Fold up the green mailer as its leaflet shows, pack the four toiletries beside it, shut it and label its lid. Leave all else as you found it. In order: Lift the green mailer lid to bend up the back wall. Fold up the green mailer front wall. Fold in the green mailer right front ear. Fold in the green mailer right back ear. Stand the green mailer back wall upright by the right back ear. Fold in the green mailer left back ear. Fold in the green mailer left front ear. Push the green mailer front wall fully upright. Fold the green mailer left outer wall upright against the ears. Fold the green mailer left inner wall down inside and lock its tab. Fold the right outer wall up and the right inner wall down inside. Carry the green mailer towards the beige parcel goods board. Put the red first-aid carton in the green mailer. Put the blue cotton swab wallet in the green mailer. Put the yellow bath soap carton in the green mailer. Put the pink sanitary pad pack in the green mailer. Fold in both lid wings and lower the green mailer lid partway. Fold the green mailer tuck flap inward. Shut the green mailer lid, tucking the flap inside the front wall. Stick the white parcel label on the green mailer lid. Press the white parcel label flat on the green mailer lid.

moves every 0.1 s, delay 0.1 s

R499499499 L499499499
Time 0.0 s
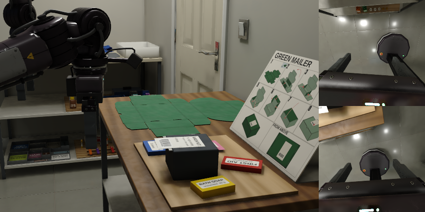C515 R465566439500600500509500400110e397539385 L406565525500600500510500400110e365440554

B500501500
B500504500
B500507499
B500511499
B500515499
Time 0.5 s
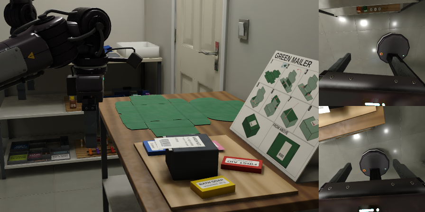C515 R465566442500600500509500400110e397539388 L406565527500600500510500400110e365440557

B501519498
B501523498
B501526498
B500529497
B501532497
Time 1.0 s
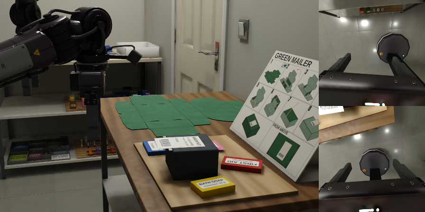C515 R464566454500600500508500400110e396539401 L406565540500600500509500400110e365440570

B501535497
B501538496
B501540496
B501543496
B501546496
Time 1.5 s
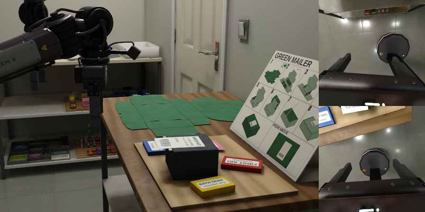C515 R463566474500600500507500400110e394539422 L406565561500600500507500400110e365440591

B501549495
B501551495
B501552495
B501554495
B501556495
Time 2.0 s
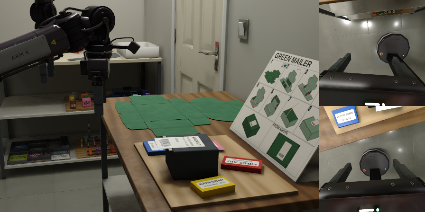C515 R462566500500600500505500400110e392539449 L406565588500600500506500400110e366440619

B502557495
B502558495
B501559495
B501560494
B502560494
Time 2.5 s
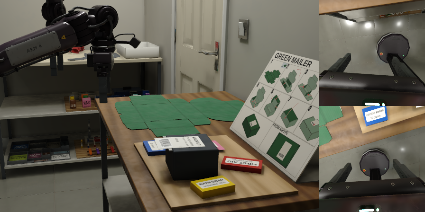C515 R461566530500600500503500400110e390539480 L408565619500600500503500400110e368440651

B502560494
B501560495
B501560495
B502560494
B502559494
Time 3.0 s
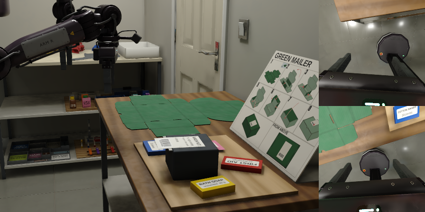C515 R461566561500600500501500400110e389539513 L409565651500600500501500400110e371440684

B501558495
B501556495
B502555495
B502553495
B501552495
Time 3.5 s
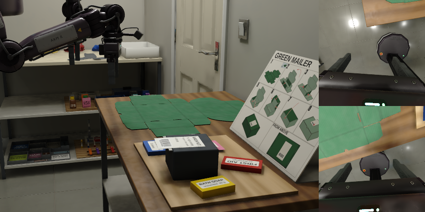C515 R462566589500600500499500400110e388539543 L412565681500600500499500400110e374440714

B501550495
B501548496
B501545496
B501542496
B501540496
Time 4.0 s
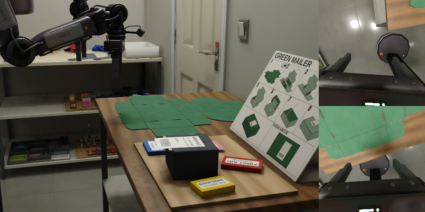C515 R462566613500600500497500400110e389539568 L414565706500600500498500400110e377440740

B501537496
B501534497
B500530497
B500527498
B501524498
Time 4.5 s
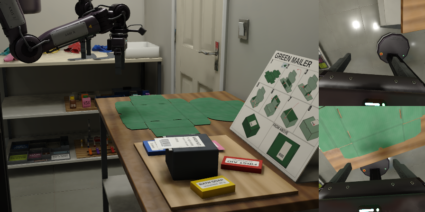C515 R463566630500600500496500400110e389539586 L416565723500600500496500400110e379440757

B501520498
B500517498
B500513499
B500510499
B500506499
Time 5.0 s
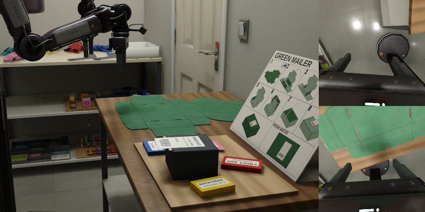C515 R464566638500600500496500400110e389539594 L417565731500600500496500400110e380440766

hold
hold
R499500498
hold
hold
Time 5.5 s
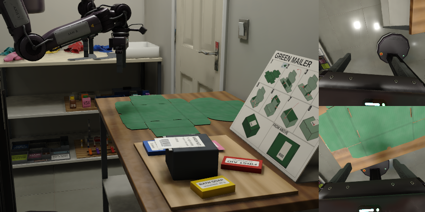C515 R464566638500600500495500400110e389539594 L417565731500600500496500400110e380440766

hold
hold
hold
hold
hold
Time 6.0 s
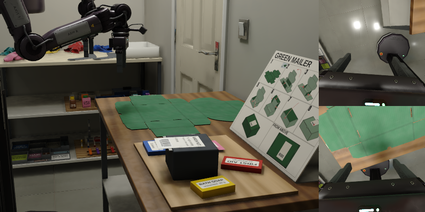C515 R464566638500600500495500400110e389539595 L417565731500600500496500400110e380440766

L500500499
L503501498498500499500
L506503495496500498500e495509504
L511504493495500497500e493516506
L515506490494500497500e495521507
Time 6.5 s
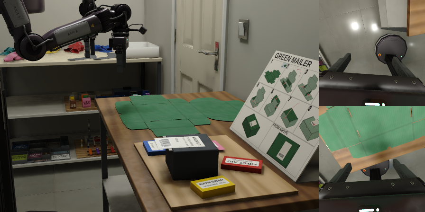C515 R464566638500600500495500400110e389539595 L421566730502600494496495400110e379444768

L519507488492500496500e495524507
L523508483490502495500e496529507
L528509479489503494500e498533507
L531510475487504493500e501537505
L536509470486505492500e505539504
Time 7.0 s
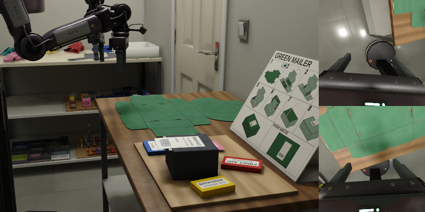C515 R464566638500600500495500400110e389539595 L435572720511596475490476404110e377460771

L539507464486507491500
L541505459486510490500
L544501454487512489500e523540494
L546498450487514488500e531535490
L549493444488516487500e539533485
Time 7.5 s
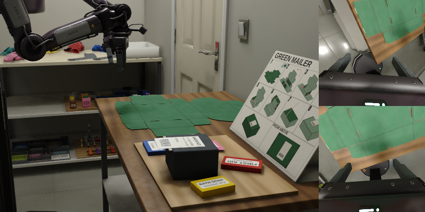C515 R464566638500600500495500400110e389539595 L458574697519583447466455417110e388482769

L545490442490517486500e542529481
L543486441492518485500e544521478
L541482441493520485500e548514474
L536479444496520485500e548505472
L528481451500519486500e543497473
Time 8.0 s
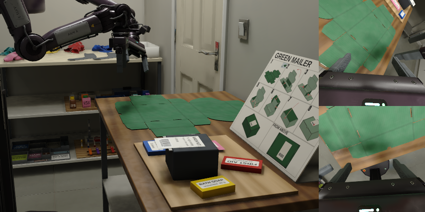C515 R464566638500600500495500400110e389539594 L482566665516568429428459444110e412491756

L517486462505517488500e538490475
L509491472509515490500e532485478
L507493480511513491500e528482479
L507493486511512491500e525481480
L508493490510511492500e520482482
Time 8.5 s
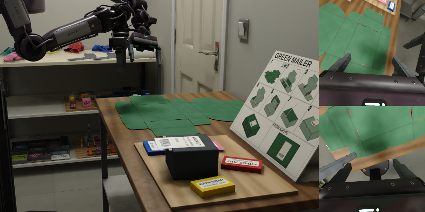C515 R464566638500600500495500400110e389539594 L489561650511576436409482464110e429483744

L507494494510509493500e518482483
L508494496509508493500e516482484
L507494498508506494500e512485487
L504495499506505496500e508490490
L502496499504503497500e505492493
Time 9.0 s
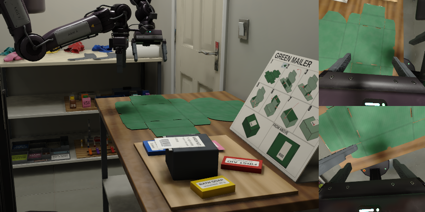C515 R464566638500600500495500400110e389539594 L493558649511584447403498476110e435475737

L501497500503502498500
hold
hold
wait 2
L499499498
L498499498
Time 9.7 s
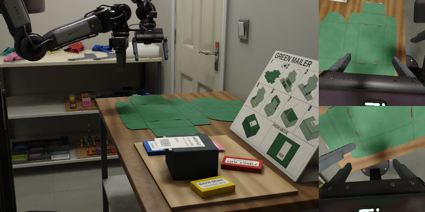C515 R464566638500600500495500400110e389539594 L494558649512585448403500477110e436473736

L498498498
hold
L498499499
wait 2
R500499500500500499500
R502499503500499496500
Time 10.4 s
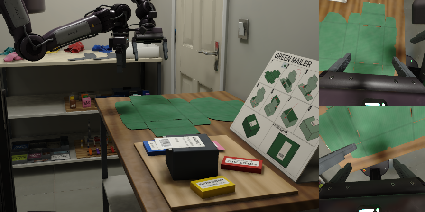C515 R464566638500600500495500400110e389539594 L493558649512585448403500477110e436473736

R504499508501498492500
R507497514502497488500
R508495520503495485500
R508493525504493481500 L499499499
R506490530505491479500
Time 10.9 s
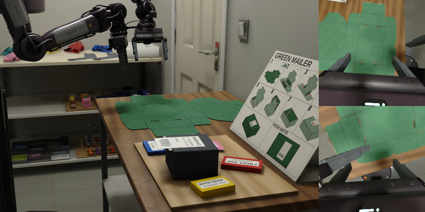C515 R468565646521598503502503400110e389539589 L493558649512585448403500477110e436473736

R503487535506488477500
R499485536506485477500
R494484532504481477500
R492484525501478477500e528485464
R491489513497477479500e534477461
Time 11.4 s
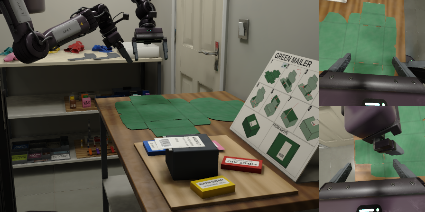C515 R468558665556580522532504405110e399534572 L493558649512585448403500477110e436473736

R489497500493478483500e533471461
R487506489491479487500e529467461
R487512480491481491500e524465461
R490513472493485495500e518463463
R495509468498490499500e513462465
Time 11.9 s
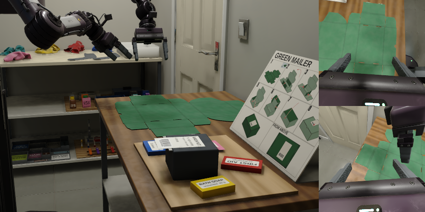C515 R462560661564568536564480426110e415515550 L493558648512585448403500477110e436473736

R500501467502496502500e508463467
R504493470506501505500e504466472
R505488475508503506500e502468476
R504488478508504506500e500472480
R503489482507504506500e498478484
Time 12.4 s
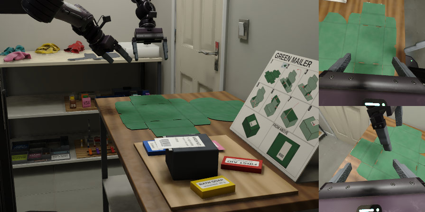C515 R463558645558569543567490426110e417497535 L493558648512585448403500477110e436473736

R502491487505503505500e498483489
R501493491503502503500e499488493
R500496495502502502500e500494497
hold
hold
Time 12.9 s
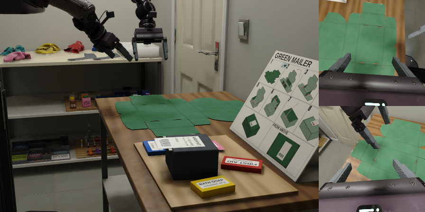C515 R464555640556570546563500422110e415491531 L493558648512585449403500477110e436473736

hold
hold
R498499500
R497499500
hold
hold
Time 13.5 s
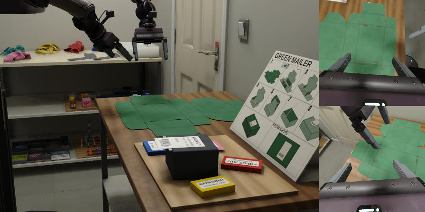C515 R463555640556570546563500423110e415491531 L493558648512585448403500477110e436473736

hold
R499502500 L499501500
R499506500e501506501 L499506500e501508498
R498512500e501513500 L498513500e501515498
R499518500e501519500 L498519500e501520498
R500523500e500522501 L499522500e502522497
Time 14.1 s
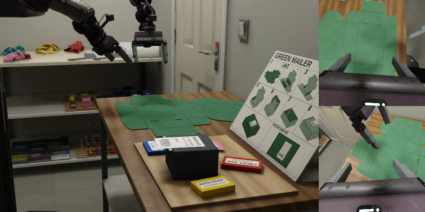C515 R463560640556570546563500423110e415496531 L493563648512585448403500477110e436478736

R499523500e500521501 L499523500e502522497
R499520500e500519500 L499520500e502520497
R499517499e501518500 L499517500e501519498
R499519500e501520500 L499518500e501520498
R499519500e501520501 L498519500e501521498
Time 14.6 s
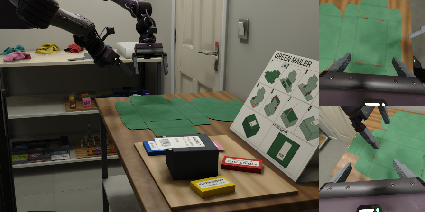C515 R463572640556570546563500423110e415508531 L493575648512585448403500477110e436490736

R499519500e501519501 L499519500e501520498
R499519500e501519500 L499519500e502520498
R499519500e501520500 L499518500e501520498
R499519500e500520500 L499518500e501520498
R499517500e500519500 L499518500e501519498
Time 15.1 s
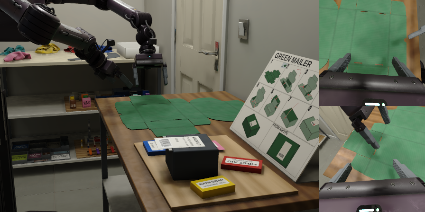C515 R463583640556570546563500423110e415519531 L493586648512585448403500477110e436501736

R499516499e501518500 L499517500e501519498
R499518499e501519500 L499517499e501520498
R499517500e501519500 L499516500e501519499
R499511500e502515501 L499511500e501515499
R498504500
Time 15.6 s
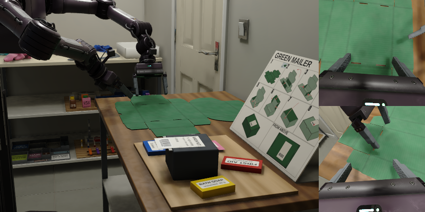C515 R463592640556570546563500423110e415528531 L493595648512585448403500477110e436510736

L498500500
hold
hold
R499501500
R499501500500500500490 L499501500500500500468
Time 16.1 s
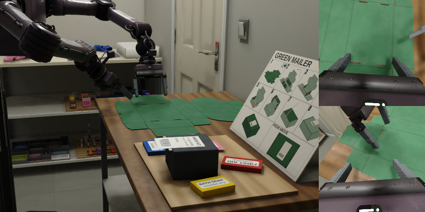C515 R463592640556570546563500423110e415529531 L493595648512585448403500477110e436510736

L499510501
R500500500 L500521501500500500465
L500522501
R500500501500499500500 L499515501
L493507504
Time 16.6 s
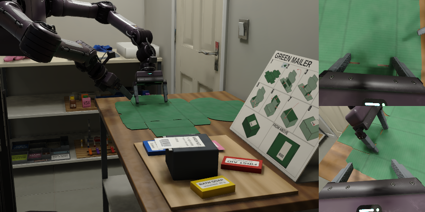C515 R463593640555570546564500423100e416529531 L493604649512585448403500477110e437515735

L486501507
L479500513
L476500518
L474500521500500500500
L473500523e480495523
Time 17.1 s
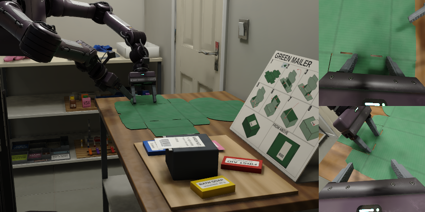C515 R463592640555570546564500423100e416529531 L483604656512585448403500477075e429515745

L472500523e479496522
L472501523500499500500e477496522
L472501523
L472501524
L472501523
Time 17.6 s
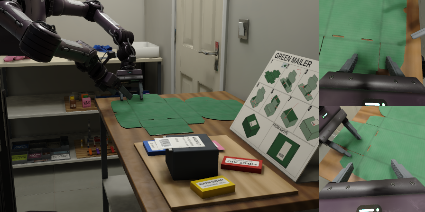C515 R463592640555570546564500423100e416528531 L469604669513585448403500476075e416512757

L474501522500499500500
R499500499 L477501519
L481501516
L489500509
hold
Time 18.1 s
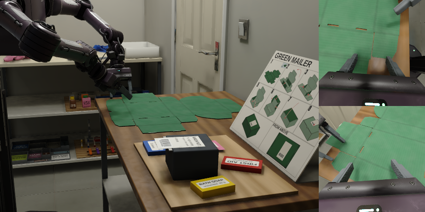C515 R463593640555570546564500423100e415528531 L458604679514584448403501475075e404511765

hold
L500500499
hold
L501496498
L505488495
L514483487500501500500
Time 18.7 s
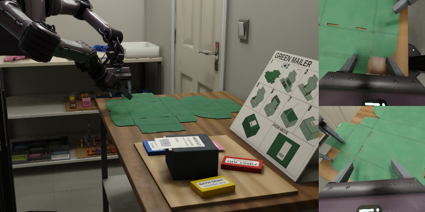C515 R463593640555570546564500423100e416529531 L459602678514585448403500475075e404511764

L527487476
L538494467500502500500e544500474
L542497464500502500500e548499467
L538501468501502500500e540504467
L527506475e528507473
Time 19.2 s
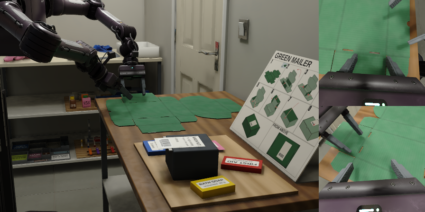C515 R464593640555570546564500423100e416529531 L479599662511585448402500478075e425511751

L515511484e520507479
L506512494
L497509501
L489504507
L483500511
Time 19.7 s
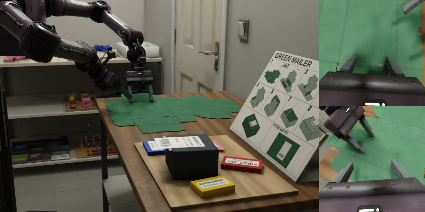C515 R463593640555570546564500423100e415529531 L481604659511585448402500479075e428513747

L477500517
L474500520500499500500
L473501523500498500500
L473501523
L472501524500499501500
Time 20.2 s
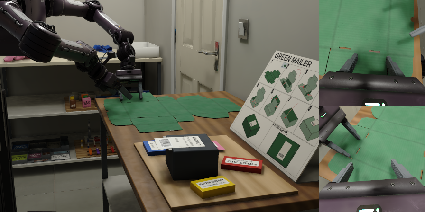C515 R463593640555570546564500423100e415529531 L468604670513585448403500477075e415512758

L473501522
L476501520500499500500
L483501515
L491501507
hold
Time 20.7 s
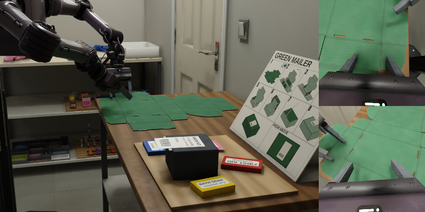C515 R463593640555570546564500423100e415529531 L459604679514584448403500475075e404511765

hold
hold
hold
L504491496
L510483491e514494494
L524484478501502500500
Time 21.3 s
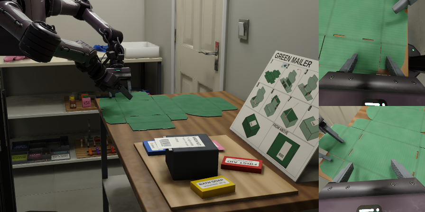C515 R463593640555570546564500423100e416529531 L460602678513584448403500475075e405510764

L535492469501503500500
L533502469500503500500
L524509477
L512511488
L501510498
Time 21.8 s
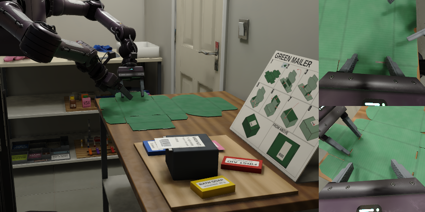C515 R464593640555570546564500423100e416529531 L475602665511585448402500479075e422512753

L492507504
L487502507
L482500512
L479501517500499500500
L477500520500498500500
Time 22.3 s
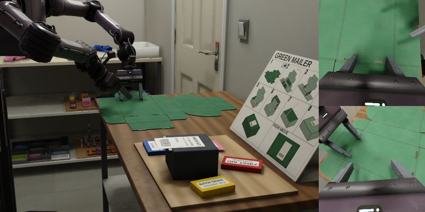C515 R463593640555570546564500423100e415529531 L469604668512585448402500478075e416513758

L476501521500498500500
L478501519501498500500
L481501516
L488501510
hold
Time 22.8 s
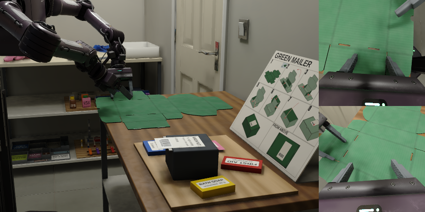C515 R463593640555570546564500423100e416529531 L459604678514585448403500475075e404511765

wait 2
L500500499500500500500
L500499499
R500502504 L502492498e505496498
R501504508 L507485495500501500500e508493497
L520487487500503500500
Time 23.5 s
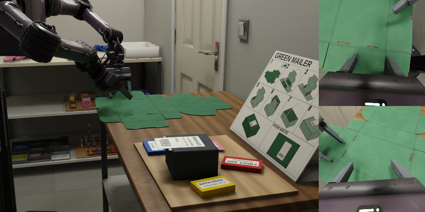C515 R464593642555570546564500423100e417530533 L459602678513585448403500475075e405510764

R500500501 L529495480500504500500
L526504481500503500500
L515512488501502500500
L506513495
R498499500500501499500 L499510500
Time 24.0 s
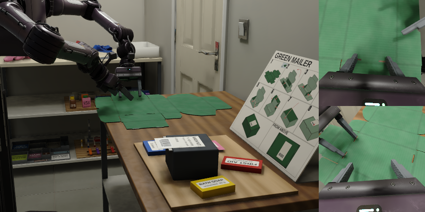C515 R464594642555570546564500423100e417530533 L471603671510585448402499480075e417512757

R498499500 L492505503
R499500500500500500500 L486505508500499500500
L481503513500498500500
L477504519501498500500
L476504521501497501500
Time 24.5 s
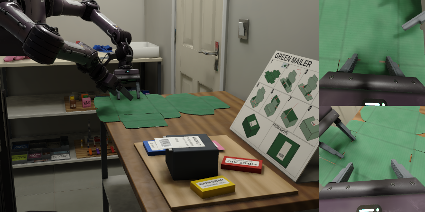C515 R464594642556569546563500423100e417530533 L466604674512584447402500478075e410512761

L478504520501497501500
R499499500 L486504513
hold
L497504503
hold
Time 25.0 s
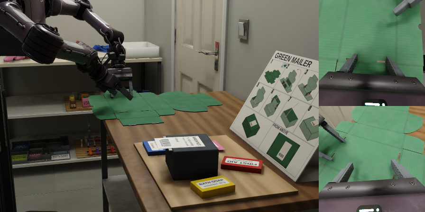C515 R464594642556569546563500423100e417530533 L460604680513584448403500475075e404511765

hold
hold
L500495506500500500495
R500500503500502500500 L506487512498500500475
R501503515500510500500 L519485521494500498500
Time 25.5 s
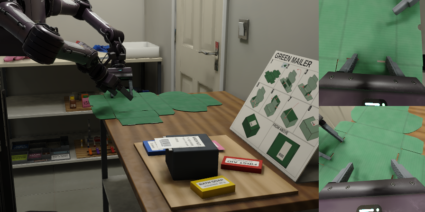C515 R464594643556569545563500422100e418531534 L461602683513583446403500475075e402511766

R501507528500518500500 L529491531490500497460
R501508536500521500500 L534496538488500497462e499498500
R501508536500522500500 L537497540487500496460
R500511528500519500500 L539497539486500495473
R499513518500513499500 L538499536485500496478
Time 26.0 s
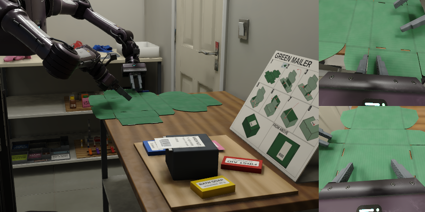C515 R466599660568570522531500405100e424548559 L481600703518568429403500476009e402511765

R499514508500507499500 L539502531484499496500
R500515501 L540506527483499495500
R500513499 L534510520485500495500
R499513498 L528512513487500496500
R498516498 L523515506489499497500
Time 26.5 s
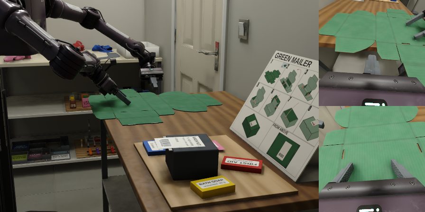C515 R466603663571568518524501403100e427547565 L501603716522543412403500476000e417525754

R499517497 L515519496493499498500
R499517496 L509519487
L508511481
L507503478
L506497479
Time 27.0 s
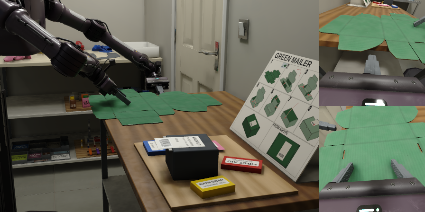C515 R466604663572567518524501403100e428546566 L506610709523537410403500476000e423535743

L505492482
L504486487
L503482489499500500500
L504482486497500499500
L502486482495500502500
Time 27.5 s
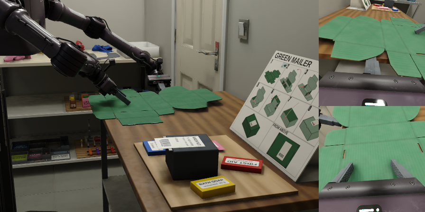C515 R466603663572567518524501403100e428546566 L508604702523536410403500475000e422532746

L493492478492500510500
L486494479489500519500
L485486484489500529500
L487476489490501535500
L485472490491501536500e507488500
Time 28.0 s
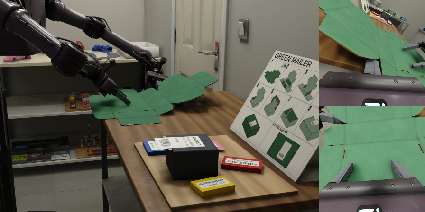C515 R466604663572567518524501403100e428546566 L502597695511528405412458477000e423531746

Re499503502 L483474489491501534500e503490502
L482477490492502531500
L481480490495504527500
L480482489498507522500
L477483489500509516500
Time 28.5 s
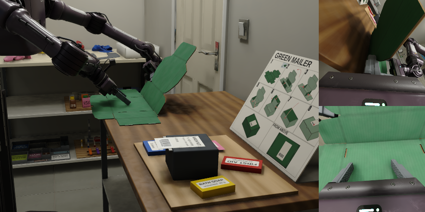C515 R466604663572567518524501403100e429545566 L493587691494521402446417485000e424525747

L475487488503511509500
L474490488504512504500
L473493487505512502500
L473495487505511501500
L474498487505511498500
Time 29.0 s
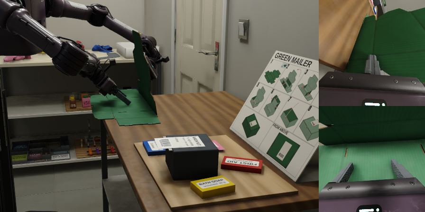C515 R466604663572567518524501403100e429545566 L479586688474531408451414485000e425516749

L475500488505511495500
L476503488506510494500
L481506491506508494500
L489504493
L497499496499501501500
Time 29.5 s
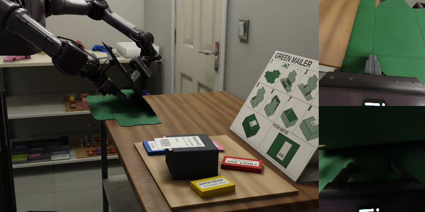C515 R466604663572567518524501403100e429545566 L470588685466544417440422484000e425510750

L506493498495497505500
L514489499492493507500
L518488500491492508500
L521489501491491507500
L524492503491490503500
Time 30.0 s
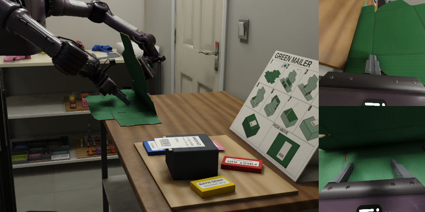C515 R466604663572567518524501403100e429545566 L478584686472530409450414487000e426515748

L526500508493489500500
L527504509493489499500
R499513497 L526507511495489495500
R499503496 L524512517500492485500
R499492492498498503478 L519513527505497477500
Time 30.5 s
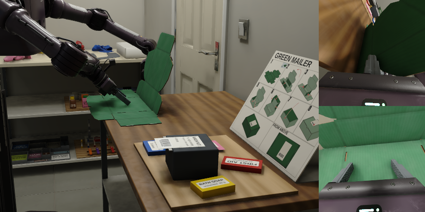C515 R466603662571568518524501403100e428547565 L492587692491523403444419486000e425523747

R499484484498494502500 L508509538511503475500
R498481474499490501460 L498503548517507476500
R498485463500486502460 L490500555521510478500
R500488456499484502460e488469446 L488499553520510483500
R500491453499483502460 L493499531512506491500
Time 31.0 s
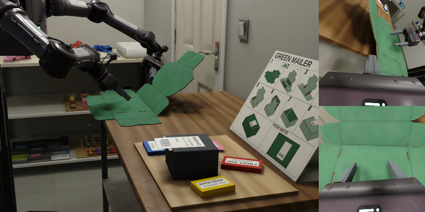C515 R466596647564571530544500410067e421540544 L492589718494552415414455478000e423509752

R500492459499484502460
R499496477500491501460 L499501499501500500500
R499499493500497500460
R499500501500500500470
hold
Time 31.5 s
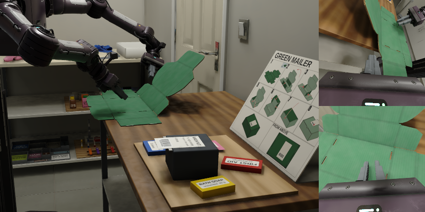C515 R466594636557572539557500418001e414532531 L492590721494556417412458478000e423508752

R499500499
hold
hold
hold
hold
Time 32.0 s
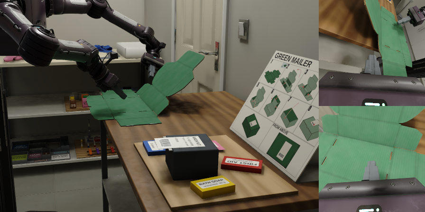C515 R466594636557572539556500417000e414532531 L492590721494556417412458478000e423508752

hold
hold
R500500498
hold
hold
R499500499
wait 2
B495498507
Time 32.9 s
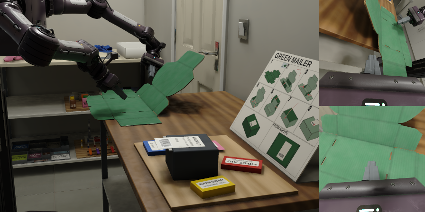C515 R466594636557572539556500417000e414532531 L492590721494556417412458478000e423508752

B485493521
B472487539
B462482553
B456479561
B456478561
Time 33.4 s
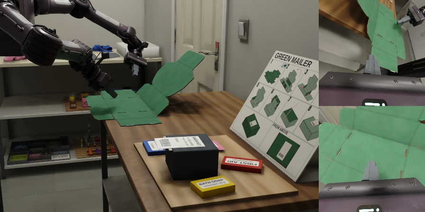C515 R449594646551572547568500427000e414531534 L462589734507555417417458464000e389507755

B461480555
B469485544
B481491527
B494497510
hold
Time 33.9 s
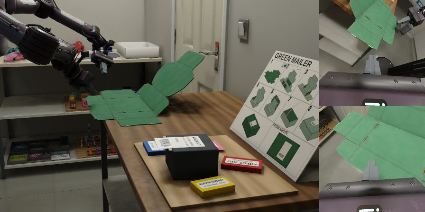C515 R433594652544572554578500437000e414532538 L434589741519556419423458453000e360508751

hold
hold
hold
hold
hold
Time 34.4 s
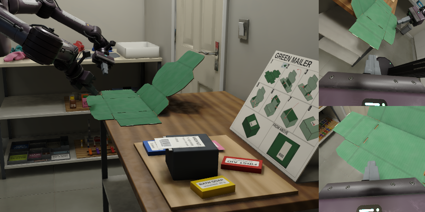C515 R434594653544572554578500437000e415532537 L435589741519556419422458453000e360508752

hold
hold
hold
R494503488497502502500 L510501477505503498510
R490507476494504505500 L521503455510506496514
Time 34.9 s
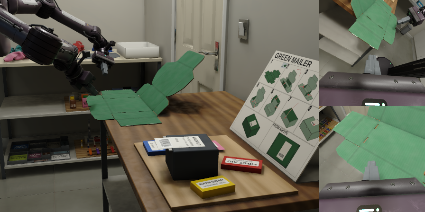C515 R433595651543574552577500436000e414532537 L437590738518557420421460453000e360507751

R489508472493504506500 L526503446512508496500
R490509472493504505500 L526503447512508496521
R489510473493504505500 L526504448512507496500
R489509475493504506500 L526504449512507495521
R490509478493504506500e503497500 L525504450511508495500
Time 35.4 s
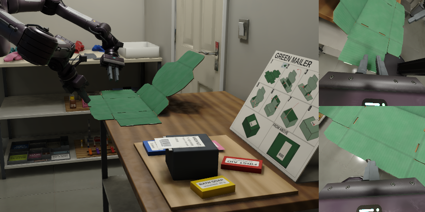C515 R427600637538584539572499431000e412531534 L451593709512573433412477459027e370503746

R493511481494503505500 L525503449511507496507
R498514489496502503500 L526504449512507496500e535494471
R503517497 L526504450512507495507e534494465
R507518503499501501500 L526503451511507495500e533496460
R509517505 L525504451511507496505
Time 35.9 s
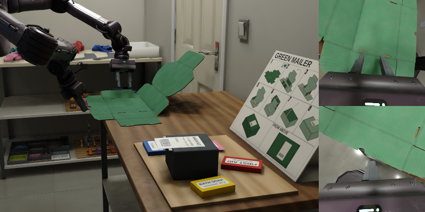C515 R428608632535588532569499428000e413532535 L465595682510585448405492468041e388500729

R505511504 L522508457510506496500
L518511464508505497500
L509516480505503498500
R499497501 L502520493
R500490502 L499520501
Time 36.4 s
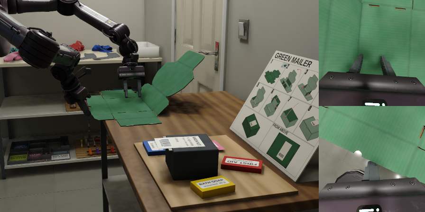C515 R429611633535588531569499428000e413534536 L473603666510590458403500475046e397505712

R501483502 L499515501
R504480502 L498513502
R509480503 L498514502
R514479504
R518478506
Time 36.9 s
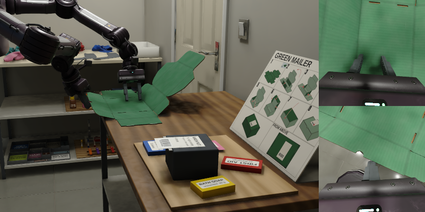C515 R431601634534589531569499428000e415531538 L474604666512589457403501475046e397507711

R522480508e509488506 L496514501501501501500
R525483509
R527487509
R527491509
R527495508
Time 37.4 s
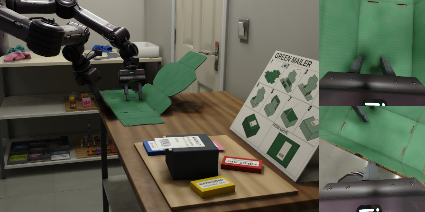C515 R443593637534589531569499428000e419526541 L474604666512590457403501475045e398507711

R527499507
R526504507
R524509506
R520512505
R516515503
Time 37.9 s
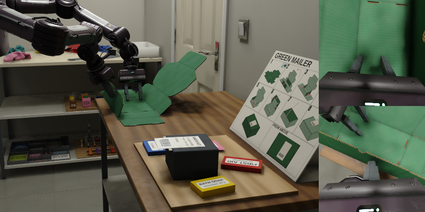C515 R455595640535588532569499428000e420527545 L474604666511590457403500475045e398507711

R512515502
R509514501
R504510500
R501506499
R495499497
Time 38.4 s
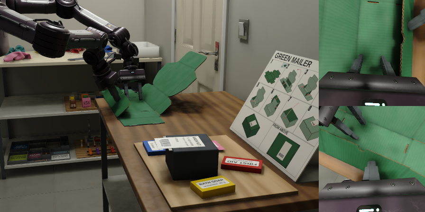C515 R458598641535588532569498428000e420528546 L474604666512590457403501475045e398507711

R489492496
R482489494e500493494
R478488494
R476492494
R475496494
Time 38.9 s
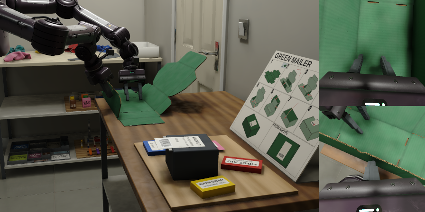C515 R449593639535588531569498428000e420526543 L474604666511590457403500475045e398507711

R473504493
R474509492500499500500
R479510488500498500500
R486508483500497499500
R499508472500493498500
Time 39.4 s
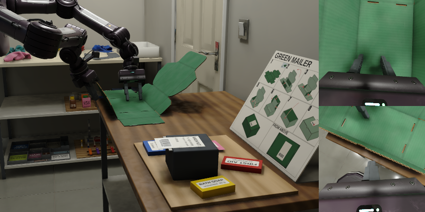C515 R436596633535588532571498430000e415528535 L474604666511590457403500475045e398506711

R511507461500489497500
R517507455500487496500
R518506454501486496500
R518506455501486496500
R517506459500487496500
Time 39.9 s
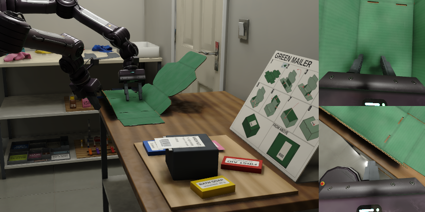C515 R444600609532585541585493448000e396519513 L474604666511590457403500475045e398507711

R511504475500492497500
R504501492
hold
hold
R500500501
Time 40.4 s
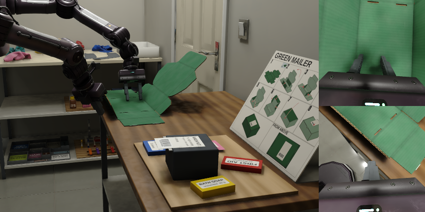C515 R447601602531584543588491454000e391516510 L474604666511590457403500475045e398507711

hold
R500501502
R500500503
R500500502
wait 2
R510498499499499500500
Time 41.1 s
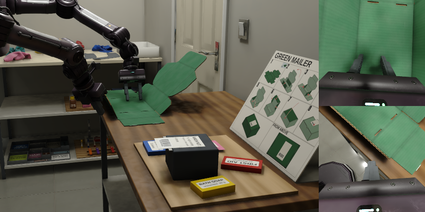C515 R447601603531585543588491454000e392516510 L474604666511590457403500475045e398507711

R520496498499497501500e510500506
R527492503500495503500e517498510
R530489509501494505500e522501515
R528489515500492507500
R524491519500490509500
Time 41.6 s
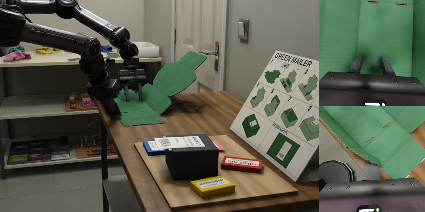C515 R460597605521586546593497463000e402517517 L474604666511590457403500475045e398507711

R520492524499489509500
R515494528498490508500
R509495530497494505500
R502496531496498502500
R495499530496500500500
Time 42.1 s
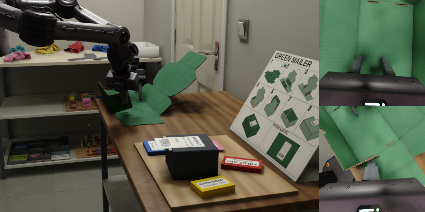C515 R467594620503590544597508477000e417518534 L474604666511590457403500475045e398506711

R488501529496500500500
R482504526496500500500
R480506521497500500500
R479508513497500500500
R482508507497500500500
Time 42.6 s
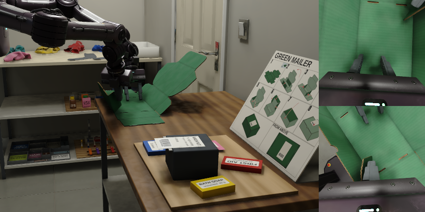C515 R459596632503592538597506476000e421521542 L474604666511590457403500475045e398506711

R488506504
R495503501
R506497497502500500500
R516491493503500500500
R522486485503501500500e498490492
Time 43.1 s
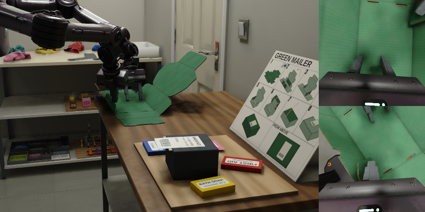C515 R459595631503592539597507476000e420521541 L474604666511590457403500475045e398506711

R522484477504500500500
R515485470504500500500
R512487469504500500500
R528492478507501499500
R549498488509503498500
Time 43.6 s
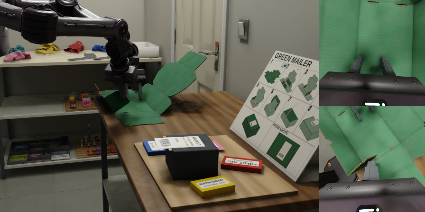C515 R470588617504588547597508476000e416517532 L474604666511590457403501475045e398506711

R559504493509503497500
R560507493510503497500
R556511493509503498500
R552515494508503498500e518499541
R544515497507503497500e517499544
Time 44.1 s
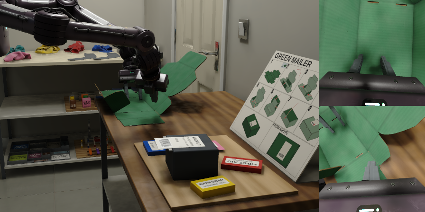C515 R501593613510578562596509472000e424519547 L474604666511590457403500475045e397506711

R537514498506503497500e513504548
R527515503505503498500e509510550
R511513514503501498500e503511532
R494511522501501499500e499509504
R482500514498501500500e495500474
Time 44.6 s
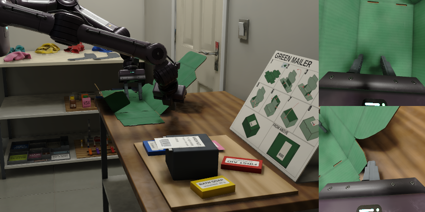C515 R513600614517573567595507469000e427522562 L474604666511590457403500475046e398506711

R471488510496499502500
R465486512494499502500
R465491517493499502500
R470492516491503502500
R473491517490507503500
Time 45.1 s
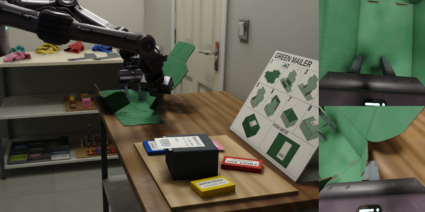C515 R499593619517580558594505465000e423518544 L474604666511590457403500475046e398506711

R476494522489513505500
R481495528488519506500
R487498533488521506500
R493503534489521506500
R500508532490520507500
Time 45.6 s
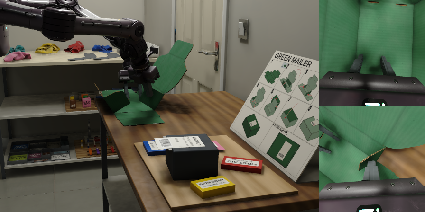C515 R491591634523592533576504436000e427517556 L474604666511590457403500475046e398506711

R505512528492517506500
R507515521495510504500
R508515514
R506512507500500500500
R502505501
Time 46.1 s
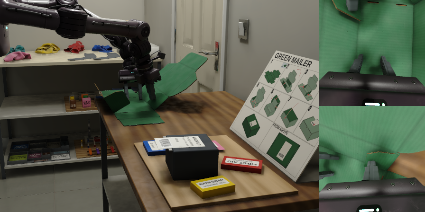C515 R494598644521595521565503424000e429518576 L474604666511590457403500475046e398506711

R496493493
R493482485501498499500e501491475
R496477476505489496500
R501479469510480493500
R510484467512476492500
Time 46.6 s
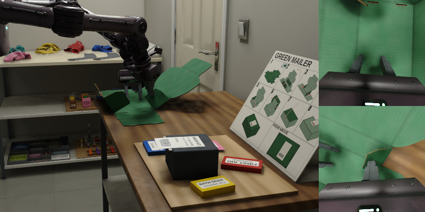C515 R492590634523592532576503435000e428515557 L474604666511589457403500475046e398506711

R515486468510481495512 L496512500
R510480475502498503500 L498507501501499501500
R502474483495515511523 L500502501500498500500
R497475492491523513500 L498496501
R494482497489525512517e510477530 L493491500
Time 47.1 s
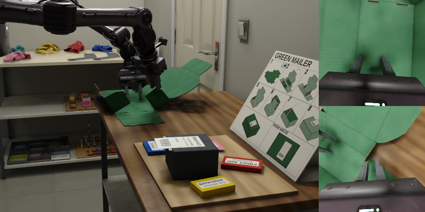C515 R497579622517593533573511432023e427510552 L474604666511590458403500474046e397506712

R492490504488526510500e510474538 L482490496
R491496511488526508510e508477546 L473494493
R490503519488526506500e505482557 L477501495500500500500
R491507521489524504500e501487560 L486508498
R495505513494514502500 L494514499
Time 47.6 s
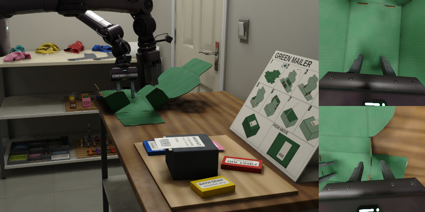C515 R493579628512599505532501405045e430498576 L465603664512590458404500474046e394503719

R498502503 L498515500
R499501497500501500500 L499512499
hold
R501502500
hold
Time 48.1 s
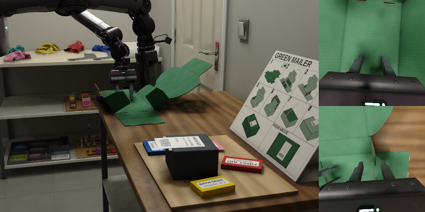C515 R492579629512599503528499404045e430498579 L465604664512590457404500474046e394504719

R502505501500499500495
R508522502e499508517
R512539503e498518528
R511542503e496525527
R507535501
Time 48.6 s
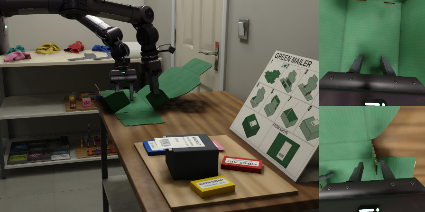C515 R496592631511599503528500404040e429505588 L465604664512590457404500474046e394504719

R503519500500500500495
R501505499
R499500499500500500495
R499500499
R500500499500500500495
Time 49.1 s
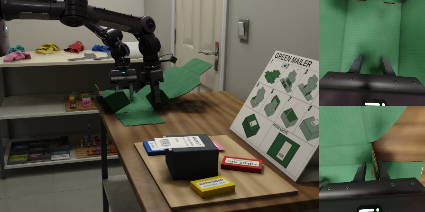C515 R497597631511599503528499404030e429508591 L465604664512590457404500474046e394504719

hold
R499501499501500500495
hold
R500500499500500500495
hold
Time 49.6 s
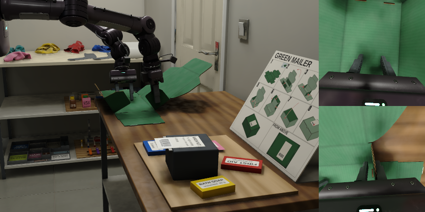C515 R497597631512599503528500404015e429508590 L465604664512590457404500474046e394504719

R499500499500500500495
hold
R500500499500500500497
hold
R500500501500500500497
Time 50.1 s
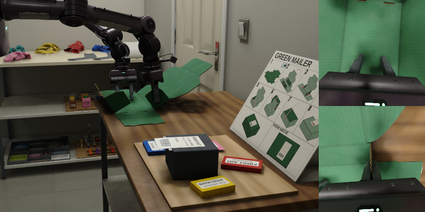C515 R497597630512599503528500404004e429508590 L465604664512590457404500474046e394504719

hold
hold
R499500501500499500505
hold
hold
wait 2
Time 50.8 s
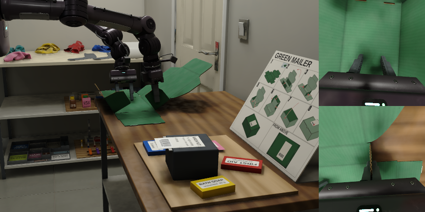C515 R497597630512599503527499404003e429508591 L465604664512590457404500474046e394504719

hold
hold
R493502499
R488504497
R483506496
R480509495
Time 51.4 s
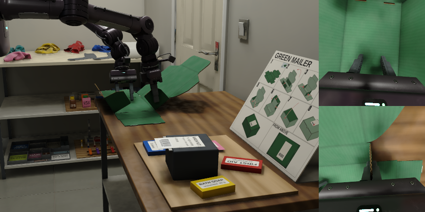C515 R496597630515599504527500404003e430507583 L465604664512590457404500474046e394504719

R480512495500498501500
R482513496501498497500
R484515496501498495500
R486517497501498494500
R487518497501498493500
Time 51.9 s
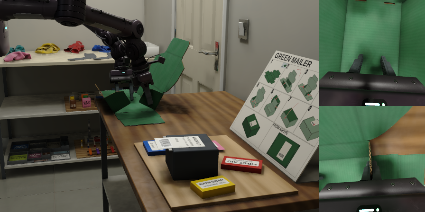C515 R490599628527596507527500404003e430507567 L465604664512590457404500474046e394504719

R489519498501498494500 L498509500501500500462
R492521498500498498500 L496495505501499500500e497492505
R495522499 L493477511500497500460e490482517
R497520499 L494456520498492496500e478474531
R497518499 L494449527496486495464e469474538
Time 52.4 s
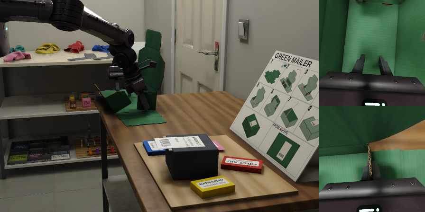C515 R488605628535593511528500404003e429510562 L463595669516589458405502468022e389497726

R496516498 L499450533495481493500
L508455538495478492500
L520465544495478493500
R497514499 L529475545495480493500
L531486537495492496500
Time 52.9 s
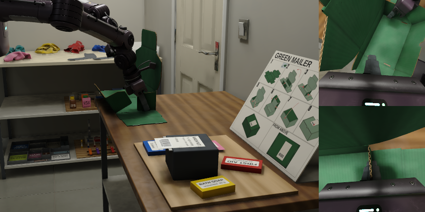C515 R487605628535593510528500404003e429510562 L470572690544581462426509434000e372492743

L531495528494506500500e515504489
L531500516494513502500e529506477
L527504510494514504500e535510469
L512511515496509503500
L499520523
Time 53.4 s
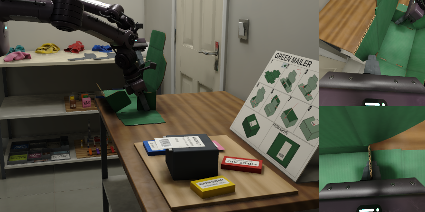C515 R487605628534593510528500404003e429510563 L483573700533578446415500447000e383496733

L494529527502500500500
L494535524502501501500
L497539518503502503500
L499540514503502503500
L500525507
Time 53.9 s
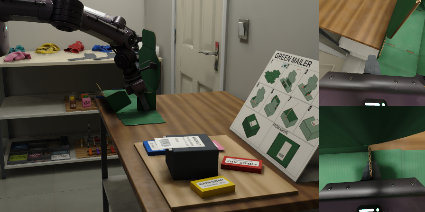C515 R487605628535593510528500404003e429510562 L481592712529580448414499450000e387506730

R497514498
L500500500
hold
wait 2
L501501500
L501501501
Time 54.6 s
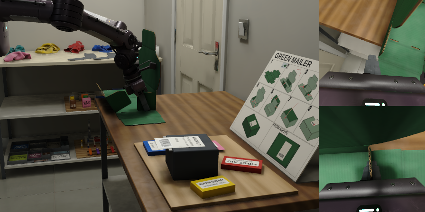C515 R487605628535593510528500404003e429510562 L481594713529581449414499450000e387508729

hold
hold
hold
L505505484500501501500
L507510470
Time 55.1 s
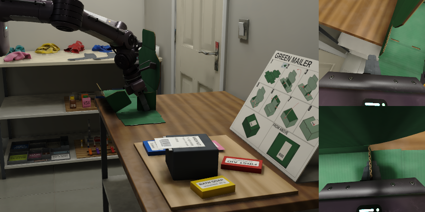C515 R487605628535593510528500404003e429510562 L482595711529581448413499450000e389509728

L492509472501499501500
L475505483502495501500
L471502485502492500500e476486530
L475504482503490501500
L480505477502488502500
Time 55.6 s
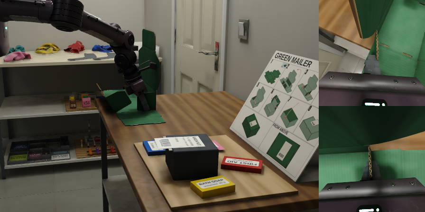C515 R487605628535593510528500404003e429510562 L472597700533583455419500441000e380504737

L485506474501484501500
L491503471501478499500
L496501469500474498500
L505500469500472498500e508507493
L513500471500472498500e519506483
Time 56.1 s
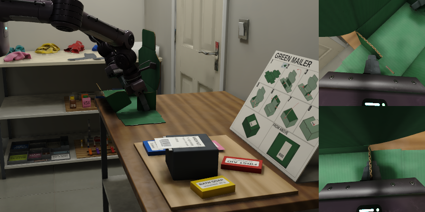C515 R487605628535593510528500404003e429510562 L468599685550583474451502413000e378507740

L519500474500473498500
L523500480501476498500
L523500487501485498500
L521500493
L514501498
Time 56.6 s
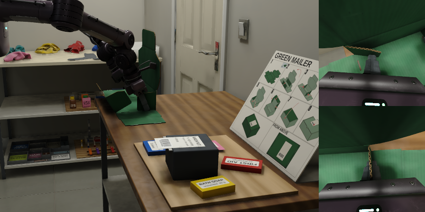C515 R487605628535593510528500404003e429510562 L479599675558581493483504401000e388511728

L507501500
L493499503
L481497507500502501500e489494516
L475494516499514502500e479488526
L474492522499527502500e470484534
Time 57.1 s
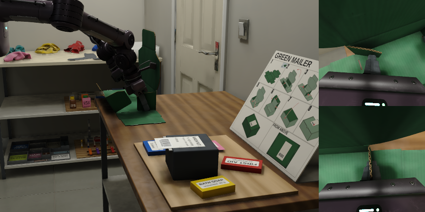C515 R487605628535593510528500404003e429510563 L473597678556582488474503403000e384509733

L480489529499532502500e472484528
L484489532500530503500
L475494531501517502500
L461502530502504501500
L453505526502499500500
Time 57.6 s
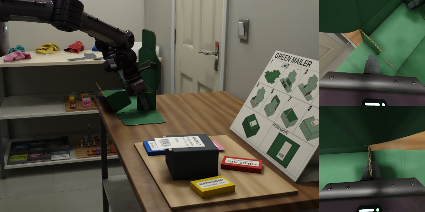C515 R487605628535593510528500404003e429510562 L459594694545583469440503420000e367503748

Re500506506 L450505522503498500500e457497521
L449506514503498500500e458498517
L450506505503497500500e461500513
L455507494503497500500
L465508484503498500500
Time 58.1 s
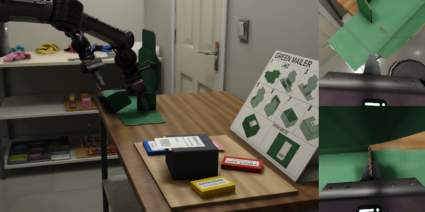C515 R487605628535593510528500404003e429511562 L432596701548584475444508418000e345503757

L485511476
L505510474
L521500485499503502500
L528490498497506504500
L531486501496508506500
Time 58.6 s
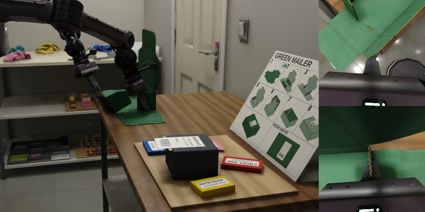C515 R487605628535593510528500404003e429511562 L434598692544586473440506420000e353504755

L531488497496510507500e531488487
L530490490496511508500
L528492485497510508500
L523494479500506507500
L518495475502502504500
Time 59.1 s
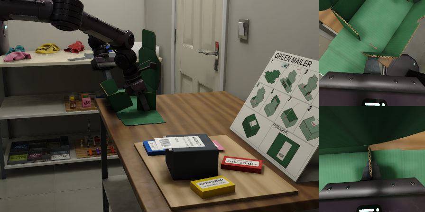C515 R487605628535593510528500404003e429510562 L449593686526589463428492431000e371499745

L511498471503501502500
L505502469503500502500
L499505469503500502500
L494508473503500501500e515499485
L491510479503500501500e510500490
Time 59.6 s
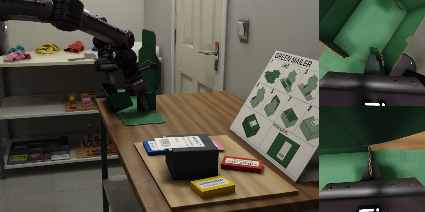C515 R487605628535593510528500404003e429510563 L450594670522592467428493431000e382499736

L490510485502500502500e507504493
L492508491e504504496
hold
L503496505499500499500
L509489514498500498500
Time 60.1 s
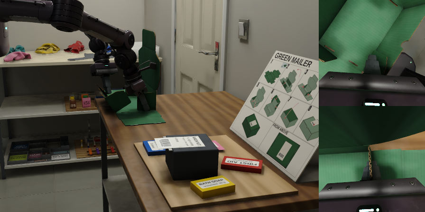C515 R487605628535593510528500404003e429510562 L448596667521593469428494431000e383500734

L509484524497500498500
L505483531497500498500
L496485533497500498500
L489488529497500498500
L492493518
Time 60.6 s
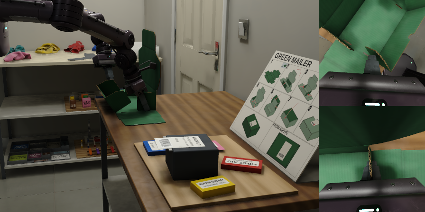C515 R487605628535593510528500404003e429511562 L448588682525590464427493432000e372497744

L497498505499500500500
L501501499
L501501499e502497498
Re501502508
hold
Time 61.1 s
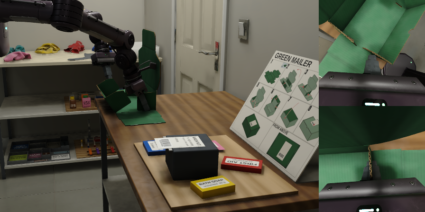C515 R487605628535593510528500404003e429510563 L447588684525589463427492432000e370496745

hold
hold
hold
L478491501501499498500
L455482502502498495500
L448484497503498493500
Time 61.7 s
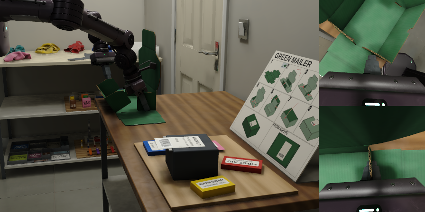C515 R487605628535593510528500404003e429509563 L441585684528589464428494431000e361496751

L455494488504498492500
L477512475504498492500e499505501
L498527466504498493500e529507489
L513531464503498494500
L520527470502498495500
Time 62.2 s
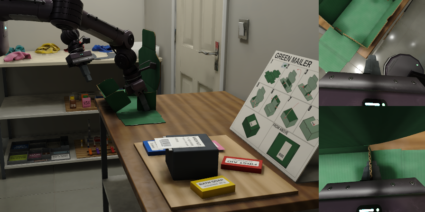C515 R487605628535593510528500404003e429510563 L427589673542586471431510428000e363500750

L522511483501499497500
L521495497
L520489504
R497514498499499501500 L519490505
R497514498500499497500 L517492504
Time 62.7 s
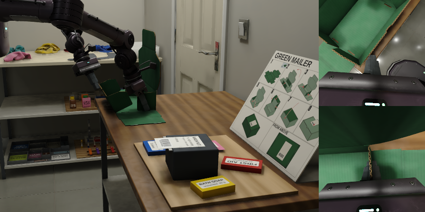C515 R487605628535593510528500404003e429510563 L438591668546585473433513427000e371500745

R497513498501499493500 L514494503e505493496
R496513498502500489500 Le504496497
R496512498502499487500 L502498500
R496513498502498489500 L500500500
R496513498501498492500 L499500501501501500510
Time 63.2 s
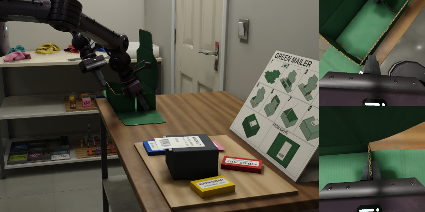C515 R487605628547587513527500404003e428510557 L442589669545585473433513427000e372499744

L489499506501502500508
L480497515501505500522
R496514497500499496500 L480494532502510501500
L486493548502514501527e459494520
L495499556502515502500e465495515
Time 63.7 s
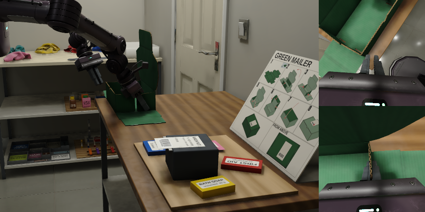C515 R488605628550586514527500404003e428510556 L435587680542586470425514436018e358497752

L503505557503515502525e480499507
L510512555503515502500e493502503
L515517553502514501512e506508498
L519522550502512501500e516511495
L522525548503511501510e527509490
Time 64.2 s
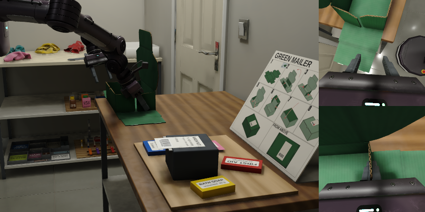C515 R488605628550586514528500404003e428510556 L440593710530588464410514459062e354499754

L523527547503511501500
L524524543502510501500
L514515526e523514488
L505504508501501500500e509509496
hold
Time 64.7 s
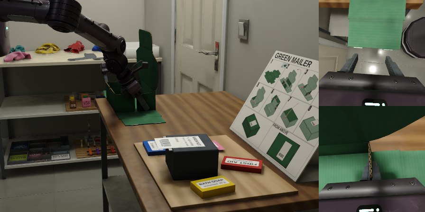C515 R488605628550586514528500404003e428510556 L451605730522590461404513475072e367505748

L500498499501500499500
hold
hold
L500500499
hold
R495514497500499496490 L500504496499500500500
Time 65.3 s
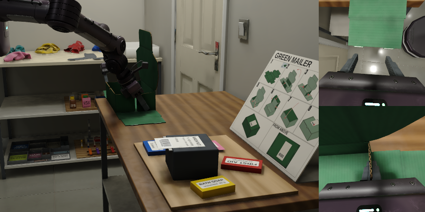C515 R488605628550586514528500404003e428510556 L450605731523590462404514475072e366505748

L500510491497500499500
L499515488495499499500
L499515488495499499500
L500503487496500499500
L500481485
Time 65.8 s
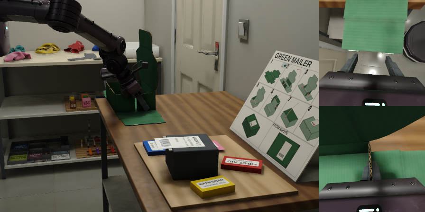C515 R488605628550585514528500404002e428510556 L450610725525586456405513473072e367509748

L501466486
L502461484499501501500
L504463482499501503500
L505466481499502503500
L506470479499508499500
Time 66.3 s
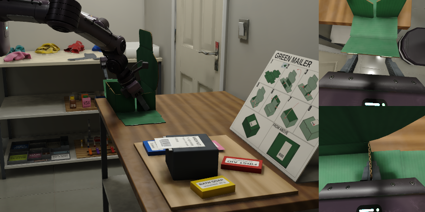C515 R488604628549586514528500404002e428510556 L452592718522586455404511473072e365501749

L505475478501519492500e509485493
R495514497 L505482480502528482500
R495514497499500496500 L505490484502534471500
L506496488502536465500
L508498487503536462500
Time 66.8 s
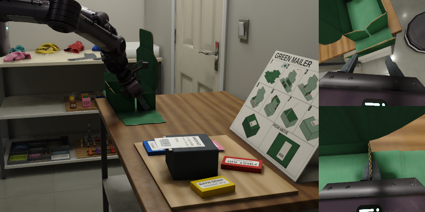C515 R488604629550585515528500404002e428510556 L455584709529578444415548523073e362498750

R496514496 L511499485505534460500
L513500483506533459500
L514499480507531460500
L515499478509529460500
L514500475508521468488
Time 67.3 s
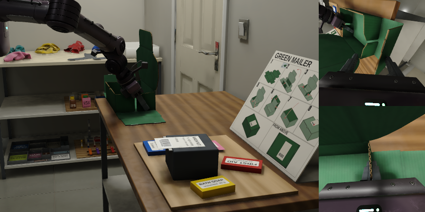C515 R488604629550585514528500404002e428510555 L461584700541558430495578562073e363504750

L511500470505510484500
L509501467507501496487
L507502467513495503500
L505504471520491507500
L503506476528488509500
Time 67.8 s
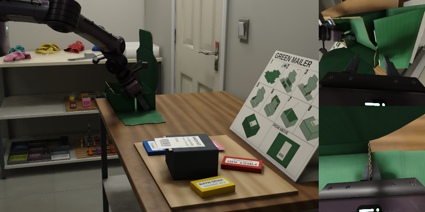C515 R488604628550585514528500404002e428510555 L466585684545568442504563578060e371500745

L500508484534486511490
L497508493539484512500e546475450
L496505498532486509497e539487453
L498500500517492504500
L498502503508496502500
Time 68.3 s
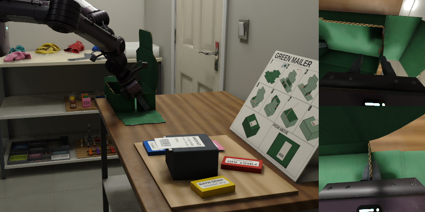C515 R488604628551585515528500404002e428510556 L465588679540592496479513597047e388489726

L497505504508496503500
L497508504509496503500
L498510505507497502500
L497512506504498501500
L497513506502499501500
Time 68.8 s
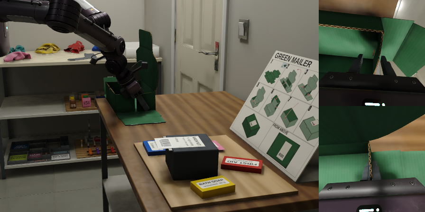C515 R488604628551585515528500404002e428510555 L464593682536593510473500596047e392490719

L499514505
L499516503e501516503
R496514497498500500500 L499515502500500500460e500519505
R496515497497500503500 L499511503e500511502
R496515497496500506500 L499506501e500504500
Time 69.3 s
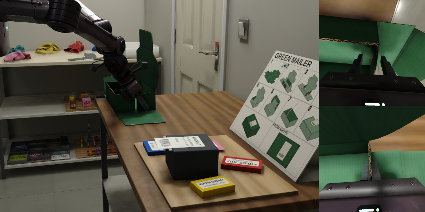C515 R488604628550585515528500404002e428510556 L463600684536593510472500596047e393497720

R496516497496500510500 L500500500
R496516497495500511500 L501497500
L501497500
L501498500
hold
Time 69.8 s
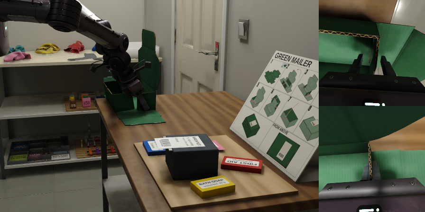C515 R487604628544589513527500404002e428510558 L463599684536593510473500596043e393496721

L501500500500500500460
L501500500500500500471
hold
hold
hold
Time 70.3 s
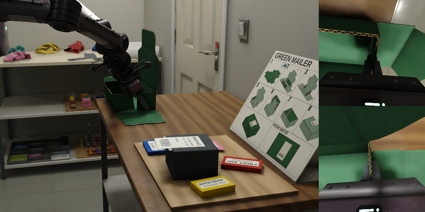C515 R487604628544589513527500404002e428510558 L463599684536593510473500596002e392496721

hold
hold
L500500501
hold
hold
L501500501500500500514
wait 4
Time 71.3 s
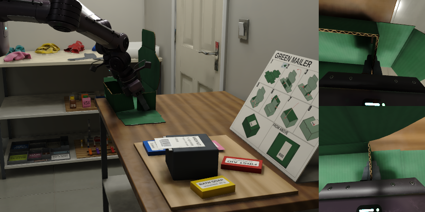C515 R487604628544589513527500404002e428510559 L463599684536593510473500596008e392496721

hold
L497492499
L491477498
L487467497500499500500
L487465497499498501500
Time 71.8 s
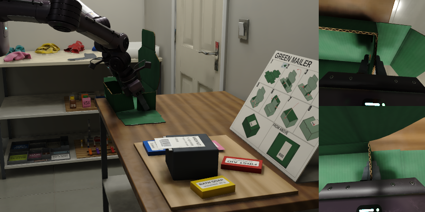C515 R487604628544589513527500404002e428510559 L461592683536593510473500596016e390491724

L492472499495492502497
L499481502489484502500
L504489506484477503500
L507494508482472503500e492506512
L508496509481470503500
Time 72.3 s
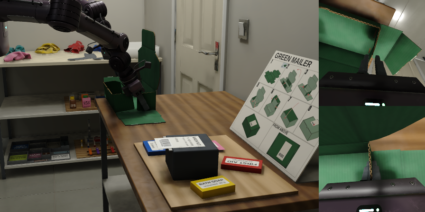C515 R487604628544589513527500404002e428510559 L459580684531595502447516583013e385490730

L509495508480470503497
L509495508479470503496
L510495508480471503500
L510495508480471504500
L510494508480470504500
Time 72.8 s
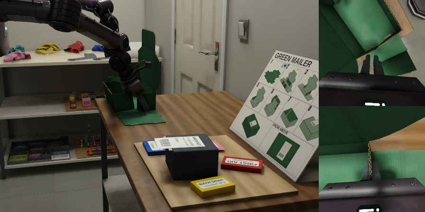C515 R487604628544589513527500404002e428510558 L463577689529594483411533531008e380497737

L510494508480470503500
L511494508480470503500
L511494509480470503491e488512511
L511494509481470503500e489511510
L512494509481472503500e491512509
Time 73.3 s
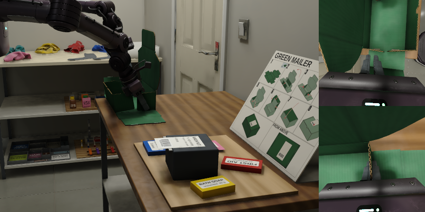C515 R487604628544589512527500404002e428510558 L469574694538586467410526465008e373504744

L513495509481475503500
L516496510484484504500
L521498510490499504500
L524500508493509504500
L525502505494512504500
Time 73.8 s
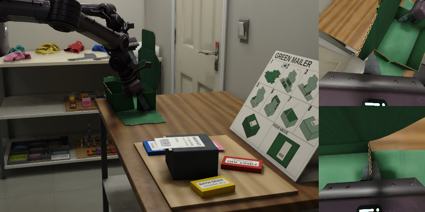C515 R487604628544589512527500404002e428510558 L478571699541579454421506439000e378507740

L523502501495511504500
L520503497496508504500
L517499496498506503500e534495448
L511497497
L500498503500501500500
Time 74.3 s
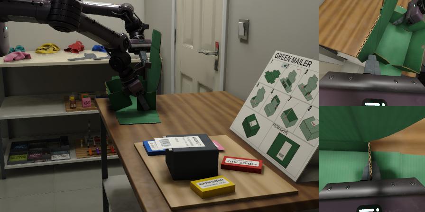C515 R488605629544589513527500404002e428510558 L488572699527577442412495453000e395504717

L483503518
L472506531500500500510e474498540
L467511535499501498508e469503543
L466518533497503496520
L467526532495505494500
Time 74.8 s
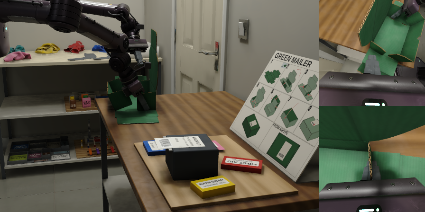C515 R487605629544589513527500404002e428510558 L477575711528576441411497454000e382506736

R497514497498499504500 L467534528493507492537
R496514497498499502500 L468540518492508491500
R496514497499499500500 L469543504491509490540
R496514497499499498500 L474542485492509489540
R496513497499499497500 L480540471493508490534
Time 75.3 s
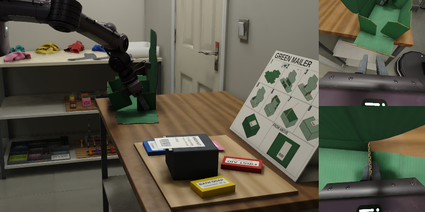C515 R487605629545588513527500404002e428510558 L460595721529561427406506468036e370520744

R496513497500499495500 L489533466494506493500
L497526466496504495500
R496513497500499495500 L504521469
L506516476
L505507486
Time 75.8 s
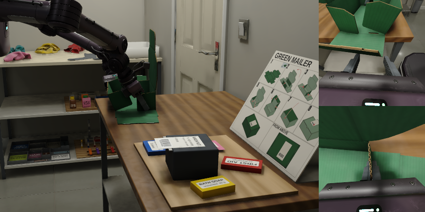C515 R487605629547587513527500404002e428511557 L457611704529552420404514475063e371531740

hold
hold
hold
hold
hold
L499499498
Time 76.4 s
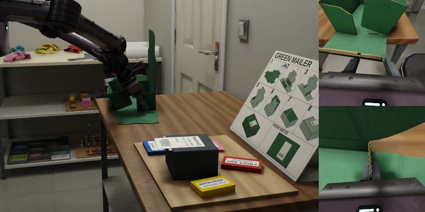C515 R487605629549586514527500404002e428511556 L458612702529553420404514474062e371531739

hold
hold
hold
R497514497498499502500 L483500508500500500460
R497514497497499506500 L466500516500500500460
R497515497496499510500 L461497515501498501460
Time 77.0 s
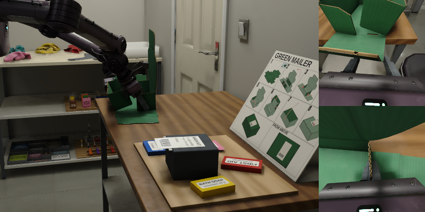C515 R487605629548587514528500404002e428511557 L452612705529553420404514474063e364530744

R497515497495499512500 L466490505503496502500
R497516497495499512500 L471479489506494504460
R497516497495499512500 L476470475509491505463e452490517
L481466465511488506500e460489512
R498516497 L485468460513486507500
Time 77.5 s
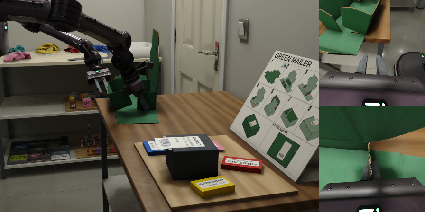C515 R487604628537592511527501404003e429511561 L435601701535563431408512464023e340524755

L497476455514484508500
L509486454515483509500
L520494461514485508500
L527498472512488506500
L528497485507493503500
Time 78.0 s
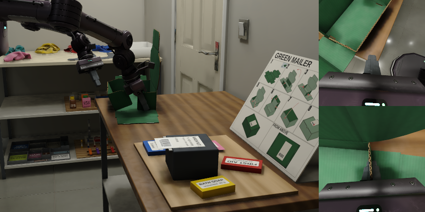C515 R487605628537592511528500404002e429511561 L437592679541583461420512442000e355526751

L525493497
R498514497498500500500 L519493503500499500500
R498514497499500496500 L515495502
R497513497501499492500 L508497501
R497513497502499489500e497506491 L503498500
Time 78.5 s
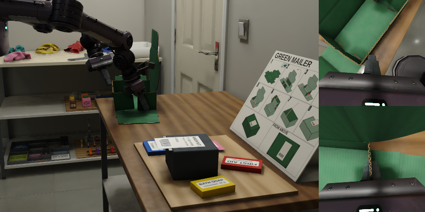C515 R487605629538592511528500404002e429511560 L448590677541585467422513438000e362526747

R497513497502500488500e498504491
R497513497502500488500e498507492 L498500500500500500510e501498501
R497513497501499491500 L487501505500501500506
L475503512499503499511
L468508527496507498500
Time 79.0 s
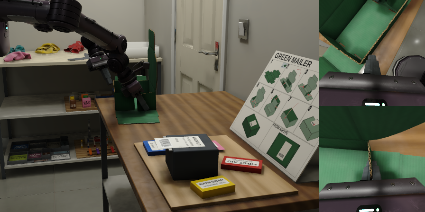C515 R487605629547587514528500404003e428510557 L445589679541585466422514439004e357525750

L469510541494509497510
L472512548493511496500
L476513549493512495514
L485515548492514494500
L494518545490516494513
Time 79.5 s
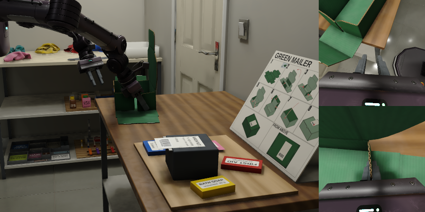C515 R487605629548587514528500404002e428510556 L430596703539577449412513454033e334520757

L510519534490517494500e526509495
L525518519491516494511e549513489
L537515506492515494500e564511481
L542514497492512496500e572505472
L544511494494510496505e573505463
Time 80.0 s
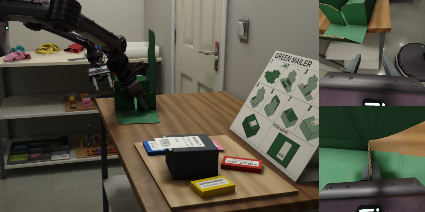C515 R487605629548587514528500404002e428510556 L442606716527561426404517479057e359524749

L542511491496508496500e566511453
L538511486497506497500e554516449
L531511482e538519453
L521510482500501500500e524519461
L510507488
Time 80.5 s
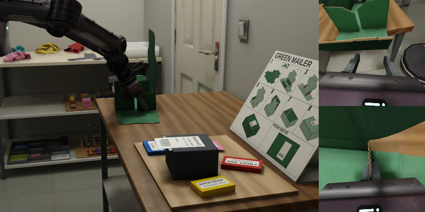C515 R487605629548587514528500404002e428510556 L462612709520555419403521490062e384532725

hold
hold
hold
hold
hold
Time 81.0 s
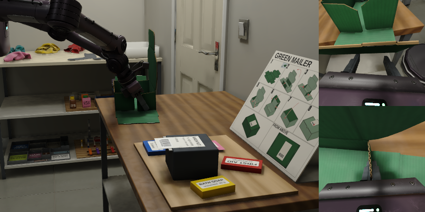C515 R487605629548587514528500404002e428510556 L464613707520555419403520490062e385533724

L498499498
hold
hold
L497492499500499499500
L496486499
L496481500
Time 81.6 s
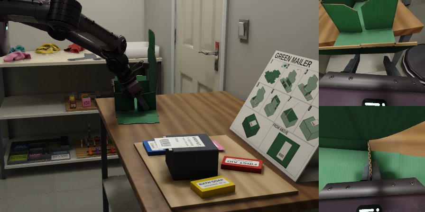C515 R487605629548587514528500404002e428510556 L463611707521555419403521489063e382530729

L498479498
L500478496500500500500
L500479494
L500486494
hold
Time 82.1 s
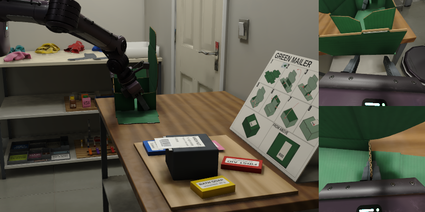C515 R487604629547586518528504404003e427510554 L463601706522555419403521488062e379523736

hold
hold
R496514496493500495500 L500497497
R496514496490500494500 L501496496
R496514496490500494500 L501493496
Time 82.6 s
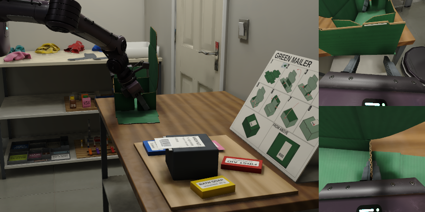C515 R487604629548586515528501404004e428510556 L463601706521555419403520488062e379523736

R496514495491500494500 L500489496
R496515495492499494500 L500484495499500499500
L501481493498500499500
L502482491498501499500
R496514495 L502484488498501499500
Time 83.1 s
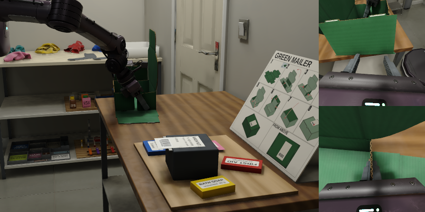C515 R487604629551585512528496404003e428510558 L464593703521553418403521489063e377520738

L503485483499502497500
L504484482501505493500
L505484483503509485500
R496514495495500498500 L505486485506512478500
L505489488507514473500
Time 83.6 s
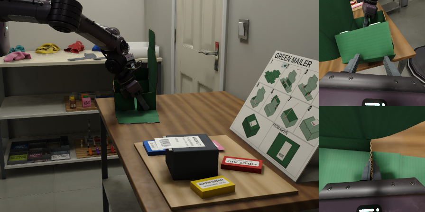C515 R487604629551585512528497404003e428510558 L466584695522552417409542502063e376516740

R496514495495500498500 L505492491508516470500
R496514495496499498500 L507496493510518466500
L508499493513520463500
R496514495496499498500 L509505492517521459500
L511511489521523457500
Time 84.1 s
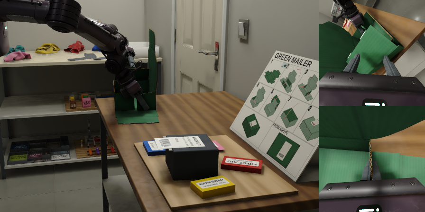C515 R487604629551585513527498404003e428511557 L469580691526553420461582541062e375511742

R496514497496499499500 L510514489525524458500
L509512491525522462500
R496514496496498499500 L505506495516513476500
hold
L500501500
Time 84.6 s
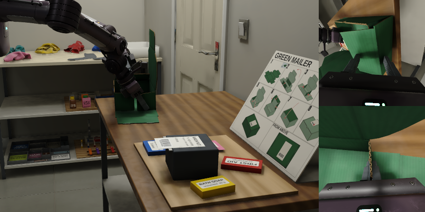C515 R487604629551585513527499404003e428511556 L472585687534562429520569570063e376506741

L500501500500500500500
hold
hold
R496514497497499499500 L504502493517493503497
R496514497498499500500 L507504488535486506487e521458478
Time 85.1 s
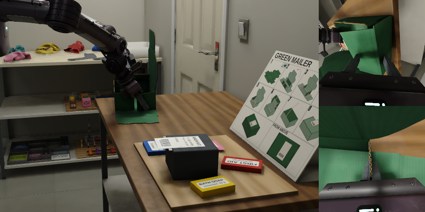C515 R487604629551585514527499404002e428511556 L473586687535569437516562577063e377503740

L504503489543483506500e530453463
R496514496499499501500 L499505496541484505484
L498502500526490503500
L499500502510496501500
hold
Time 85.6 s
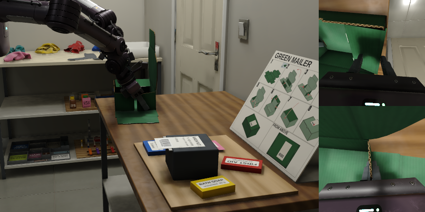C515 R487604628550585515528500404002e428511556 L473587684539592490494513599047e389488724

L499501502501499500500
L499504501505498501500
L498507502510496501500
L498510505509496501500
R496514497 L498512507506498501500e507511493
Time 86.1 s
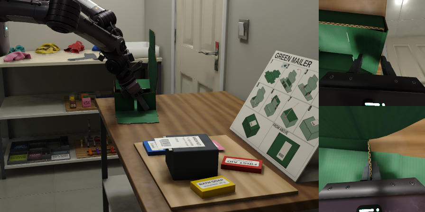C515 R487604628550585515528500404002e428511556 L473589685538592501489503599047e391488720

L498515508503499501500e504517500
L498517507e502520504
L499519506e501522505
L499519505500500501461
R496514497497500503500 L499516504
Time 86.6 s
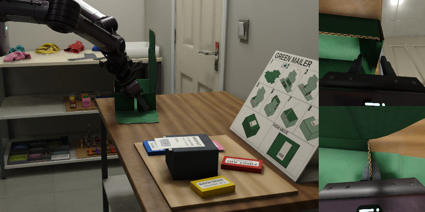C515 R487604628550585515528500404002e428511555 L472597688537593504489501599047e392497722

R497515497497500506500 L499511502501500500500
R497515497496500508500 L499504502
R497515497495500510500 L499501506
L499500507
L499499506502500501490
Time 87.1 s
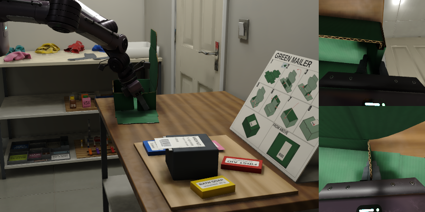C515 R487605628545589513528500404003e428511558 L472599688538592502489502599017e392498722

R498515497497500505500 L499500503503500501492
L500500501503500501495
L501500501502500500494
L501500501501500500488
hold
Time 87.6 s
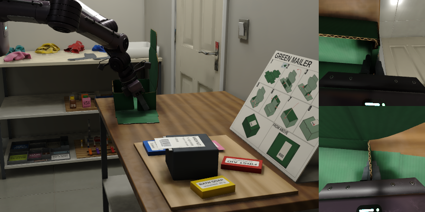C515 R487605629544589513528500404002e428511558 L472599688538593504489500599009e392497722

hold
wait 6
L502501502
hold
L502501502
hold
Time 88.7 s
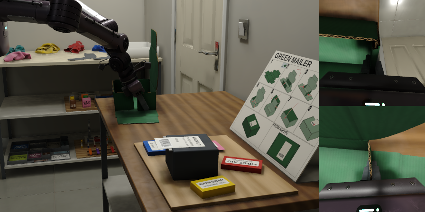C515 R487605629544589513528500404002e428511558 L472599689538593504490500599008e392498722

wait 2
L501505501500499500509
L501510501
L500512501
L500515501
L500519501
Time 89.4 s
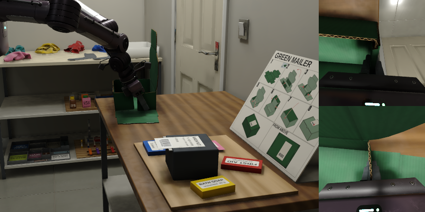C515 R487605629544589513528500404002e428511559 L472600689538593504490500599010e393499721

L500520501500499500509
L500518501
L500518501
L501520501
L501521501
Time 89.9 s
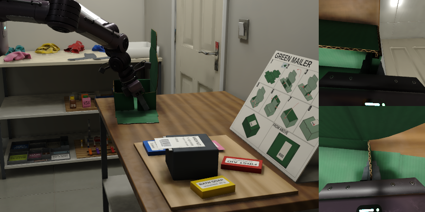C515 R487605629544589513528500404002e428511559 L472603689535594504489500599010e394501720

L502521502
hold
hold
R498508499497499504514 L504511502501500496492
R498502500497499504518 L506504502501501496500
R497497500 L506503502
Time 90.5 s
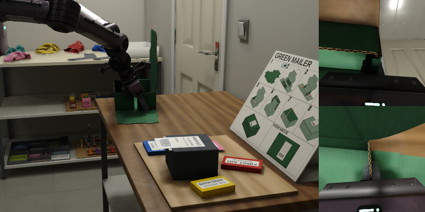C515 R487605629543589513528500404002e428511559 L472603689534594503489500599010e393501720

R494490499497500503519
R486475497e501484495
R481461494499499501508e498478487
R481461490499496501500e497480483
R485470485497491502509e494482482
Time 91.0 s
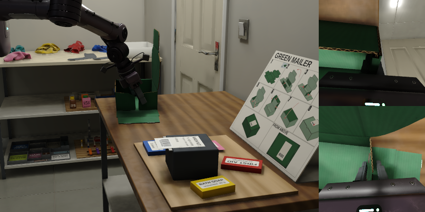C515 R482592627541591512529499404024e427503553 L474603689535594503490500599009e393500720

R493486477495481504500 L500504500499500497500
R499500469493473505510 L500504500498500497500
R502507463493468505500 L500504500498500497500
R503510461492466505510 L500505499498500497500
R503512460492465506500 L500504499497500497500
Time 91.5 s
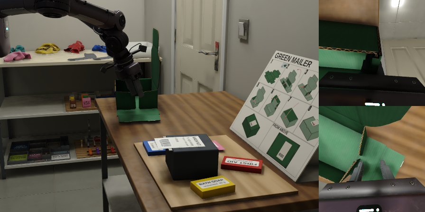C515 R480589611527595517568494427050e421499540 L474603689536593502490502599009e392501722

R504511460492465506510e499494499 L499504499497500497500
R504511460492465505500
R504511460492465505508
R503512462492467505500 L499505499499500498500
R503514467493471504500e507505513
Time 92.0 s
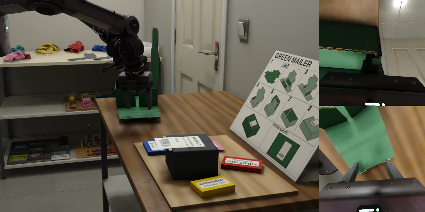C515 R482595589505599514599497485071e421496541 L474603689536593499489505599009e392501723

R501521479495481502500e507512513
R499525490497490501500
R499516498
R499505501499499500500
hold
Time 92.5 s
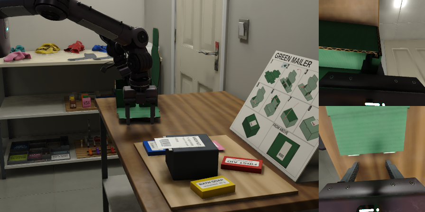C515 R483605581499600509599500510071e424500544 L474603689536593499490505599009e392501723

hold
hold
hold
R498499500
hold
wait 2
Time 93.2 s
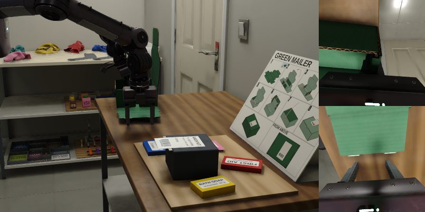C515 R482605581499600509599500511071e423500544 L474603689536593499490505599009e392501723

R500499511500501500500
R500496521501501500500
R499486519503500500500
R498474512506500500500
R497467514511500501500 L500504499500500497500
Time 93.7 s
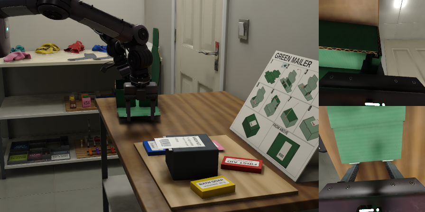C515 R483599587499599513600500509071e423499544 L474603689536593499489505599009e392501723

R497465519515500502500 L500504498501500497500
R496467524517499501500 L500504498501501497500
R496470527519496499500 L500505498502501498500
R496481526521486492500 L500505498503501498500
R495493521520478485500e488506480 L499504499503501497500
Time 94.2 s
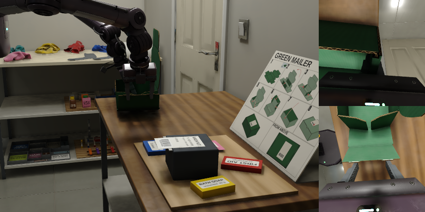C515 R482583599499590543598492518072e418498534 L474603689535594503489500599009e393501720

R496499512513483489500e494505489 L499504499e501505500
hold
hold
R498499502500500500500
hold
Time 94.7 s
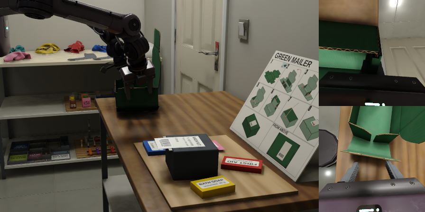C515 R481583601501584554593480531072e415499530 L474603689535593504490500599009e393501721

hold
R500501505505484485500
R501502509510469470500
R501503512511464464500
R503501516511464463500
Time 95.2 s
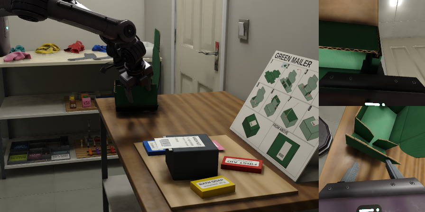C515 R482584604509576565564446555072e412502526 L474603689536593504491500600009e393501721

R504500519510466461500
R504500521509467459500e504507503
R503500523507468458500e507505510
R503499523506472460500
R501499515504483475500
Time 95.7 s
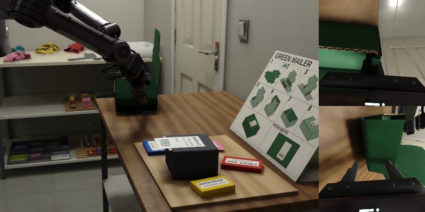C515 R485584615514555582474422557071e413505527 L474603689536593504491500600009e393501721

R499500506501494491500
R499500502500499498500
hold
R498500503499500500489
R496500516498500500500
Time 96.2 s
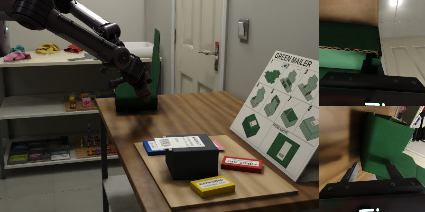C515 R485584617514553584465424554071e414506528 L474603689536593504491500600009e393501721

R494499529496501499500 L499505500500499498500
R493500534490504499500
R493502532483507498500
R492505527474510498500
R493507520467513497489
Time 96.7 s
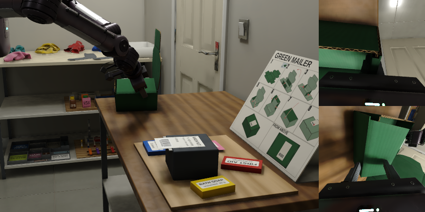C515 R482585632522572566470441575061e420499537 L473603689535594504491500600009e393501721

R494508511462515496500e523467564
R494507503461516496497e521474577
R496502500474511497500e512488554
R497500500489504498500
R498503498493503499500
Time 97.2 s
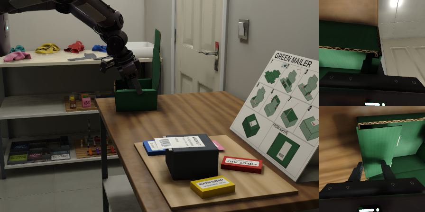C515 R480587634536592517486488598047e428489562 L473603689535594503491500600009e393501721

R498507496491504500500
R499510495491504500500
R499511494494502499500
R499514493
R499517494e503516501
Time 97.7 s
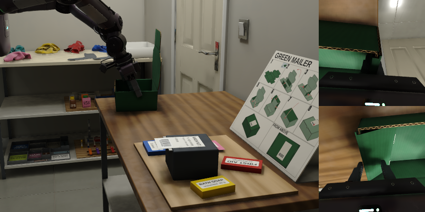C515 R480592632538592504491499600047e429490569 L473603689535594503491500600009e393501720

R499518495499500501500e503519500
R500517495499500501460e502516500
R500514496
R500510496
hold
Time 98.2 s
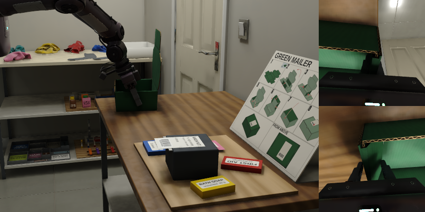C515 R480600631537593504490500600047e430496569 L473603689535594503491500600009e393501721

R500498499
R501495498
R501495496499501499490
R499498498499500499490
R499498503499500499495
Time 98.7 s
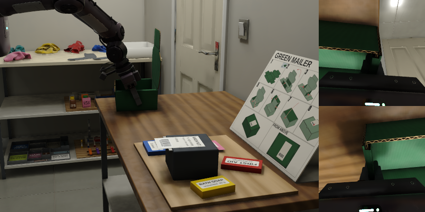C515 R480599629537593504491500600012e430496568 L473603689536593503490500600009e393501721

R500498503500500500494
R500499500500500500483
hold
hold
hold
hold
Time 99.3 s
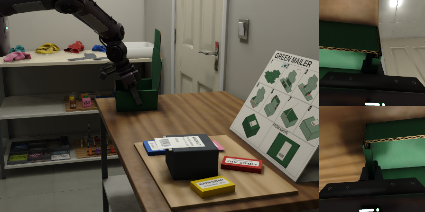C515 R480599630537593503491500600009e430496568 L473603689535594504490500599009e393501721

hold
R499503502500500500509
R499507502
R499510501
R499512501500500499509 L500504499
R498513501500500500509
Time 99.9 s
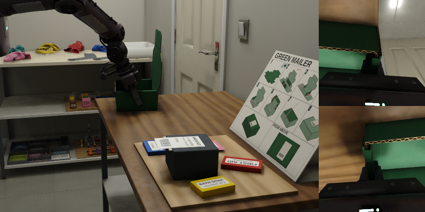C515 R480601630537593503491500600010e430497569 L473603689534594504490500599009e393501720

R498513501
R498513501
R498515501
R499516501
R500518501
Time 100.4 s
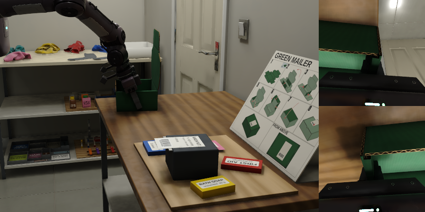C515 R480604630535594503491500600010e430499570 L473603689534594504489500599009e393501720

hold
hold
hold
R502506501501500495506 L505501500500501496506
R502497501 L507499501
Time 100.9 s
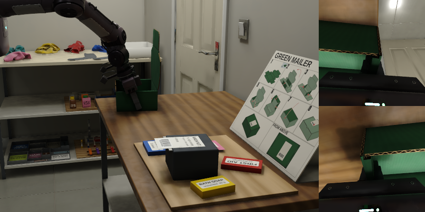C515 R480604630533594503491500600010e430500570 L473603689534594504489500599009e393502720

R502495501 L506498502
R500496501
R498496501 L499498500
R498495500 L498497500
R497492499500498499500 L496493499
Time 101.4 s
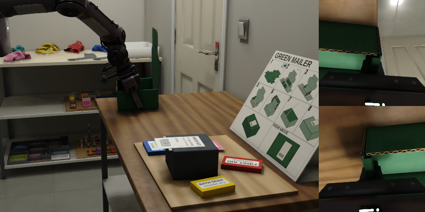C515 R481602630537593503491500600009e430498569 L475602690537593503490500600009e392501722

R494488498500497500500 L492489498501498500500
R489488496500495500500 L482489494501495500500
R484491494500492500500 L471492491500492500500
R480495493501490500500 L463496489500491500500
R480498493501490500500e497493486 L463498489501491500500
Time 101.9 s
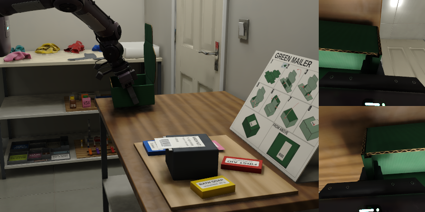C515 R475598628537593507481500598009e429494562 L463598687537593507481501598009e389497727

R487500496e498496492 L477500493501494500500
L492500497
R499500500500499501500 L499501500
hold
R498499500500499500500
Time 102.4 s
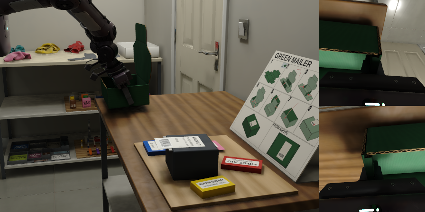C515 R472598627536593509476500597009e428493560 L458598685536593509476500597009e388497727

B503495499
B509487497
B515478496
B521469494
B526461492
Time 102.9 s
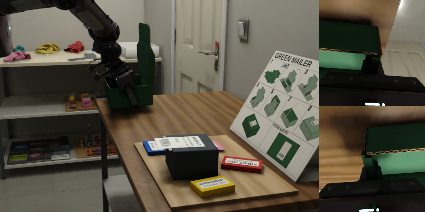C515 R479598619537593508478501597009e435493552 L466598677537593508477500597009e398497719

B531455490
B534451490
B536447489
B536446489
B536446489
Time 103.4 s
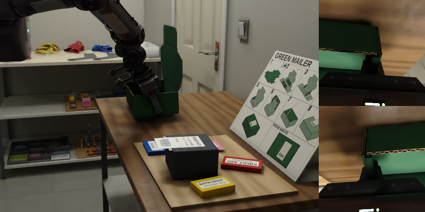C515 R504598590537593507481500598009e457493525 L493598648537593507481500598009e426497694

B535447489
B533450490
B531455491
B527461492
B521469493
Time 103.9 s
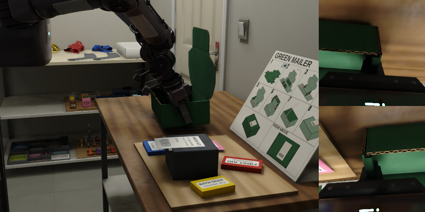C515 R526598561537593506485500599009e476493499 L517598620537593506485500599009e452497669

B516477495
B510486497
B504494499
hold
hold
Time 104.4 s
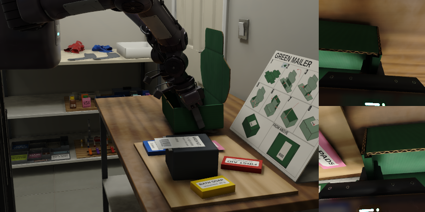C515 R532598554537593505486500599009e481493492 L523598613537593505486500599009e458497663

hold
R500500499
hold
hold
hold
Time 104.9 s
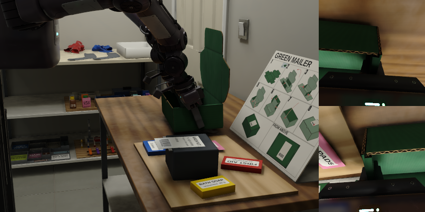C515 R532598554537593505486500599009e481493492 L523598613537593505486500599009e458497662

hold
hold
R499504499500500500500 L499504499500500500500
R500509498 L499509498
R500511497500499500500 L499512498
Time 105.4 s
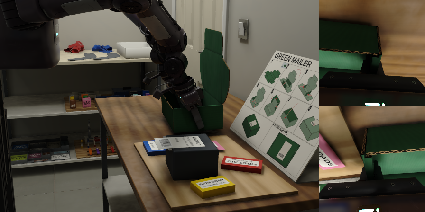C515 R532600554537593505486500599009e481494492 L523600613537593505486500599009e459499662

R500510497 L499510498
R499506498 L499505499
hold
L499502500
hold
R499501499500499499521 L498502500500499499521
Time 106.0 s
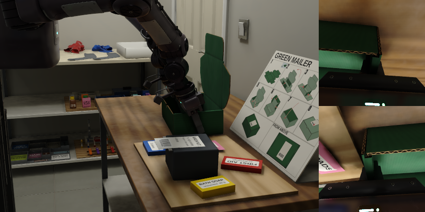C515 R532603553536593505486500599009e482496492 L523602612536593505486500599009e459500661

hold
hold
L499502500
hold
hold
R498498499500500499500 L498499499
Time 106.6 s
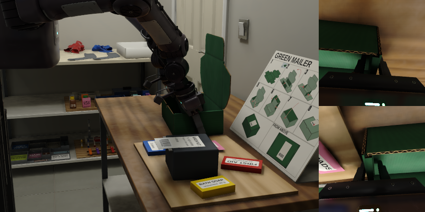C515 R532603553536593506485500599030e482496492 L523602612536593505485500599030e459500661

R493485498 L492484498
R488470498 L487465498
R483457498 L485453501500499499500
R482454496e490476487 L487452506499497501503
R491465491501502501500e491482489 L496465523495490503500
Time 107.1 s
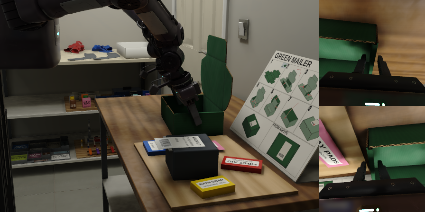C515 R527589552537593506485500599030e478487486 L518587612537593505484501599030e455491667

R502480483501504502500 L506479540492482506507
R513491470501507504500 L512488551490478507500e485499518
R520495457502509505540 L514490554489477507504e486501516
R521501449501510505540 L512490554489476507500e490504512
R521505446500510505540e493515481 L511489553489476507504e495504506
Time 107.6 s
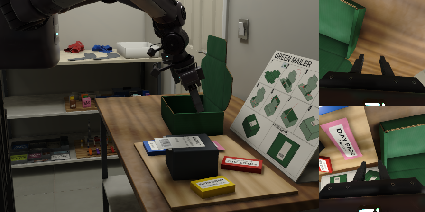C515 R532581537532595504497497600030e471485475 L523577636525597500449513585041e446490677

R521508445500510505540 L512490553489476507500
R521511445500511505540 L512491550490477507500
R522510446499511505535 L507494530494486504500
R522510447499511505500
R521509448499510504500 L498499500
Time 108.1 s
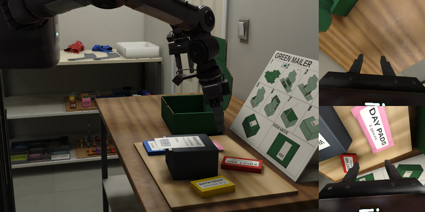C515 R544586507522597498517498598080e470492470 L529573659515598491421518559045e446492678

R519509451499509503500
R514511464499507502500 L499499500500500500500
R508512478499504502500 L499500500
R503507491
hold
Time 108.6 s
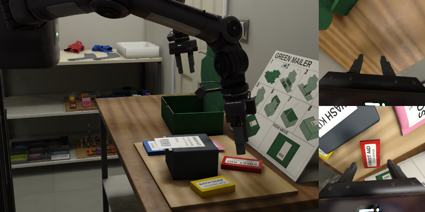C515 R552593487516599495530500595081e473496473 L529573659515598492421517559045e446492678

R498498501500501499500
hold
hold
hold
hold
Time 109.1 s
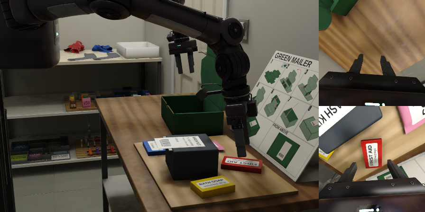C515 R552592487517598495531500595081e472496472 L529573659515598492421517559045e446492678

L498499500
L497499500
hold
hold
hold
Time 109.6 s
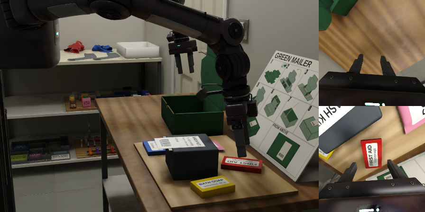C515 R552592487517598495531500595081e472496472 L529573659515598491421517559045e446492678

R498513501
R496524502
R496524501
R498516500
R498508500
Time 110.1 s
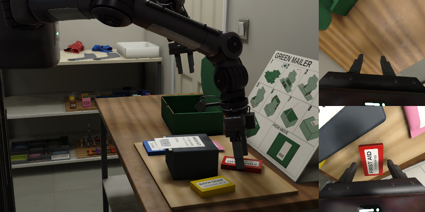C515 R551602487516598495531500595081e473501473 L529573659515598492421517559045e446492678

hold
hold
R498499500500500500497
R499499500500500500496
hold
hold
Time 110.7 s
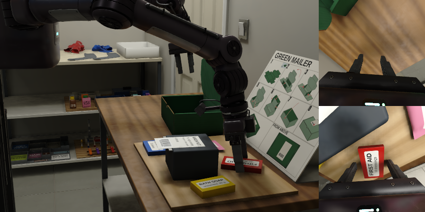C515 R551603488517598495531500595081e474501474 L529573659515598491421517559045e446492678

R498499500
R498499500500500500497
hold
R498499500500500500497
hold
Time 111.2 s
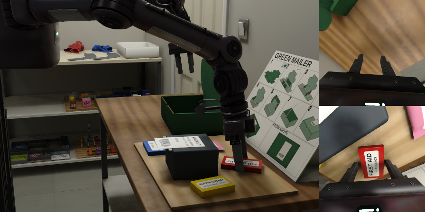C515 R551603488516598495531500595071e474501474 L529573659515598492421517559045e446492678

R499499500500500500497
hold
R498499500500500500497
hold
R499499500500500500497
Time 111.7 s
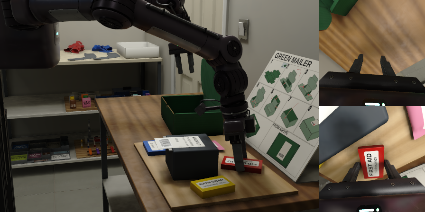C515 R551603487516599495531500595065e474501474 L529573659515598491421517559045e446492678

hold
R498499500500500500497
hold
R499499500500500499497
hold
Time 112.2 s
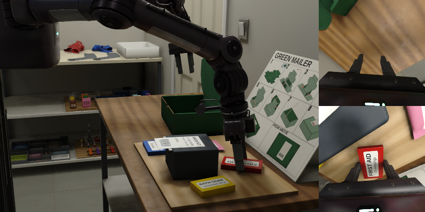C515 R551603487517598495531500595058e473501473 L529573659515598491421517559045e446492678

hold
R498499500
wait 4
L498499500
R498498500
hold
hold
R499499500
hold
R498495500
R498486501
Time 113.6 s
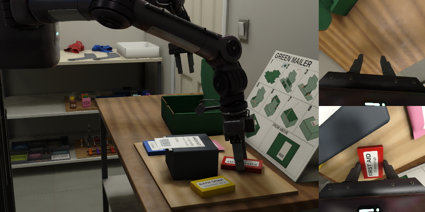C515 R551603487517598495531500595057e473501473 L529573659515598491421517559045e446492678

R497479508500495499500
R495477520500487498500
R491476534500479497500
R486476548500471497500
R482476557499467497500e500484504
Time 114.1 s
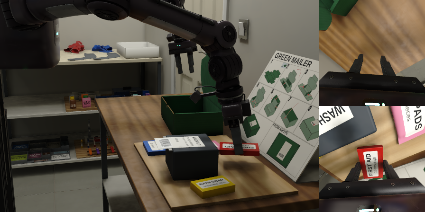C515 R548591498521598500507499600057e470494470 L529573659515598492421517559045e446492678

R479478558498467497500e503483509
R476481558497468498500e506485514
R475483558496469498500e509487519
R475485558495469499500e511486525
R474488558495470500500
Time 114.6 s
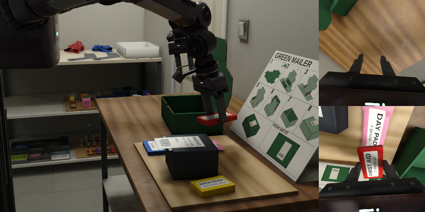C515 R537581530523597508448505585057e473485477 L529573659515598491421517559045e446492678

R475492559495471500500
R477496560495470500500
R480502560495470501500
R484508561496470502500
R488515560498470503500e512506556
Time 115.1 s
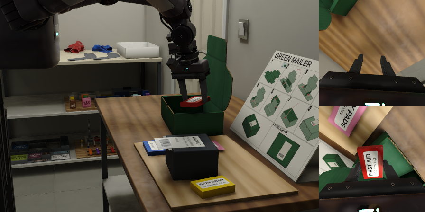C515 R526579563516598510410511542057e480482500 L529573659515598491421517559045e446492678

R492521558499470504500
R495527554501472505500
R498532547503475506500
R500532532504482505500
R501528515503491503500
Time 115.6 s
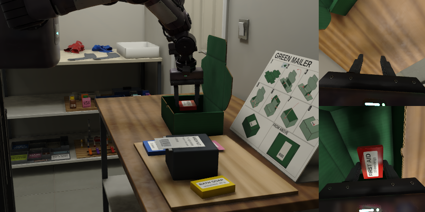C515 R523594593500599515400502491057e483493527 L529573659515598491421517559045e446492678

R501522503501497501500
R500516498
R499510498501500499514
hold
hold
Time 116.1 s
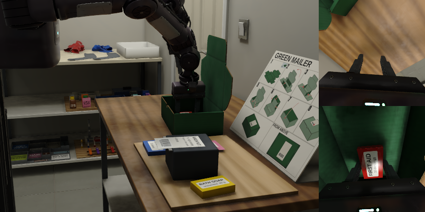C515 R524604595498598517401500486057e484498529 L529573659515598491421517559045e446492678

R499499499
hold
hold
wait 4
R499499497
hold
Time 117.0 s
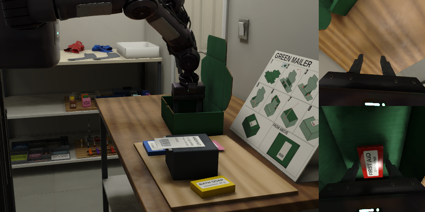C515 R524604595498598517401500486071e484498529 L529573659515598491421517559045e446492678

hold
hold
R499485498
R499470497500502500500
R498462490500507497500
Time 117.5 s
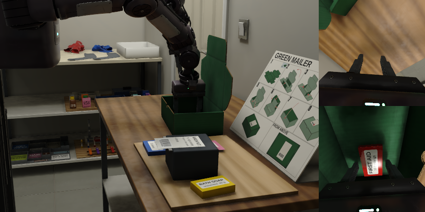C515 R524598595498598517401500487071e484494527 L529573659515598491421517559045e446492678

R497463481500512494500
R496465470501518494500
R494470460501524496539
R490479452500528501500
R487488447499530506500e494494462
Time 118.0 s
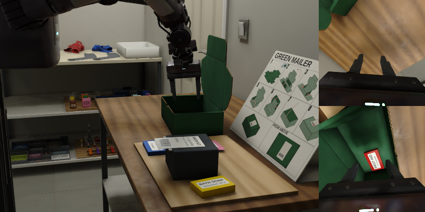C515 R521581577512598515403508525071e482483505 L529573659515598491421517559045e446492678

R483497444497532511500
R478504442495533514500
R475510441494532514500
R473512441493530513500
R472512442493529511500
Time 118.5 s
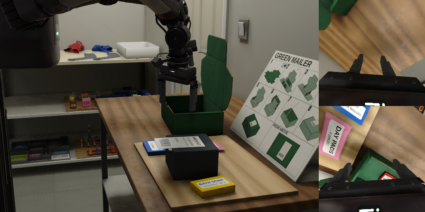C515 R510583547495600504434494575110e477486484 L529573659515598491421517559045e446492678

R472512443492529508500e487507470
R473513446492527506500e485507470
R476513452494524505500e485510473
R483515465496518504500e490508483
R490515479497510502500e496508492
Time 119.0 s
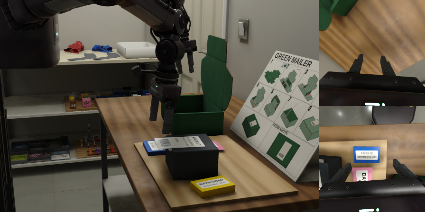C515 R496590520484599498476498597110e468490468 L529573659515598491421517559045e446492678

R496509492498504501500
R499503499499501500500
hold
hold
hold
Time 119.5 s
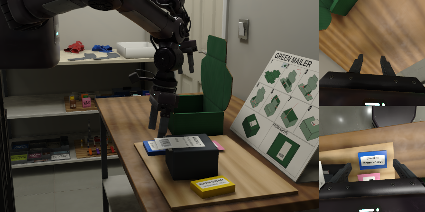C515 R496593518483598496480500598110e468491467 L529573659515598491421517559045e446492678

hold
hold
R499499501
hold
hold
hold
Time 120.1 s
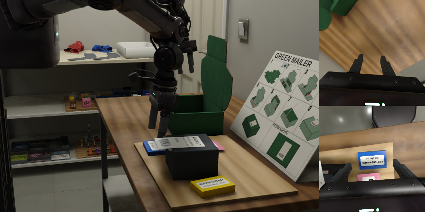C515 R496593519483598496480500598110e468491468 L529573659515598491421517559045e446492678

R498512499
R497524498
R497524499
R498516500
R499508499
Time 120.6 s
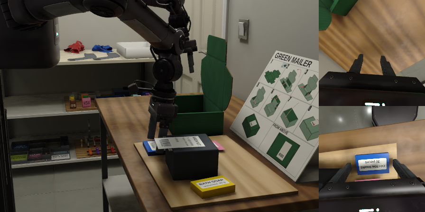C515 R495602518483598496480500598110e470496469 L529573659515598491421517559045e446492678

hold
hold
R498499500500500500497
hold
hold
hold
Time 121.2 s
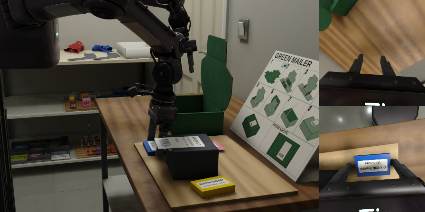C515 R495603518483598496480500598110e470496469 L529573659515598491421517559045e446492678

hold
R499500500500500500497
hold
R499499500500500500497
hold
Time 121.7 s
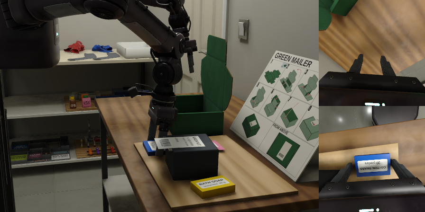C515 R495603518483598496480500598101e470496469 L529573659515598491421517559045e446492678

R499499500500500500497
hold
R499500500500500500497
hold
R499499499500500499497
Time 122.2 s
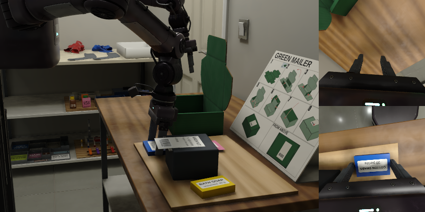C515 R495603518483598496480500598095e470496469 L529573659515598491421517559045e446492678

hold
R499499500500500500497
hold
R499500500500500500497
hold
hold
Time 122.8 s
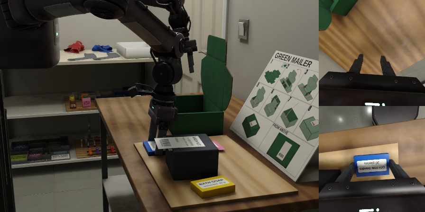C515 R495603518483598496480500598089e470496469 L529573659515598491421517559045e446492678

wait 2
R499492500
R499483501501501500500
R501475508501505497500
R505471517502511494500
R511468531503519493500e502489505
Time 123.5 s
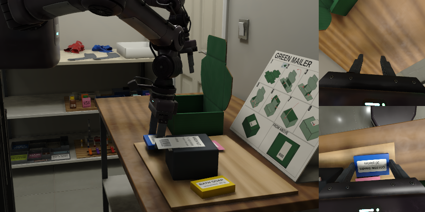C515 R496595521486599498485500599089e467493467 L529573659515598491421517559045e446492678

R517468542504525493500e508489513
R522472548505528495500e514492522
R524477551505530497500
R527482552505530497500
R528485551505530497500
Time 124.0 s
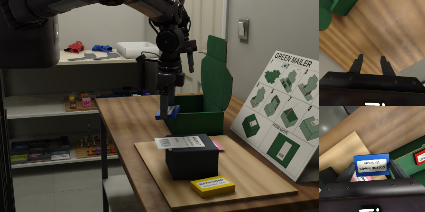C515 R507580545498600509534492594089e475489478 L529573659515598491421517559045e446492678

R528489552506531495500
R527494553506532494500
R523501553507534495500e515509543
R519507553508534497500e512512542
R512516549507531502500
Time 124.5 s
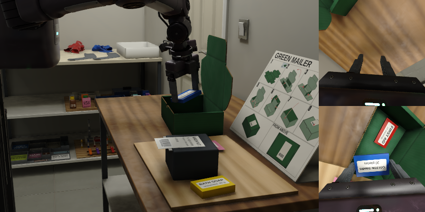C515 R523578574514598516580479556089e483493499 L529573659515598491421517559045e446492678

R505524544506528508500
R499531536503523514500
R495535527501517518500
R495531515500510513500
R497524504500504505500
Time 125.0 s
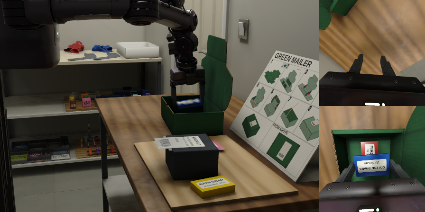C515 R524593595500599517599498515089e485507524 L529573659515598491421517559045e446492678

R498517498
R499513497500500500513
R499507498
hold
hold
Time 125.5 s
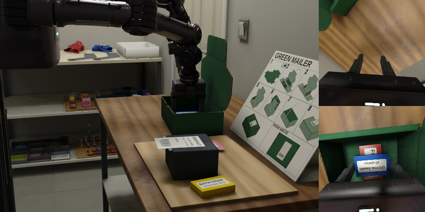C515 R524601595497599517599500513089e484510526 L529573659515598491421517559045e446492678

hold
hold
hold
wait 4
R498499498
hold
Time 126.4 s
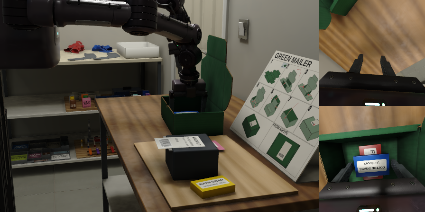C515 R524601595498599517599500513102e484510525 L529573659515598491421517559045e446492678

hold
R499499498
hold
R499497498
R498484498
R498469497501500499500
R497460490501499496500e504477482
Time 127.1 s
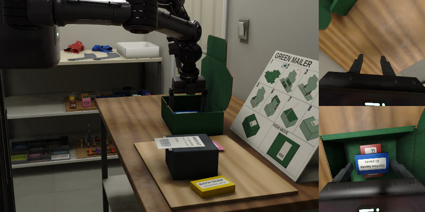C515 R524594595498598517599499513102e485507523 L529573659515598491421517559045e446492678

R496460480500498494500
R497463469500497493500
R499468458499496493500e496476457
R503473448499496493500e492474456
R505480441498496495505e488481453
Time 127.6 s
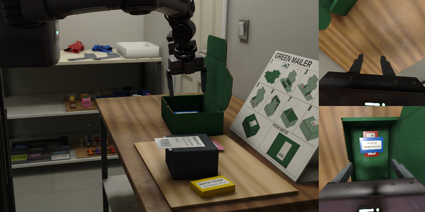C515 R524576576510598516597486519102e483493500 L529574659515598491421517559045e446492678

R507487437497495496500e487490456
R508493436497495497500e485495459
R509497436497496498500
R509499436497496498500
R509500436497496498500
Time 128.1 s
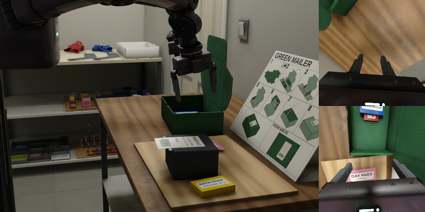C515 R528572542515598513594482528107e473490476 L529573659515598491421517559045e446492678

R508501436496496498500
R506502436496496498500e480502473
R505502437497496498500e478501474
R503503436497497498500e478504476
R501503436497497498500e478507478
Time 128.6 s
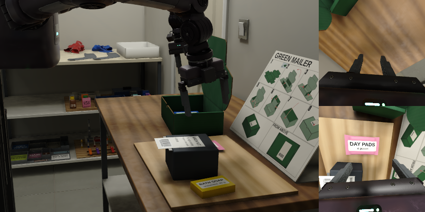C515 R532573507518598509591481536107e460492459 L529573659515598491421517559045e446492678

R498505436497498499500e480506482
R497507437497498501500
R495511438496499503500
R494516440496500505500
R493521443497501508500
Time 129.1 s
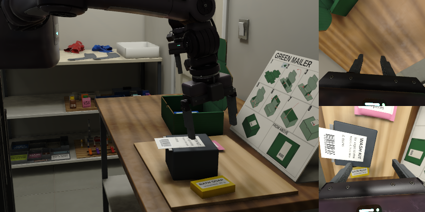C515 R530579472514599504591486540107e450496451 L529573659515598492421517559045e446492678

R493524448497501510500
R495524463497501509500
R497521479498501506500
R498512492
hold
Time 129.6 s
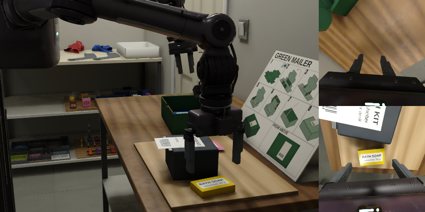C515 R528591455500600501592500539107e457498455 L529573659515598492421517559045e446492678

R498498501499500500500
R498498501
hold
hold
hold
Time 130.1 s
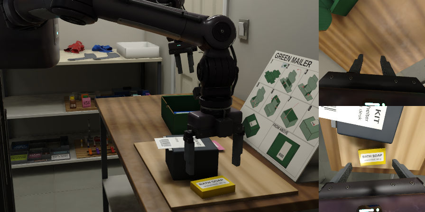C515 R528591455500600500592500539107e457498455 L529573659515598492421517559045e446492678

R498499502
R498498503
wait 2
R499499501
hold
R499502501
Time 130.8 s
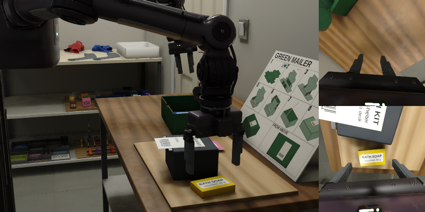C515 R528591455500600500592500539107e457498455 L529573659515598492421517559045e446492678

R498512501e506501505
R498520501
R498521501
R498519501500499500500
R499514501
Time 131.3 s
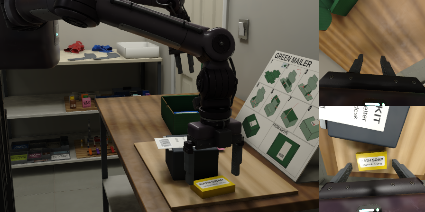C515 R528599455500600500592500539107e459501457 L529573659515598492421517559045e446492678

R498509501
R498504501
hold
hold
R499498501500500499497
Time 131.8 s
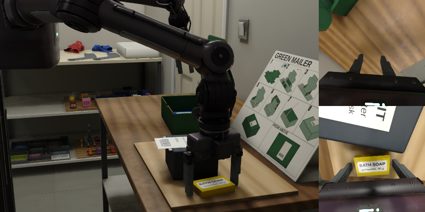C515 R527603456500600500592500540107e459502457 L529573659515598492421517559045e446492678

R499498500500500499496
R499499500500500500500
hold
R498499501
R498499501500500500497
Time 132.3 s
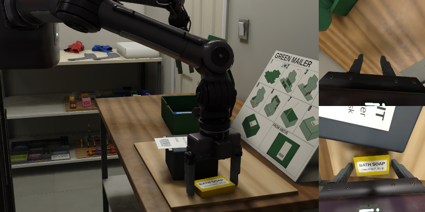C515 R528603456500600500592500540103e459502457 L529573659515598492421517559045e446492678

hold
R499498501500500500497
hold
R498499501500500500497
R498499500
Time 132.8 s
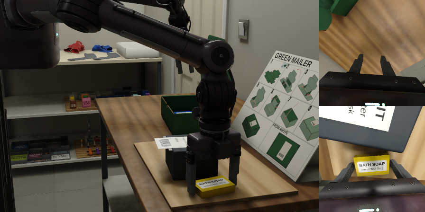C515 R528603456500600500592500540094e459502457 L529573659515598492421517559045e446492678

R498499500500500500497
hold
R499499501500500500497
hold
R498499501500500500497
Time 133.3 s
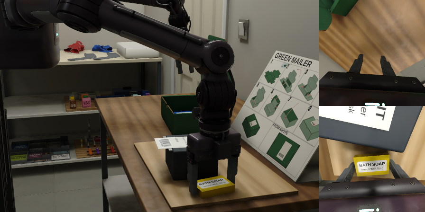C515 R528603455500600500592500540088e459502457 L529573659515598492421517559045e446492678

hold
R498498501500500499497
hold
hold
hold
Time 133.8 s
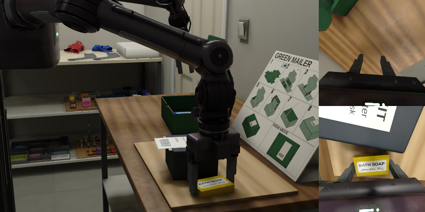C515 R527603456500600501592499540085e459502457 L529573659515598492421517559045e446492678

hold
R499490500
R499480501
R500468502500502498500
R502460504500503496500
R505458511501504493500
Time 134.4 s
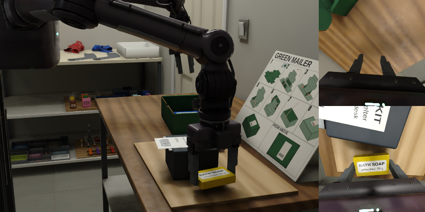C515 R528593456503600501593497538085e455498454 L529573659515598492421517559045e446492678

R507460518502505492500
R507466527502505493500
R506474536502505494500
R504482548502505496500
R501487557502505498500
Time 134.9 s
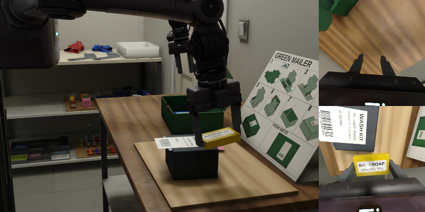C515 R533576470516599503594484529085e451496451 L529573659515598492421517559045e446492678

R498491561502503499500
R495494562502502500500e520492517
R494495562502502500500e522491520
R493495562501502499500e523493522
R492496562501502498500e523496523
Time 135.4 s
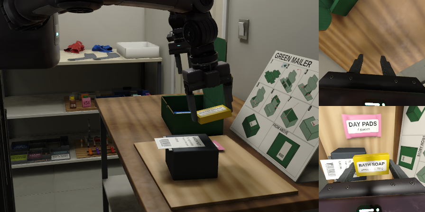C515 R532572503517598504596482523085e461492460 L529573659515598492421517559045e446492678

R492495562501503497500e523490527
R492495561501503497500e523486532
R493495561501503497500e524489536
R493498561501503497500e524494539
R494502560500503498500
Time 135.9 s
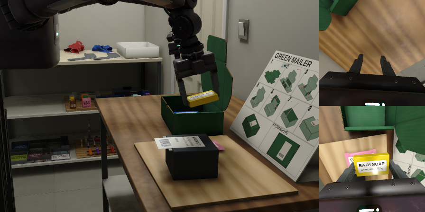C515 R529570537523597504596477518085e473487476 L529573659515598491421517559045e446492678

R495509555500503501500
R496516549500502504500
R497526541499502507500
R498535533499501511500
R499543524499500513500e510524549
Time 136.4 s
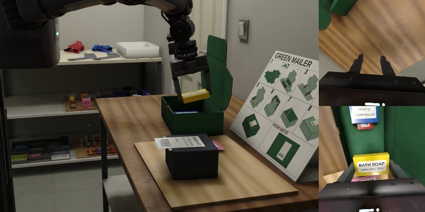C515 R527580564515599501598485513085e484493502 L529573659515598491421517559045e446492678

R500546517499500512500
R500540509499500507500
R499531502500500503500
R499521498
R498514497500500499512
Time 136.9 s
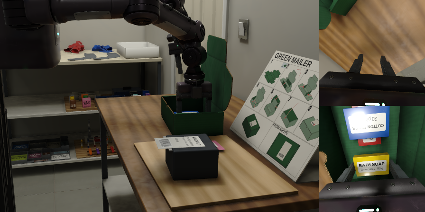C515 R528602571499600500599501513085e485504516 L529573659515598491421517559045e445492678

R499506498
R499501499
hold
R499499499
hold
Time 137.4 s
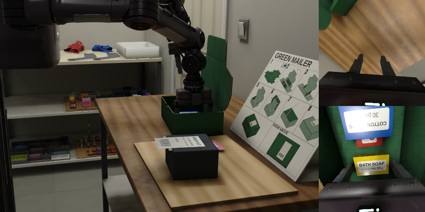C515 R528604571500600500599500513097e485505516 L529573659515598491421517559045e445492678

hold
hold
hold
R499499498
R499499497
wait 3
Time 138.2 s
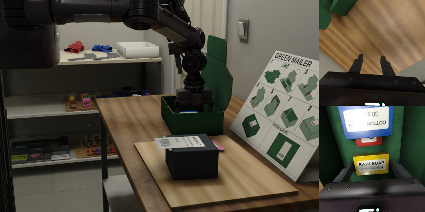C515 R528604570500600500599500513097e485505516 L529573659515598491421517559045e446492678

R498482498
R499463497501498497500
R500449491501493490500e498469476
R500444485500487484500e494463466
R502451479499481485500e491468465
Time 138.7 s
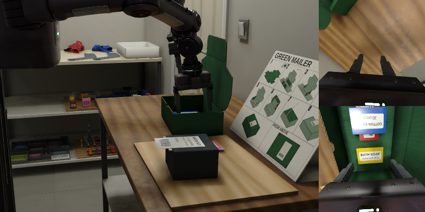C515 R528584567514599501596486524097e484492504 L529573659515598491421517559045e445491678

R504465475497476490497e490477471
R506480472495473496496e491485477
R506492468493470501500e493490483
R503505462492465506500
R499515456491460509500
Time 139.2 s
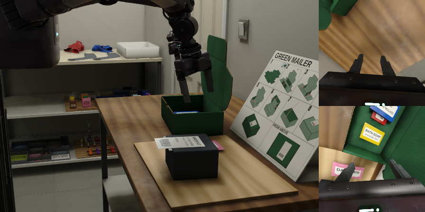C515 R531575551518598502568486572093e479484491 L529573659515598491421517559045e446492678

R493520451492457509500
R489521449494455507500
R488520450496456505500e491508475
R490519455497459504500e493516477
R494519468498470504500e498516488
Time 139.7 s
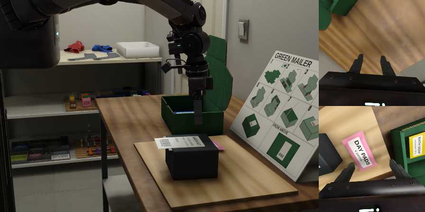C515 R526587525504600501496499600093e473487477 L529573659515598491421517559045e446492678

R498518482499482504500
R499511493499492502500
hold
hold
hold
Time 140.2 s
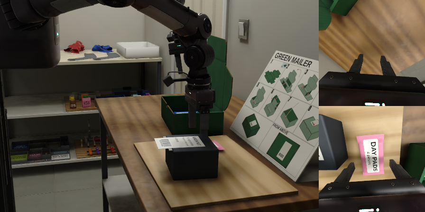C515 R526592520500600500479500598093e474490476 L529573659515598491421517559045e446492678

hold
hold
hold
R500500501
hold
hold
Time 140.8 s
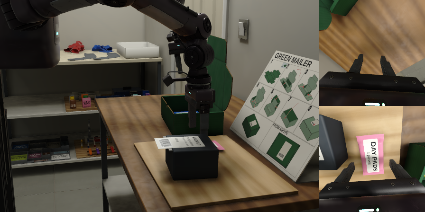C515 R526592521500600500479500598093e474490477 L529573659515598491421517559045e446492678

hold
R498513499500499500500e504514502
R498527498e506524503
R498528498e506518506
R499519499e505510507
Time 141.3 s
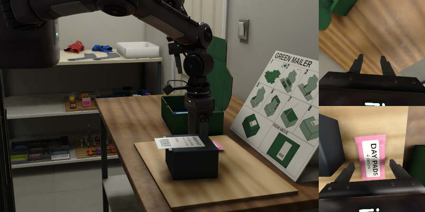C515 R526601520500600500478500598093e475496477 L529573659515598491421517559045e446492678

R499509499e503506504
hold
hold
R498499500500500500497
R499499500500500500496
hold
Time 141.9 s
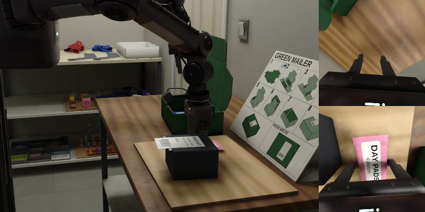C515 R526603520500600500478500598093e475497477 L529573659515598491421517559045e446492678

hold
hold
R498499500500500500497
hold
R499500499500500500497
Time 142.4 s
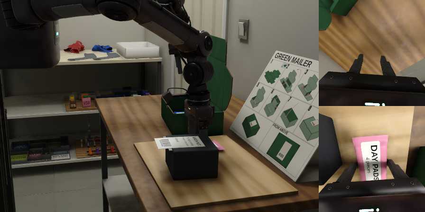C515 R525603520500600500478500598086e475497477 L529573659515598491421517559045e446492678

hold
R499499500500500500497
hold
R499499500500500500497
hold
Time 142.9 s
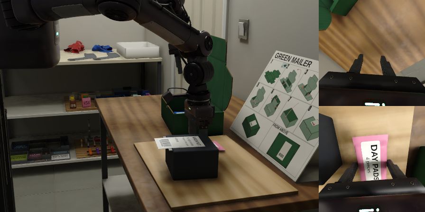C515 R526603520500600500478500598077e476497477 L529573659515598491421517559045e446492678

R499500499500500500497
hold
R498499500500500500497
hold
R499499499500500500497
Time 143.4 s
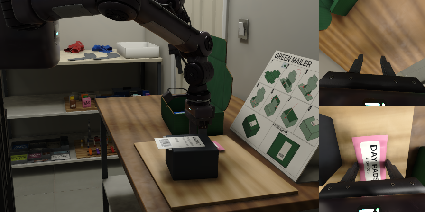C515 R525603520500600500478500598071e476497477 L529573659515598491421517559045e446492678

hold
R499499500500500500497
hold
R499499500500500499497
hold
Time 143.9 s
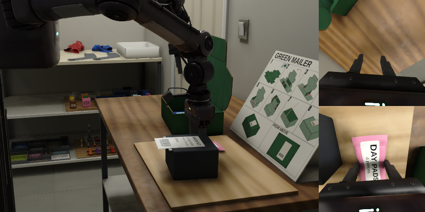C515 R526603520500600500478500598063e475497477 L529573659515598491421517559045e446492678

R499500499500500500497
hold
R498499500500500500497
hold
R499499500500500500497
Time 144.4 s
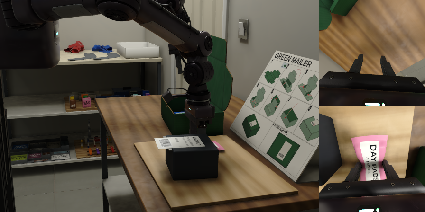C515 R525603520500600500478500598058e475497477 L529573659515598491421517559045e446492678

hold
R499500500500500500497
hold
R499499499500500500497
hold
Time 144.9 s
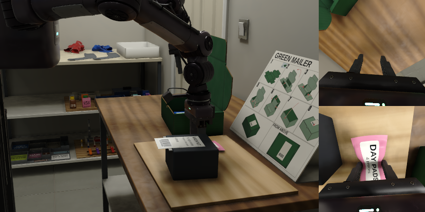C515 R526603520500600500478500598051e476497477 L529573659515598491421517559045e446492678

R499499500500500500497
hold
hold
hold
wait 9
R498492499
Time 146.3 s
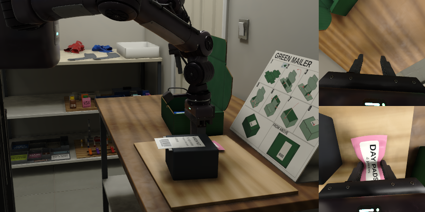C515 R526603520500600500478500598048e476497478 L529573659515598491421517559045e446492678

R498483500500499500500
R496473505501496499500
R492467512501491498500
R489462524502482497500
R490470525501481497500
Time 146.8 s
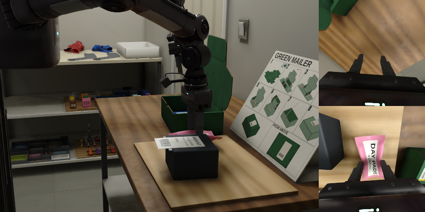C515 R523588526503600502464499593048e473490475 L529573659515598491421517559045e446492678

R494485514500489498500
hold
hold
R499500499500500500500
hold
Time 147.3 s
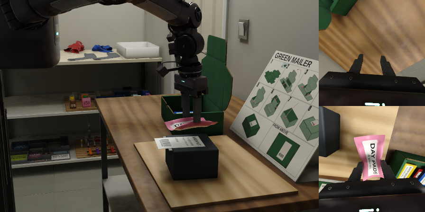C515 R522585529504600502455500589048e473488476 L529573659515598491421517559045e446492678

hold
hold
hold
hold
hold
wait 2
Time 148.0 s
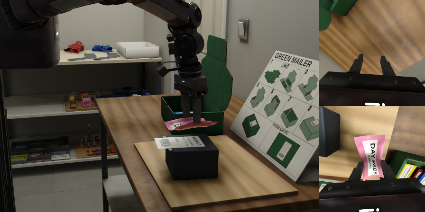C515 R522585529504600502455500589048e473488476 L529573659515598491421517559045e446492678

R496482525499480497500
R493468550498460495500
R494471560496455497500
R497485559494458499500
R501497558495461501500
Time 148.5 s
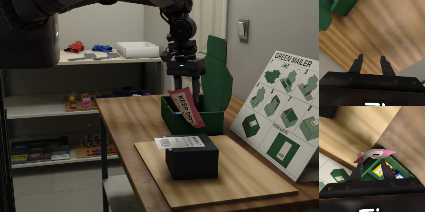C515 R521575553507600500411506546048e478481492 L529573659515598491421517559045e446492678

R503507556496464503500e511499565
R505518552498469504500e508507564
R506524547499473503500
R507528536500480502500
R507529525501487502500
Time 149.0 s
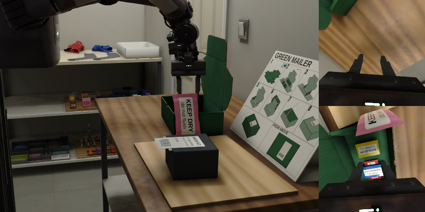C515 R524585580501600499400501492048e482485524 L529573659515598491421517559045e446491678

R504526512502493501500
R501523502
R500518497
R499513498500501500537
R499506499
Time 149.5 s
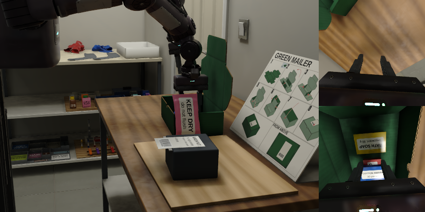C515 R526597583500600500401500486048e483493529 L529573659515598491421517559045e446491678

hold
hold
hold
hold
hold
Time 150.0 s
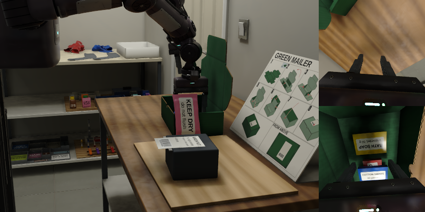C515 R526597583500600500401500487085e483494529 L529573659515598491421517559045e446491678

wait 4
R498499498
hold
hold
hold
R499486499
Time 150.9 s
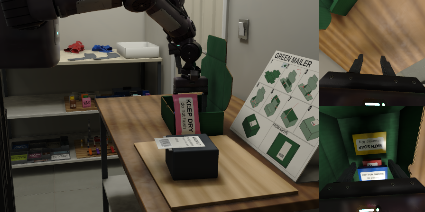C515 R526597583500600500401500487085e483494529 L529573659515598491421517559045e446491678

R498473498500501499500
R495467492498510496500
R492467486496521493497
R491467481495531489500
R490469478496538487500
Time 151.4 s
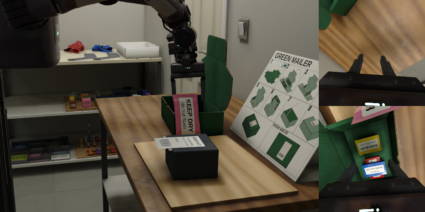C515 R523581578510599494402511515085e482483522 L529573659515598491421517559045e446491678

R491473477502541485500e496482481
R493477477507542483497e494481476
R492480476509542484500e493482481
R490482476508542486497e492481491
R489484477500540488500e488476516
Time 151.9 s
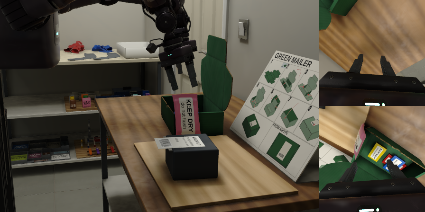C515 R519568566531594486448529580076e478472511 L529573659515598491421517559045e446492678

R489486479493536491497e484474539
R493494484492526494500e486483539
R497502488493515497497e492494529
R499504491496507499500e497500517
R500501495499502499497
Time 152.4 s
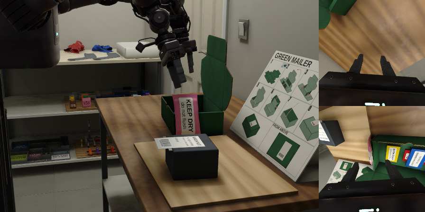C515 R516566559530588463488542590070e472464526 L529573660515598491421517559045e446492678

hold
R499499499500500500497
hold
R499500500500500500497
hold
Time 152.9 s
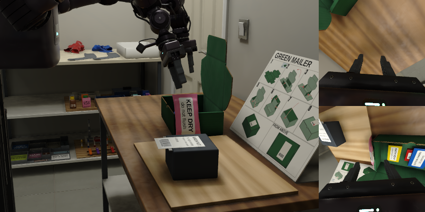C515 R516566558530588462488542590061e472464527 L529573659515598491421517559045e446492678

R499499498500499500497
hold
R498499498500500500497
hold
R499500499500500500497
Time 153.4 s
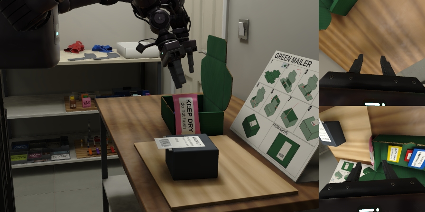C515 R516566558530588462488543590055e472464527 L529573659515598491421517559045e446492678

R501506496
R505516491501500500497
R507523488
R507524487500500500497
R506520489
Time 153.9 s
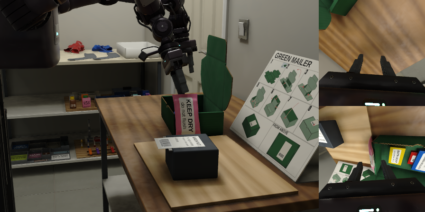C515 R519575554530588463487542590046e475469525 L529573659515598491421517559045e446492678

R505515492500500500497
R503510494
hold
R499501498
R499500499500500500497
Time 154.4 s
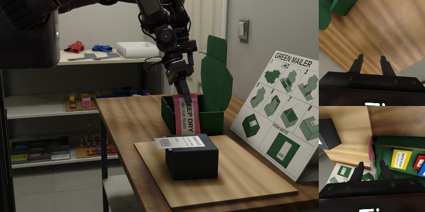C515 R521580552529588463487542590043e477472525 L529573659515598491421517559045e446492678

hold
R499499499500500500497
hold
R499499499500500500497
hold
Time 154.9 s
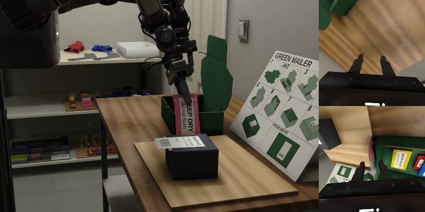C515 R521580552529588462487542590034e477472525 L529573659515598491421517559045e446492678

R499499498501500500497
hold
R499499499500500500497
hold
R498500499500500500497
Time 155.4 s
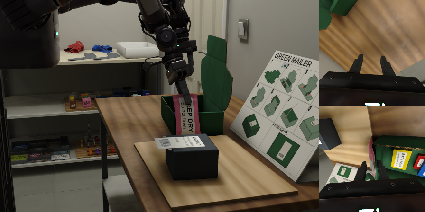C515 R521580552529588463487542590028e477472525 L529573659515598491421517559045e446492678

hold
R499499498500500499497
hold
R499499499500500500497
hold
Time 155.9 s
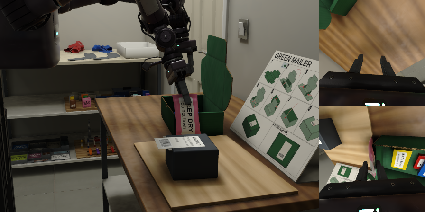C515 R521580552530588463487542590019e477472525 L529573659515598491421517559045e446492678

R499500499500500500497
hold
R499500499500500500497
R499499499
R499499499500500500497
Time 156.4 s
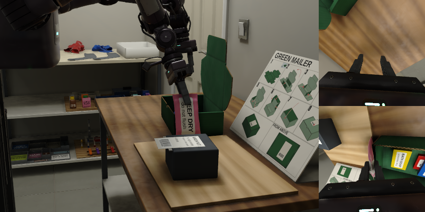C515 R521580552529588462487542590013e477472525 L529573659515598491421517559045e446492678

hold
R499500499501500500497
hold
R499499498
hold
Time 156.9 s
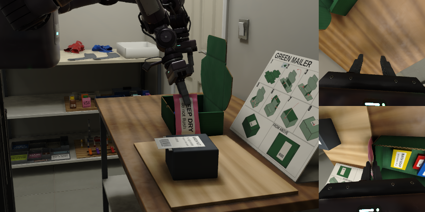C515 R521580552529588463487542590005e477472524 L529573659515598491421517559045e446492678

hold
R499499499500500500496
hold
R499500499500500500504
hold
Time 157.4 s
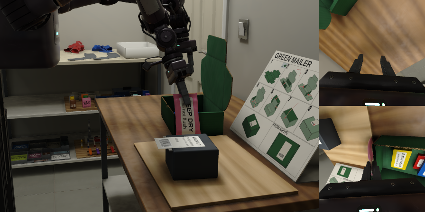C515 R521580552529588463487542590003e477472524 L529573659515598491421517559045e446492678

hold
hold
hold
hold
hold
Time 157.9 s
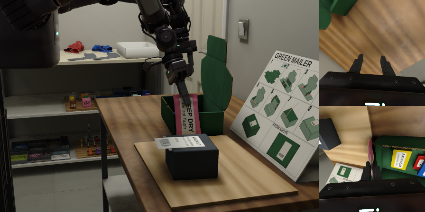C515 R521580552529588463487542590005e477472524 L529573659515598491421517559045e446492678

hold
hold
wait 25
R499492499
R499485499
R499478499501500500500
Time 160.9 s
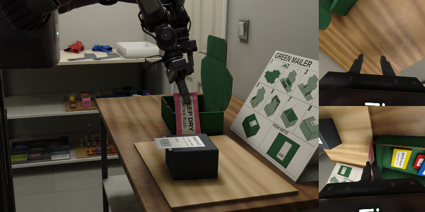C515 R521577552529588463487542590005e476470524 L529573659515598491421517559045e446492678

R499473500503500500500
R500470501505500501500e492483488
R501470501507500501500
R502472503512500502500
R502474506516500503500
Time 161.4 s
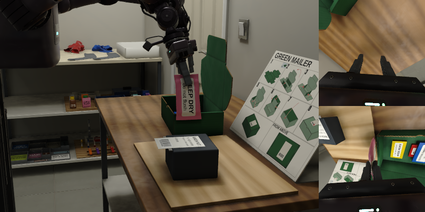C515 R522562554528593474487530594005e472461513 L529573659515598491421517559045e446491678

R503479511519500503500
R503486516520500503500
R502493521520500503500
R502498526520500503500
R502500528520500503500
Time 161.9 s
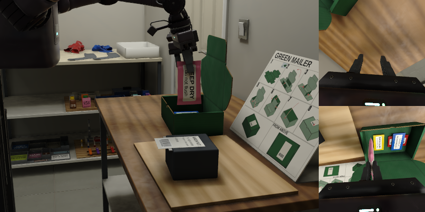C515 R524555564523597510486493599005e471464495 L529573659515598491421517559045e446492678

R502501526518500503500
R501500515511500501500
R499499504505500500500
R498499500
hold
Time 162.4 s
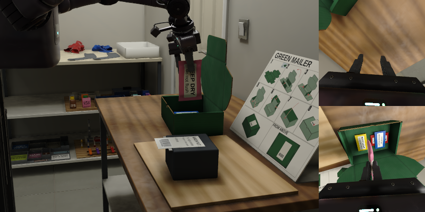C515 R525556571520594527487475596005e472469490 L529573659515598491421517559045e446491678

hold
hold
R499500499
R499500499
hold
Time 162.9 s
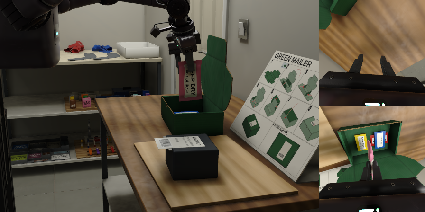C515 R525556571520594527487475596005e472469490 L529573659515598491421517559045e446491678

hold
hold
hold
hold
hold
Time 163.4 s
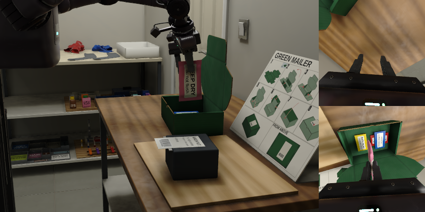C515 R525556571520594527487475596005e472469490 L529573659515598491421517559045e446492678

hold
hold
hold
hold
hold
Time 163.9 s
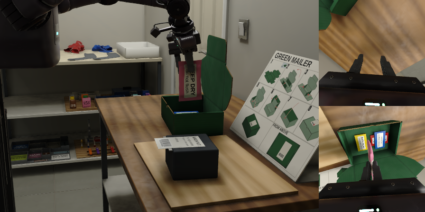C515 R525556571520594527487475596005e472469490 L529573659515598491421517559045e446492678

hold
hold
hold
hold
hold
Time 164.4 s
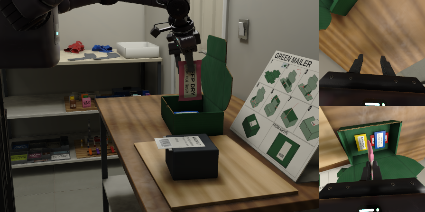C515 R525556571520594527487475596005e472469490 L529573659515598491421517559045e446491678

hold
hold
hold
hold
hold
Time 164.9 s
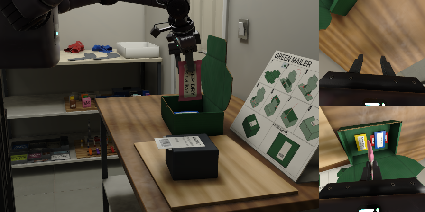C515 R525556571520594527487475596005e472469490 L529573659515598491421517559045e446491678

hold
hold
hold
hold
hold
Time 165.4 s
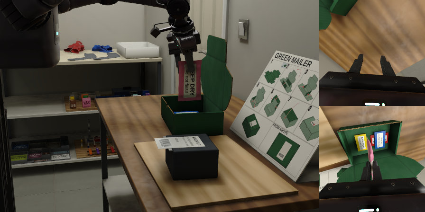C515 R525556571520594527487475596005e472469490 L529573659515598491421517559045e446491678

hold
hold
hold
hold
hold
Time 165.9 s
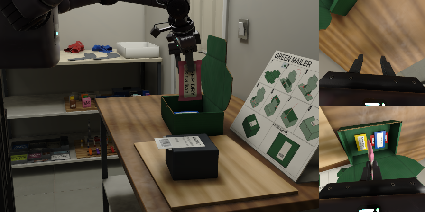C515 R525556571520594527487475596005e472469490 L529573659515598491421517559045e446491678

hold
hold
hold
hold
hold
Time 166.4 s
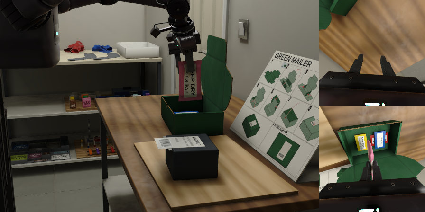C515 R525556571520594527487475596005e472469490 L529573659515598491421517559045e446492678

hold
hold
hold
hold
hold
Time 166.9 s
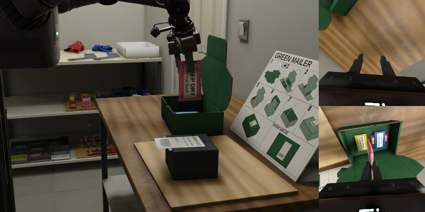C515 R525556571520594527487475596005e472469490 L529573659515598491421517559045e446491678

hold
hold
hold
hold
hold
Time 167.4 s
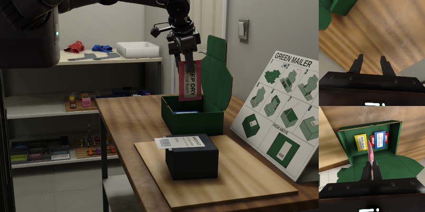C515 R525556571520594527487475596005e472469490 L529573659515598491421517559045e446492678

hold
hold
hold
hold
hold
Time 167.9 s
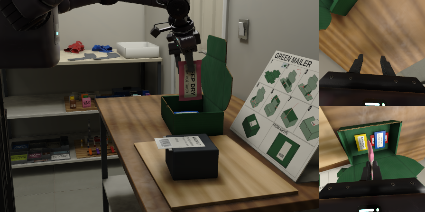C515 R525556571520594527487475596005e472469490 L529573659515598491421517559045e446491678

hold
hold
hold
hold
hold
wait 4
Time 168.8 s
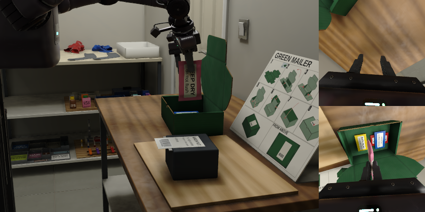C515 R525556571520594527487475596005e472469490 L529573659515598491421517559045e446491678

R498508513506500501500e505508502
R496516526513500502500e509519500
R496520528515500502500e511525498
R496520526514500502500
R496521521512500502500
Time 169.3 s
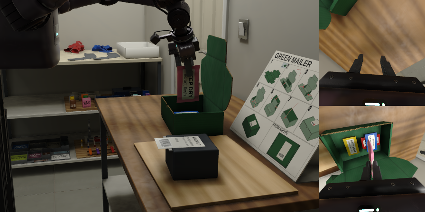C515 R524563582518589543488459590005e476478489 L529573659515598491421517559045e446492678

R497521516509500501500
R498520509507500500500
R498518502506500500500
R499515495505500501500
R500511490504500501500
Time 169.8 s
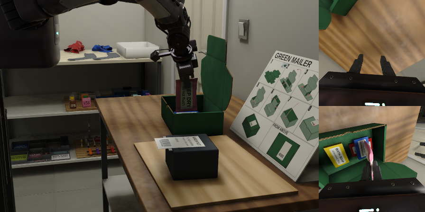C515 R523574588517582555489446583005e478488487 L529573659515598491421517559045e446492678

R501510487504500500500
R501510485505500500500
R501511485505500501500
R501512485504500501500
R501512487504500500500
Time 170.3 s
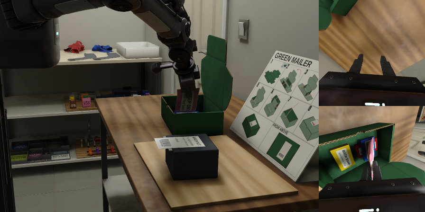C515 R524580581515577562489439579005e476494479 L529573659515598491421517559045e446492678

R501513488503500500500
R500513489502500500500e500507499
R500513491
R500511493501500500500
R500510494501500500525
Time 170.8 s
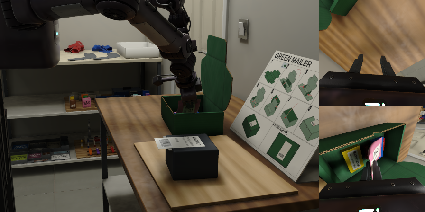C515 R525588576515575565489436576005e475498476 L529573659515598491421517559045e446492678

R499506496
R499502498
hold
hold
hold
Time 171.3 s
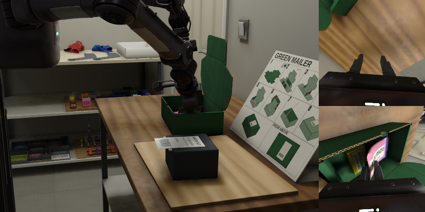C515 R525590574515574565489435576025e475499476 L529573659515598491421517559045e446492678

R499499499499500500526
R500498497493500499500
R500497494487500498500
R500496493484500498500
R500496492482500497500
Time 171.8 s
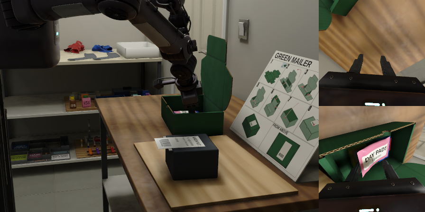C515 R525590572517582555488446583056e477494480 L529573659515598491421517559045e446492678

R500496492481500497500
R499495493482500497500
R500494494482500497500e507481536
R499492495482500498500e505480537
R499489497486500498500
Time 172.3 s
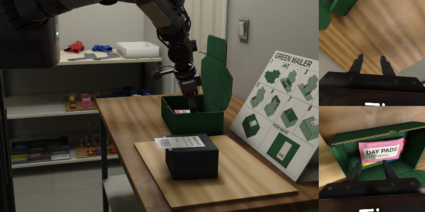C515 R526587569521595524486478597056e480483496 L529573659515598491421517559045e446492678

R499488499490500498500
R499492499494500499500
hold
R499499498
hold
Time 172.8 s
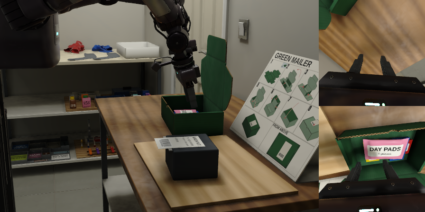C515 R526584568523597512486492599056e480479502 L529573659515598491421517559045e446492678

hold
hold
R499486499 L503488491498493499500
R499473498501502500500 L508476480496484499500
R500465491504512500500 L513463470493477497500
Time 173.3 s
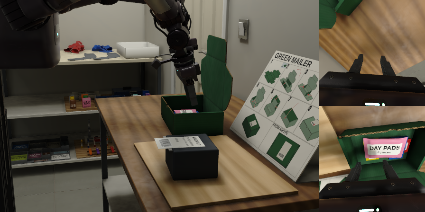C515 R526578568523597512487491599056e479476500 L531569655517598490415520549045e446491677

R502463481507523501497 L517455464490472496500e505487490
R510458474509534505500 L520453460490469499500e514475475
R516456471509540510500 L520458460491470505500e524468457
R520460473508539513500 L513471468495476512500e530473443
R520467477506535513497 L504485477499483517500e533484430
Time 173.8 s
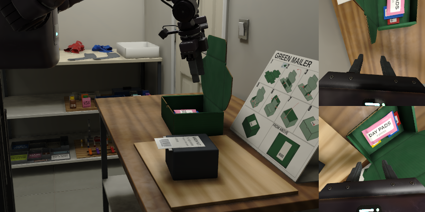C515 R532556556519597513548480585053e474472490 L540547636518597486402518497045e454478661

R520471479504535512500 L500494482501488516500e529496428
R523474477504538512497 L498504488502493510500e520506447
R527480477503539513500e507497533 L496511493501496506500e512510470
R529491479501537513500e511501550 Le507508485
R528500486499531510500e512511554 L496503502
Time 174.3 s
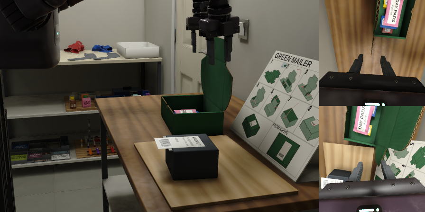C515 R547545543502599512595494531047e476470502 L541548630501599489401500484045e462477639

R519511493499519506500
R510513497499509502500
R502509497500503500497
hold
R496500498500500500500
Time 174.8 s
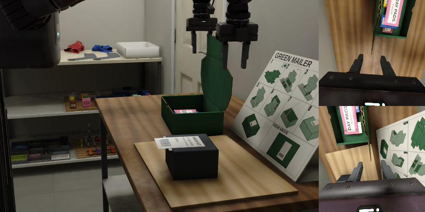C515 R553549541499599511599500512047e480476512 L541549630502599489401500484045e462477640

hold
hold
hold
hold
hold
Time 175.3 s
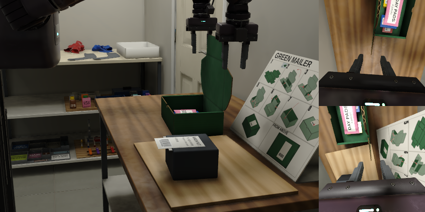C515 R553550541498599511599500512044e480476513 L541549630501599489401500484045e462477639

hold
hold
L496500500
R495500500 L494500500
hold
hold
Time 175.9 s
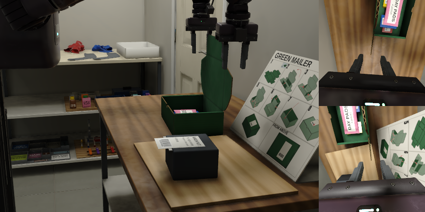C515 R553549541498599511599500512044e480476512 L540549630501599489401500484045e462477641

hold
hold
R496509507500501500497 L499510493501501500497
R494518514500502500500 L500520486501503500500e506510490
R495523515500502500500 L501524484500503500500
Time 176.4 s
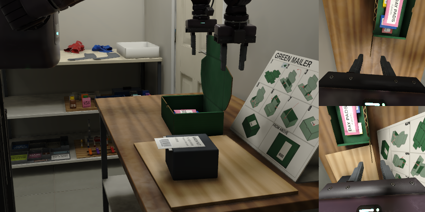C515 R552553544498599510599501511044e480477512 L541553627501600490401500486045e462478639

R496521512 L501521487
R496514508500501499497 L499513492500501500497
L497504497
R496499500500500500497 L496499500500500499497
hold
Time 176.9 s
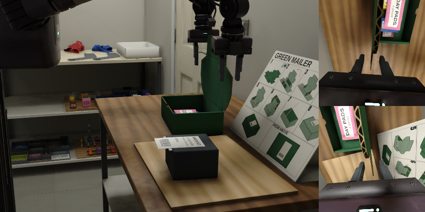C515 R552559548499599510600500509035e481480511 L541559623501600490401500488036e464481639

R497499500500500500497 L497500501500500500497
R498500499
R498500499500500500497 L497500500500500500497
hold
R497499500500500500497 L497499500500499500497
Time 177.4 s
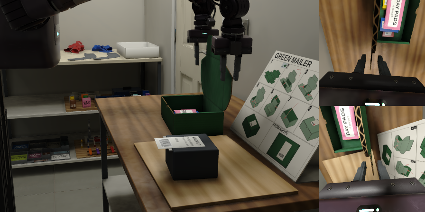C515 R552559548499599510600500510029e481480512 L541559624501600490401500488030e464481639

hold
R497500500500500500497 L497500500500500500497
hold
R498500499500500500497 L497500500500500500497
hold
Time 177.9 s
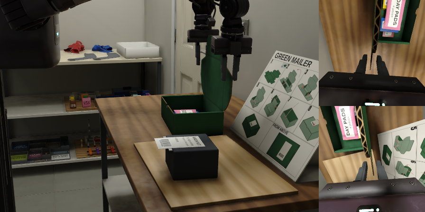C515 R552559548499599510600500510020e481480512 L542559624501600490401500488021e464481638

R497499500500500500497 L496500500500500500497
hold
R497499500500500500497 L497500501500500500497
hold
R498500499500500500497 L497500500500500500497
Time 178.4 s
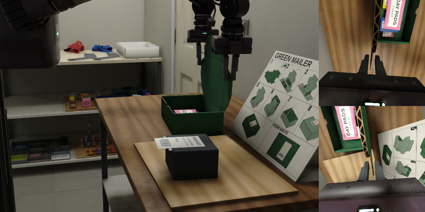C515 R552559548498599511600501510014e481480512 L542559624501600490401500488015e464481638

hold
R497500500500500499497 L497499500500500499497
hold
R497499499500500500497 L496499500499500500497
hold
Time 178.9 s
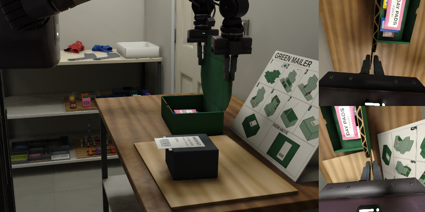C515 R552559548499599510600500510003e481480512 L541559624501599490401500488003e464481639

L497500500500500500497
hold
hold
L497500500500500500506
hold
hold
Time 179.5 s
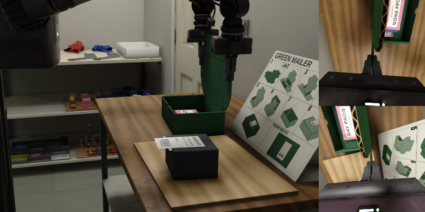C515 R552559548498599510600500510002e481480512 L542559624502599490401500488002e464481639

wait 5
R498499500
hold
hold
R492500501500514499500 L492501498500487500500
R487500502501528498500 L487501495500474499500
R484500503502533498500 L485501493499470498500
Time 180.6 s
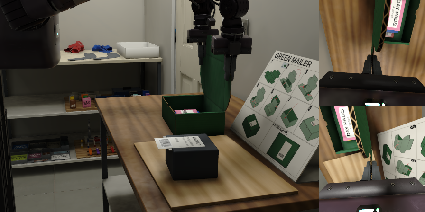C515 R550559548501599510600500496002e481480506 L540559623503599490403501475002e462481645

R484500505502533498500e496499478 L485501492499470498500e493501521
R485500506502533498500e495496484 L486501492498470499500e494497514
R485501507503532498500e497500486 L487501491498470499500e495499511
R485501508504532497500 L488502491498469498500e496503511
R486502508504532496500 L488502490498469497500e497504509
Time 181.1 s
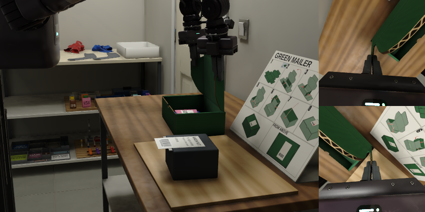C515 R543560549512599509579496439002e478480494 L534559620513599494432504427002e457480657

R486502509504532496500 L489502490498470497500e498500504
R487502510505532496500e499500497 L489502489497470497500e499500502
R487503510506532494500e499499498 L490502489497470496506e500503502
R487505509506530493500e500503497 L490503489497470495500e502506501
R486508507507525489500 L491503489496471494500e502507501
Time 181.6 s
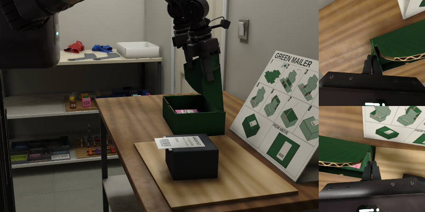C515 R536561554526597505529497404002e477481490 L529561615524597500483504402002e455480660

R484512504508519484500 L491504489496473492500
R481518500507511478500e498520480 L488507491497479487500
R480523497505503474500e498521481 L485511494499487482500
R480528497504499473500e500529484 L483515497501493478500e495516515
R482530497503498474500e501542486 L483517498502497476500e498528516
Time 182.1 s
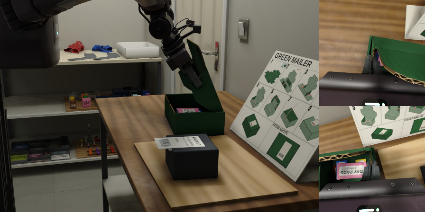C515 R528567555563577508507504400002e476489480 L523566610548587508520498402003e454486666

R488528497501499479500e500540488 L486516499502500480500e498539513
R493523498500499484500e500520496 L490512499502500485500e499538509
R494521498499498486500 L491511499502501487500e498529508
R495517496499499489500e508483520 L491512499503501487500e497528506
R497511496498500495500e505493513 L491514499504502485500e496526507
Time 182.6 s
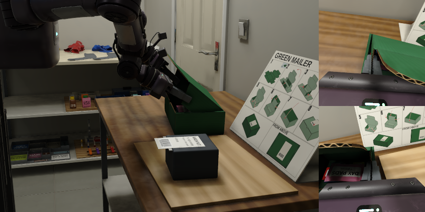C515 R522578555587547513512505401002e478494482 L517574609576564512519496402002e453504671

R499506497498500500500e501501500 L492516499504503483500e499504502
R500503497 L493512499504502485506e505487494
L495503499
hold
hold
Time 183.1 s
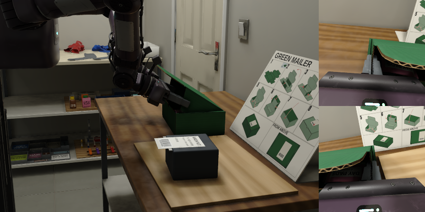C515 R522580554588545513513503401002e478493483 L514580609588546513516498401002e453505671

L498501500500500499500
L498501500
hold
hold
L498500500500500500518
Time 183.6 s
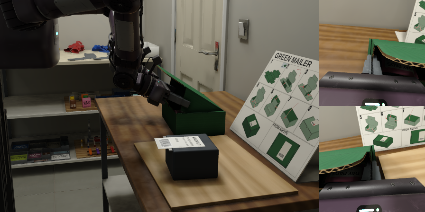C515 R522580555588545513513503401002e478493483 L514580609588545513516498401002e453505671

hold
hold
hold
hold
hold
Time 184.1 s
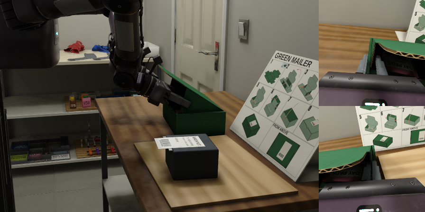C515 R522580554588546512512503401002e478494482 L514580609588545513516498401020e453505671

L494496498
L483489496e485519517
L476484497500503502500e475523526
Re501502501 L477483499502506505500e472520525
L484484500505513509500e473498524
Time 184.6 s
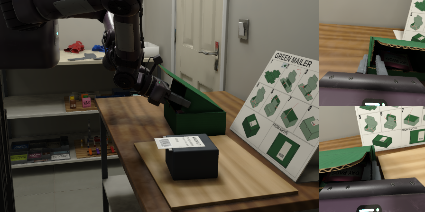C515 R522580554588545512512503401002e477495482 L506575608587548510512499401020e444514681

L491487502508522513500e471468524
L496489502509528514500e466462524
L498491502508532512500e459474525
L498492502506534509515e457486521
L498492502504535504500e460496517
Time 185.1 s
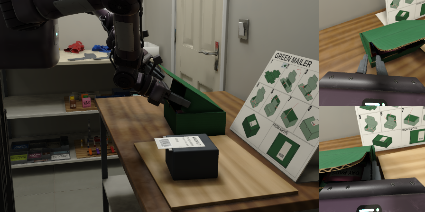C515 R522580554588546512512503401002e478494482 L503569610571567477459512409020e424501694

Re500502500 L498493502502535500500e467500513
L498494501500536496500
L498494501499535493500
L497494500497534490500
L497495500495533487500
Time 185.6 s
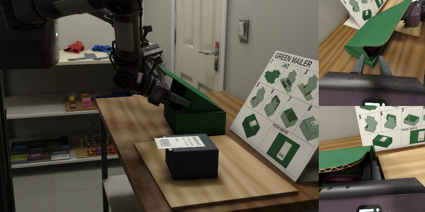C515 R522580554588546512512503401002e478494482 L503566611548561437414519453035e411502698

L497495500493532484500
L497495499492530481500e511504498
L497495498490527479500e516504497
L498495498487524477500e520507495
L498495499485522475500e521514493
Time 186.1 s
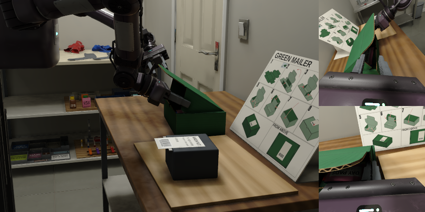C515 R522580554588546512512503401002e478494483 L502564611524534409412548495035e416505697

L498495499484519474500e524521490
L499493499482516474500
L498493500483512476500
L498494501485508480500
L498495501489505486500
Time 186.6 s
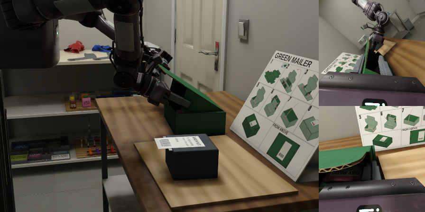C515 R522580554588546512512503401002e478494482 L502561612504498400442581496035e425518692

hold
L499498499498500498500
hold
hold
L502498489501500500495
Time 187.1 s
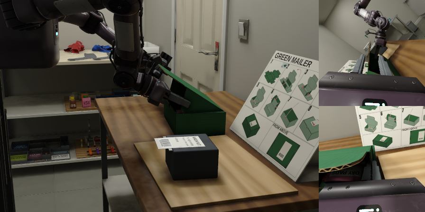C515 R522580554588546512512503401002e478494482 L502560612502492400447584492035e426522691

L505497479
L506495476500501500500
L505496478500501500500
L503498486
L500499495500500499495
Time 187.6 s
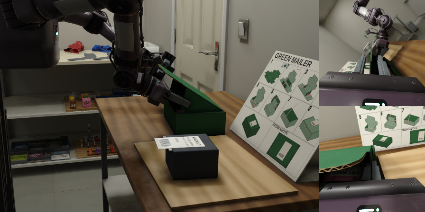C515 R522580554588546512512503401002e478494482 L505559602501493400447584493030e430522688

L499499499
L499499499500500500495
L499499499
L499499499500500500495
hold
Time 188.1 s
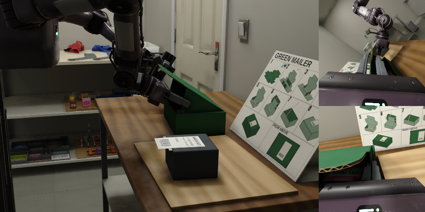C515 R522580554588546512512503401002e478494482 L505559602501492400447584493015e431522688

L499499499501500500495
hold
L499499500500500500497
hold
L499500499500500500497
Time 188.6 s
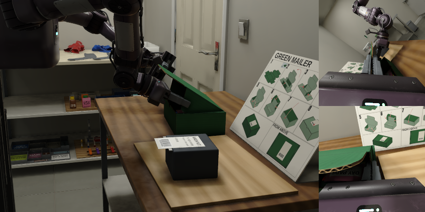C515 R522580554588546512512503401002e478494482 L505559602501493400447584493004e431522688

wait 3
L499499499
L499499499500500500505
L501498498
L502498498
hold
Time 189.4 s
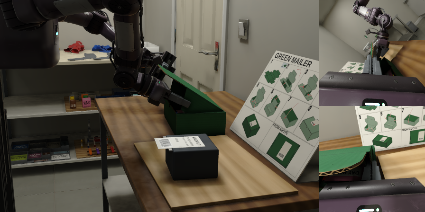C515 R522580554588546512512503401002e478494482 L505559602501493400446584494002e431522688

hold
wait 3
R498500500500500500518
hold
hold
hold
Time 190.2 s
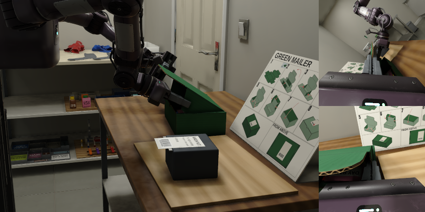C515 R522580554588546512512503401015e478495482 L505559602501492400447584493002e431522688

hold
hold
R495496498e498502495
R484489497e492509484
R477484495499499501500e487515474
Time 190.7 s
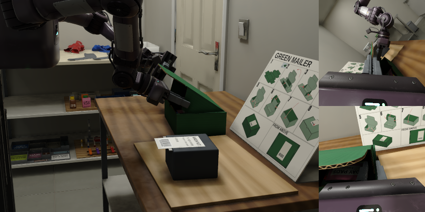C515 R519578554588546512512503401020e476497479 L505559602501492400447584493002e431522688

R476484494497497503500e481521467
R484486491493492507500e474518461
R496488486486484512500
R504491483481476516540
R509494483480471517540
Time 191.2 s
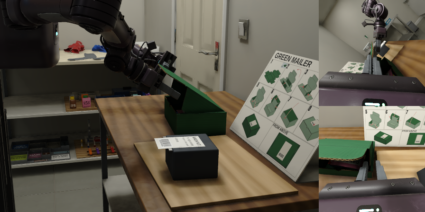C515 R513571548575563520536488407020e462500459 L505559602501492400447584493002e431522688

R511497486482468516540
R513499490485466515540
R515501495488464513540
R518503501491463512535
R520506505495462512500
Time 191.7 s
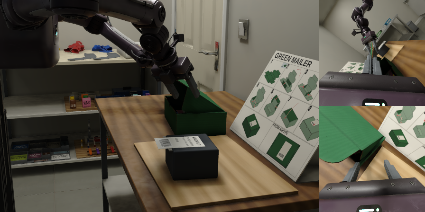C515 R522571543535586537587484454079e458495457 L505559602501493400447584493002e431522688

R521510508499462511500e531491533
R519515510502465509500
R516519511504471507500
R509522511504480505500
R503522511502490502500
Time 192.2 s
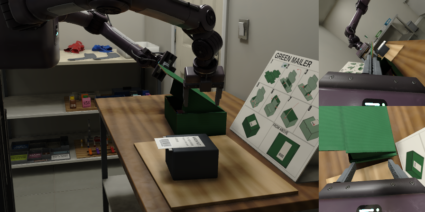C515 R532581549495587549600500510085e473495474 L506559602501492400447584493002e431522688

R499521510
R498519508
R498513505
R498509502
hold
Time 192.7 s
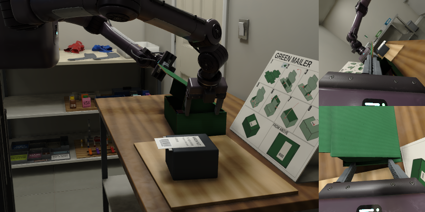C515 R532587552493586550599501513085e476498478 L505559602501493400447584493002e431522688

hold
L498503499502501489500
L497506499504501476500
L497510499505501465500
L499512499506501457500
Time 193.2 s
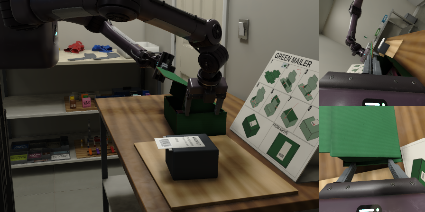C515 R532587552493586550599501513085e476498479 L504561602500497400475597497002e433520688

R498509502 L502514500507501452500
L504514500507501450500e518487491
L507513500507500450500
L510511500507500451500
L511509500507500456500e508494496
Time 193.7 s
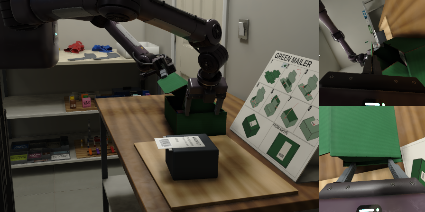C515 R532587552493586550599501513085e476498479 L506569602502508400560580508002e440514684

L510506500506500464500e502499498
L507503500504500475500e501500499
L505501500503501484500e502500499
L503500499501501491500
L500499499500500499500
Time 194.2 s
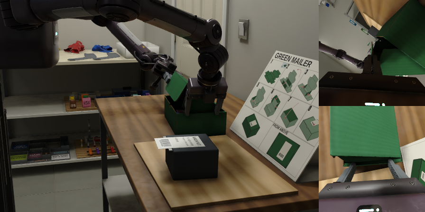C515 R532587552493586550599501513085e476498479 L510571603506512401587548511002e440514684

L495495498498500516500
L492490498496500533500
L492486498494500541500
L493485498494500541520
L495486498495500535500
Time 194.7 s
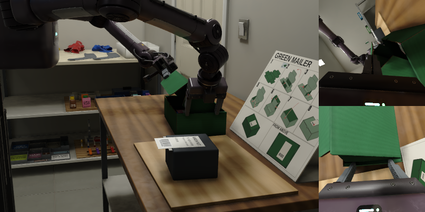C515 R532587552493586550599501513085e476498479 L507566602501507400547588507002e436515686

L497489498496500527500
L499493499497500517500
L499497502499500508500
L500498513500500503500
L499498523500500502500
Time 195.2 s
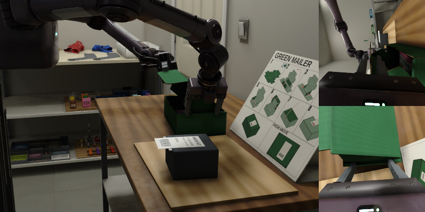C515 R532587552492586550599501513085e476498479 L506563604499504400520598503022e434517688

L499493522505499507500
L499486512511498514500
L500480498517495523500
L501479488522491530540
L502483483525487531540e500452497
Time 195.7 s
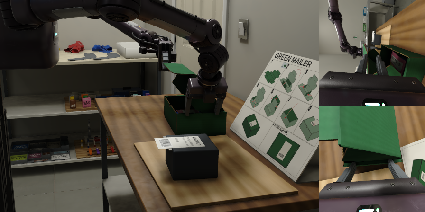C515 R532587552492586550599501513085e476498479 L506555607502528404486595527022e429501691

L503489479525483531540
L506494474525480529540
L508498470524478526540
L509502467523474523533
L510505464523472521500
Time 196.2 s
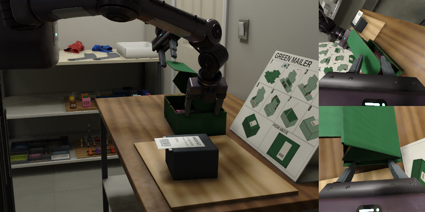C515 R532587552493586550599501513085e476498479 L509552593510571430429555545061e438483682

L511506465523469518500
L511505466522467515500e537472441
L509503468521466511500
L507501471520467507500
L504500478516471504500
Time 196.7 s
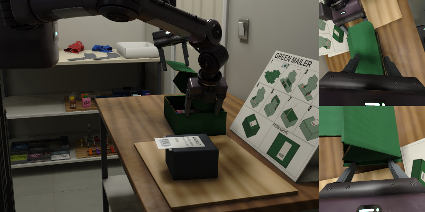C515 R532587552492586550599501513085e476498479 L515555575519595475403521506065e455470650

L503498485511478502500
L502498494506488500500
L500499499
hold
hold
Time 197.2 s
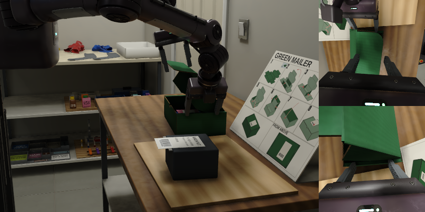C515 R532587552492586550599501513085e476498479 L516554570522597489403521488065e458468637

hold
hold
L500501502
L500501503
hold
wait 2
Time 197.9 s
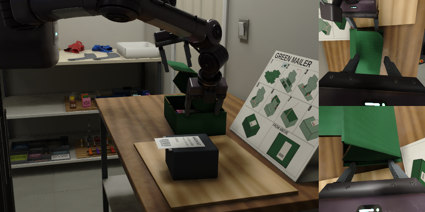C515 R532587552492586550599501513085e476498479 L516554571522597489403521488065e458468638

L500510502
L500521503499500500500
L496530502499500497500e506512502
L494535502501500494500
L499533502501500492500
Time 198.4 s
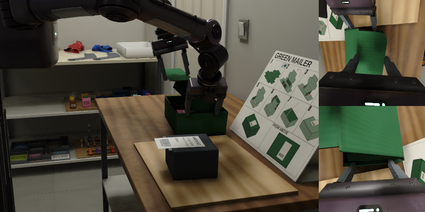C515 R532587553494586550599500512085e477498479 L513564571527596489404526489065e460472639

L506527501501499491500
L513520502501499490500
L516514502500499491500
L518508506500499493500
R491508501499498503500 L518502510499499495500
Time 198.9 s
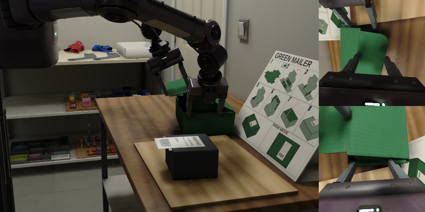C515 R534587552497586550599497511086e476499478 L517573573542590492409541490066e461475639

L518501509
L516503506499498499500
L511505503
L507505501
hold
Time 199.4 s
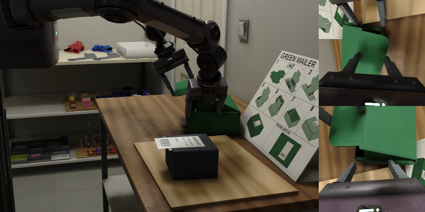C515 R533587553497586551599497511086e476499477 L521573575545589492411544491066e462476639

hold
hold
L499499501
L492493501e496494505
L487482503e492487508
R494505499498499503471 L486472506499499501500e489484512
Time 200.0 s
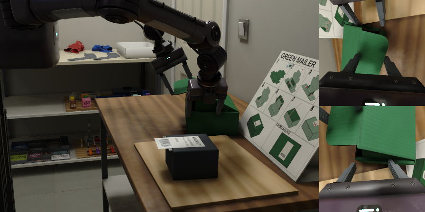C515 R533587553496586551599497512085e476499477 L519570575545589492411544490065e460473641

R495494495498498502500 L489468510498499505500e488485514
R499482491497495499465 L493466514498500510500e488486513
R513476491495487492500 L497465517498500515500
R524479493493479486500 L498468517498499517500
R531483499492473482500 L499481511498499512500
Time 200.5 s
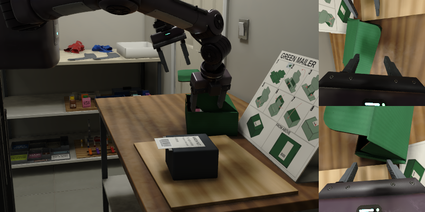C515 R538579549497590544594488531062e477492481 L516552582526596489404524488065e453465648

R534485504491470479500 L500493504
R533487513491469478500
R530490522492469477500e510497537
R526494532492469477500e510504538
R524499538492470478500e509507540
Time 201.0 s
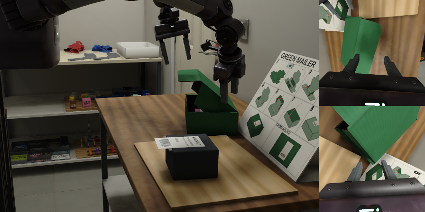C515 R556574557513594532551466579050e482486499 L516550583522597489403520487065e453465648

R522504541492473480500e508512542
R519509542493477483500e506517541
R514514542495481486500e505524539
R510516540496485489500e502524540
R507517534497489491500e499524538
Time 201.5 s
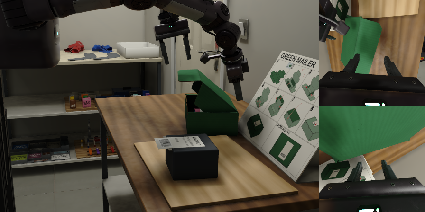C515 R567580580527592529503469595050e485494520 L516550583522597489403521487065e453465648

R505517527498492493500e498526532
R501519515
R498519504500499499500
R492511500500499500500
R485504500499498502500
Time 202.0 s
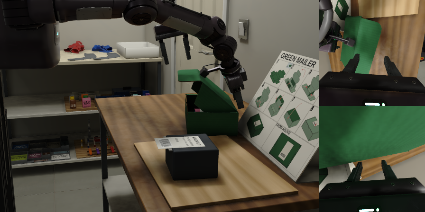C515 R568589588530591530494471595050e484502528 L516550584522597488403520487065e453465648

R479500501498496505500
R474500503498494507500
R471501505497493509500
R471502504497494509500
R476501503498494507500
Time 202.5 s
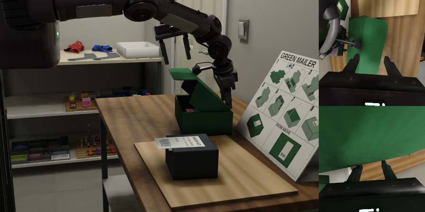C515 R556590590515595528488474596050e484499528 L516550583522597488403521487065e453465648

R481500502498495506500
R487500501
R494500500
hold
hold
hold
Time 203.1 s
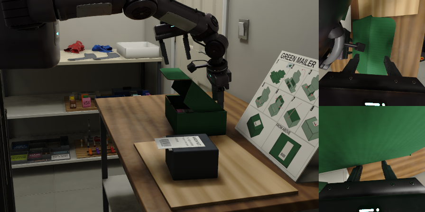C515 R551590591509596527485474596050e484499529 L516550583522597489403521487065e453465648

hold
R498499499 L497499499
hold
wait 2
L500507499
L501515499
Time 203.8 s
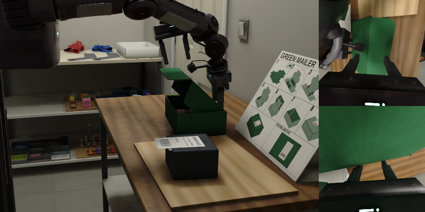C515 R551590591509596527485474596050e484499529 L516550583522597488403521487065e454466648

L501516499
L499514499
L494518499501499498500
L489525498501499496500e505508501
R497499499 L489527498501500495500
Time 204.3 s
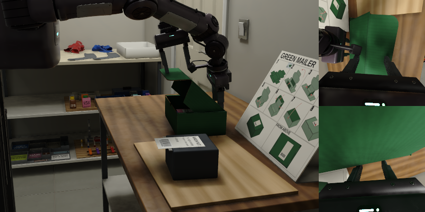C515 R551590591509596527485474596050e484498529 L515560583524597489403522487065e456470648

R496499499 L493525499501500494500
R496500499 L499521500501500493500
L505515501501500492500
R497500499 L508510501501500492500
L511506503501500492500
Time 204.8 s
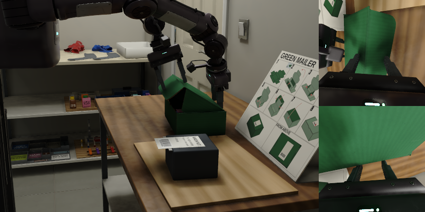C515 R550590591509596527485474595050e484498529 L514572583536593491407534487065e458474648

L512501507501500493500
L513498511501500494500
L512498510501500496500
L510500506
L507502503e502501495
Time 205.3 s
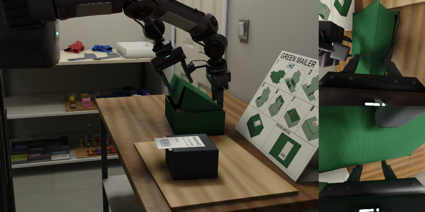C515 R550590591509596527485474596050e484498529 L520573586544589492411543488065e458475649

L503502501
hold
L501500500
hold
hold
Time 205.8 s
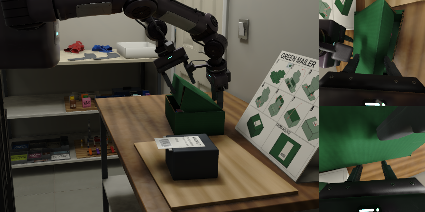C515 R550590591509596527485474596050e484498528 L522573586544589492411543488065e459475648

L498513501500502503500
L494524501499504507500
L485519500499503507500
L476509499499502506500
L479509498499501507500
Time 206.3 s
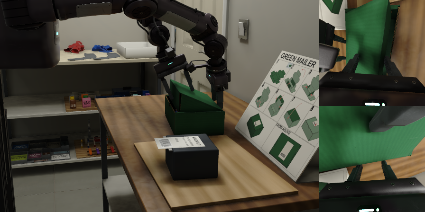C515 R550590591509596527485474595050e484498528 L518580586537592490407536491066e459479650

L488513499499500509500
L494516499499500510500
L496517499499500510500e507510490
L496518499e506510492
L496520500500500503500
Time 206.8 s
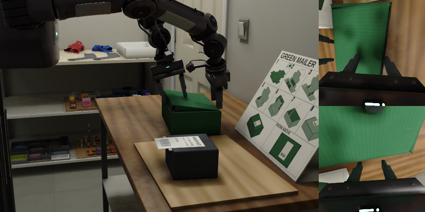C515 R550590591509596527485475596050e484498529 L514584586523597488403522491064e461481648

hold
L496517500
L496503500
L495487499
L495471499
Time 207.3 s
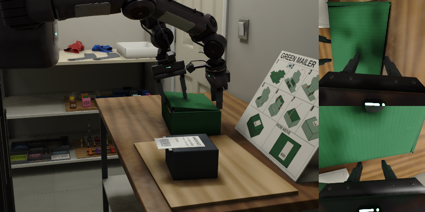C515 R550590590509596527485474596050e484499529 L513584586520597488402519491065e461480649

L495463499e491480503
L495476499
L497491499
hold
hold
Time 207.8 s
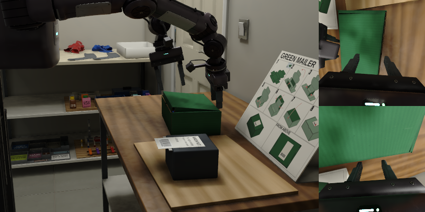C515 R550589591509596527485474595050e484498528 L512573586521597488403520491065e458474650

L500500500
hold
L503502500501500500500
L511507502503500501500
L514513503503500502500
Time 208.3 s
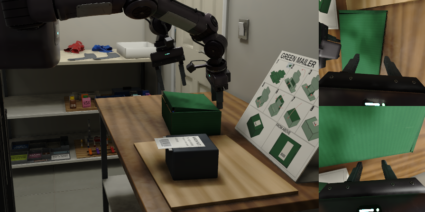C515 R550590591509596527485474596050e484498528 L514574586521597489402520491065e459475648

L511515502502500503500
L506513501
L501511500
L499508500
hold
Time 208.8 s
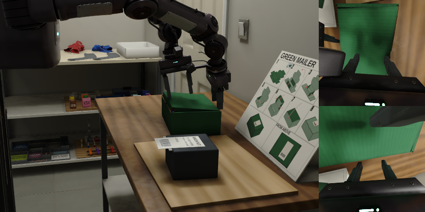C515 R550590591509596527485474595050e484498528 L518581587518598491402517491065e462480644

hold
hold
L499504500
L499508500
L499510500
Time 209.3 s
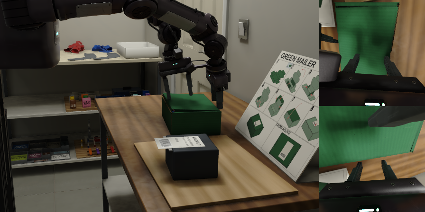C515 R550590591509596527485474596050e484498528 L518582587518598491402517491065e462481644

L499508500
L499505500
hold
hold
L500497500
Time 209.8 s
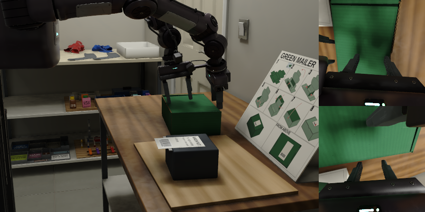C515 R550590591509596527485474595050e484498529 L518585587518598491402517491065e463482644

L499491500
L498477499e495486500
L496469499
L496477500
hold
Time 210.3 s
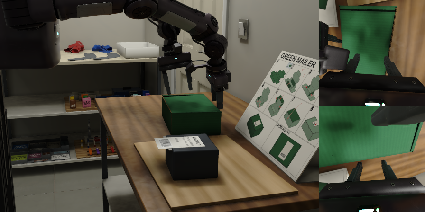C515 R550590591509596527485474595050e484498528 L517575587518598491402518491065e460476645

hold
hold
hold
R497486499 L491499509496498500500
R497474498 L485499520492496501535
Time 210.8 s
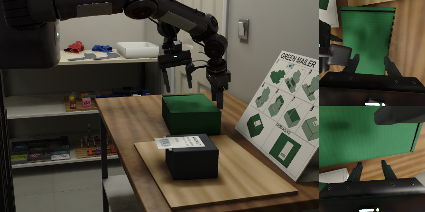C515 R550588590509596527485474595050e484497528 L517575588518598490402517490065e459476648

R496472493501500500500 L491499534487495502500
R494478485503499501500 L501501544484493503500
R492485466506499501500 L510502549482492504500e476518545
R489491449509499501500 L515501548483493504500
R486494440511499501500 L513499539486494503500
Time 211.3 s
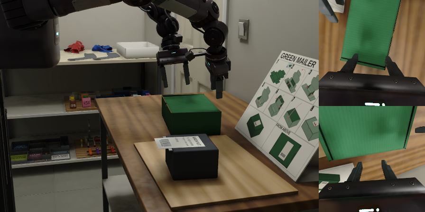C515 R547578577508593535484467593050e483489506 L519576612515592464404505474086e447484674

R485494440511499501495 L509499527489496503500
R485494441511499501500 L504499515494498502500
R486494442511499501500
R486495442511499501500
R486495443511498501500
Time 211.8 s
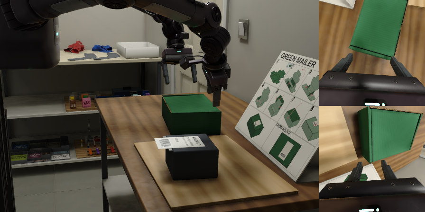C515 R539574546506584554483448583045e470492470 L522576619514588455404500470100e444487678

R486495442510498501495
R486494443510499501500
R486493444510499501495
R486494443510499500500
R486494443511499500496
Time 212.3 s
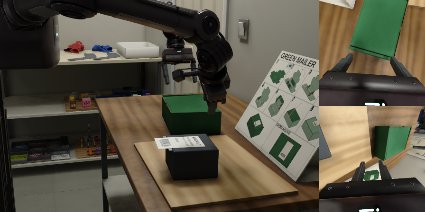C515 R532571514505571570481432571035e453496453 L522576619514588455405500470100e444487678

R486493443511499501500
R487493445510499501500e495505497
R487494447509499501500e504505502 L499500502
R489494457508499500500e509502506 L499500502
R491495469506499500500e513499508
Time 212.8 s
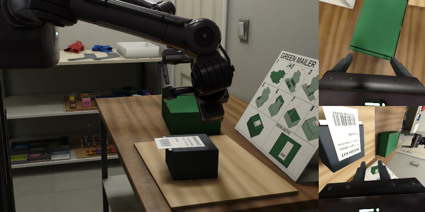C515 R525568484504557582481419556031e448499450 L522576619514588455405500470100e444487678

R495496485
R498498497
hold
hold
hold
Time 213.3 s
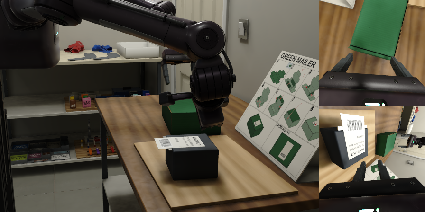C515 R524567480503555584481418554031e450498451 L522576619514588455405500470100e444487678

hold
hold
R499499502
hold
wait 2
B499504495
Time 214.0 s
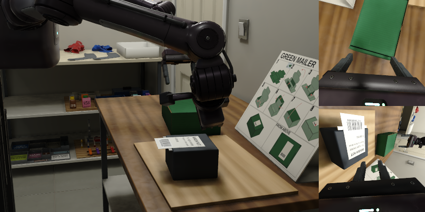C515 R524568480503555584481418554031e451498451 L522576619514588455405500470100e444487678

B497516481
R498498502 B495531463
B493542450
B492545446
B493542451
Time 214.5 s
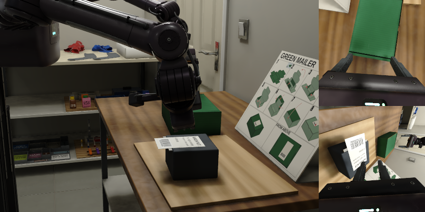C515 R506567478515555582488418557031e428498459 L522575616507588453401500484100e454487685

B495531464
B498514483
hold
hold
hold
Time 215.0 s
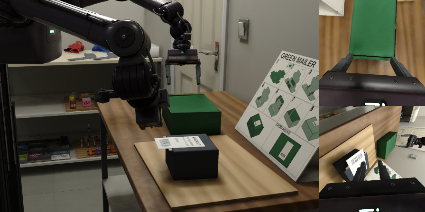C515 R498568478520555581493418557031e420498464 L524576614504588453400499491100e460487687

hold
hold
hold
hold
hold
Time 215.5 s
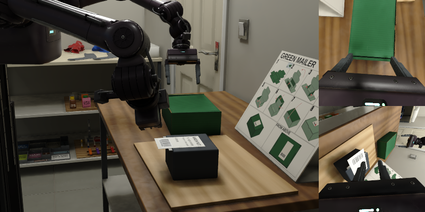C515 R497567478520555581492418557031e419498464 L523576615504588453400500491100e459487688

hold
R497509491
R495518482
R494524478
R495523478
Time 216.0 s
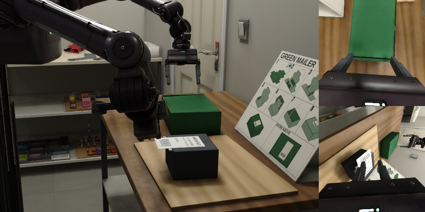C515 R496575471520555581492418557031e424501466 L523576614504588453400500491100e460487688

R496514486
hold
hold
hold
hold
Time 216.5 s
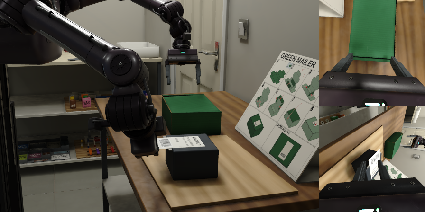C515 R495579467520555581492418557031e426503467 L523576614504588453400500491100e459487688

hold
R502507512
R505514522
R504513523
R502509518
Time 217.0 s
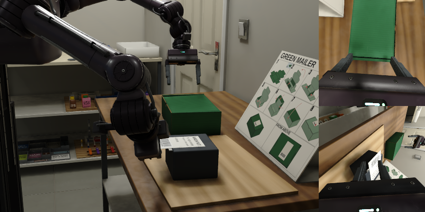C515 R497583474520555581492418557031e425506466 L523576614504588453400500491100e460487688

R501504510
hold
R499499501
R499499501500500500495
hold
hold
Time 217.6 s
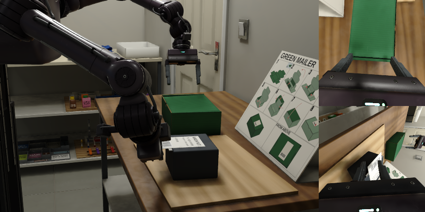C515 R498585476520555581493418557031e424507466 L523576614504588453400500491100e460487688

hold
hold
R498499501500500500495
hold
R499499502500500500495
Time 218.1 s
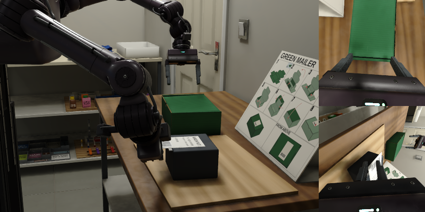C515 R498585476520555581493418557021e424507466 L523576614504588453400500491100e460487688

hold
R499498501500500499495
hold
R498499502500500500497
hold
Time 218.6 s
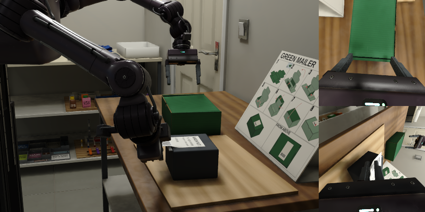C515 R498585476521554581492418557007e424507466 L523576614504588453400500491100e460487688

R498499502500500500497
hold
hold
hold
hold
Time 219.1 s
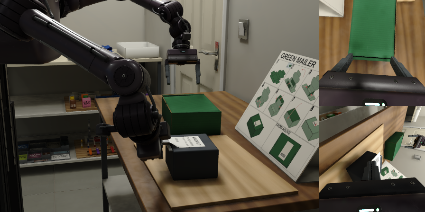C515 R498584476521553582492418556000e424507466 L523576614504588453400500491100e460487687

hold
hold
hold
hold
hold
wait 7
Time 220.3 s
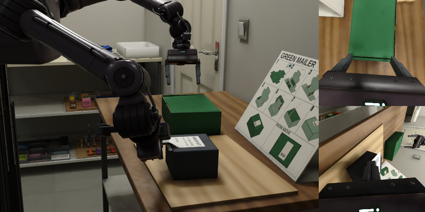C515 R498584476521553582492417556000e424507466 L523576614504588453400500491100e460487687

hold
hold
hold
hold
hold
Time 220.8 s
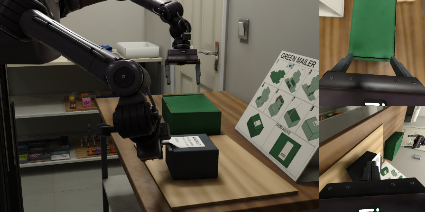C515 R498584476521553582492417556000e424507466 L523576614504588453400500491100e460487687

hold
hold
hold
hold
hold
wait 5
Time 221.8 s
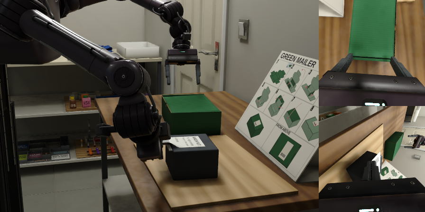C515 R498584476521553582492417556000e424507466 L523576614504588453400500491100e460487687

hold
hold
hold
hold
hold
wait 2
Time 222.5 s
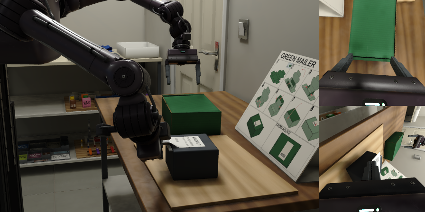C515 R498584476521553582492417556000e424507466 L523576614504588453400500491100e460487687

R500494501
R501486501
R503478502
R504475502
R504473502
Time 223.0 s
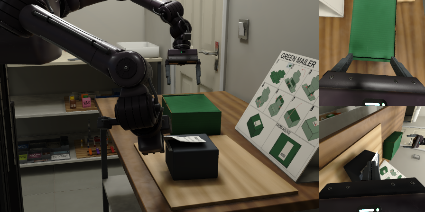C515 R499578476520554582492418556000e424503466 L523576614504588453400500491100e460487688

R504471503
R503468504
R501468508499500500500
R503480527498500501500
R507493547497499502500
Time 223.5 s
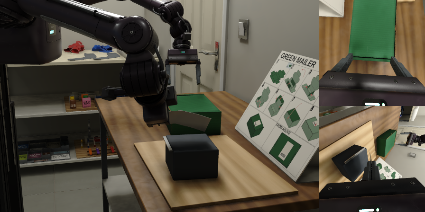C515 R502562479521555581492419558000e420497465 L523576614504588453400500491100e460487688

R510499558496499502500
R510501561496499501500
R509501562496500500500
R507501563497500499500
R506501563497501498500
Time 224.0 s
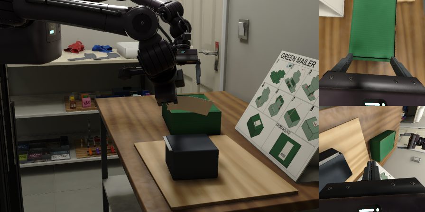C515 R507563511518562577493423563000e417501463 L523576614504588453400500491100e460487687

R505501563497502497500
R503500564497502495500
R502500564497502494500e516501506
R503500564497503494500e522500509
R503500563497503494500e527501512
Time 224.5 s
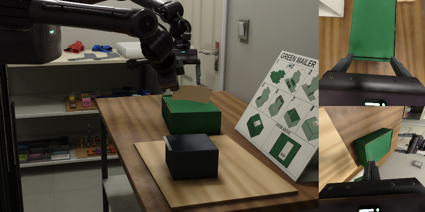C515 R510563545525565572490428569000e424503466 L523576614504588453400500491100e460487687

R503501562497502495500e532502518
R504501559497501496500e536501522
R504500550497501497500e533500523
R503499537498501498500e526499519
R500500520
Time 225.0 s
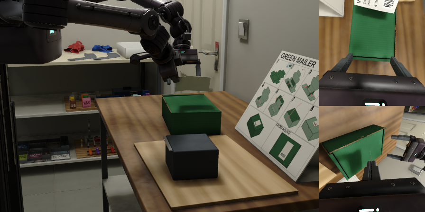C515 R513564575532567567487433573000e440503476 L523576614504588453400500491100e460487687

hold
hold
hold
hold
hold
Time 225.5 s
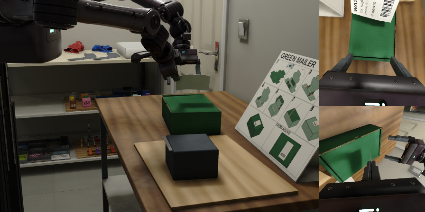C515 R513564578532567567487433573000e441503476 L523576614504588453400500491100e460487687

hold
R499499499
hold
hold
hold
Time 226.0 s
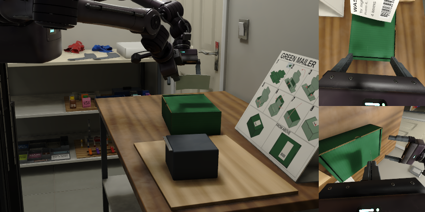C515 R514564578532567567487433573000e441503476 L523576614504588453400500491100e460487687

R499514497499499499500 L499515497
R498528495 L499530494500499500500
R498529496500499501500 L499530495
R499521497 L499519498
R499516496499500503500 L498511501
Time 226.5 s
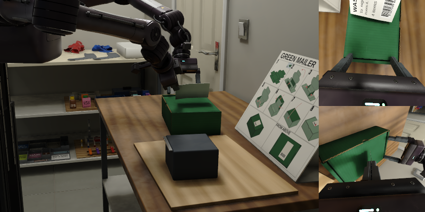C515 R514574576531567567486433573000e441507477 L524585612505588453401500490099e462492686

R499515495499500505500
R502513494500500505500
R502512493500500504500
R502511494499500503500
R501511495499500503512
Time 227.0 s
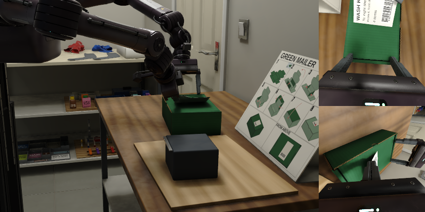C515 R513581573526570567491433574000e442509478 L524585612505588452401500490099e462492685

R500507498
hold
R500499500
R500499500
hold
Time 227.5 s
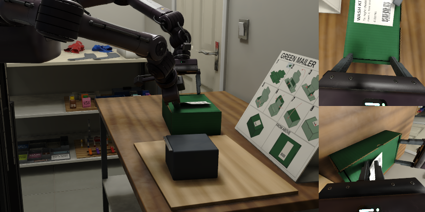C515 R513583572525571566492433574012e443510478 L524585612505588452401500490099e462492685

R500499501498500500523
R500497504486500499500
R500498504472501498500e527472528 Le502505497
R500500504464501496500e536465545
R500499505461500495500e538465560
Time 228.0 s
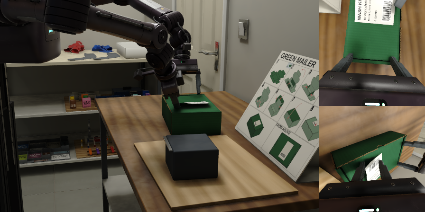C515 R513583573526585545491456589035e453500489 L524585612505588452401500490099e462492685

R500501504461500495500e536470574
R500503503463500496500
R500505502476501497500
R500507500
R500508497
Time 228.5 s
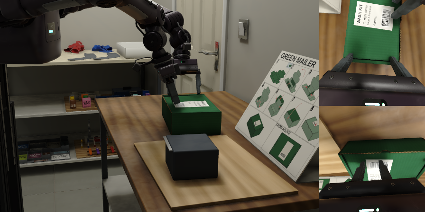C515 R513585575532594492490512599035e465492518 L524585612505588452401500490099e462492685

R499506498500503500500
R495503500500521500500e504500522
R491503501500540501500e503489540
R490504504501550501500e500483553
R492502506501549500495e497485553
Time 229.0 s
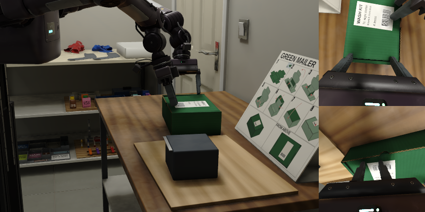C515 R511586574526594480529512595034e466487532 L524585612505588452401500490099e462492685

R496497506500531500500e495487536
R500492505502509500500e496488512
R504492509509488503500
R507497515517472507495
R509500519520466508500
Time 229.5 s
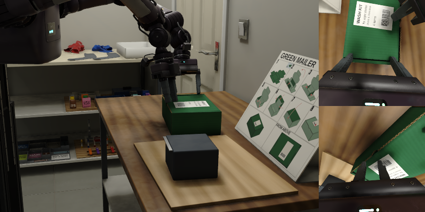C515 R510584579517597482550507586025e464482533 L524585612505588452401500490099e462492685

R508500521521465508495
R507500522521464508500
R506499520520467507495
R503499511512480504500
R501499503504493502495
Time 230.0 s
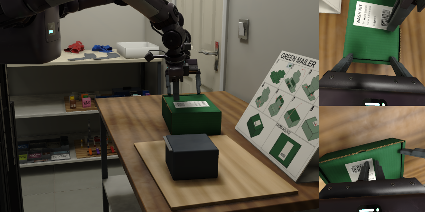C515 R514584590501597526492474596015e464486522 L524585612505588452401500490099e462492685

R500500500501499501500
R500501500500500500497
hold
R500501499500500500497
R500502500
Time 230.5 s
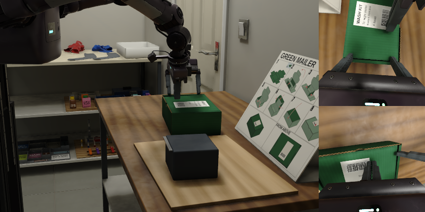C515 R514583590499596527489473596000e464486522 L524585612505588452401500490099e462492685

R500505500
R500507499
R501508495
R503505482
R504502467
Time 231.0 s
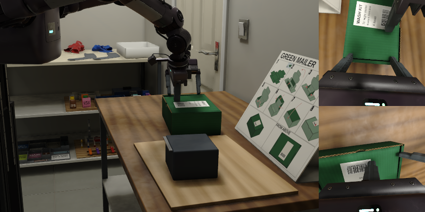C515 R515586589499596527489473596000e465487521 L524585612505588452401500490099e462492685

R505501455e493494476
R506500458
R509495491
R511490527
R510494546
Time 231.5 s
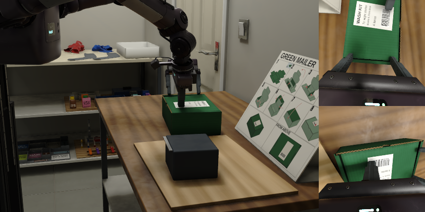C515 R518585576499596528490472595000e463486518 L524585612505588453401500490099e462492685

R508501545
R504506526
R502507504
R503505480
R504502465
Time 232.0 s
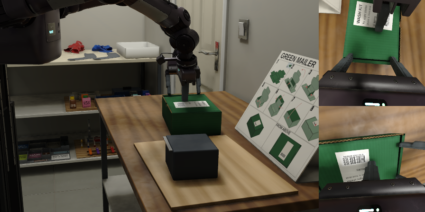C515 R522586590499596527489473596000e466489526 L524585612505588452401500490099e462492685

R505501456
R506500459
R509495490
R511490527
R510493547 L497511503
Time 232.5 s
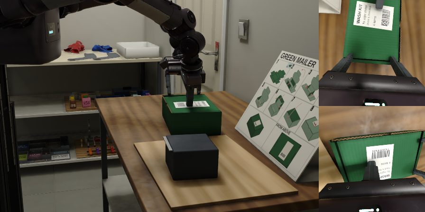C515 R525585577499596528490472596000e465488523 L524585612505588452401500490099e462492685

R508500546
R504506526
R502508503
R502505480
R504501465
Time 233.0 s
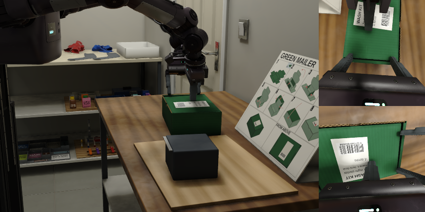C515 R529586591499596527489473596000e467492532 L524585612505587452401500490099e462492686

R505501456
R505500461
R508495491
R511490527
R510493547
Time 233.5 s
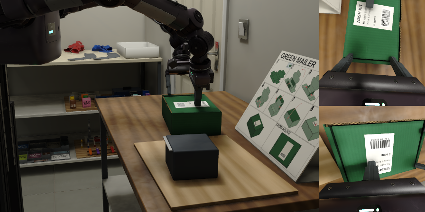C515 R532585578499596528490472596000e466491530 L524585612505588452401500490099e462492686

R508500545
R504506526
R501508503
R502505480
R504502465
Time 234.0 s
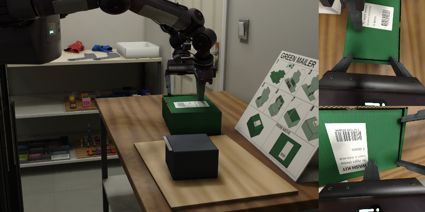C515 R536586591499596527490473596000e467496540 L524585612505587452401500490100e462492686

R505500456
R504500457
R502500473
R500500491
hold
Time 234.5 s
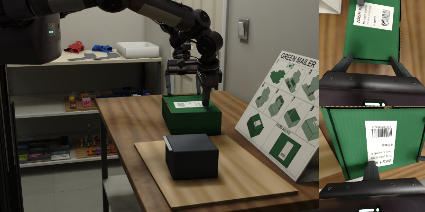C515 R538586573499596528490472596000e467494530 L524585612505588452401500490100e462492686

hold
R498495519
R496492537
R495496546
R495502542
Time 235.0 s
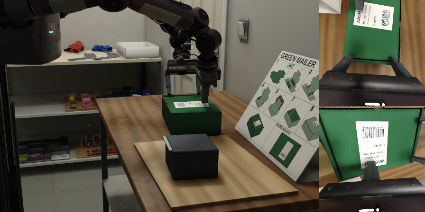C515 R537584584499596527490473596000e467494538 L524585612505588452401500490100e462492686

R496507524
R499508502
R502506481
R504503464
R505503452
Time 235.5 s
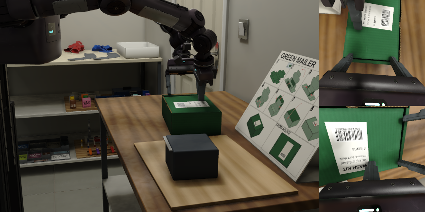C515 R536586589499596528489473596000e467496538 L524585612505587451401500490100e462492685

R503502454
R493497485
R482493520
R478494541
R481501541
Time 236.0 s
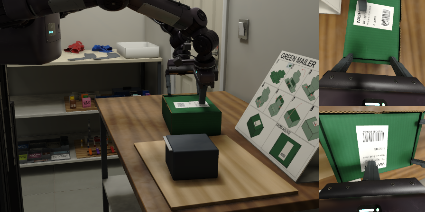C515 R533584583499596527490473596000e467492532 L524585612505588452400500490100e462492686

R489507525
R497509503
R502505481
R504503463
R505504452
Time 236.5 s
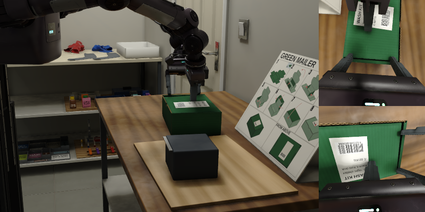C515 R529586588499596528489472595000e467492530 L524585612505587451400500490100e462492685

R503503454
R493498484
R483493519
R479494540
R481501541
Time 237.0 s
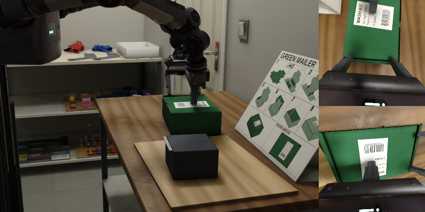C515 R526584583499596528490472596000e466490525 L524585612505588452400500490100e462492685

R488507524
R497509503
R502506481
R504503464
R506504453
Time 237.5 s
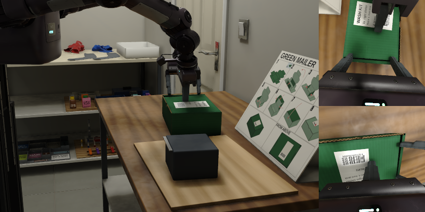C515 R522586587499596528489472595000e466491523 L524585612505587451400500490100e462492685

R504503455
R493498484
R483493519
R479494540
R481501541
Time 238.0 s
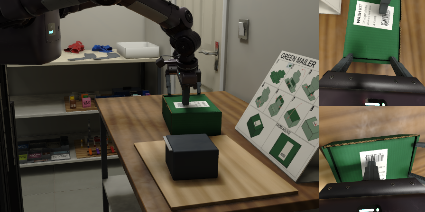C515 R519584582499596528490472596000e464489519 L524585612505588452400500490100e462492685

R488508525
R497509503
R503505481
R505504463
R506504452
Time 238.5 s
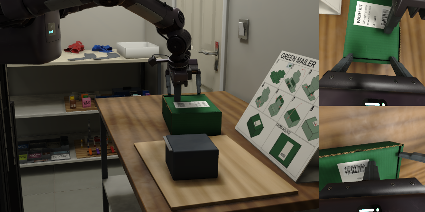C515 R515586587499596528489472595000e464490517 L524585612505587451400500490100e462492685

R505504451
R503504466
R501504484
hold
hold
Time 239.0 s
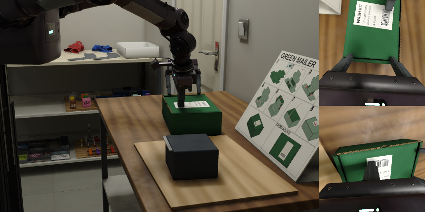C515 R517586573499596528489472595000e462489510 L524585612505587451400500490100e462492685

R501503490
R501501485 L497509504
R500491486 L496499504
R499479492499500500519 L495488506502500500503
R494473491 L491478510
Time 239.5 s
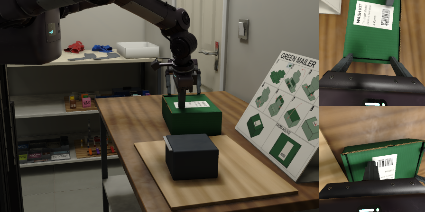C515 R518584568499596528490472596000e460487507 L523584612504588453401499490100e461491687

R487474484500500500540 L484474515501500500505
R482478475500500500540e485485478 L477477521
R481481468500500500540e482486475 L474480525500500500500
R481483465500500500540e480490473 L474483527
R482484465500500500540e479492474 L474483528500500500505e473503525
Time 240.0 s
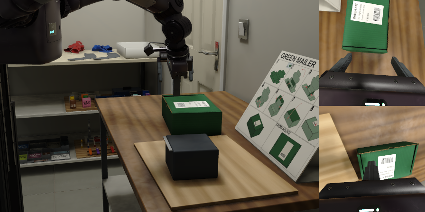C515 R510572557500596527490473596000e450479493 L514572624505588453401500490105e449486700

R481484466500500501540 L474483528
R482484469500500501540 L475484526
R488490480500500500540 L484490516
R495497493500500500540
R500501499500500501540
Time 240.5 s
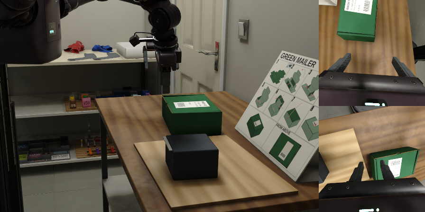C515 R502564542500596528490473596058e440476484 L503565636506588453401501489110e437488709

R501501500500500501540
R499500500500500500531
hold
hold
hold
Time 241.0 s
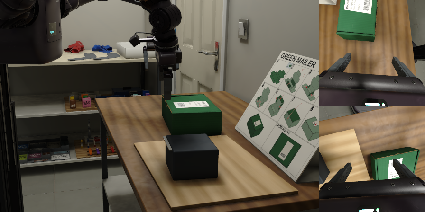C515 R502565542499596528490473596110e441476484 L503565636505588453401500490110e437488709

hold
hold
hold
hold
hold
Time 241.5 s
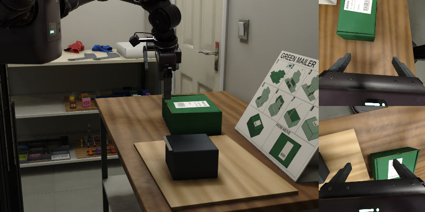C515 R502565542499596528490473596110e441476484 L503565636505588453401500490110e437488709

hold
hold
hold
hold
hold
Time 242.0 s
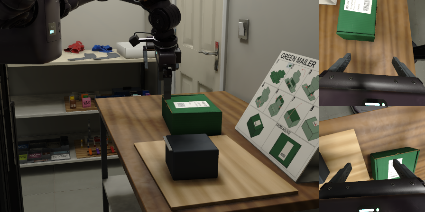C515 R502565542499596528490472596110e441476484 L503565636505588453401500490110e437488709

hold
hold
hold
hold
hold
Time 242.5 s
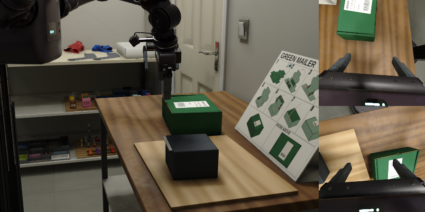C515 R502565542499596528490472596110e441476484 L503565636505588453401500490110e437488709

done
